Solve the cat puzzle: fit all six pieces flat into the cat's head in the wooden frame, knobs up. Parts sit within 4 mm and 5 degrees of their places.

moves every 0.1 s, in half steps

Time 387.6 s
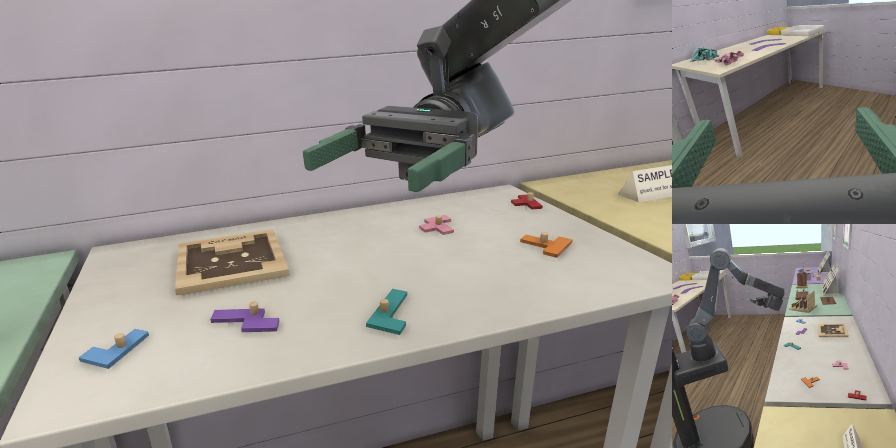C522 R503531356435508424424499565110e568460339

R501498498
B504500500
B515500498
B529501497
B542502496
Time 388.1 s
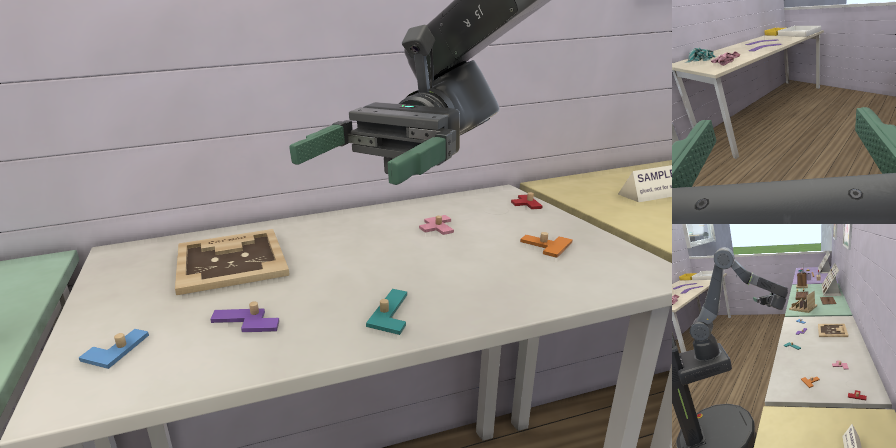C522 R497531362435508425424499565110e564459343

B551502495
B557501494
B560501493
B559502493
R500500497 B553502494
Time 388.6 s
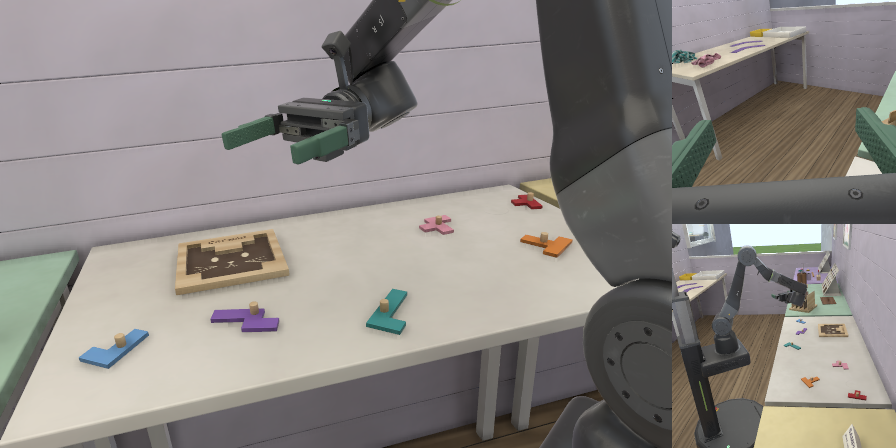C522 R474531385433508426426500567110e541460364

B544501496
B533501497
B519501498
hold
hold
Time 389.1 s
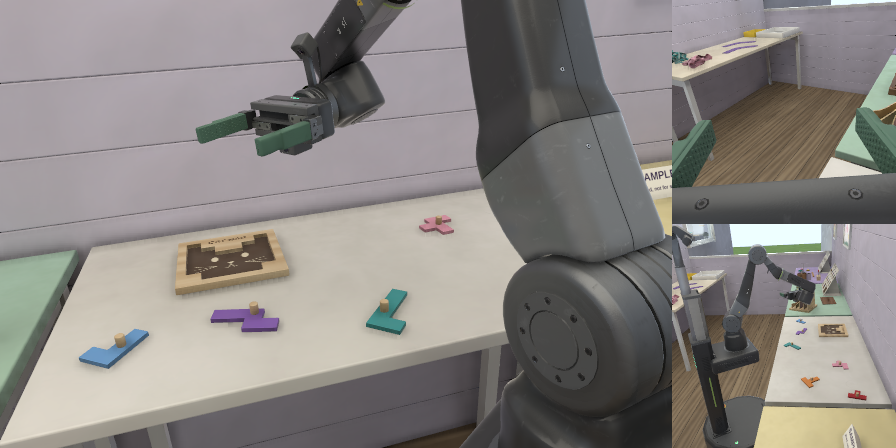C522 R466531393433508427426500567110e531459374

hold
hold
hold
hold
hold
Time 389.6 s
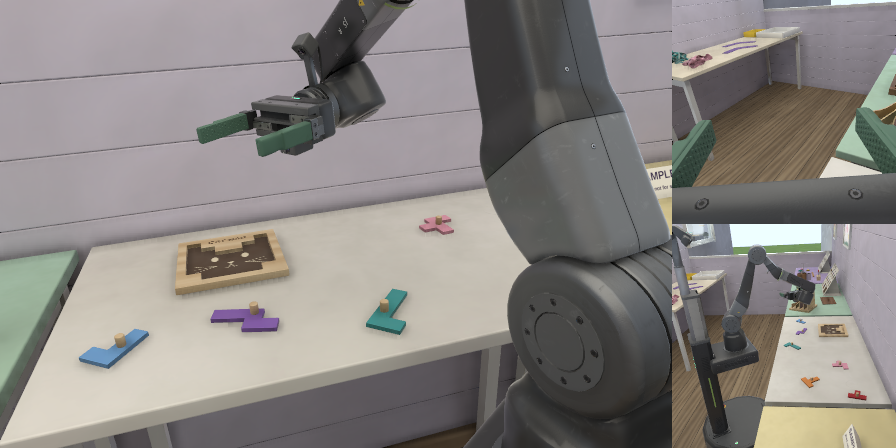C522 R466531393433508427426500568110e531460374

R512502504500506497460
R525506513501512496460
R546510528501520491460
R563516540500528486460
R571518545502534484460
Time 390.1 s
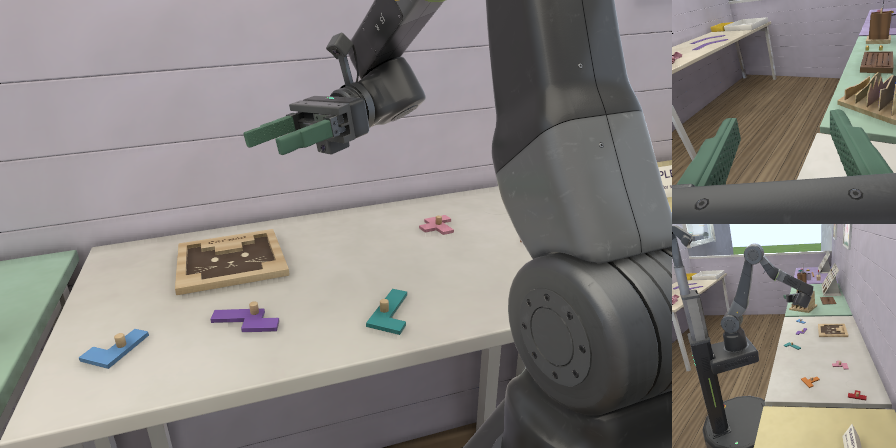C522 R477535401421515440440505580064e537458373

R574522545502534484466
R574524545502534484500
R574524545500534483500
R575526546500534483500
R579528548500532483500
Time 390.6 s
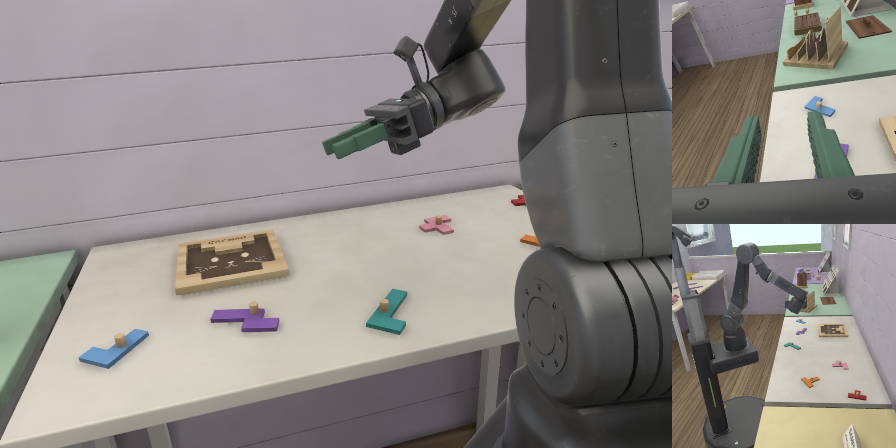C522 R498542415410528468470512595036e548455369

R581530548500532483500
R583532549500532483500
R586534549500532483500
R587536550500532483500
R590538549498532482500
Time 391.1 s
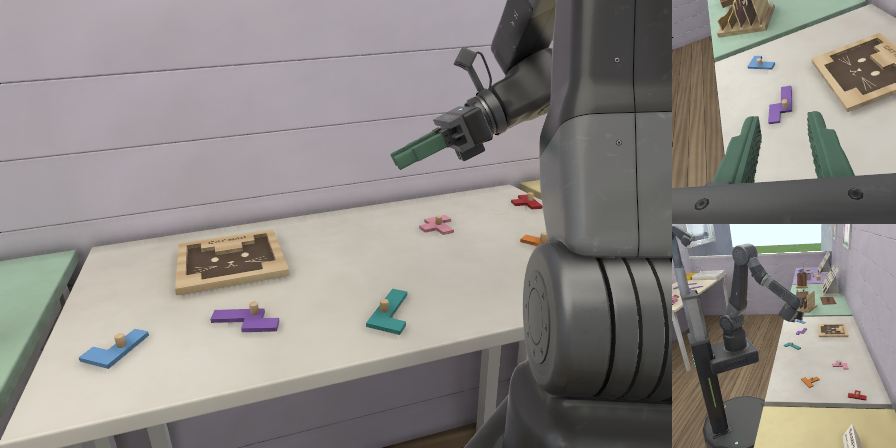C522 R522551429409542495502515599036e557456370

R590540549498530482500
R590540549498528482500
R591542548498528482500
R590544546498526482500
R590544546500524483500
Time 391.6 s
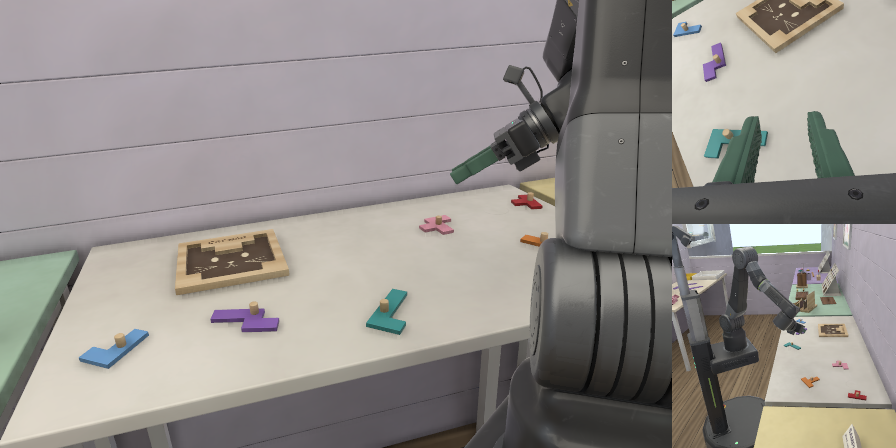C522 R547563442419556517530514594036e566459375

R591546545500524483500
R592548543497524483500
R589548544497522483500
R590548542497520483500
R590550542500520483500
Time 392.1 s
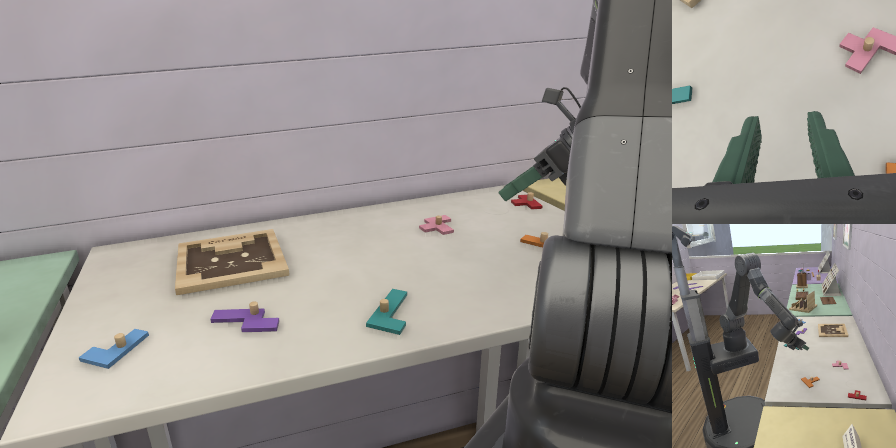C522 R573576454433568531550510586036e575465383

R590552542500520483500
R589552541499518484500
R588552538499518484500
R584550537500516483500
R575546533500514486500
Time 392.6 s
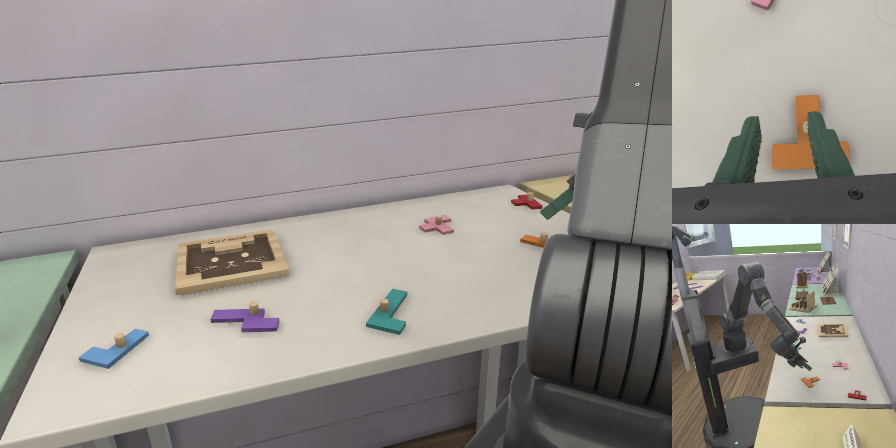C522 R597590465450577540565503576036e586474391

R553534523500510490500
R528518512500506493500
R508506506
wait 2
R498498499
hold
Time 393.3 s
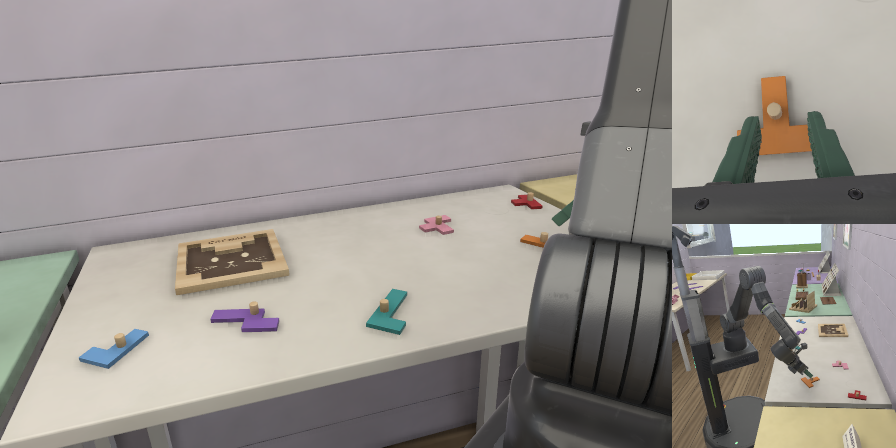C522 R603594468454579542568500574036e589478394

hold
hold
R498498496
hold
R498498499
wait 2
R492510501
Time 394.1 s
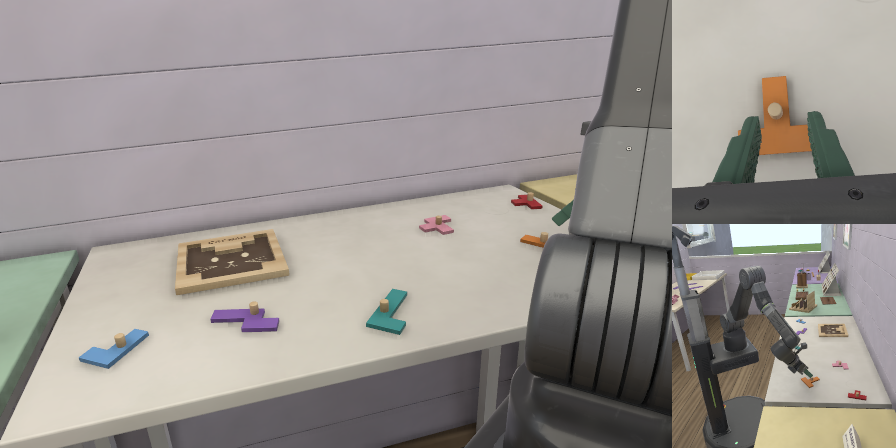C522 R603594468454579542568500574036e589478394

R483522503
R475534507
R473540510
R476540510
R483530510
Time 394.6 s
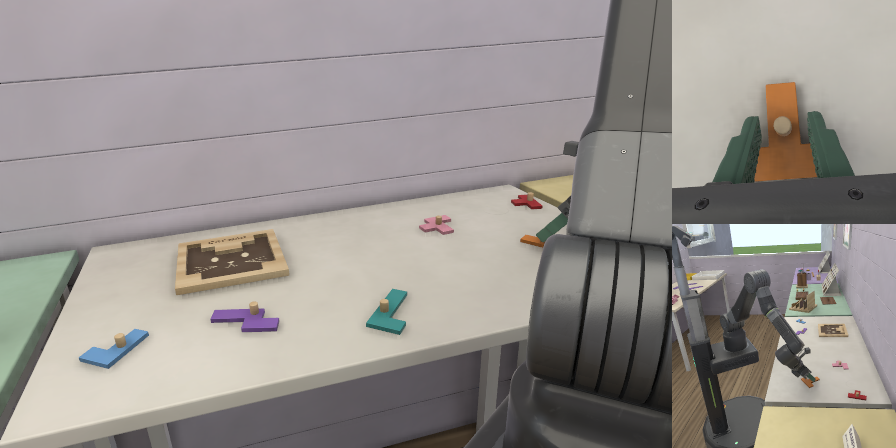C522 R597604470454579542568500574036e588482400

R490518507
R495508504
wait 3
R500498497500500500464
hold
hold
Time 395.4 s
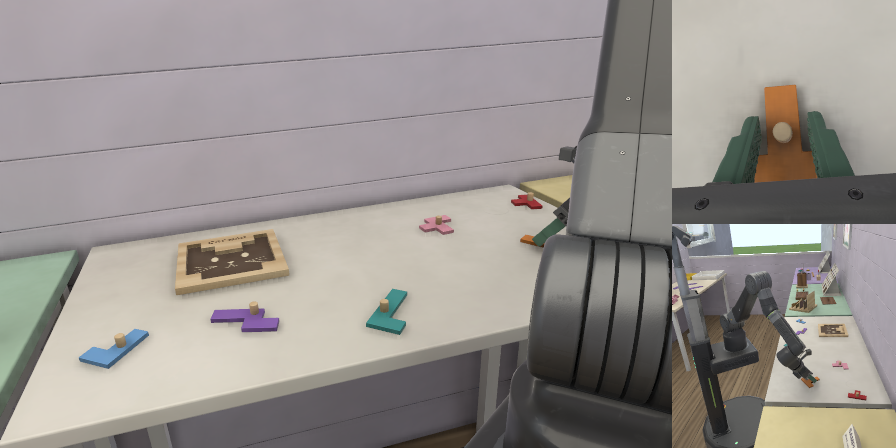C522 R596605471454579542568500574036e588484401

hold
hold
hold
R498488499
R498468499
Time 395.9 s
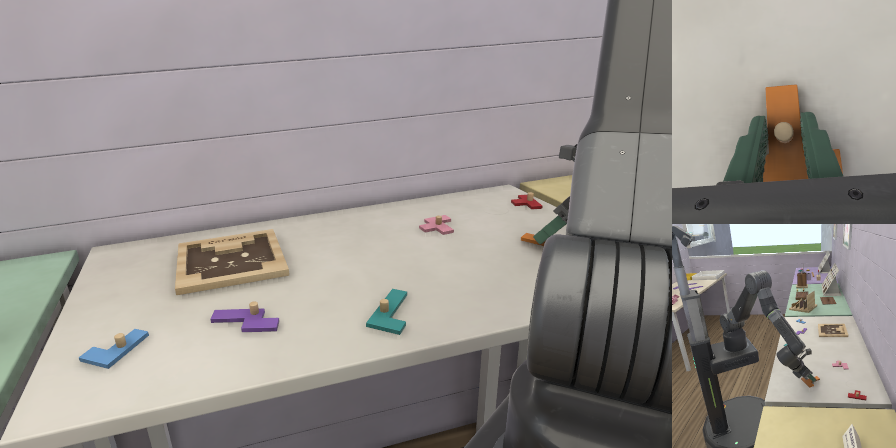C522 R596604471454579542568500574026e588483401

R490452497502502501500
R474442499503504502500
R448450497505506503500
R419468497507512507500
R400484495509514509500
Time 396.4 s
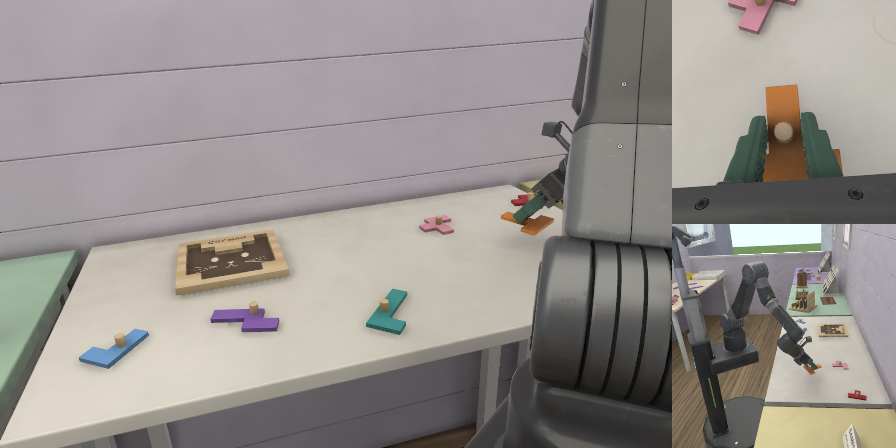C522 R583592471455575548573500569026e580474394

R396492495510514507500
R397496493508514506500
R397498493507514505500
R397498493505512503500
R397498493503512502500
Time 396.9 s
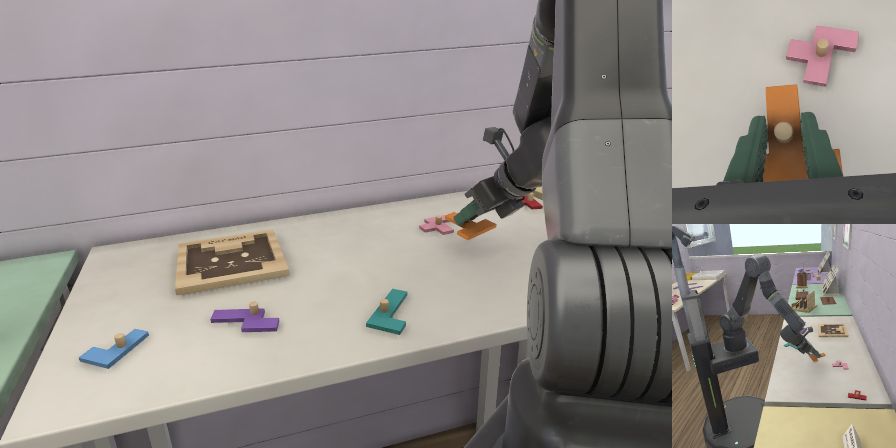C522 R554592469459570559581499558026e566468391

R398498491503512500500
R398498491503510500500
R398498491503508500500
R398498491501508498500
R397498490500508497500
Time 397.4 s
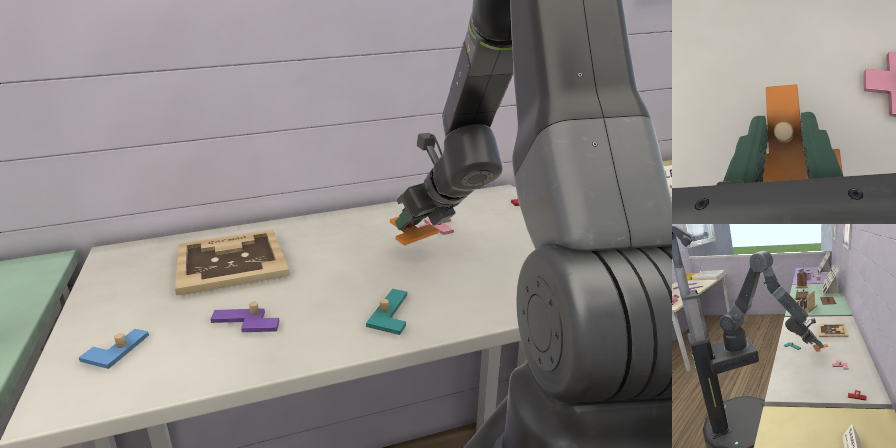C522 R526592467466569563586497550026e550466389

R398498491500508497500
R398498491501508498500
R398498491501508498500
R410498492500508497500
R431498493498506499500
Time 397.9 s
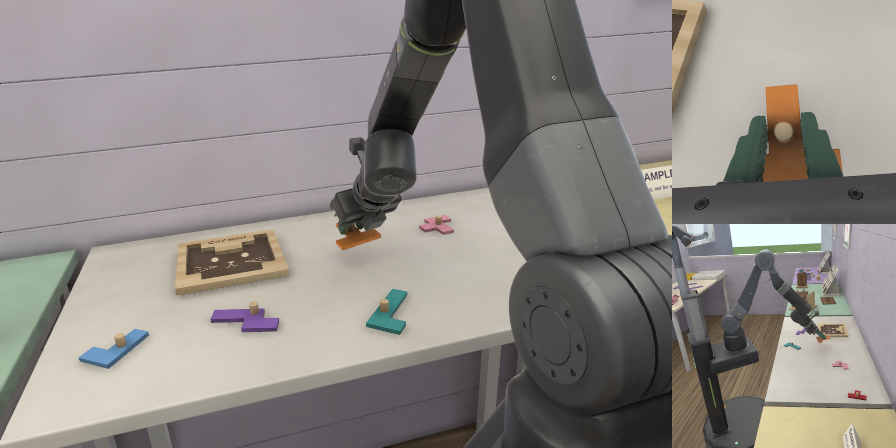C522 R500592466473570566590494543026e534466387

R447500492498504499500
R450498494498504499500e480506501
R437498492497506500500
R418498491497508500500
R402498489496508499500
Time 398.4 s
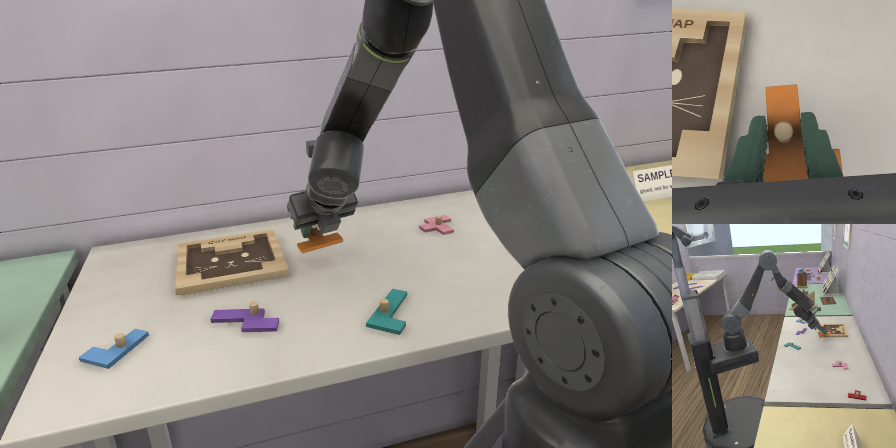C522 R481592464478572565592494538026e524468387

R397498490494510501500
R399500490493512503500
R399500490492512501500
R405504489490510503500
R417510490490508503500
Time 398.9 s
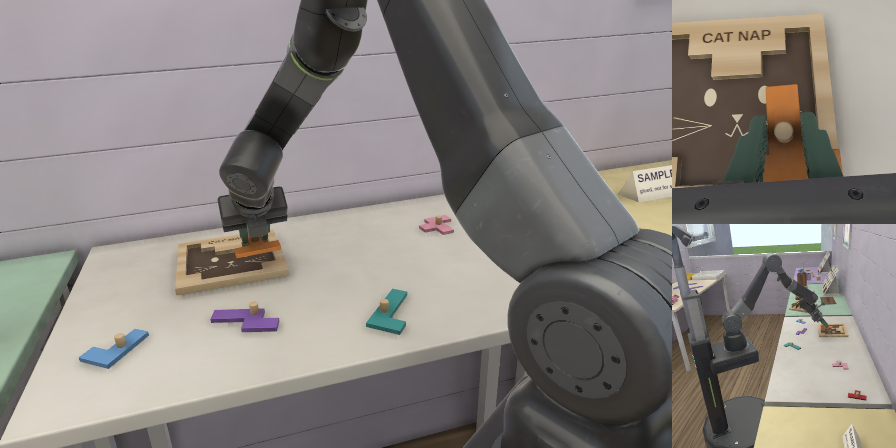C522 R454593461484577561596498528026e509474386

R441512493493506503500
R469512495496504502500
R490508497
hold
hold
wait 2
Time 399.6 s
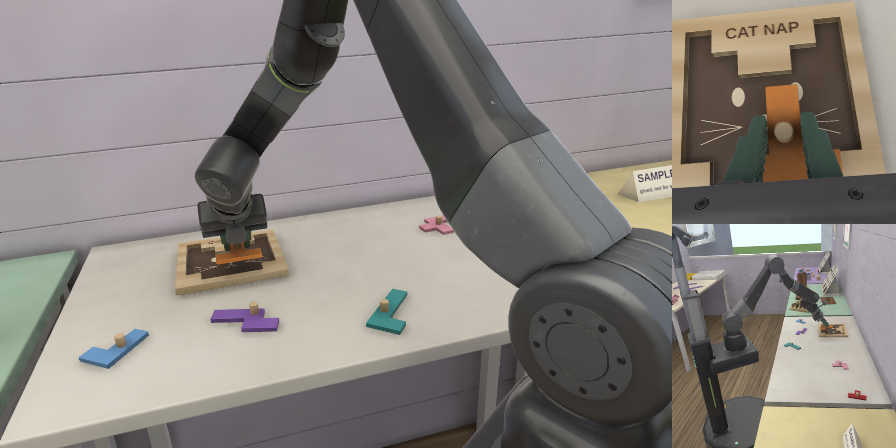C522 R447596461484579560597500525026e504478387

hold
R504498498
hold
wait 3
R497500498
R495510497500498500500
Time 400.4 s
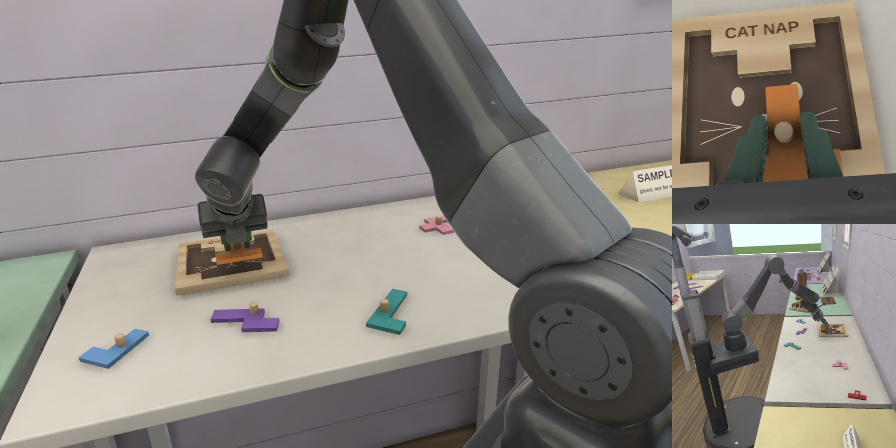C522 R447596461484579560597500526026e504478387

R497520498
R500522497
R500520497
R501516498
R501510498
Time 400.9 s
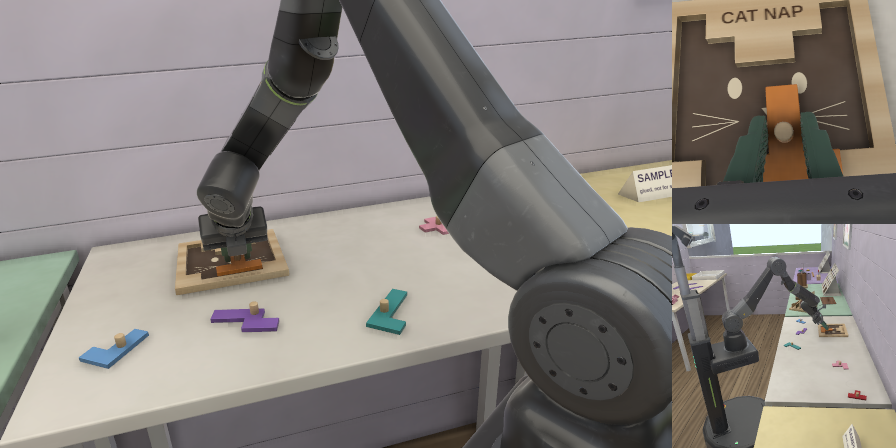C522 R447602460484579560596500526026e502481389

R501508498
R501508498
R501506498
R501504498
hold
hold
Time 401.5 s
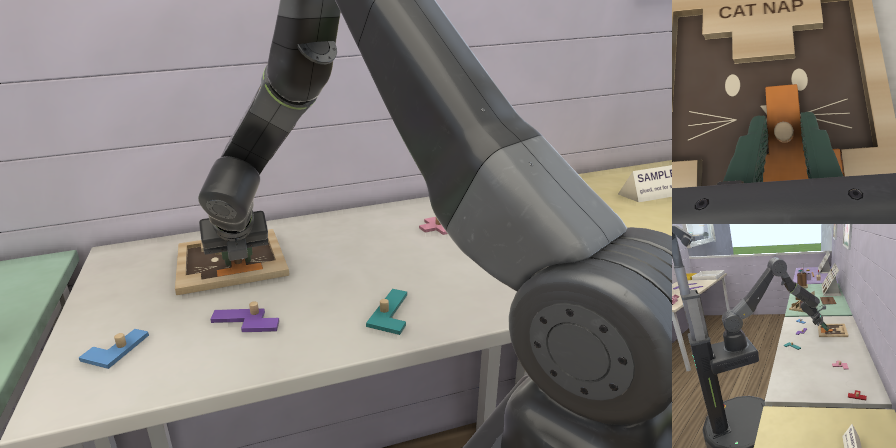C522 R447604460484579560596500526026e501482390

R501500498500500500510
hold
hold
hold
R501488498
R501468498
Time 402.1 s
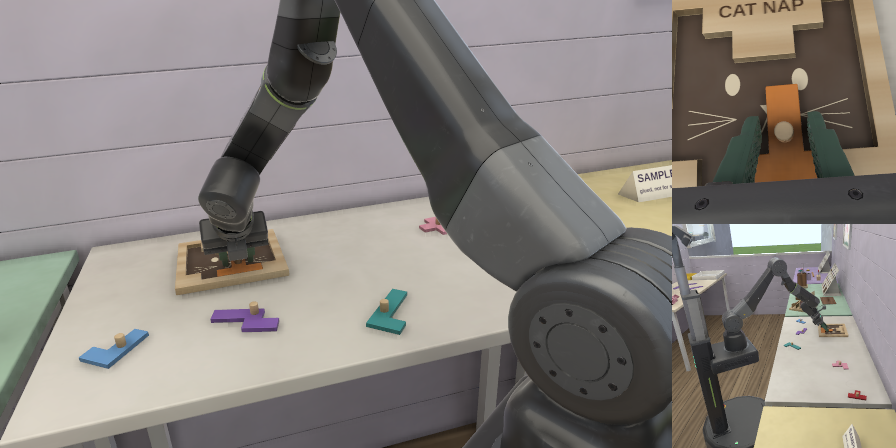C522 R447603460484579560596500526036e501481390

R504452491500504500500
R509448477497508500500
R515460452494516501500
R523478423493526500500
R527494404491530499500
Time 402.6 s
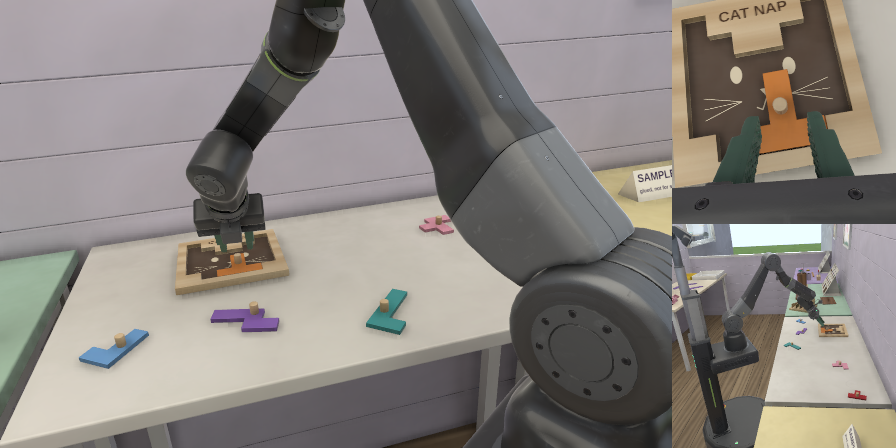C522 R450593450491581558599501514036e504473381

R527498399494532498500
R529500398498534499500
R531500397501532498500
R529500400504528498500
R527504406507526497500
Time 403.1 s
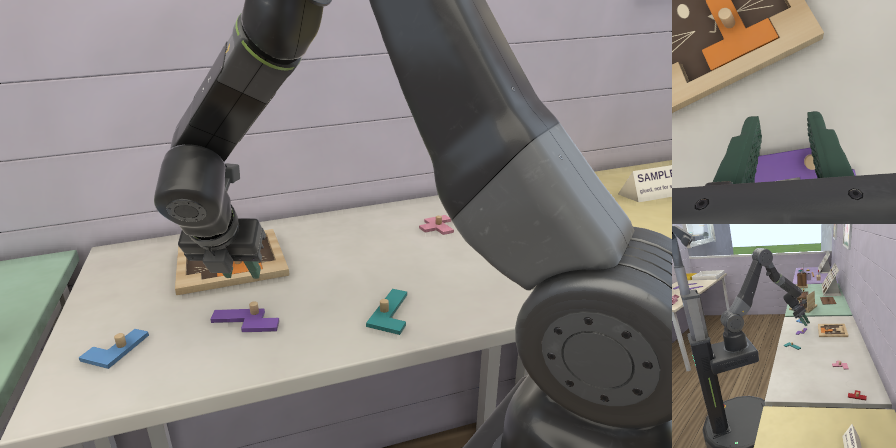C522 R458593423508581558599501485036e502467366

R523506426507520497500
R515506454504512498500
R508504479501506498500
R504502491501502498500
hold
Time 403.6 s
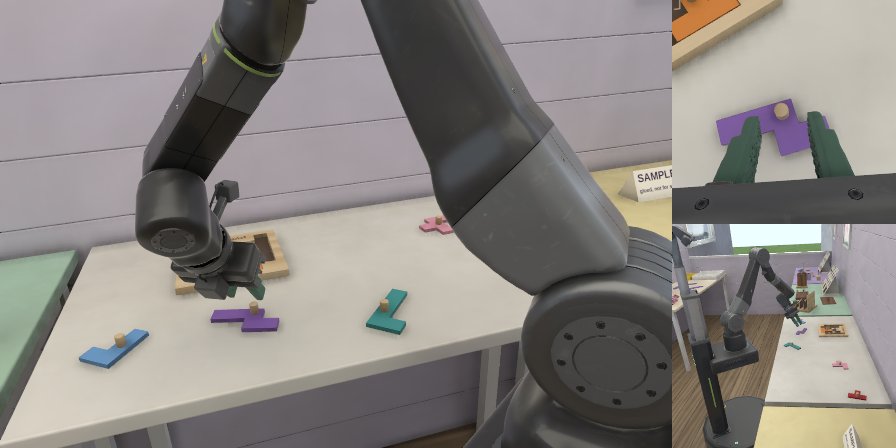C522 R461594412515579560597500475036e498467361

hold
hold
R503510507
R502522514
R502534521
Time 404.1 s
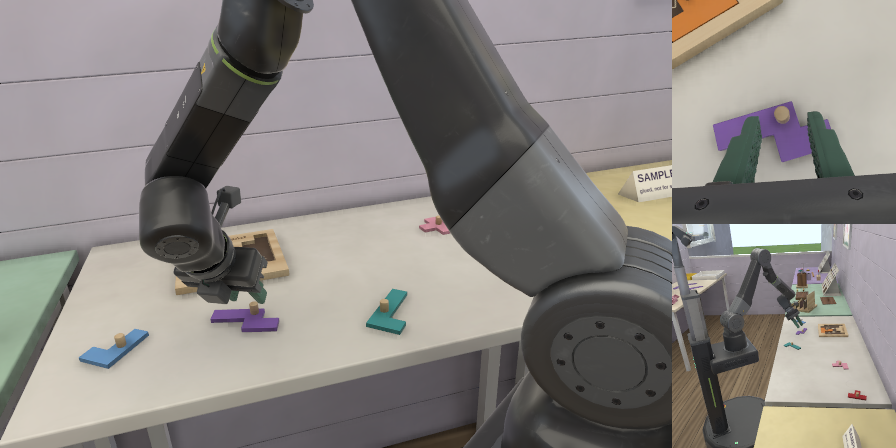C522 R461597414516579560597500475036e497469363

R504540525
R505536523
R504528518
R504516508
R502506504
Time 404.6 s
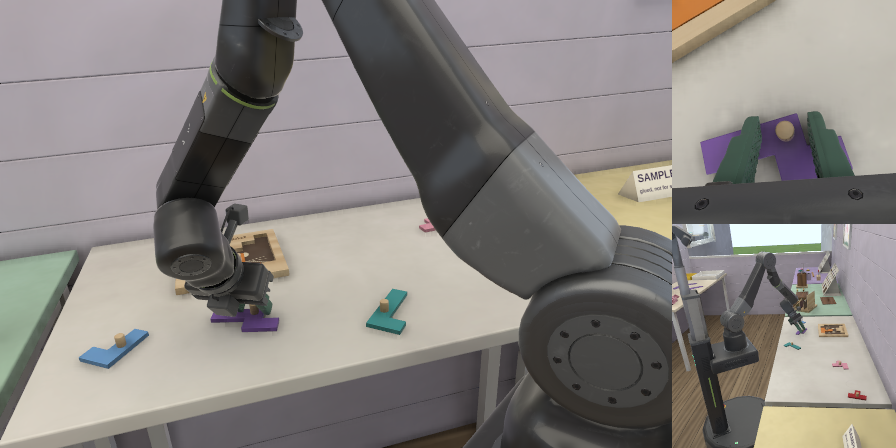C522 R462605419515579560597500475036e492474368

R503504502
hold
hold
R503504500498502499464
hold
R504504501500500500500
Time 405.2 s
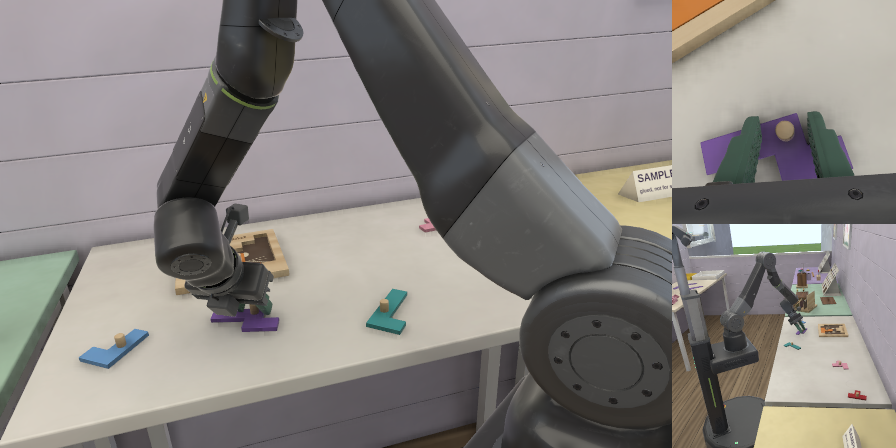C522 R462605419515579559597500475034e492474369

hold
hold
hold
R503494500
R503474500
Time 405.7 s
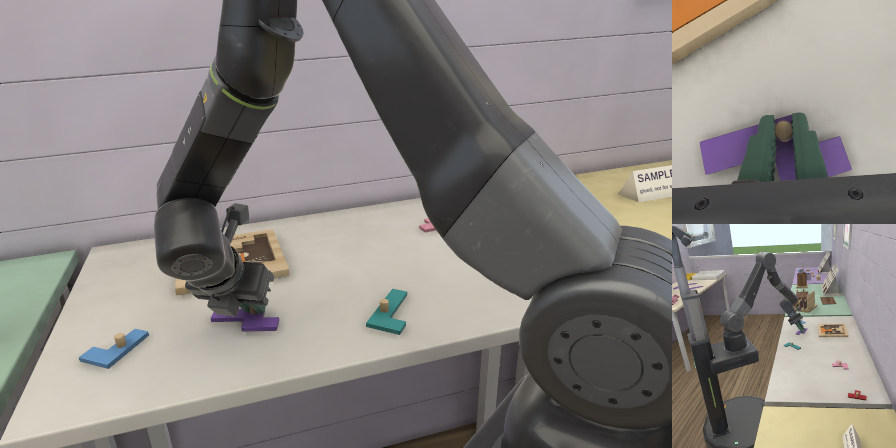C522 R462605419515579560597500475012e492474368

R500452503500498500500
R499440509503492502500
R495448524505482506500
R491466537509472509500
R488482545509466509500
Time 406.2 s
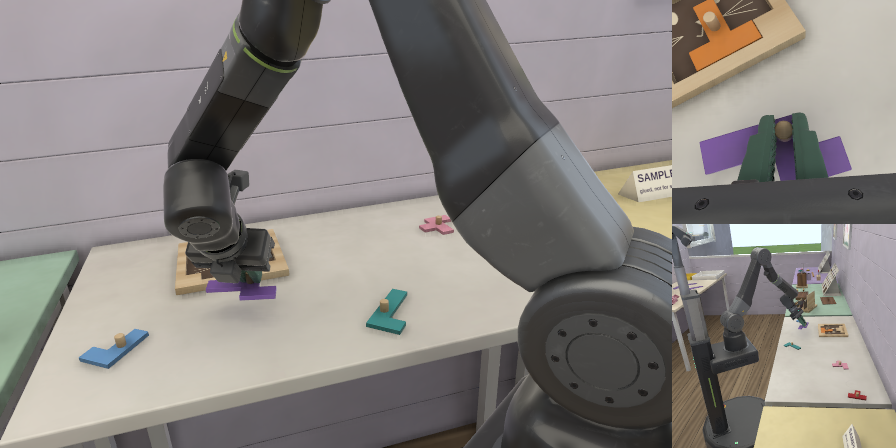C522 R460593424505577564599504488012e502467365

R488490548509464509500
R488494548507464510500
R486494547507464510500
R488494545506464509500
R489496546507462507500
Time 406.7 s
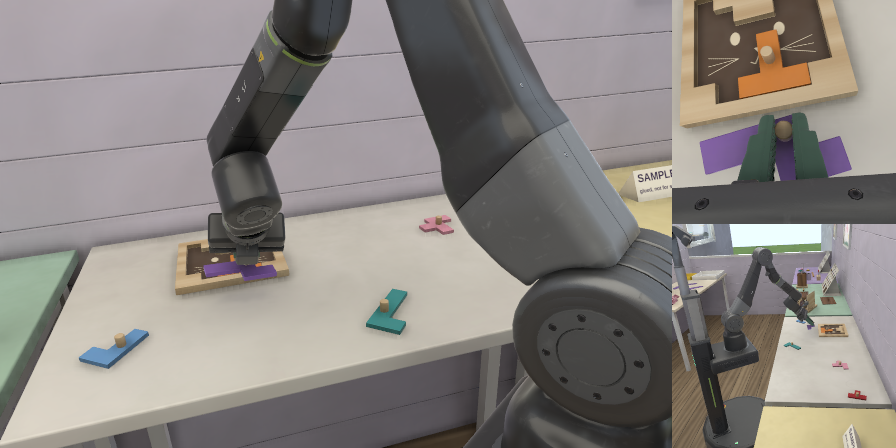C522 R456591437476572565597512522012e507466371

R489496546507462507500
R488496545505464506500
R488494545504464505500
R489494544502462504500
R489496544503462502500
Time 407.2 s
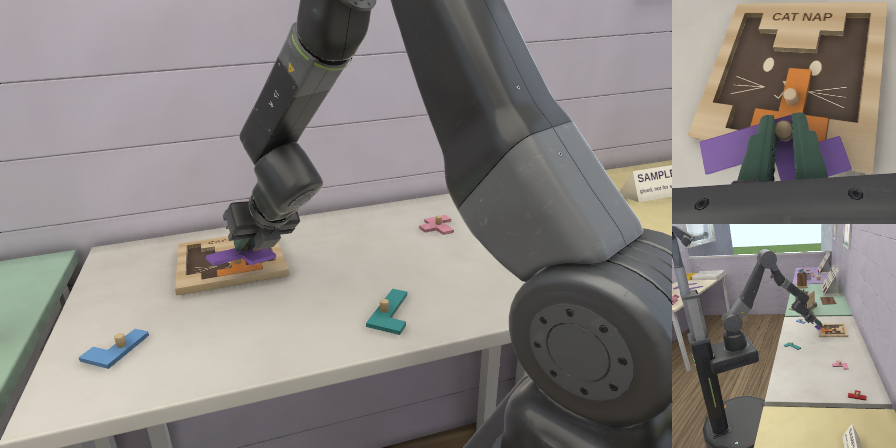C522 R453591450450568554582516555012e511469380

R487496542504462501500
R490498542504462501500
R491498540503462500500
R492498539504462498500
R492498536505462496500
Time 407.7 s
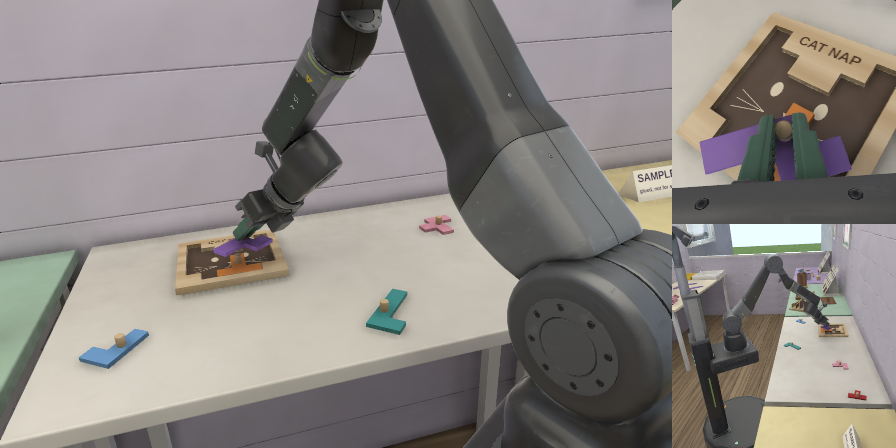C522 R450591462434567535556513582012e513475391

R493500537503464495500
R493500537505464493500
R495500535506464492500
R496500534505464489500
R497502535505464489500
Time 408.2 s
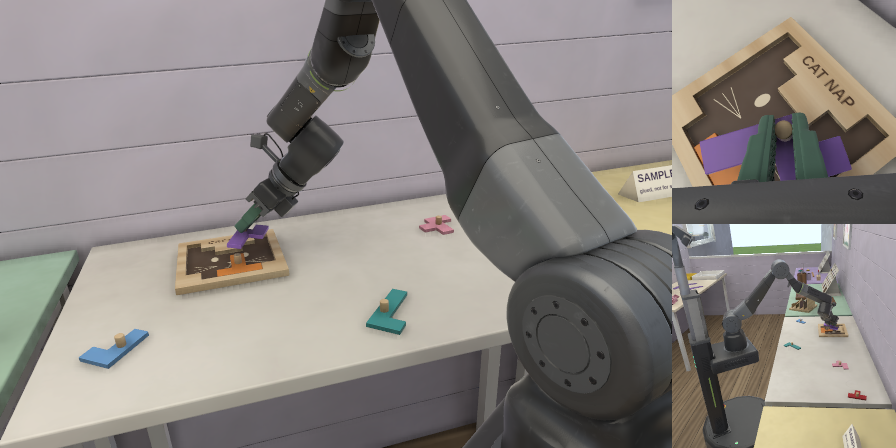C522 R448591472431571514525506597012e513484400

R497502535506464487500
R497506532505468486500
R498512528505474486500
R498516520504480491500
R499514509503490495500
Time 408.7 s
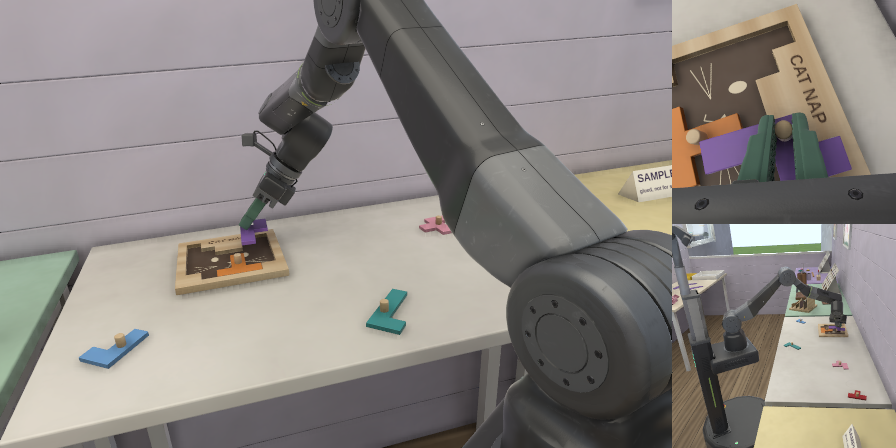C522 R447594481438578498498501600012e509495408

R500508500501496498500
R500502497
hold
hold
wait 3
R500496497
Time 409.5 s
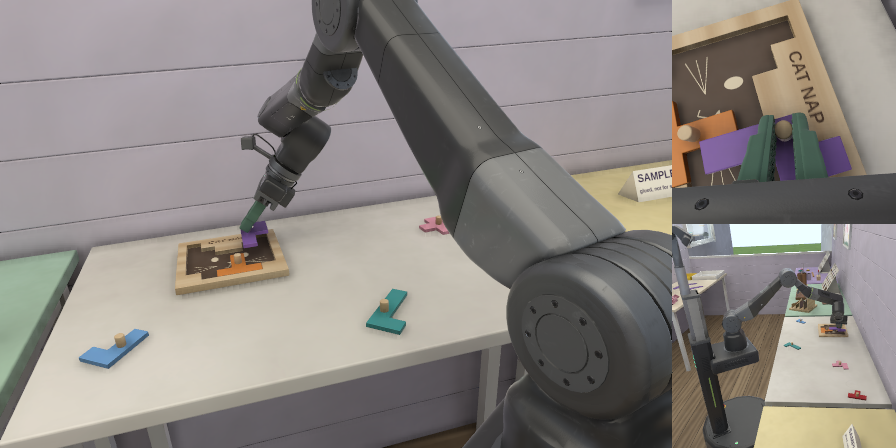C522 R447596481438579497496501600012e509496409

hold
R500498497
hold
R500498497
R500500497
R501508496
R502518494500498500500
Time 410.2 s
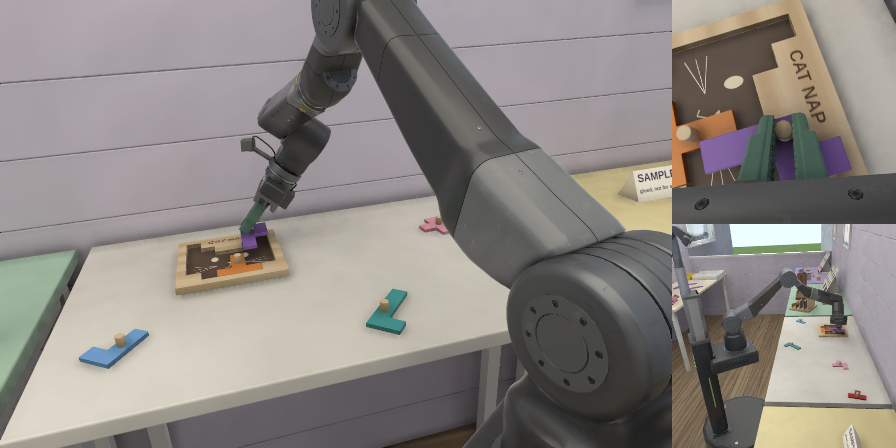C522 R447597481438579497496500600012e509496409

R501520496
R500518497
R500514497
R500510497
R501508498
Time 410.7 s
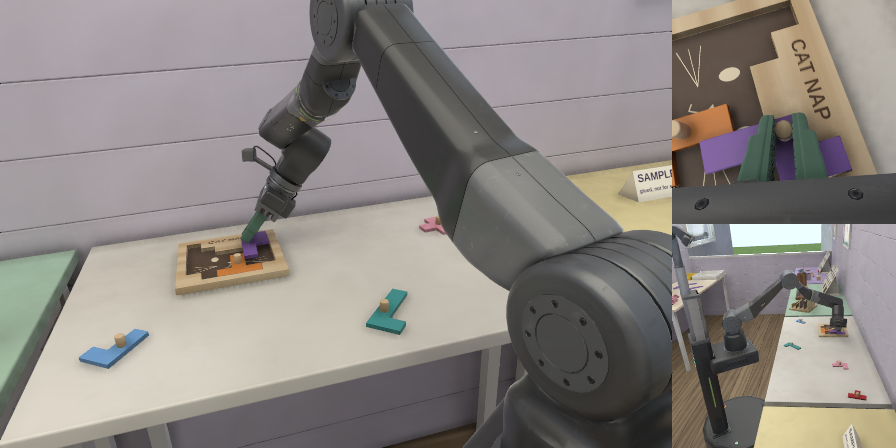C522 R447602480438579497495501600012e508499411

R501506498
R500504497
R500504497
hold
hold
R501500498501500498524
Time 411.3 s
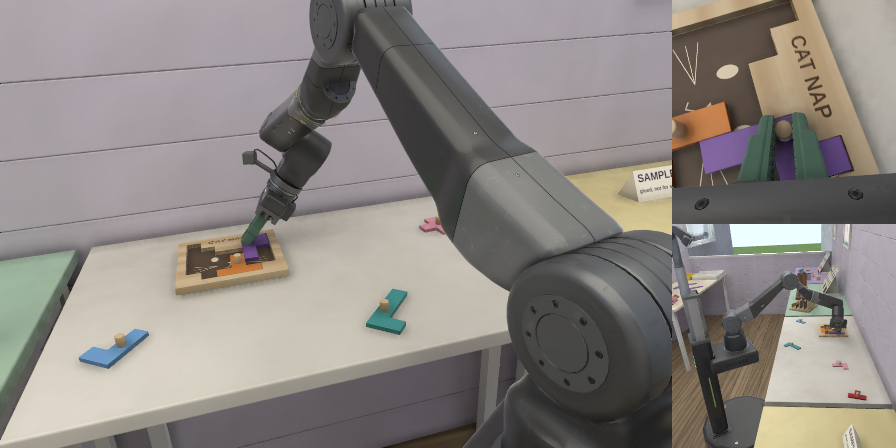C522 R447603480438578497495501600012e508500411

hold
hold
hold
R500498497500500500500
R500480497
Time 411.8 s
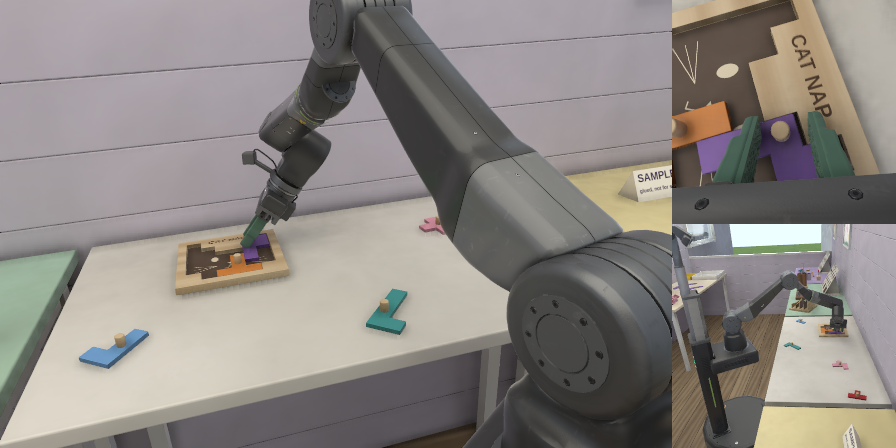C522 R447603480439579497495500600036e508500411

R503462500
R518450503498506499500
R537454507497512498500
R569470517496522495500
R597490525494530491500
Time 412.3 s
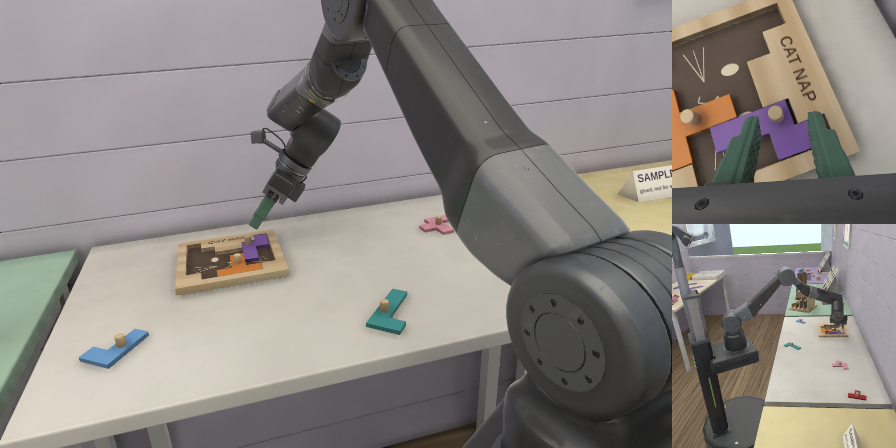C522 R456593483440580501505502600036e513492408

R609498526494534491500
R611498527494534491500
R611498527495534494500
R611500527495536494500
R611500527497536493500
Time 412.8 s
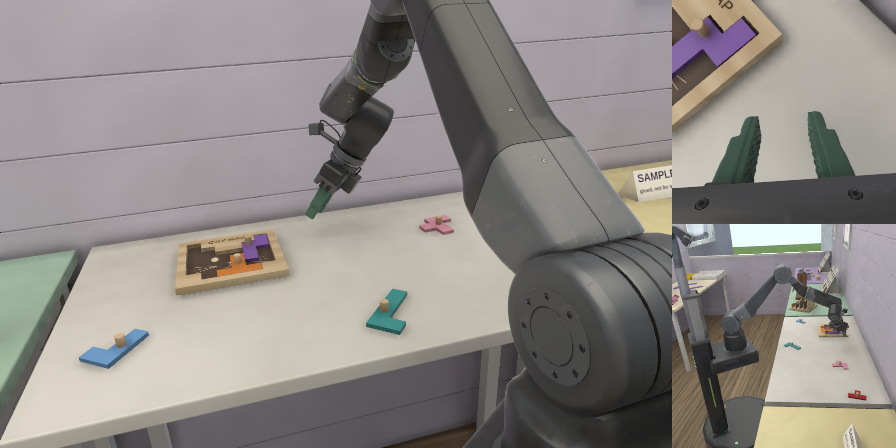C522 R486593491448584515537507593036e526486408

R611500527497534493500
R611498527499534494500
R611498527501536496500
R611498527501536496500
R611500527501534496500
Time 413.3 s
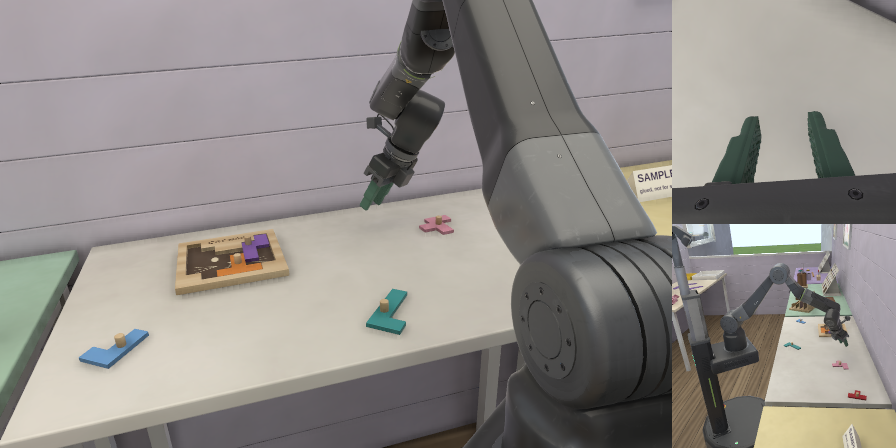C522 R517593499459587529566506575036e538484409

R611498527502534497500
R611498527502534497500
R611498527504534498500
R611498527506534499500
R614496527506534499500
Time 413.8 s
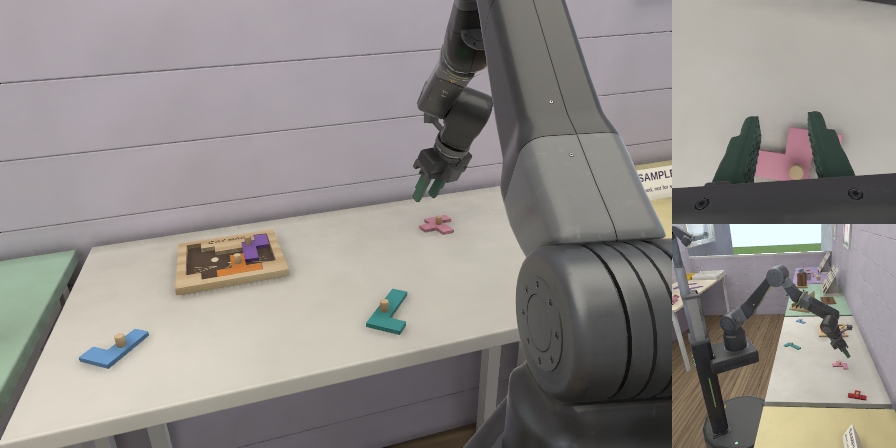C522 R547593508472586542586503550036e550484411

R614496527506534499500
R612498525507532497500
R612498525508532499500
R611496527510532500500
R612496525510530500500
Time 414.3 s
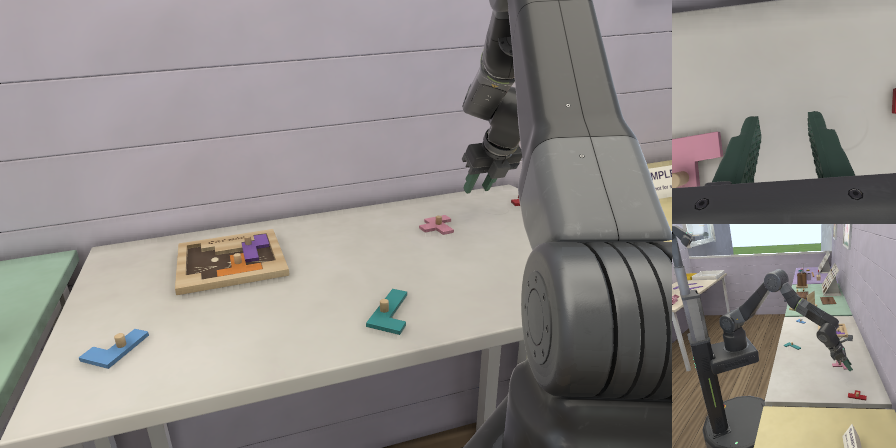C522 R578593516488583554598501522036e562488413

R612496525511530498500
R612496525513530499500
R606498526513528499500
R597500522513524499500
R567504513510518500500
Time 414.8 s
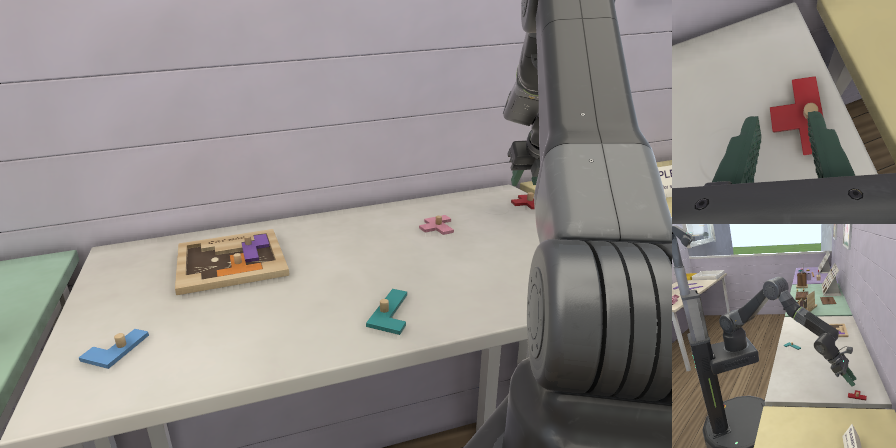C522 R608593524503577564600500495036e573495416

R535504505506510499500
R513500502
R503498500
hold
hold
hold
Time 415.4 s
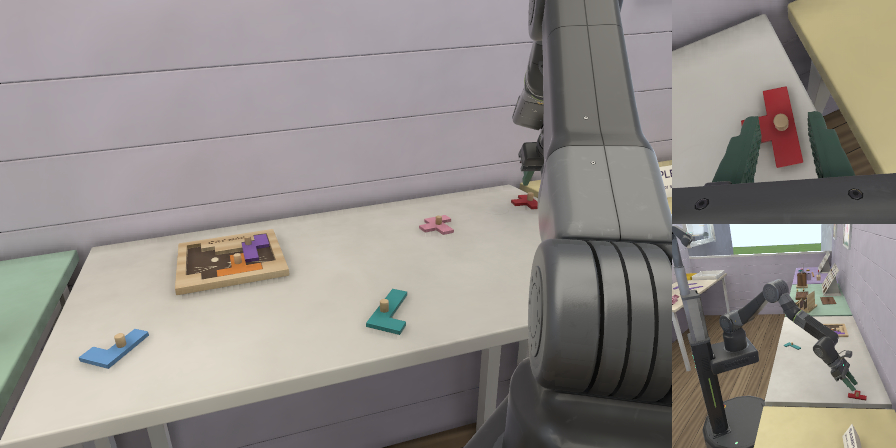C522 R613594525506575565600500491036e574497417

hold
R498508503
R497522508
R496534512
R495538514
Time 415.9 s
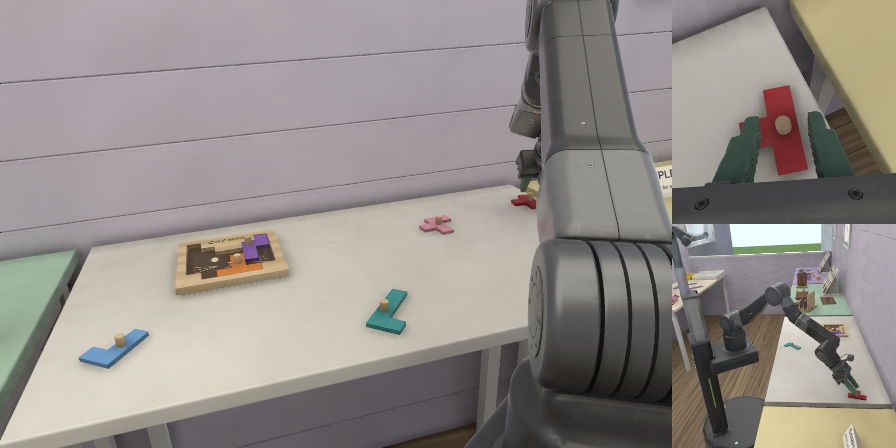C522 R612600527506575565600500491036e575500420

R498534513
R500528510
R501516506
R499506502
hold
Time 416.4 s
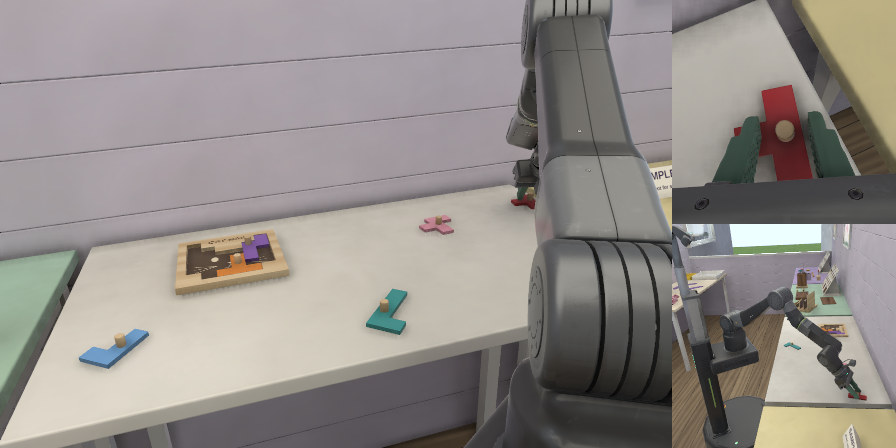C522 R612605529506575566600500491036e575506423

hold
R500504500500500500464
hold
R500504497
hold
hold
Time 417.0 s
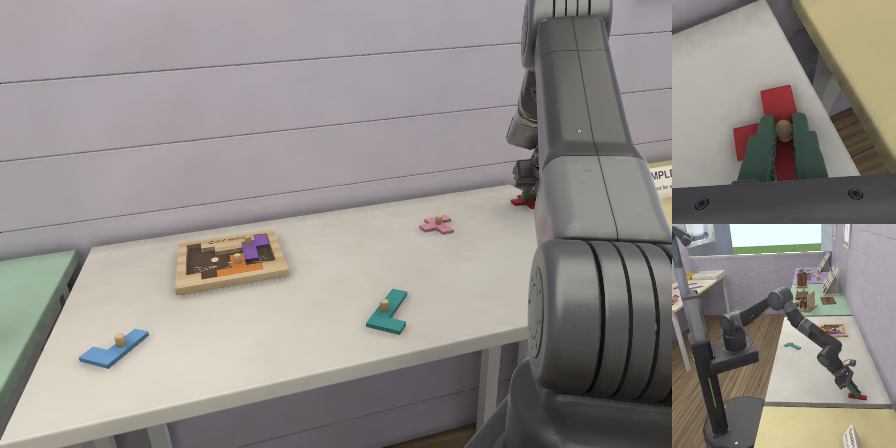C522 R612605530506575566600500491012e575506423

hold
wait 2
R500492497
R500472497
R489450495499498502500
R475438487497494500500
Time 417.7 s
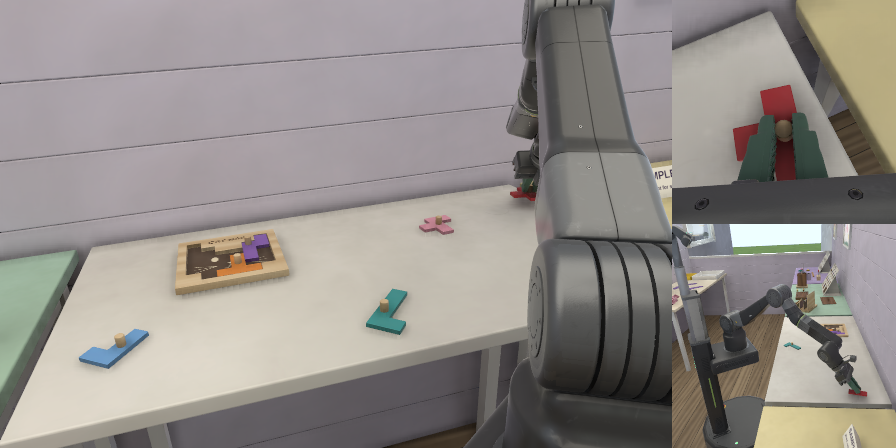C522 R610598529505576565600500492012e574503421

R449448476493488500500
R417466465490482500500
R395484458488476499500
R390494454488472499500
R392496455489472502500
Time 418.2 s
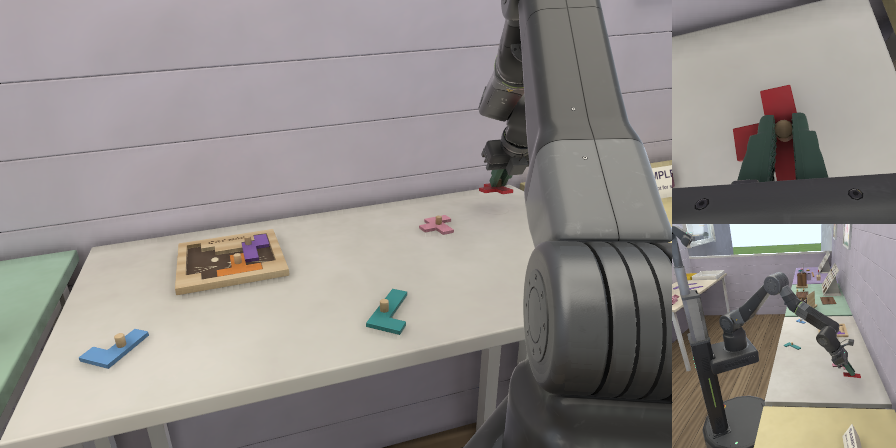C522 R586592519493581558599499513012e565490414

R392498455489472502500
R390498454492472501500
R390498454492470501500
R390496454492470501500
R392498455494470501500
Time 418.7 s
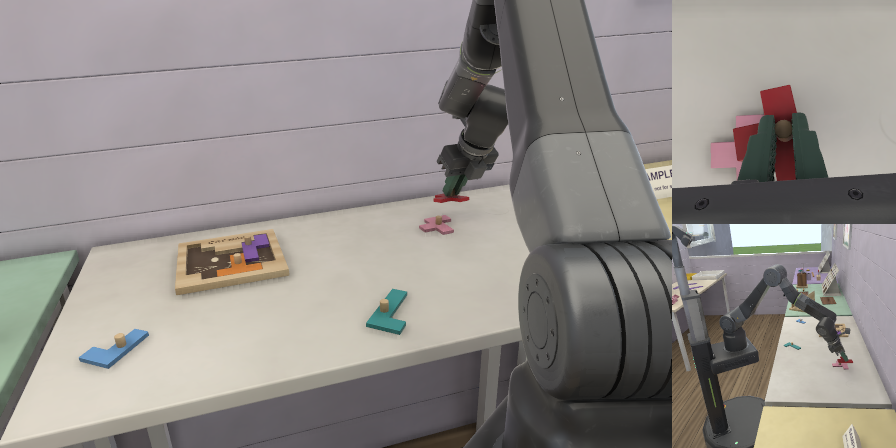C522 R556592507478586547592502539012e554483409

R392498455496468502500
R392498452496468502500
R392496452496468502500
R393496454496468502500
R393498454496468502500
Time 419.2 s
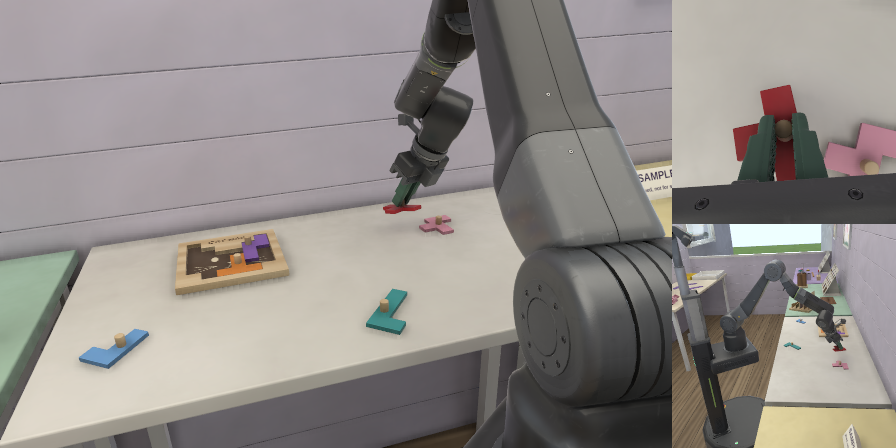C522 R526592494465587535576505564012e543478404

R393498454498468503500
R393498454499468504500
R393498454499466504500
R393498454499466504500
R393498454501468506500
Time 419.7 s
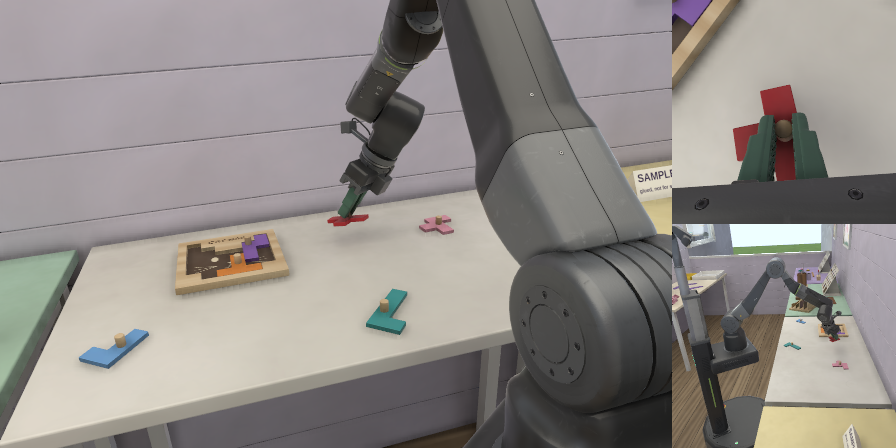C522 R497592482453586522553507585012e532477401

R394498452503468507500
R394498452503466507500
R393498454503466507500
R393498454504466508500
R393498454504468508500
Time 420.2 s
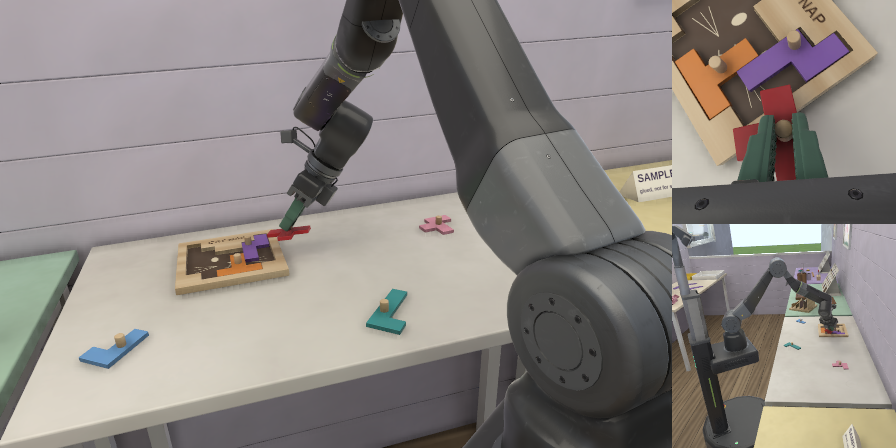C522 R467592470443582508523507597012e520479399

R396498453506468509500
R396500453506468509500
R394498452506468509500
R401502457507470510500
R415510461507474510500
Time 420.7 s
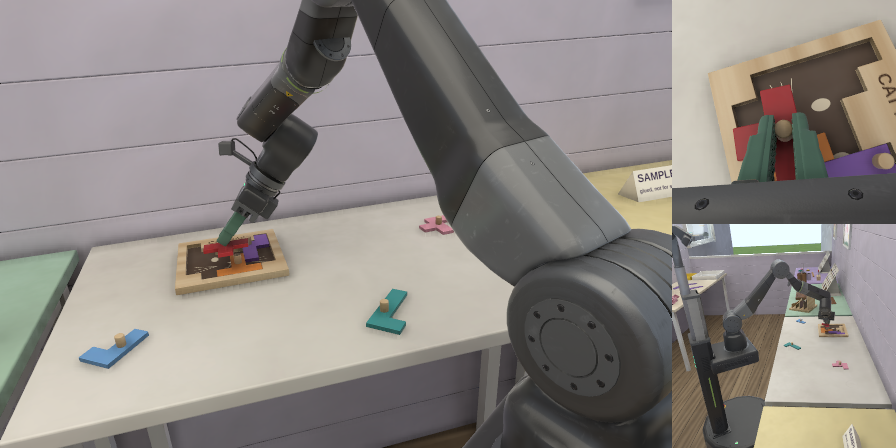C522 R439593457437577495493501600012e507484397

R439514472504482508500
R469512485502490504500
R489506495500496503500
hold
hold
hold
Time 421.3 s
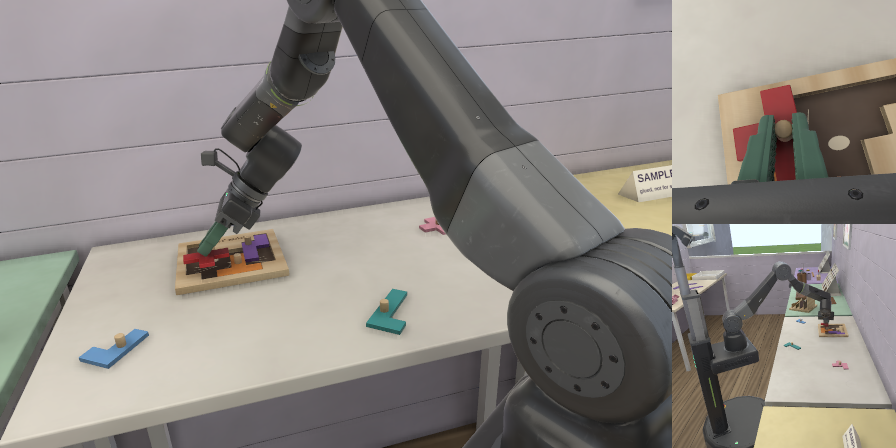C522 R432595455435575491486500599012e502487398

hold
hold
R501500498
R503500500
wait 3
R500508497
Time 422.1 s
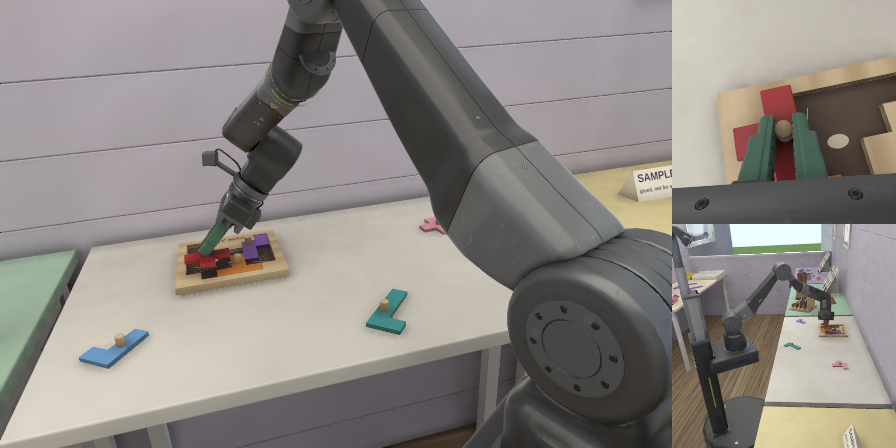C522 R433596455435575491486500599012e502488398

R498516496
R498520496500502500500
R500518497
R501514498
R501510498
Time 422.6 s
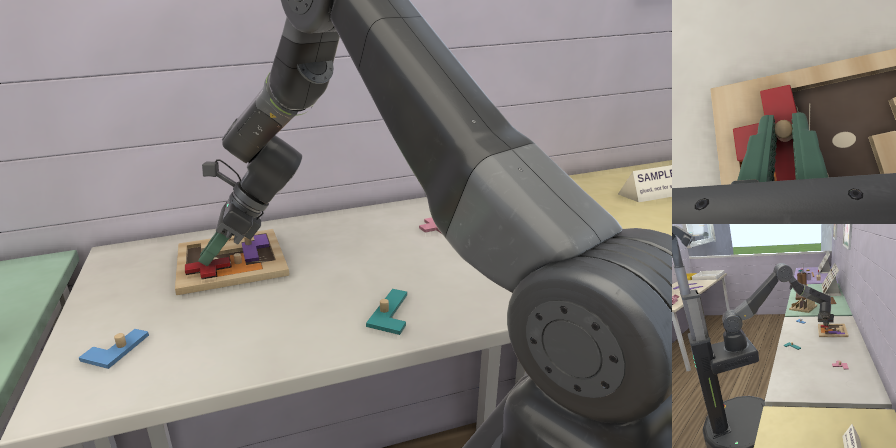C522 R432601455435575492487500599012e501490399

R501508498
R501508498
R501506498
R501504498
hold
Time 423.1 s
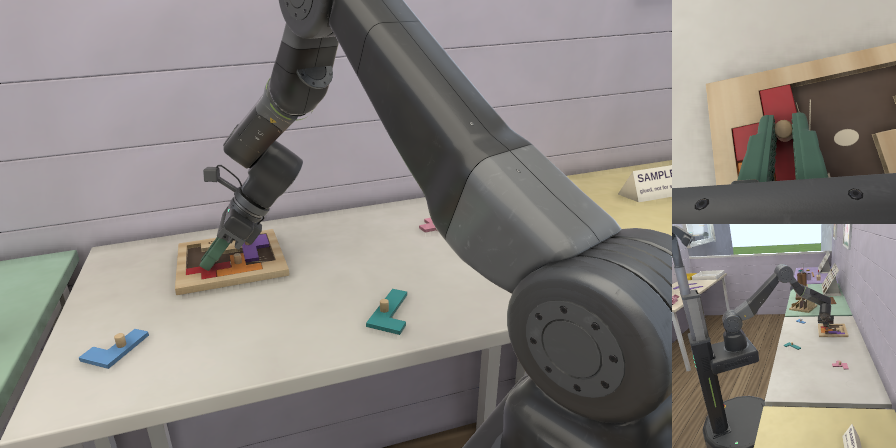C522 R432603455435575492487500599012e501491400

hold
R501500498500500500524
hold
hold
hold
hold
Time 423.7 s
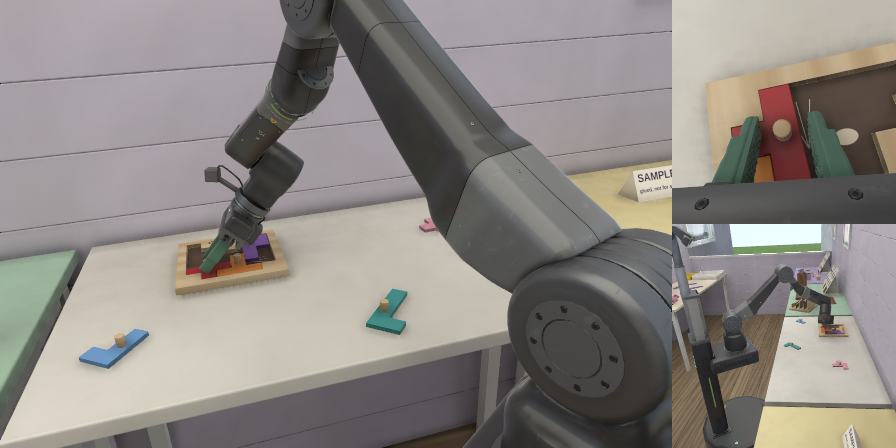C522 R433603455434575492487500599036e501491400

hold
R500488497
R500470497
R509454494
R522448486499504502500
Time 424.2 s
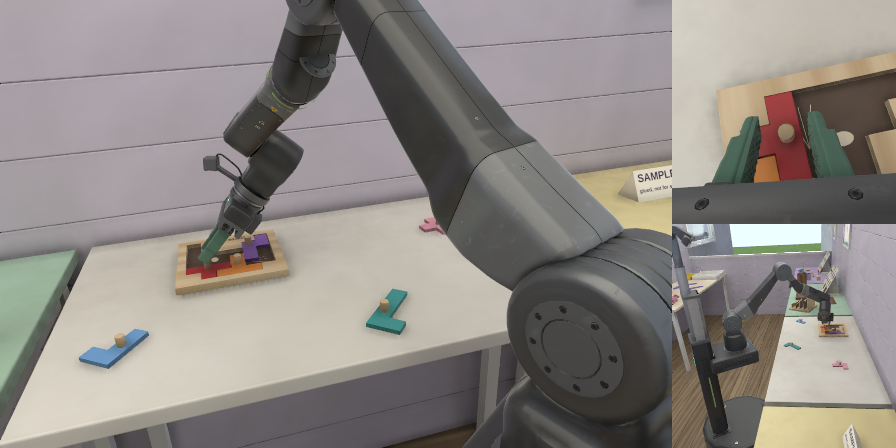C522 R434596454434575492488500599036e502488398

R543458474496512502500
R569478461495518504500
R586492451495522507500
R592498450495524507500
R592498450495526504500
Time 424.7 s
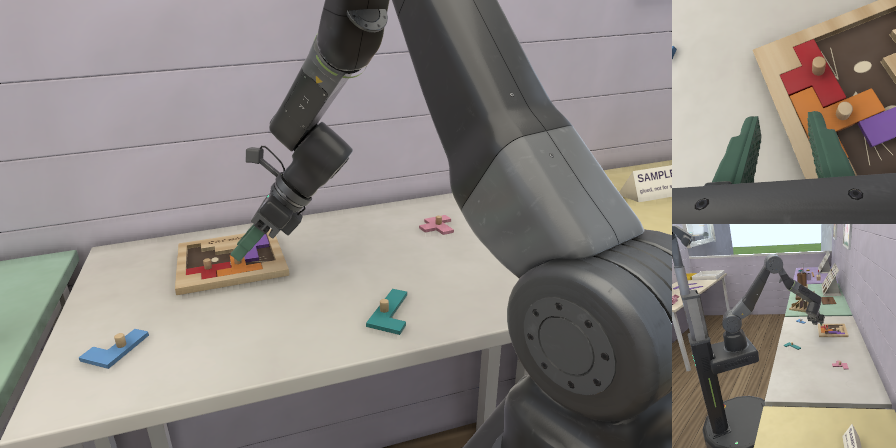C522 R454592443430572502507504600036e515474391

R592500450496526502500
R590500449498528499500
R592500450498530496500
R594498451498530496500
R594500451498530496500
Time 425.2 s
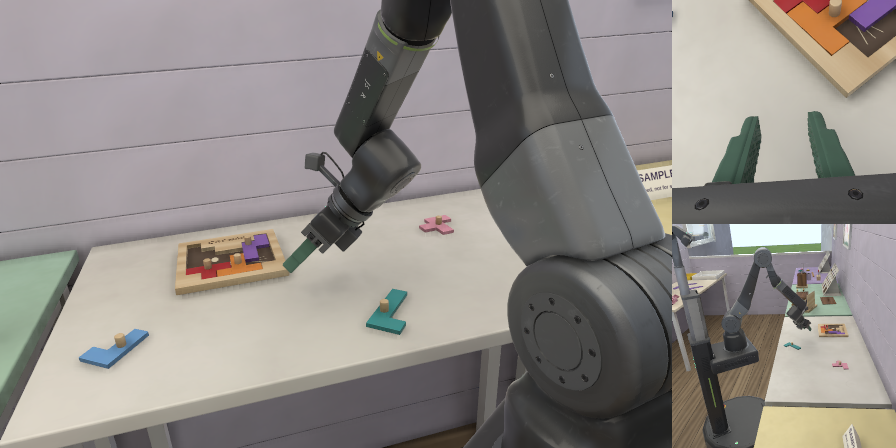C522 R480592430434573520535506594036e528464381

R594502451499532494500
R595502449499532492500
R595500449499532492500
R594500451500534490500
R590504453498534489500
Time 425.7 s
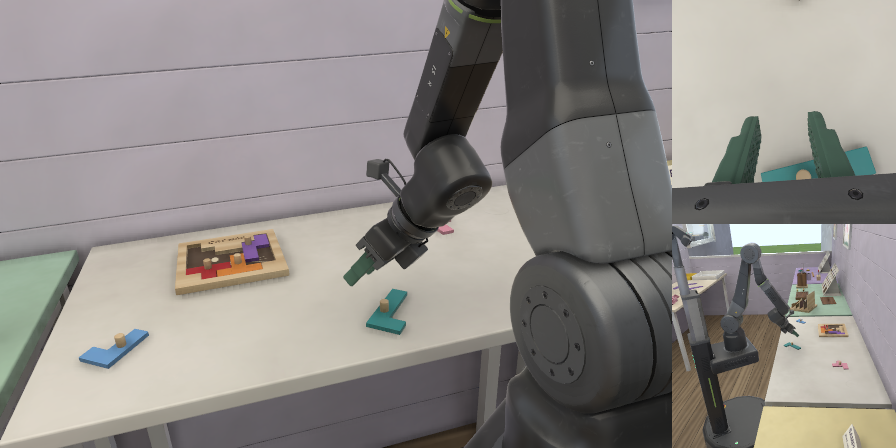C522 R506592417449577538563503578036e541456370

R583506456497532490500
R566508466499526492500
R539508479499516494500
R518506488498508496500
R505504496
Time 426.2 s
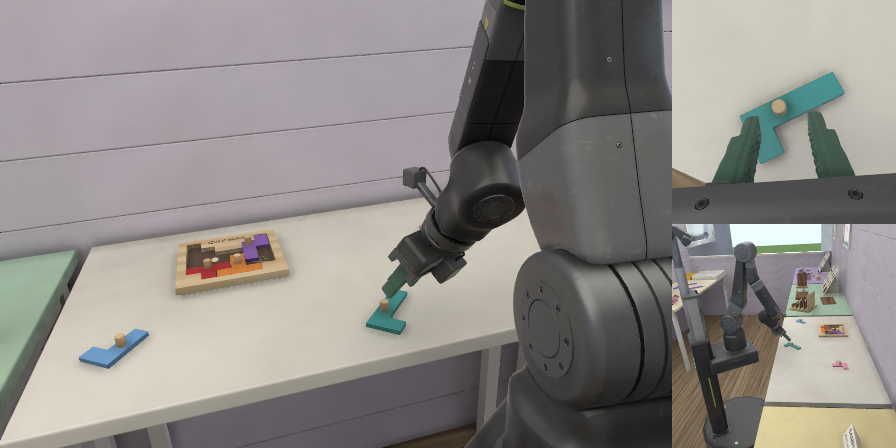C522 R518594410461580545575500566036e546454365

hold
R500500500
hold
R497504500
R489516505
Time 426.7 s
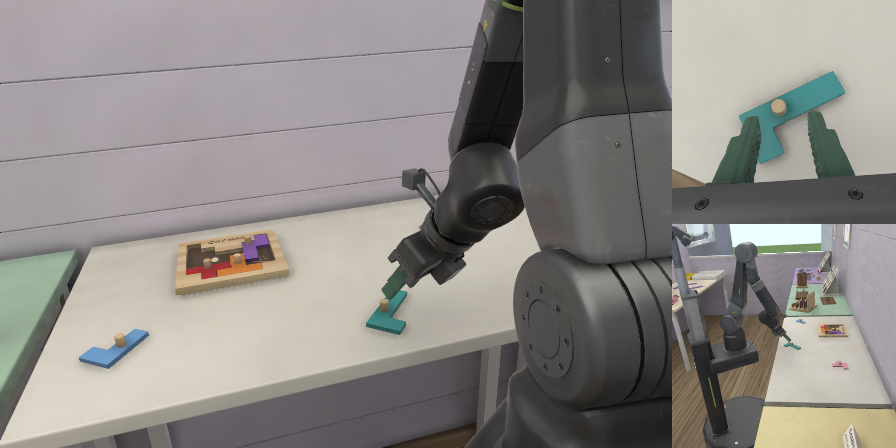C522 R518595411461580545575500566036e546454366

R483528510
R477538515
R478540517
R482534514
R487524511
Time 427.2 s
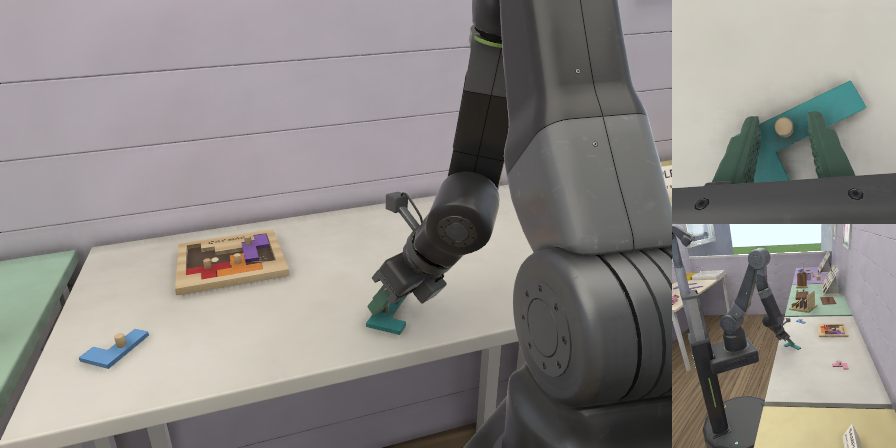C522 R513604415461581545575500566036e545463384

R494512505502498501500
R497504500
hold
hold
R499504502500500500464
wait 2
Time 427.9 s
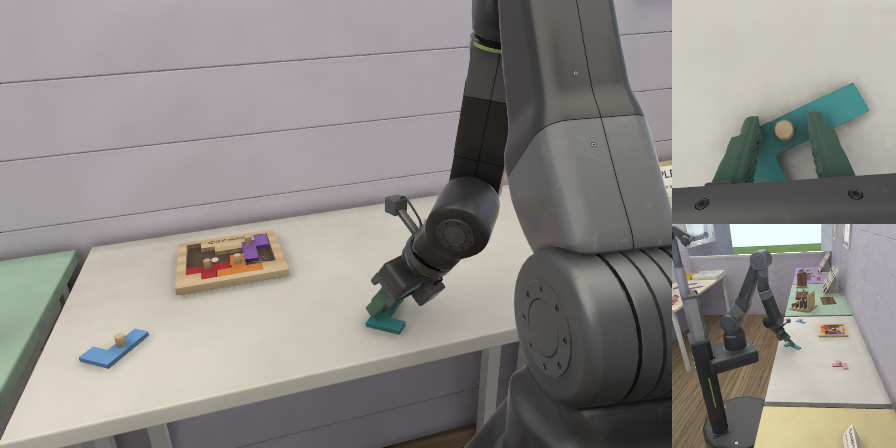C522 R512605415460580545575500566028e545464387

hold
R498506499
hold
R498494499
R498476499
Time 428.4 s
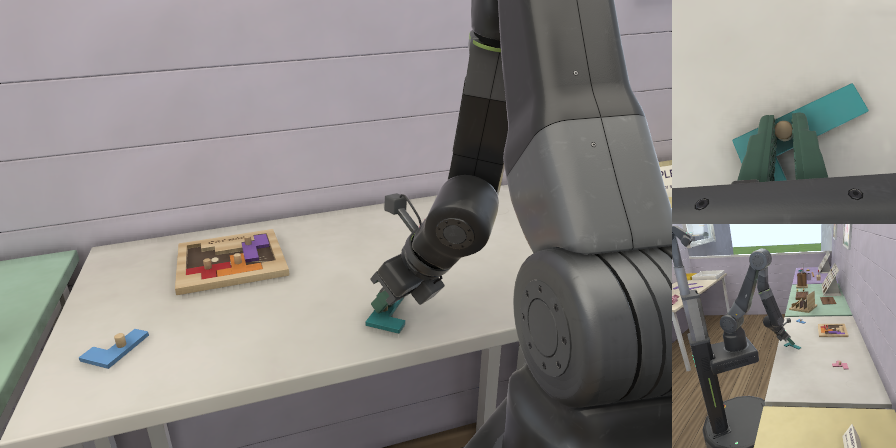C522 R512604416460580545575500566012e545464386

R490454503500498500500
R477442508500494503500
R455450522499486504500
R431468539501478506500
R414484549500474507500
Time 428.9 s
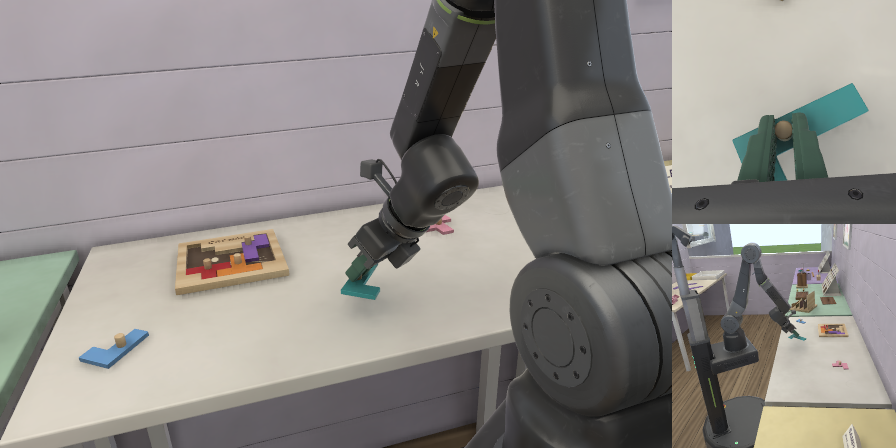C522 R500593422451578539565503576012e538457370

R408494550500472507500
R406496549501474508500
R409498548500474507500
R411498550498474506500
R411498550499476504500
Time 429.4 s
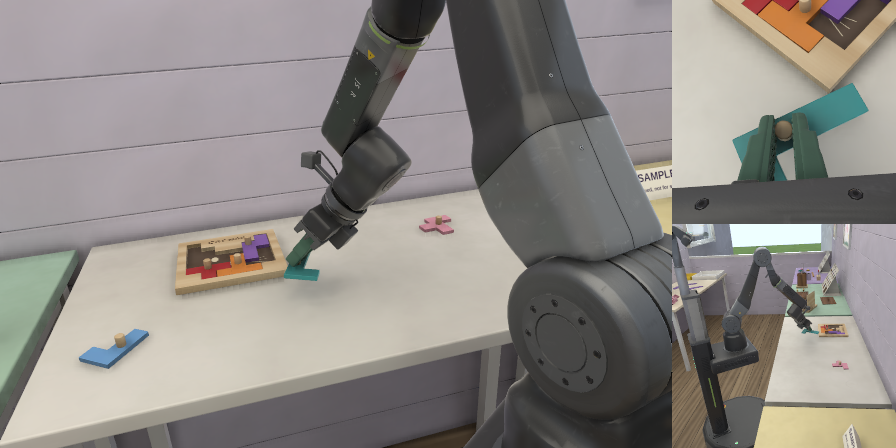C522 R475592436439575524544507590012e527463380

R410496547500478503500
R412496548502478501500
R414498549502480501500
R414498549501482498500
R414498549502482497500
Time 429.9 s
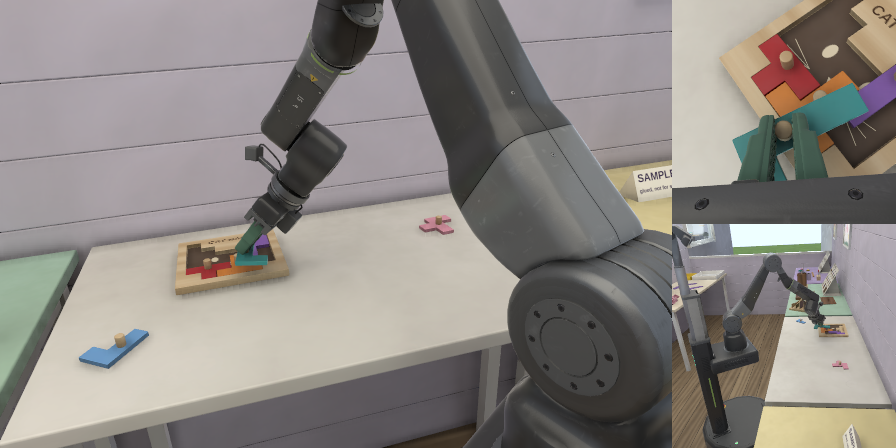C522 R450592450436576512525507597012e514473388

R414498549503482495500
R414500549503484495500
R415498550506488495500
R422502548506490495500
R431510542506492495500
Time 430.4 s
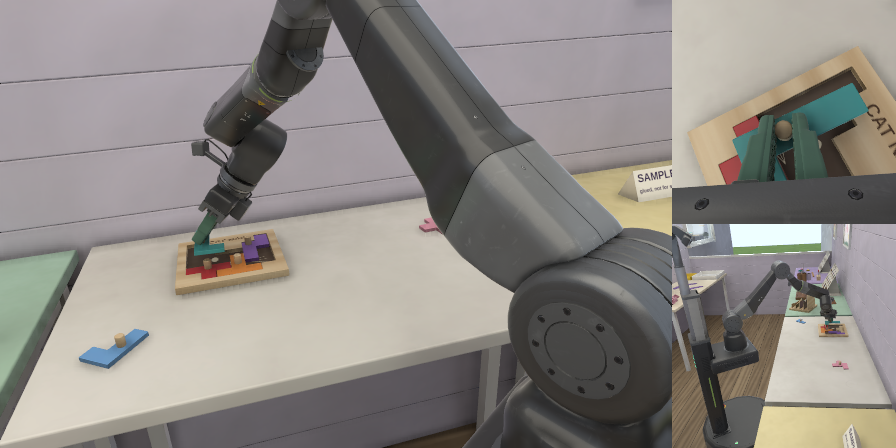C522 R427593463439579506512502599012e500486395

R451514531505494496500
R475512514
R492506504
hold
hold
hold
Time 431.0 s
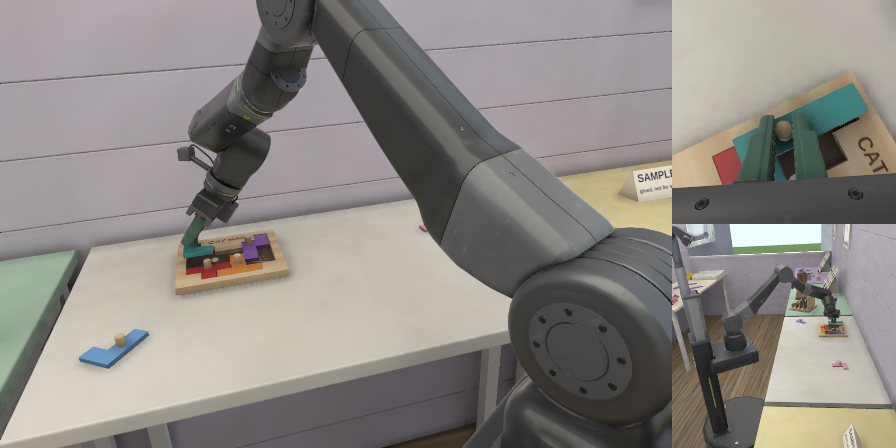C522 R422596467440580506511500599012e495493397

R504508498
R504516498
R502520497
R501518498
R501514498
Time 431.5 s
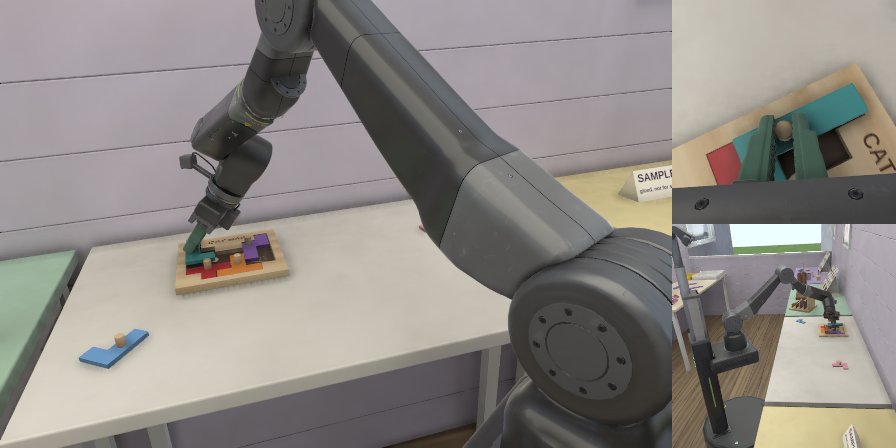C522 R422600467440580506510500599012e494495399

R501510498
R501508498
R501508498
R501506498
hold
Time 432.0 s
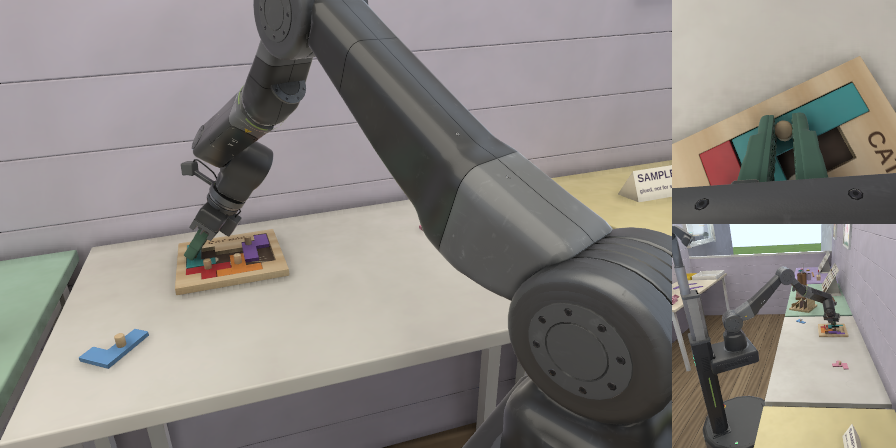C522 R422603467440580506511500599012e494497399

R501500498
hold
hold
R501500498500498500524
hold
R501500498500500500500
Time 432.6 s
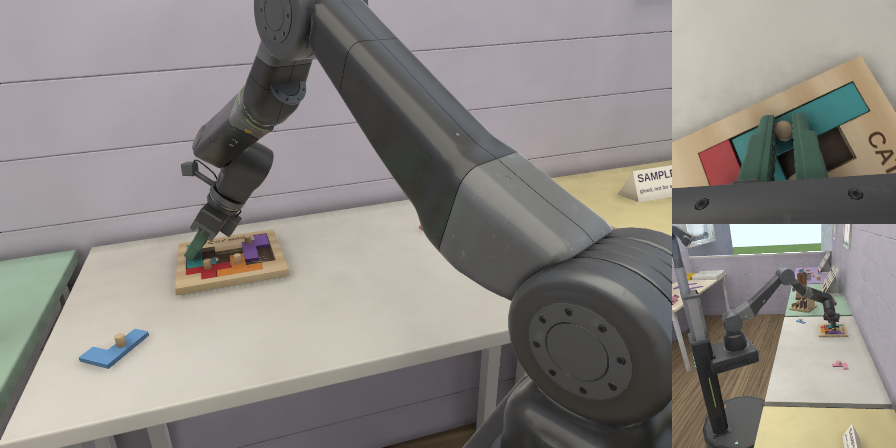C522 R422603467440580506510500600018e494497400

hold
hold
hold
R501490498
R501470498
R499454492500502503500
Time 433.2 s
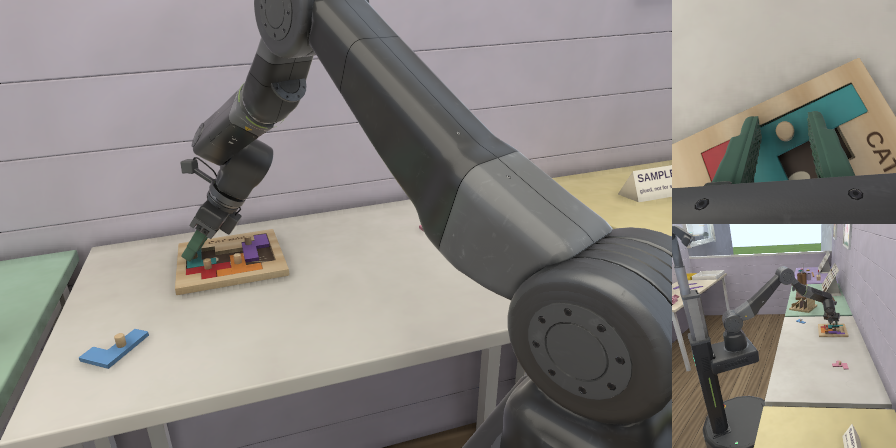C522 R422601467440580506510500599036e494495399

R497448480500506507500
R493460461498512513500
R492476438496518519500
R490488424497524522500
R491492420498530520500
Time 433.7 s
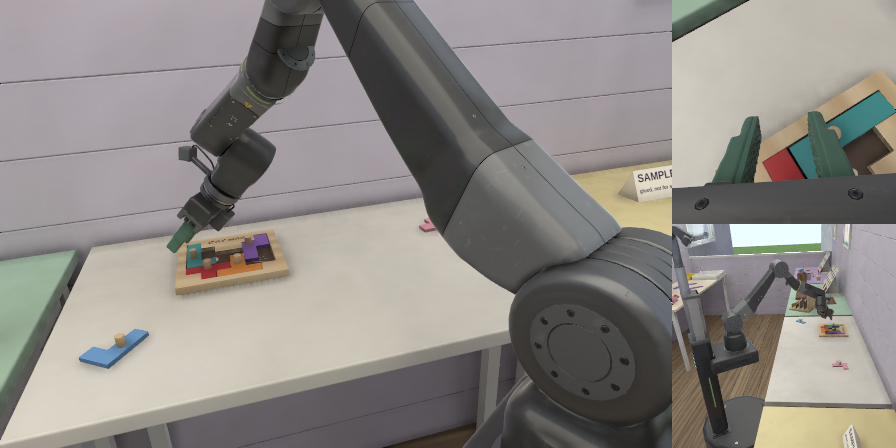C522 R420592454431571513523505597036e498484390

R491496415498532516500
R494496412501534513500
R495498413500534507500
R497498414500534503500
R497500414500534497500
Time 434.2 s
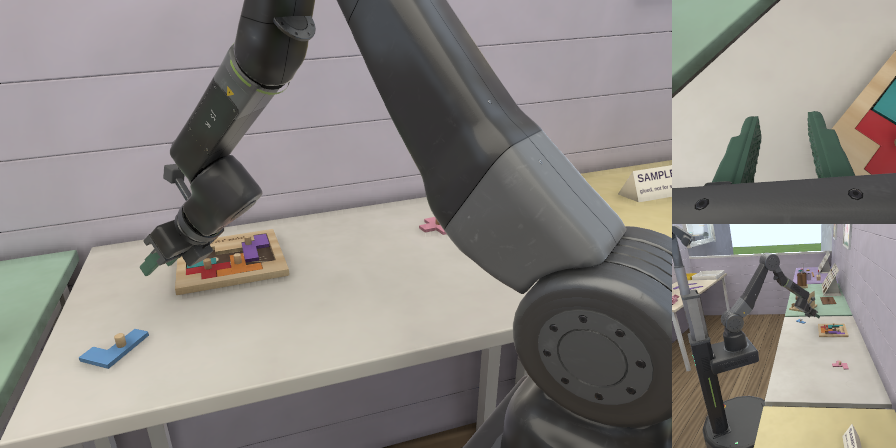C522 R418591431432564536553508585036e497474375

R498502410497534493500
R498502406497532490500
R501504405495532487500
R502504408492530484500
R502508411490528483500
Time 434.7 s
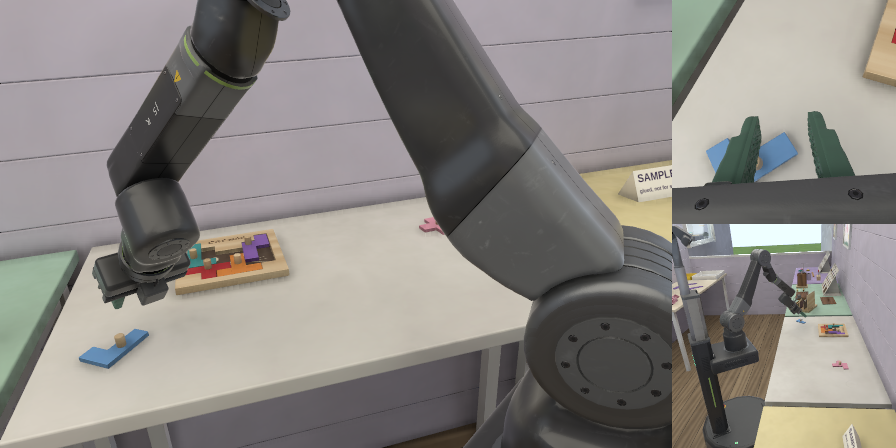C522 R418592406453571552577503564036e493470359

R500510427489522485500
R499508453491514489500
R502506477495506494500
hold
hold
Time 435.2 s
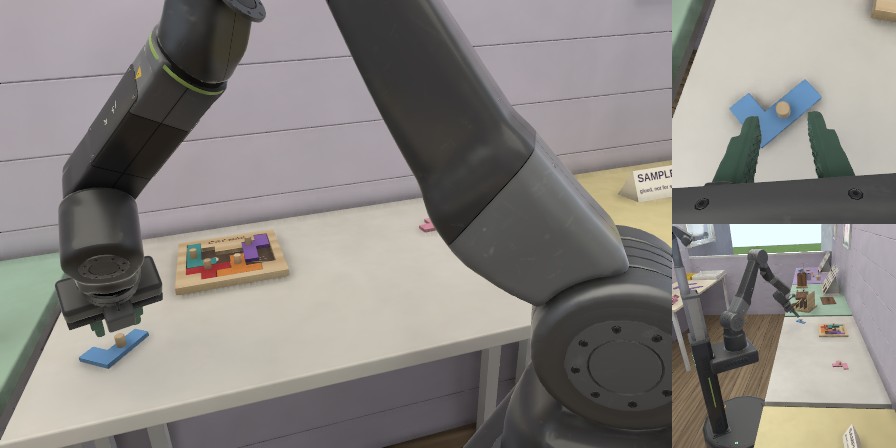C522 R418594395467578552584499554036e490470354

hold
hold
hold
R503498502
hold
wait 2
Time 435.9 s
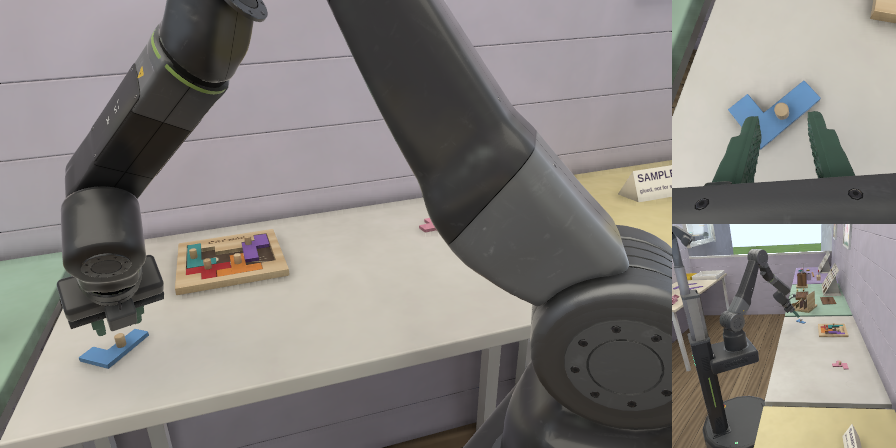C522 R418594395466578552584500555036e490470354

R497510505
R492522511
R488534516
R486538517
R487536518
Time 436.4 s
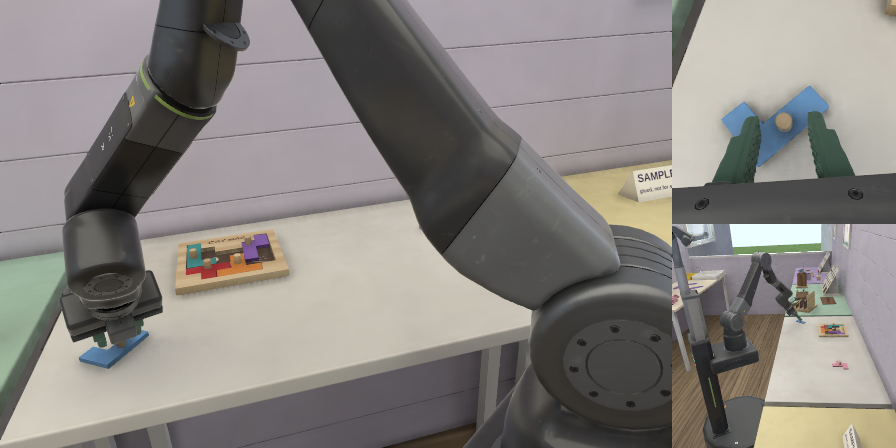C522 R415602399467578552584500554036e485475357

R491528516
R496516509
R499506504
R500504503500502500500
hold
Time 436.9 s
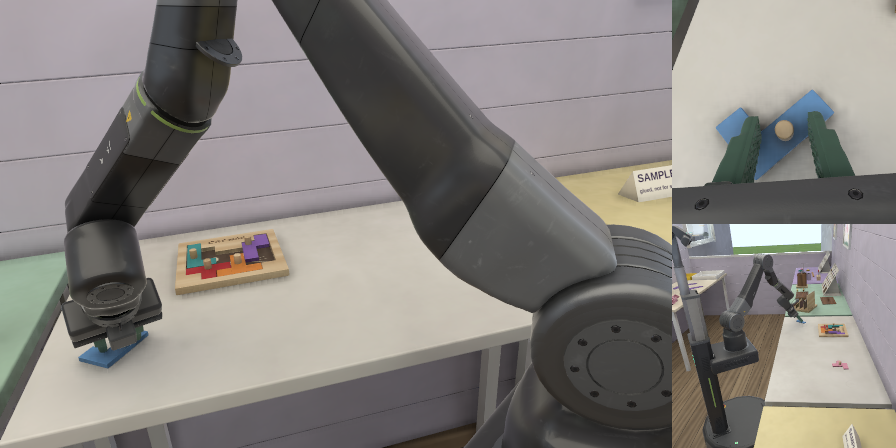C522 R414605400466578552584500554036e482479359

hold
R502504501500500500464
hold
hold
hold
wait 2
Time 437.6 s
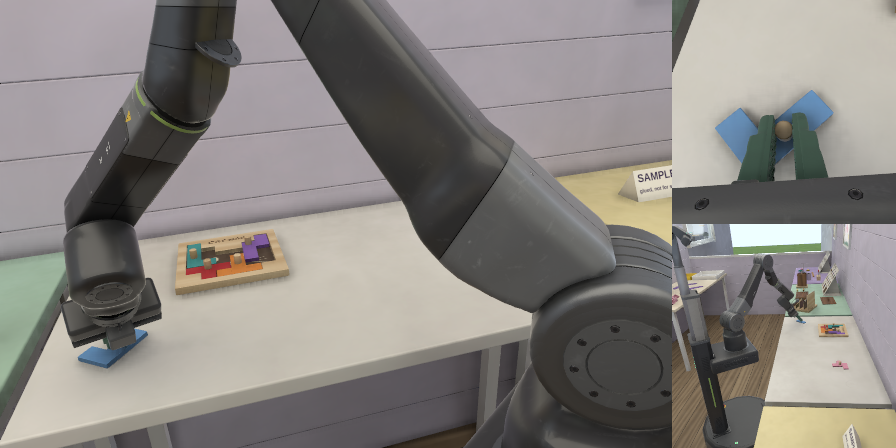C522 R413605401466578552584500554012e482479359

R503494500
R503474500
R507452507502498501500
R517438522505494503500
R528446544508490506500
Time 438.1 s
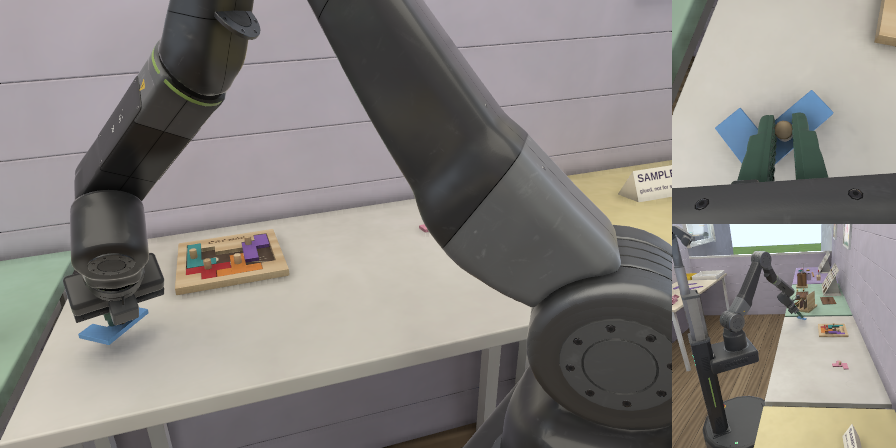C522 R415595404464576553582500557012e488473359

R543466570510484510500
R552484586512480511500
R557492589510478510500
R558494588509478509500
R556494587504478508500
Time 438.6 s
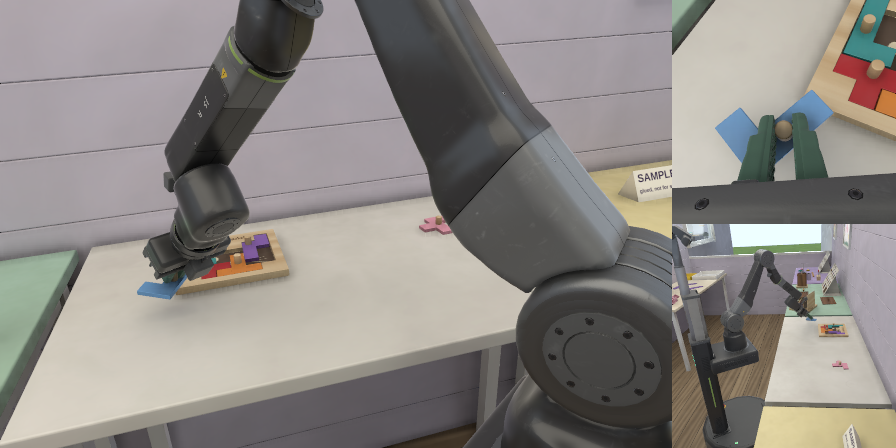C522 R429592427447568550570502572012e499470369

R556498587501478506500e533506550
R556498587500476503500
R557498585500476497500
R559498586499478494500
R557500585497476493500
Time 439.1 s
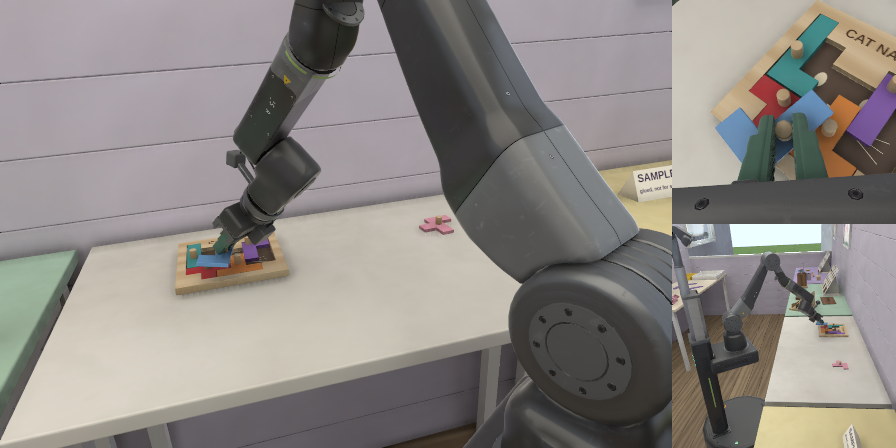C522 R445592451437569536552502586012e508472383

R559502583496476488500
R558506578496478485500
R552512569497482483500
R539516549498488486500
R520514524499494492500
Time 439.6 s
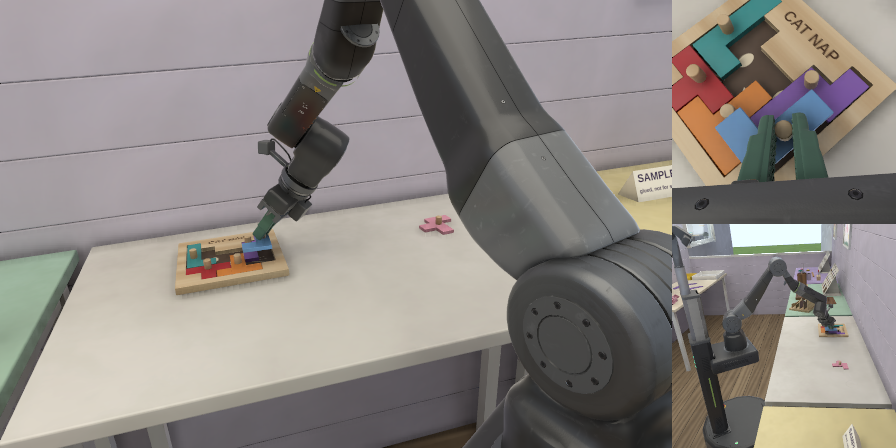C522 R458595469442578522536501593012e513479396

R505508506
hold
hold
hold
R501498498500498500500
hold
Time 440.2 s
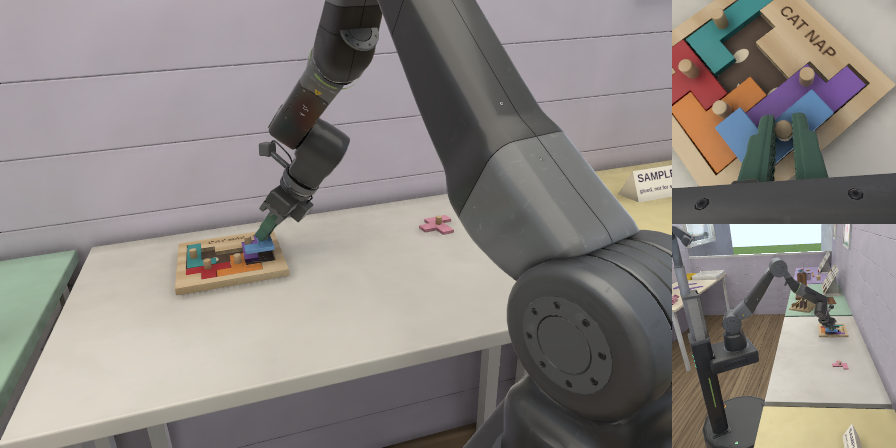C522 R458596470442578522535500594012e513480397

R500506497500500500500
R499516494500502500500
R499520494
R500518497
R501514498
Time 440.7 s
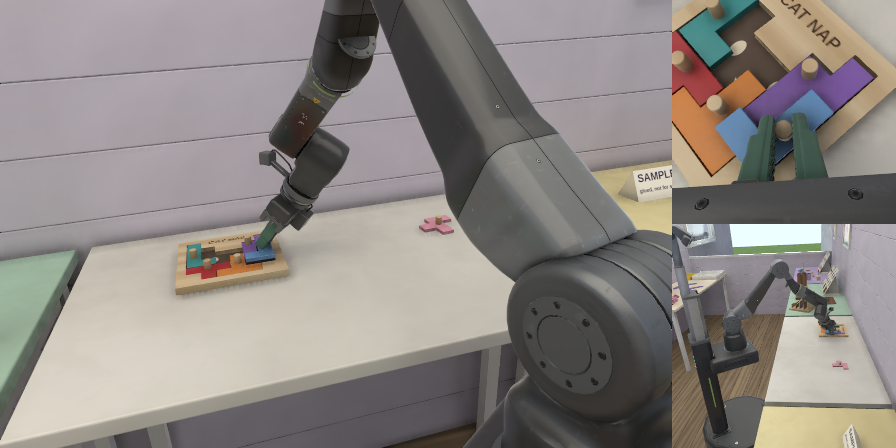C522 R458600470442578522536500593012e512482398

R501510498
R501508498
R500510497
R500512497
R500514497
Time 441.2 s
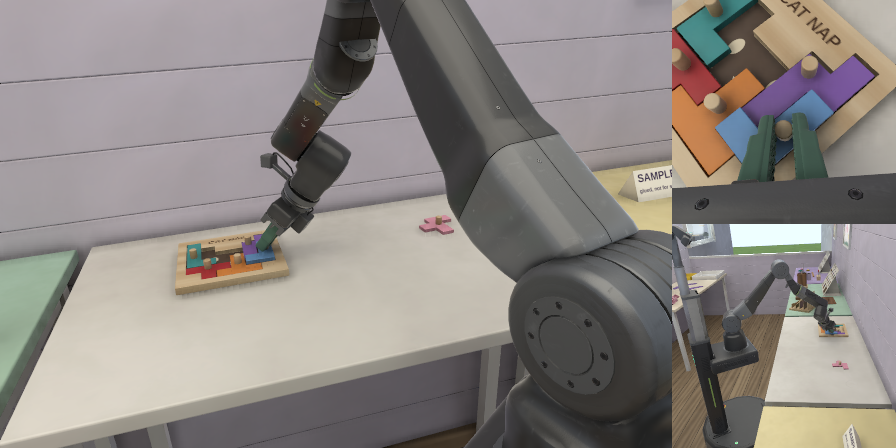C522 R458601470441578523536500593012e512483399

hold
hold
R500504497
R500496497
R500492497
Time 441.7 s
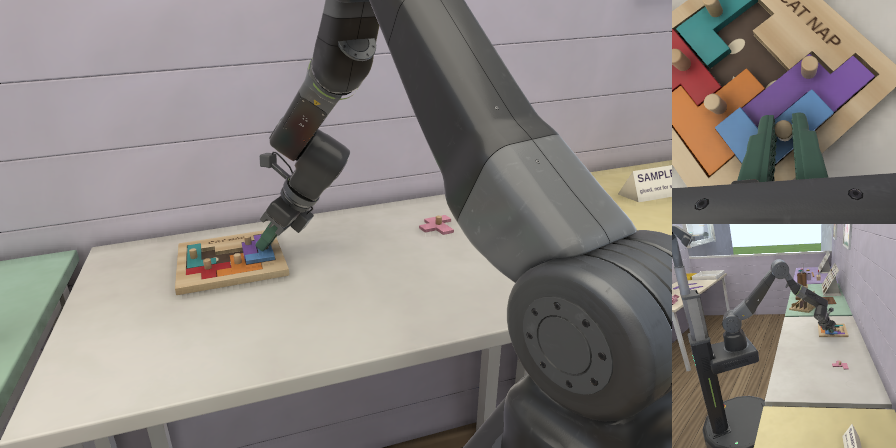C522 R458601470442578522536500593012e512483399

R500490497
R502494497
R502500497
R501504498
R501506498
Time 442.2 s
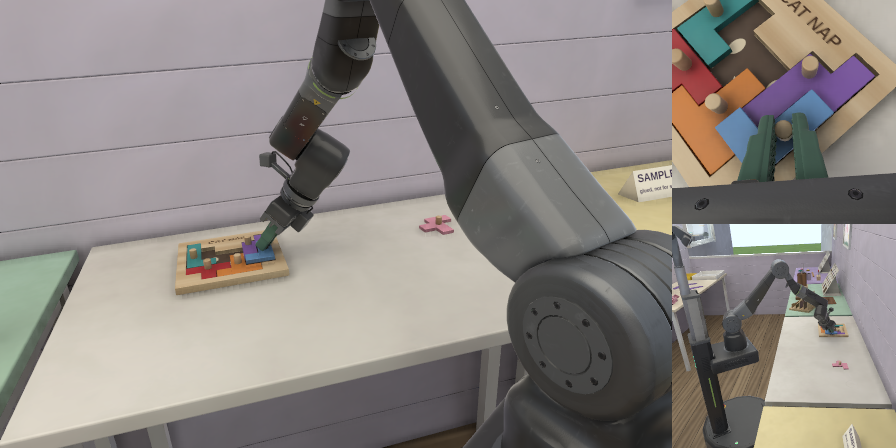C522 R458601470442578522536500593012e512483399

R501508498
R501508498
R500512497
R500514497
hold
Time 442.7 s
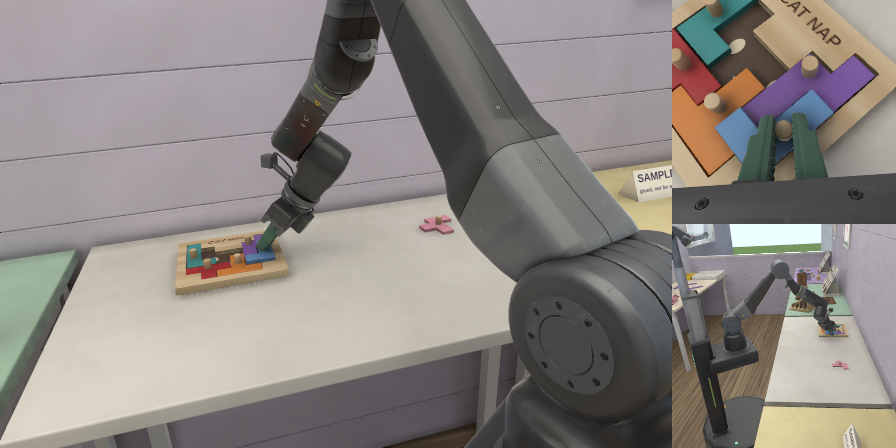C522 R458601470441577523536500593012e512483399

hold
R501508498500500497500
R501502498
R500490497
R500478497
R501472498
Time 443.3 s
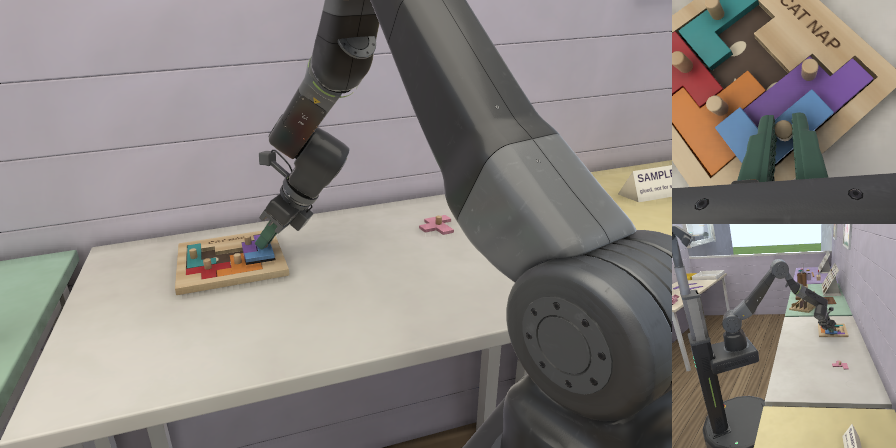C522 R458599470442578523536500593012e512482398

R502474497
R501482498
R500488497
hold
hold
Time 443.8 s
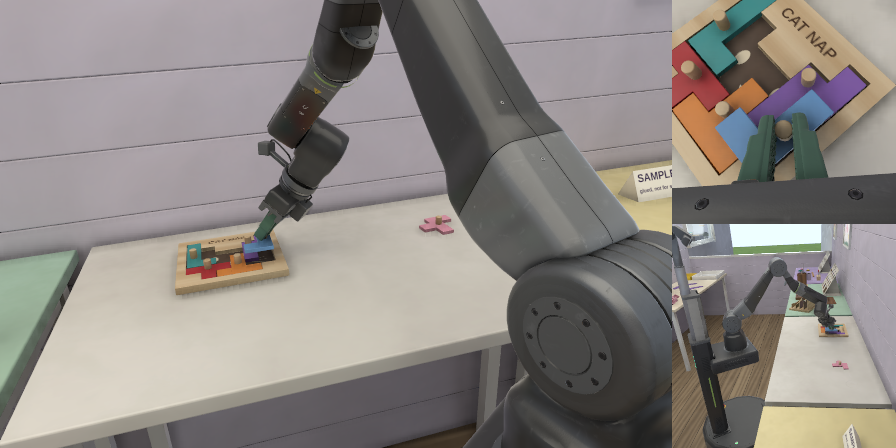C522 R458595470442578523536500593012e513479396

R501498498
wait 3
R500498497
R499500494
hold
hold
R501498498
hold
R501504498
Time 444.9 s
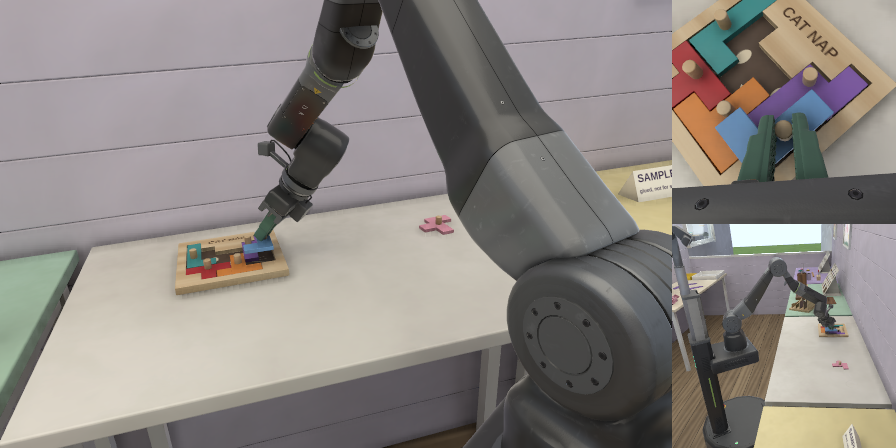C522 R458595469442578523536500593012e513479396

R501514498
R501520498
R501520498
R500518497
R500512497
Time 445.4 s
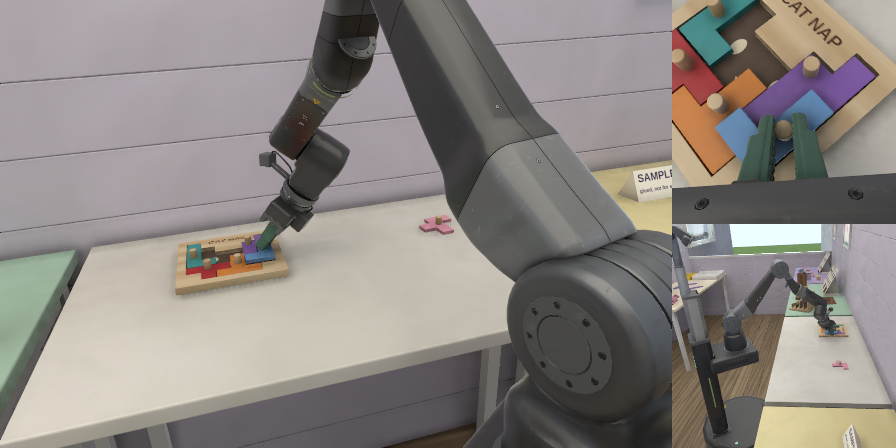C522 R458601469442578523536500593012e512482398

R501508498
R501508498
R501510498
R501514498
hold
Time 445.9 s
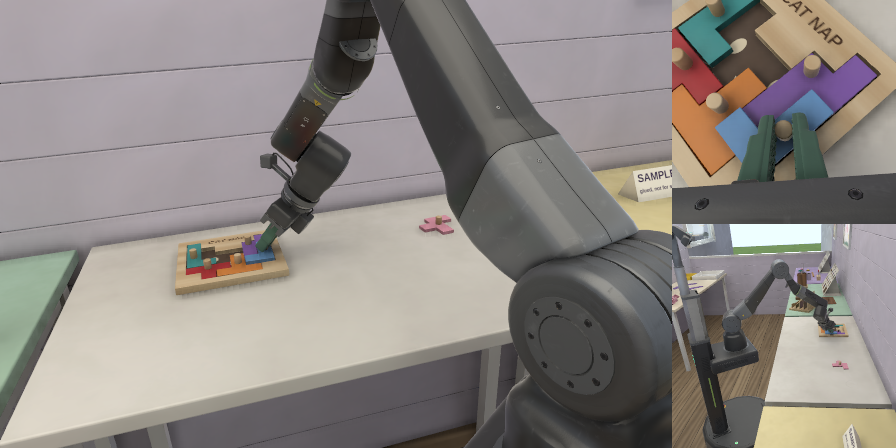C522 R458601469441577523536500593012e512483399

hold
R501508498
R501500498
R500488497
R500476497
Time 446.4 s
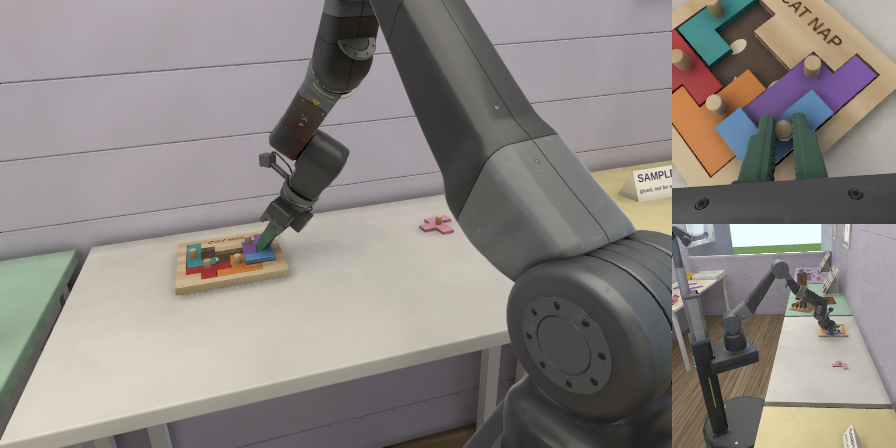C522 R458600469442578523536500593012e512482399

R502470497
R501474498
R500482500
R500488500500498500500
hold
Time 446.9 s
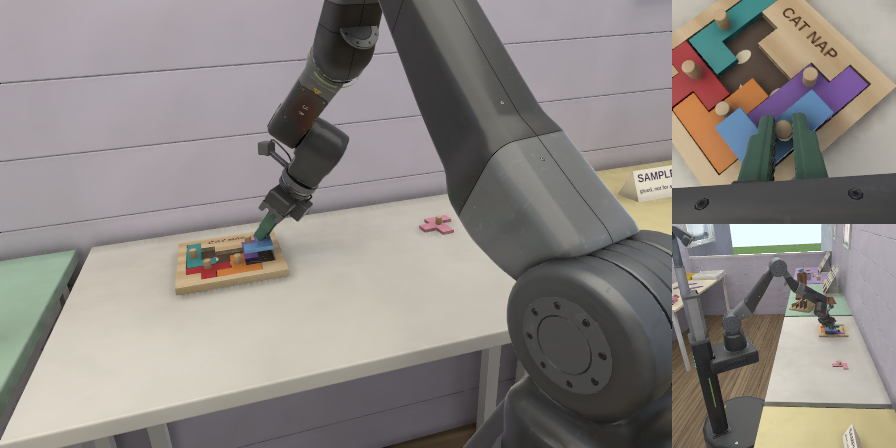C522 R458595470442578522535500594012e513480396

hold
hold
R501510496
R501522496500502500500
R501524496
R501518498
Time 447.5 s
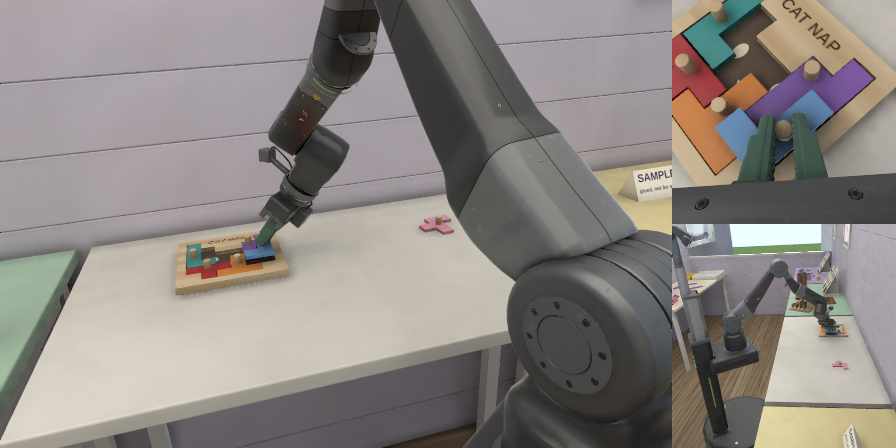C522 R458599469442578522536500593012e512481398

R501514498
R500512497
R500508497
R500508497
R501506498
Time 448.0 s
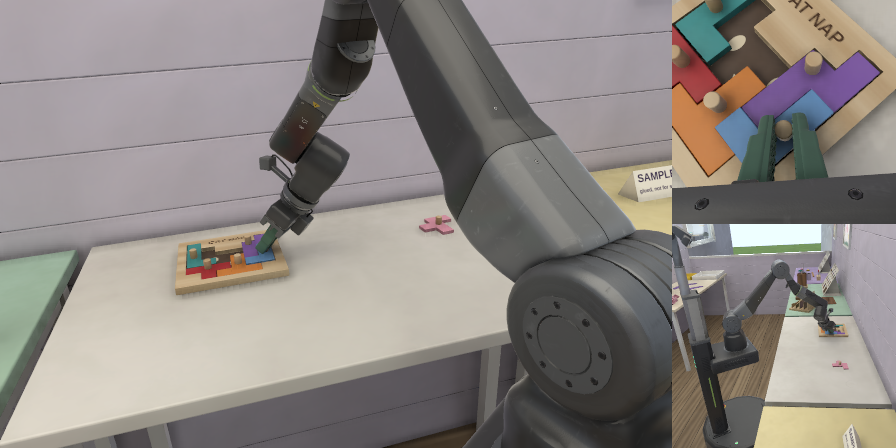C522 R458602469442578523536500593012e512483399

R501504498
hold
hold
R501500498500500500524
hold
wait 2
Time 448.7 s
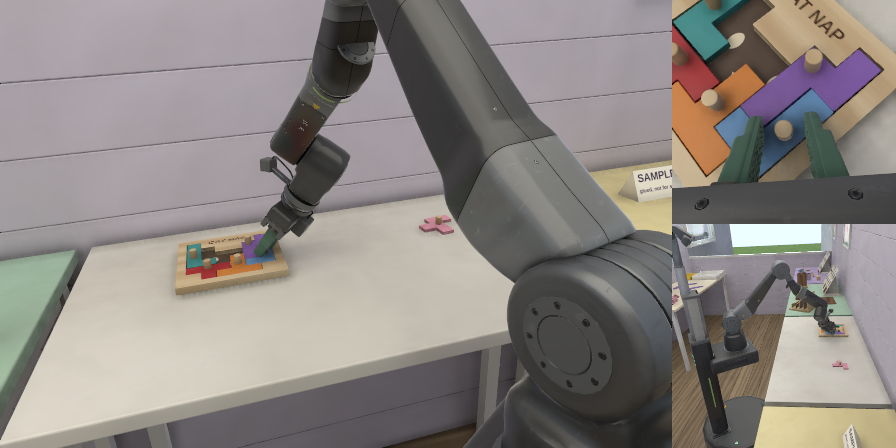C522 R458603469442578522536500593036e512484400

hold
hold
R500490497
R500470497
R510454500500502500500
R525450503500506500500
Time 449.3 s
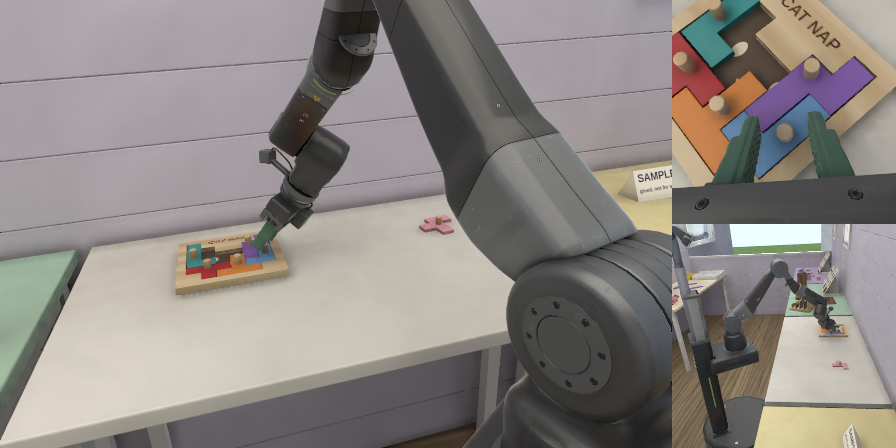C522 R459598469442578523537500593036e513481397

R549462510498512499500
R578480521498520499500
R596494527498526499500
R603500524498528499500
R603498524498528499500
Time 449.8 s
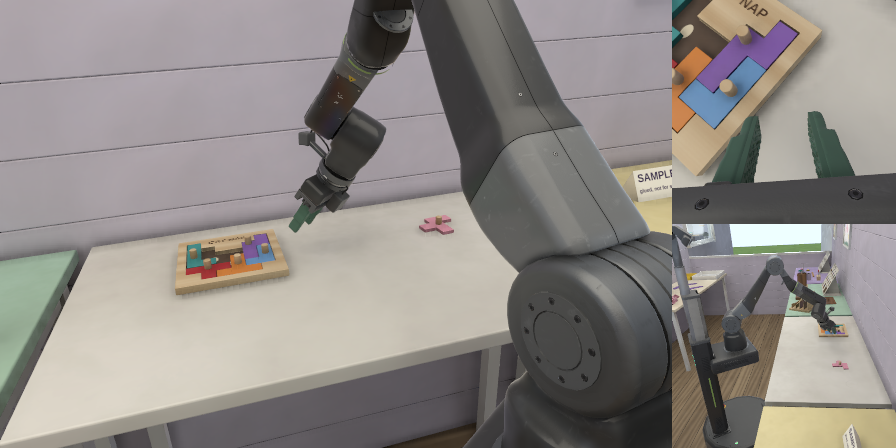C522 R480593475448579532554501584036e523475396

R602498526498528499500
R602500526500528497500
R602498526501528498500
R603498524500528500500
R603498524500528500500
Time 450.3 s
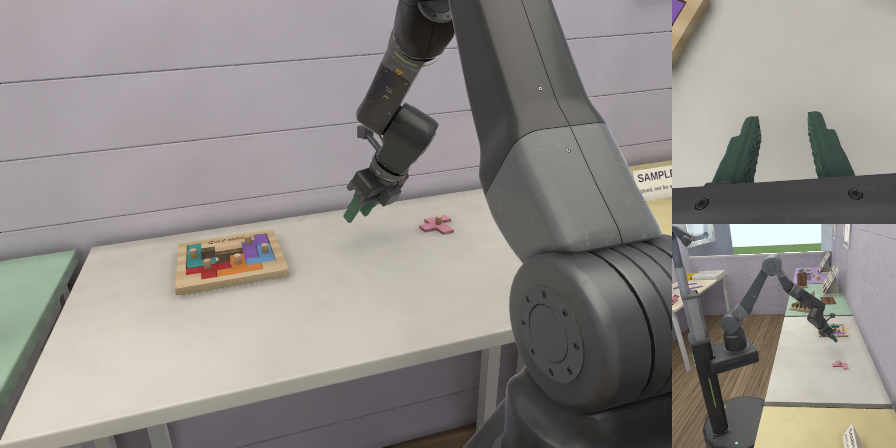C522 R508593483458580544574502567036e535473397

R603498524503528500500
R603498524503528500500
R603498524503528500500
R603498524506528499500
R599498523506526499500
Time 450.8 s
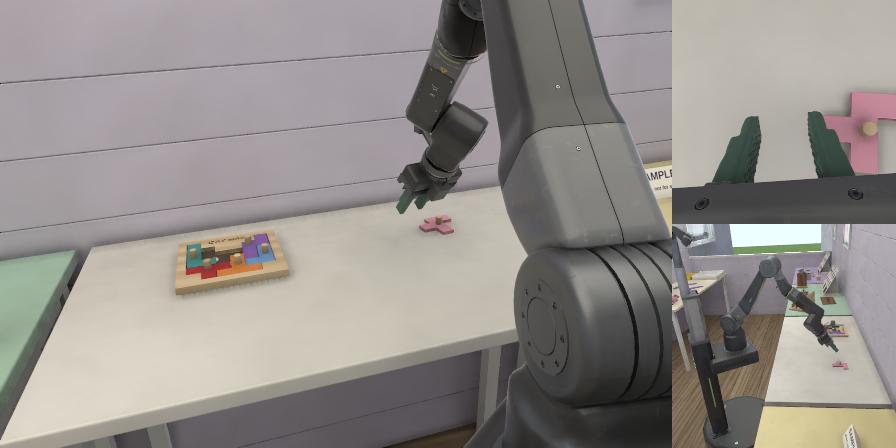C522 R536593490471578555589501545036e546473399

R594502523504526501500
R576504517504520501500
R547504509503512500500
R523504502501506498500
hold
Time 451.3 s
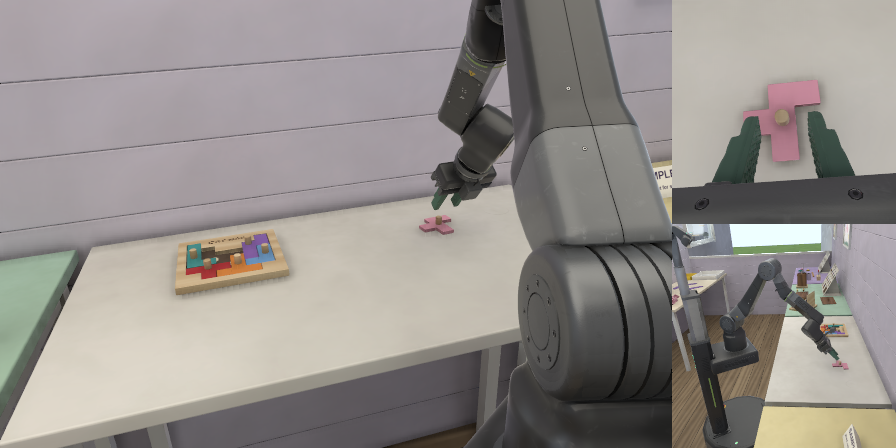C522 R553594495480577561595500531036e552475402

hold
hold
hold
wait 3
R493508503
R491520509
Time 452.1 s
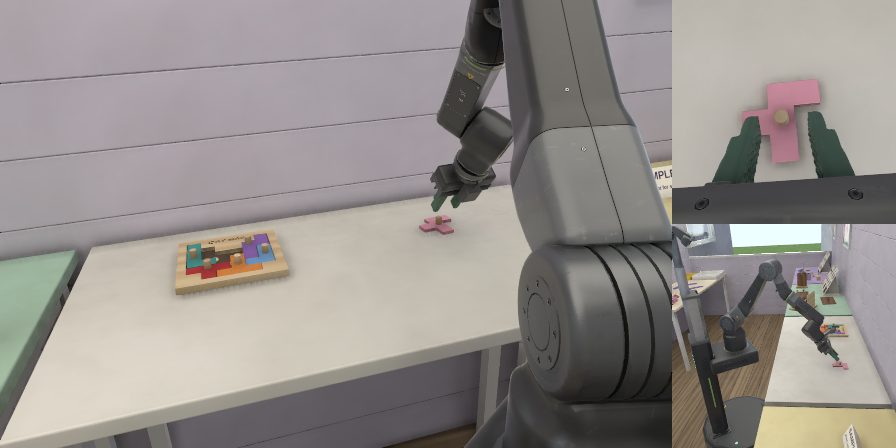C522 R553596495480577561595500531036e552476402

R488532514
R488540516502502501500
R491536516
R495528511
R497516505
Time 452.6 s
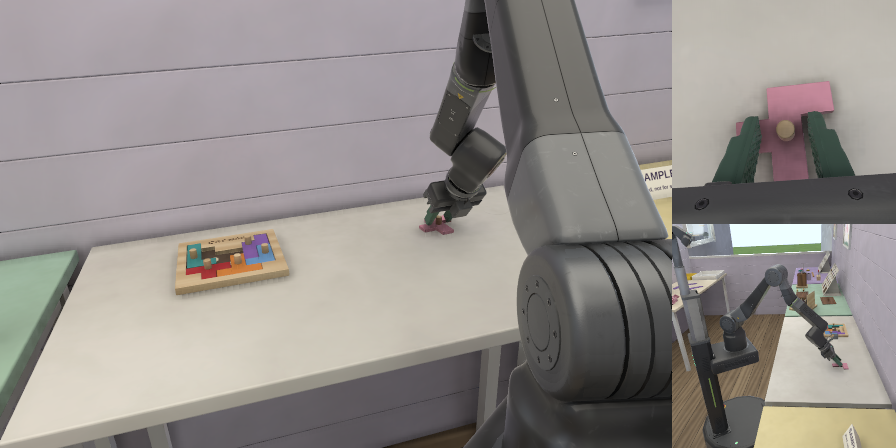C522 R550605500480576561595500530036e551483409

R499506502
R500504500
hold
hold
R501504498498500499464
hold
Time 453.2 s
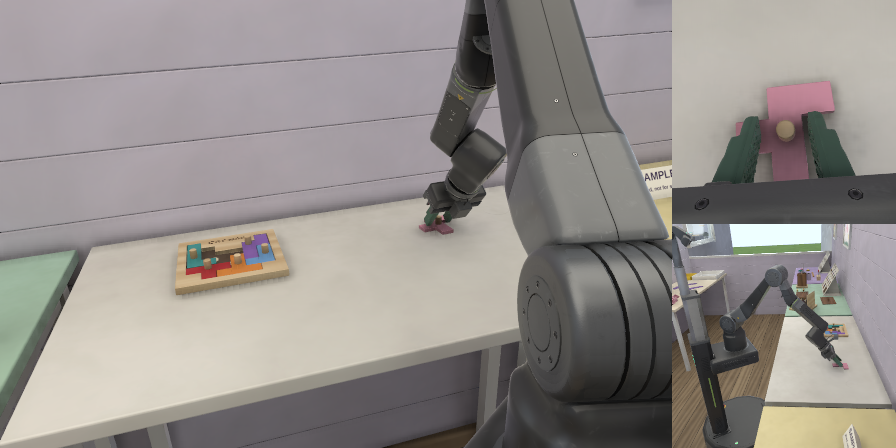C522 R550605500480576561595500531036e551483410

hold
R500504497
R498504496500500500500
hold
R498492496
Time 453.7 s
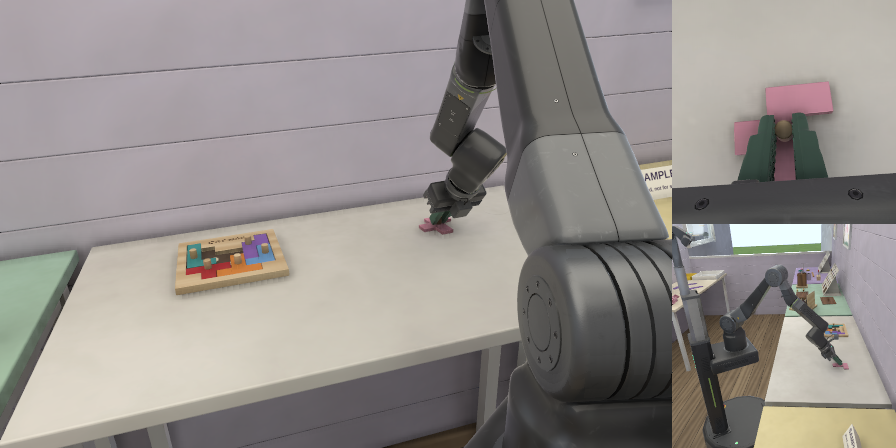C522 R550605500480576561595500530012e551483410

R498474496
R491450496500496500500
R477438491498492499500
R453448486496484499500
R423470480494474498500
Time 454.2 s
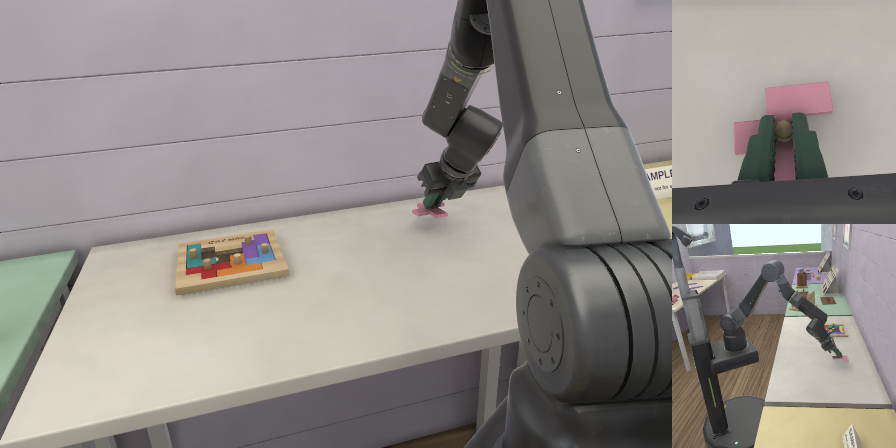C522 R545594498477578558593501537012e548477404

R406486477494468498500
R401494474493466500500
R402496472493464500500
R404498473494464501500
R403498475496464502500
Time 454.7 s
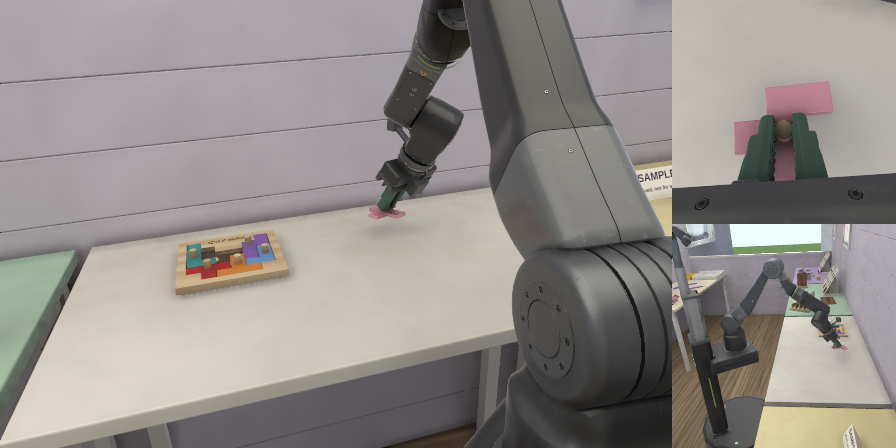C522 R518592492461581543577502564012e539476402

R404498473497464500500
R405498472497464500500
R406498473497466500500
R408498474498466503500
R408496474498464503500
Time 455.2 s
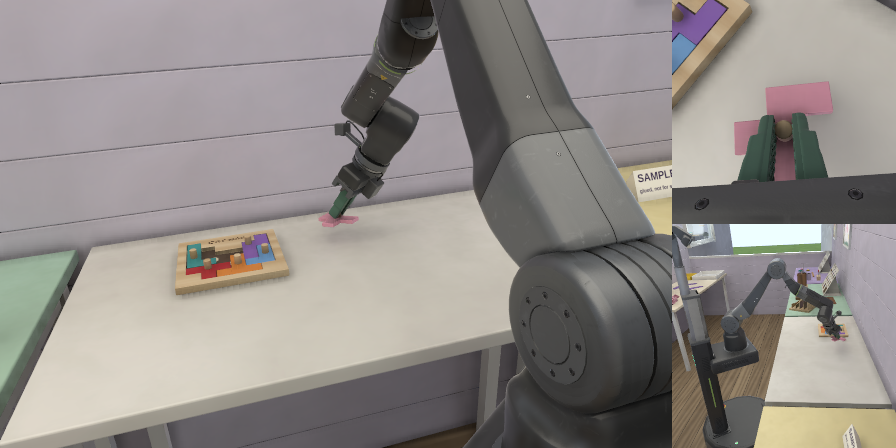C522 R492593485449582526551505586012e529479402

R408496474500464503500
R406498473500464503500
R408498474500464503500
R411498474501466506500
R411496474503466507500
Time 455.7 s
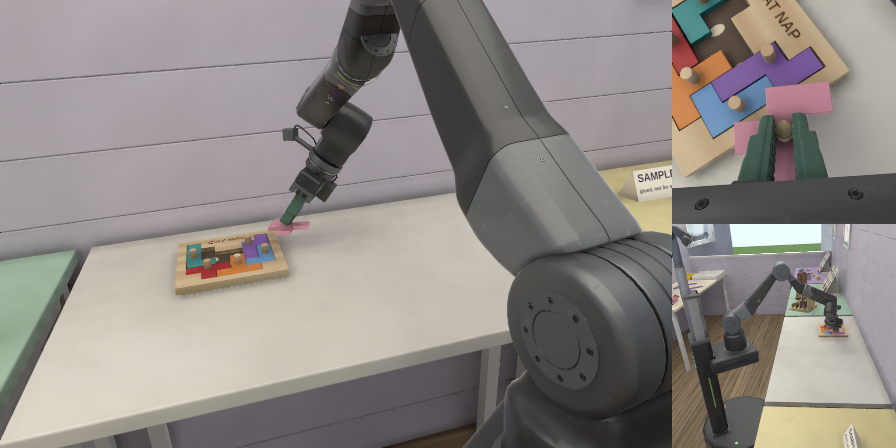C522 R467592478441581507519506598012e519484404

R411498474504466505500
R411498474504466505500
R411498474504466505500
R419500477504468508500
R429508479504472508500
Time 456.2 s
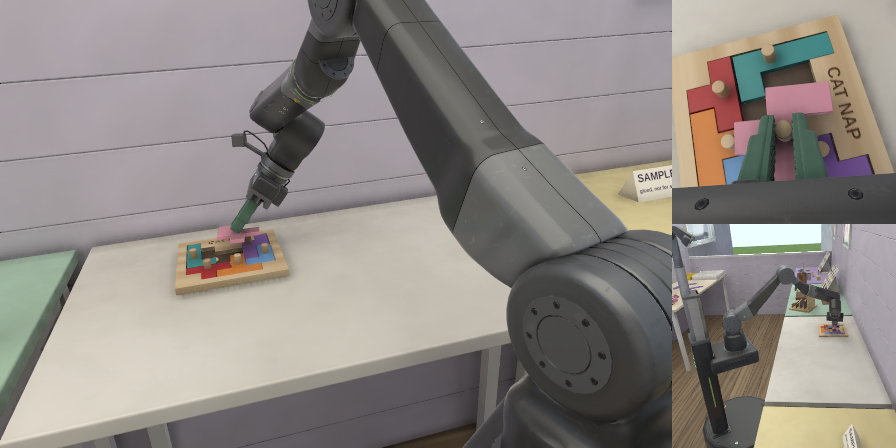C522 R443593472438578490487502599012e507493406

R450514484504480505500
R474512491503490502500
R492506494502496501500
hold
hold
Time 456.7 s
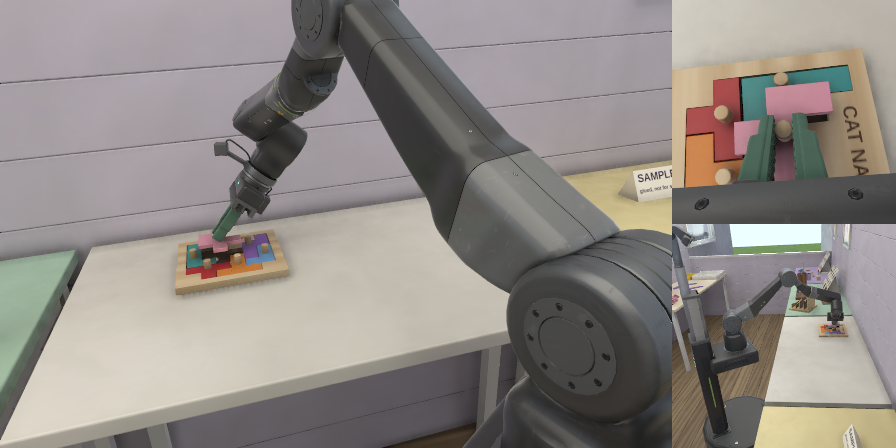C522 R435595470437577485477500597012e503497407

hold
hold
R501500498
hold
R503498500
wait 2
R500498497
R500500497
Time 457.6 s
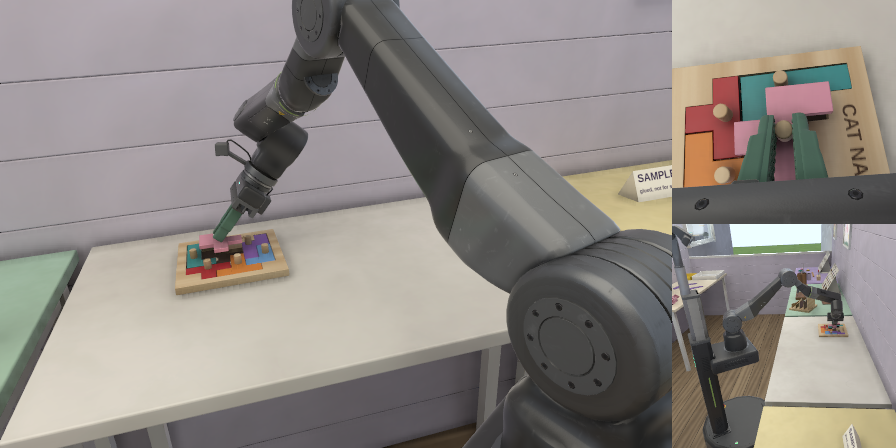C522 R436596470437577485477500597012e503497407

R500508497500498500500
R500518497500496500500
R500522497
R501518498
R501512498
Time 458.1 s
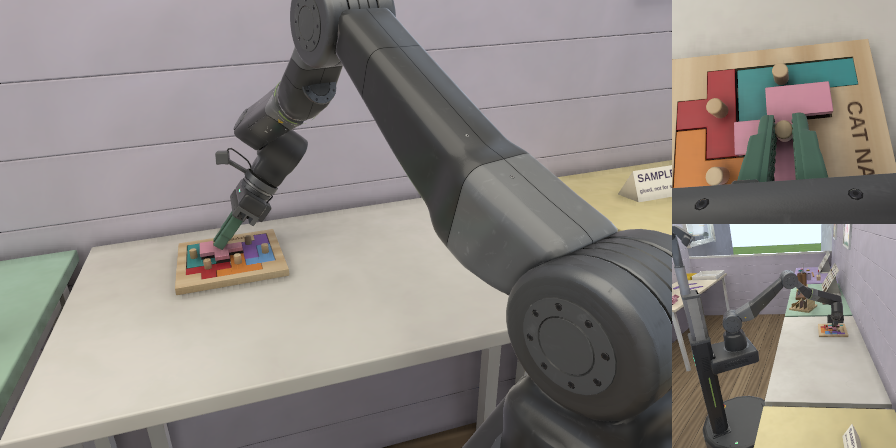C522 R436600470438577484475500597012e502500408

R501510498
R501508498
R501508498
R500506497
R500504497
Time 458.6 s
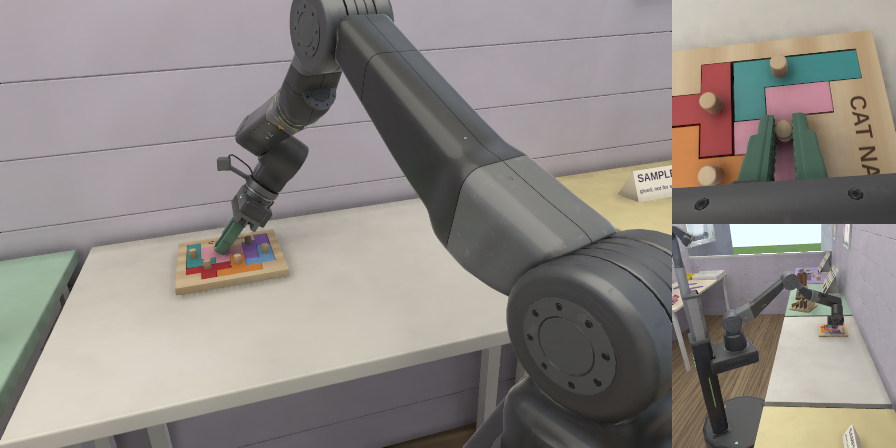C522 R436603470438577484475500597012e502502409

hold
hold
R501500498500500500524
hold
hold
hold
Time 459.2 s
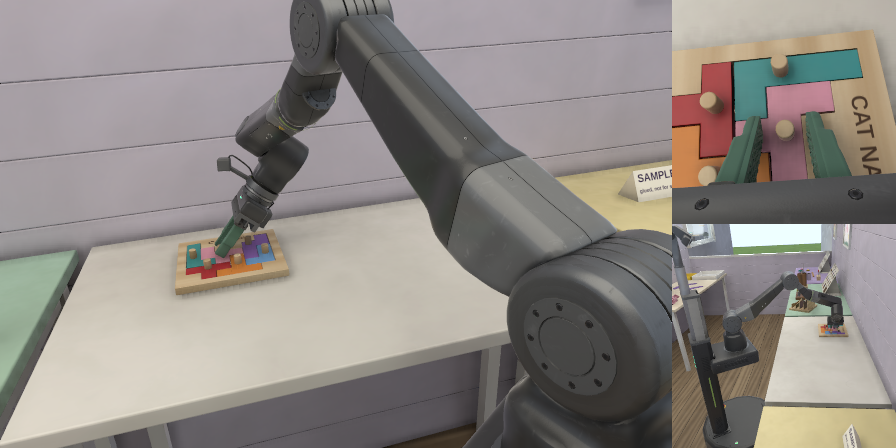C522 R436603470438576484475500597036e502502409

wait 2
R501494498
R500482497
R504460498
R511438498
R523426499
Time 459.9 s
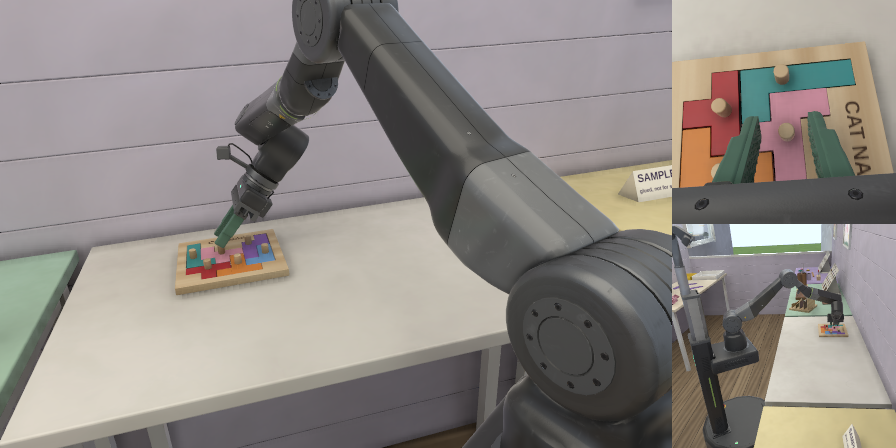C522 R437595470438577484475500597036e504497407

R536424501
R548424502
R553424501
R553432501
R552442503
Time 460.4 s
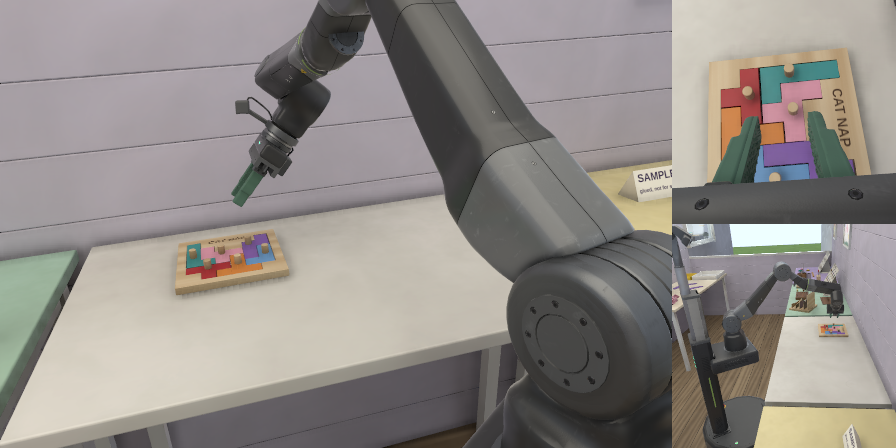C522 R449575471437576484476500597036e513485402

R540458502
R527476500
R514490498
hold
R501498498
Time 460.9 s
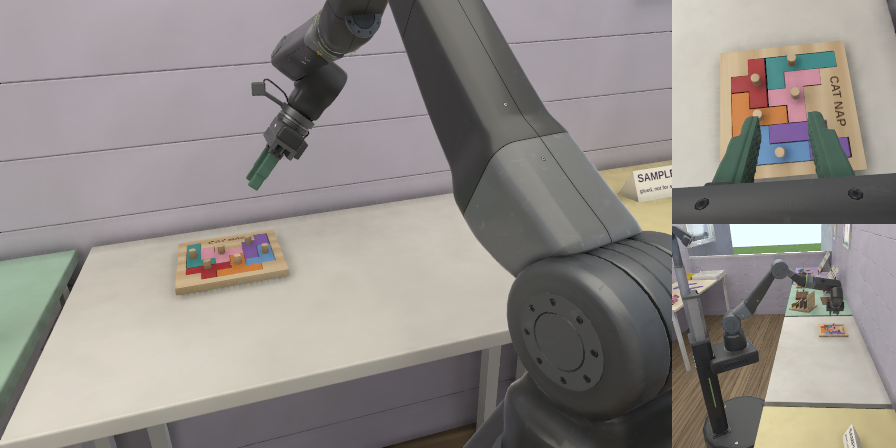C522 R456569472438576484475500597036e517482401

hold
hold
hold
hold
hold
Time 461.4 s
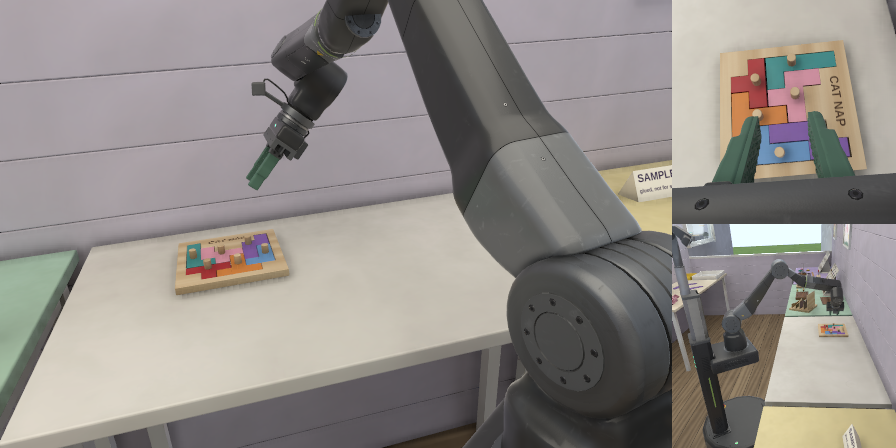C522 R456569472438576484475500597036e517482401

hold
hold
hold
hold
hold
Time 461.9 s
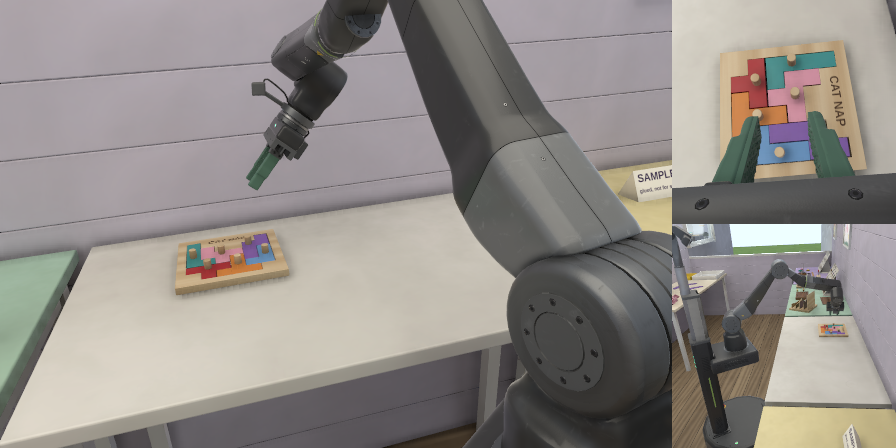C522 R456569472438576484475500597036e517482401

done
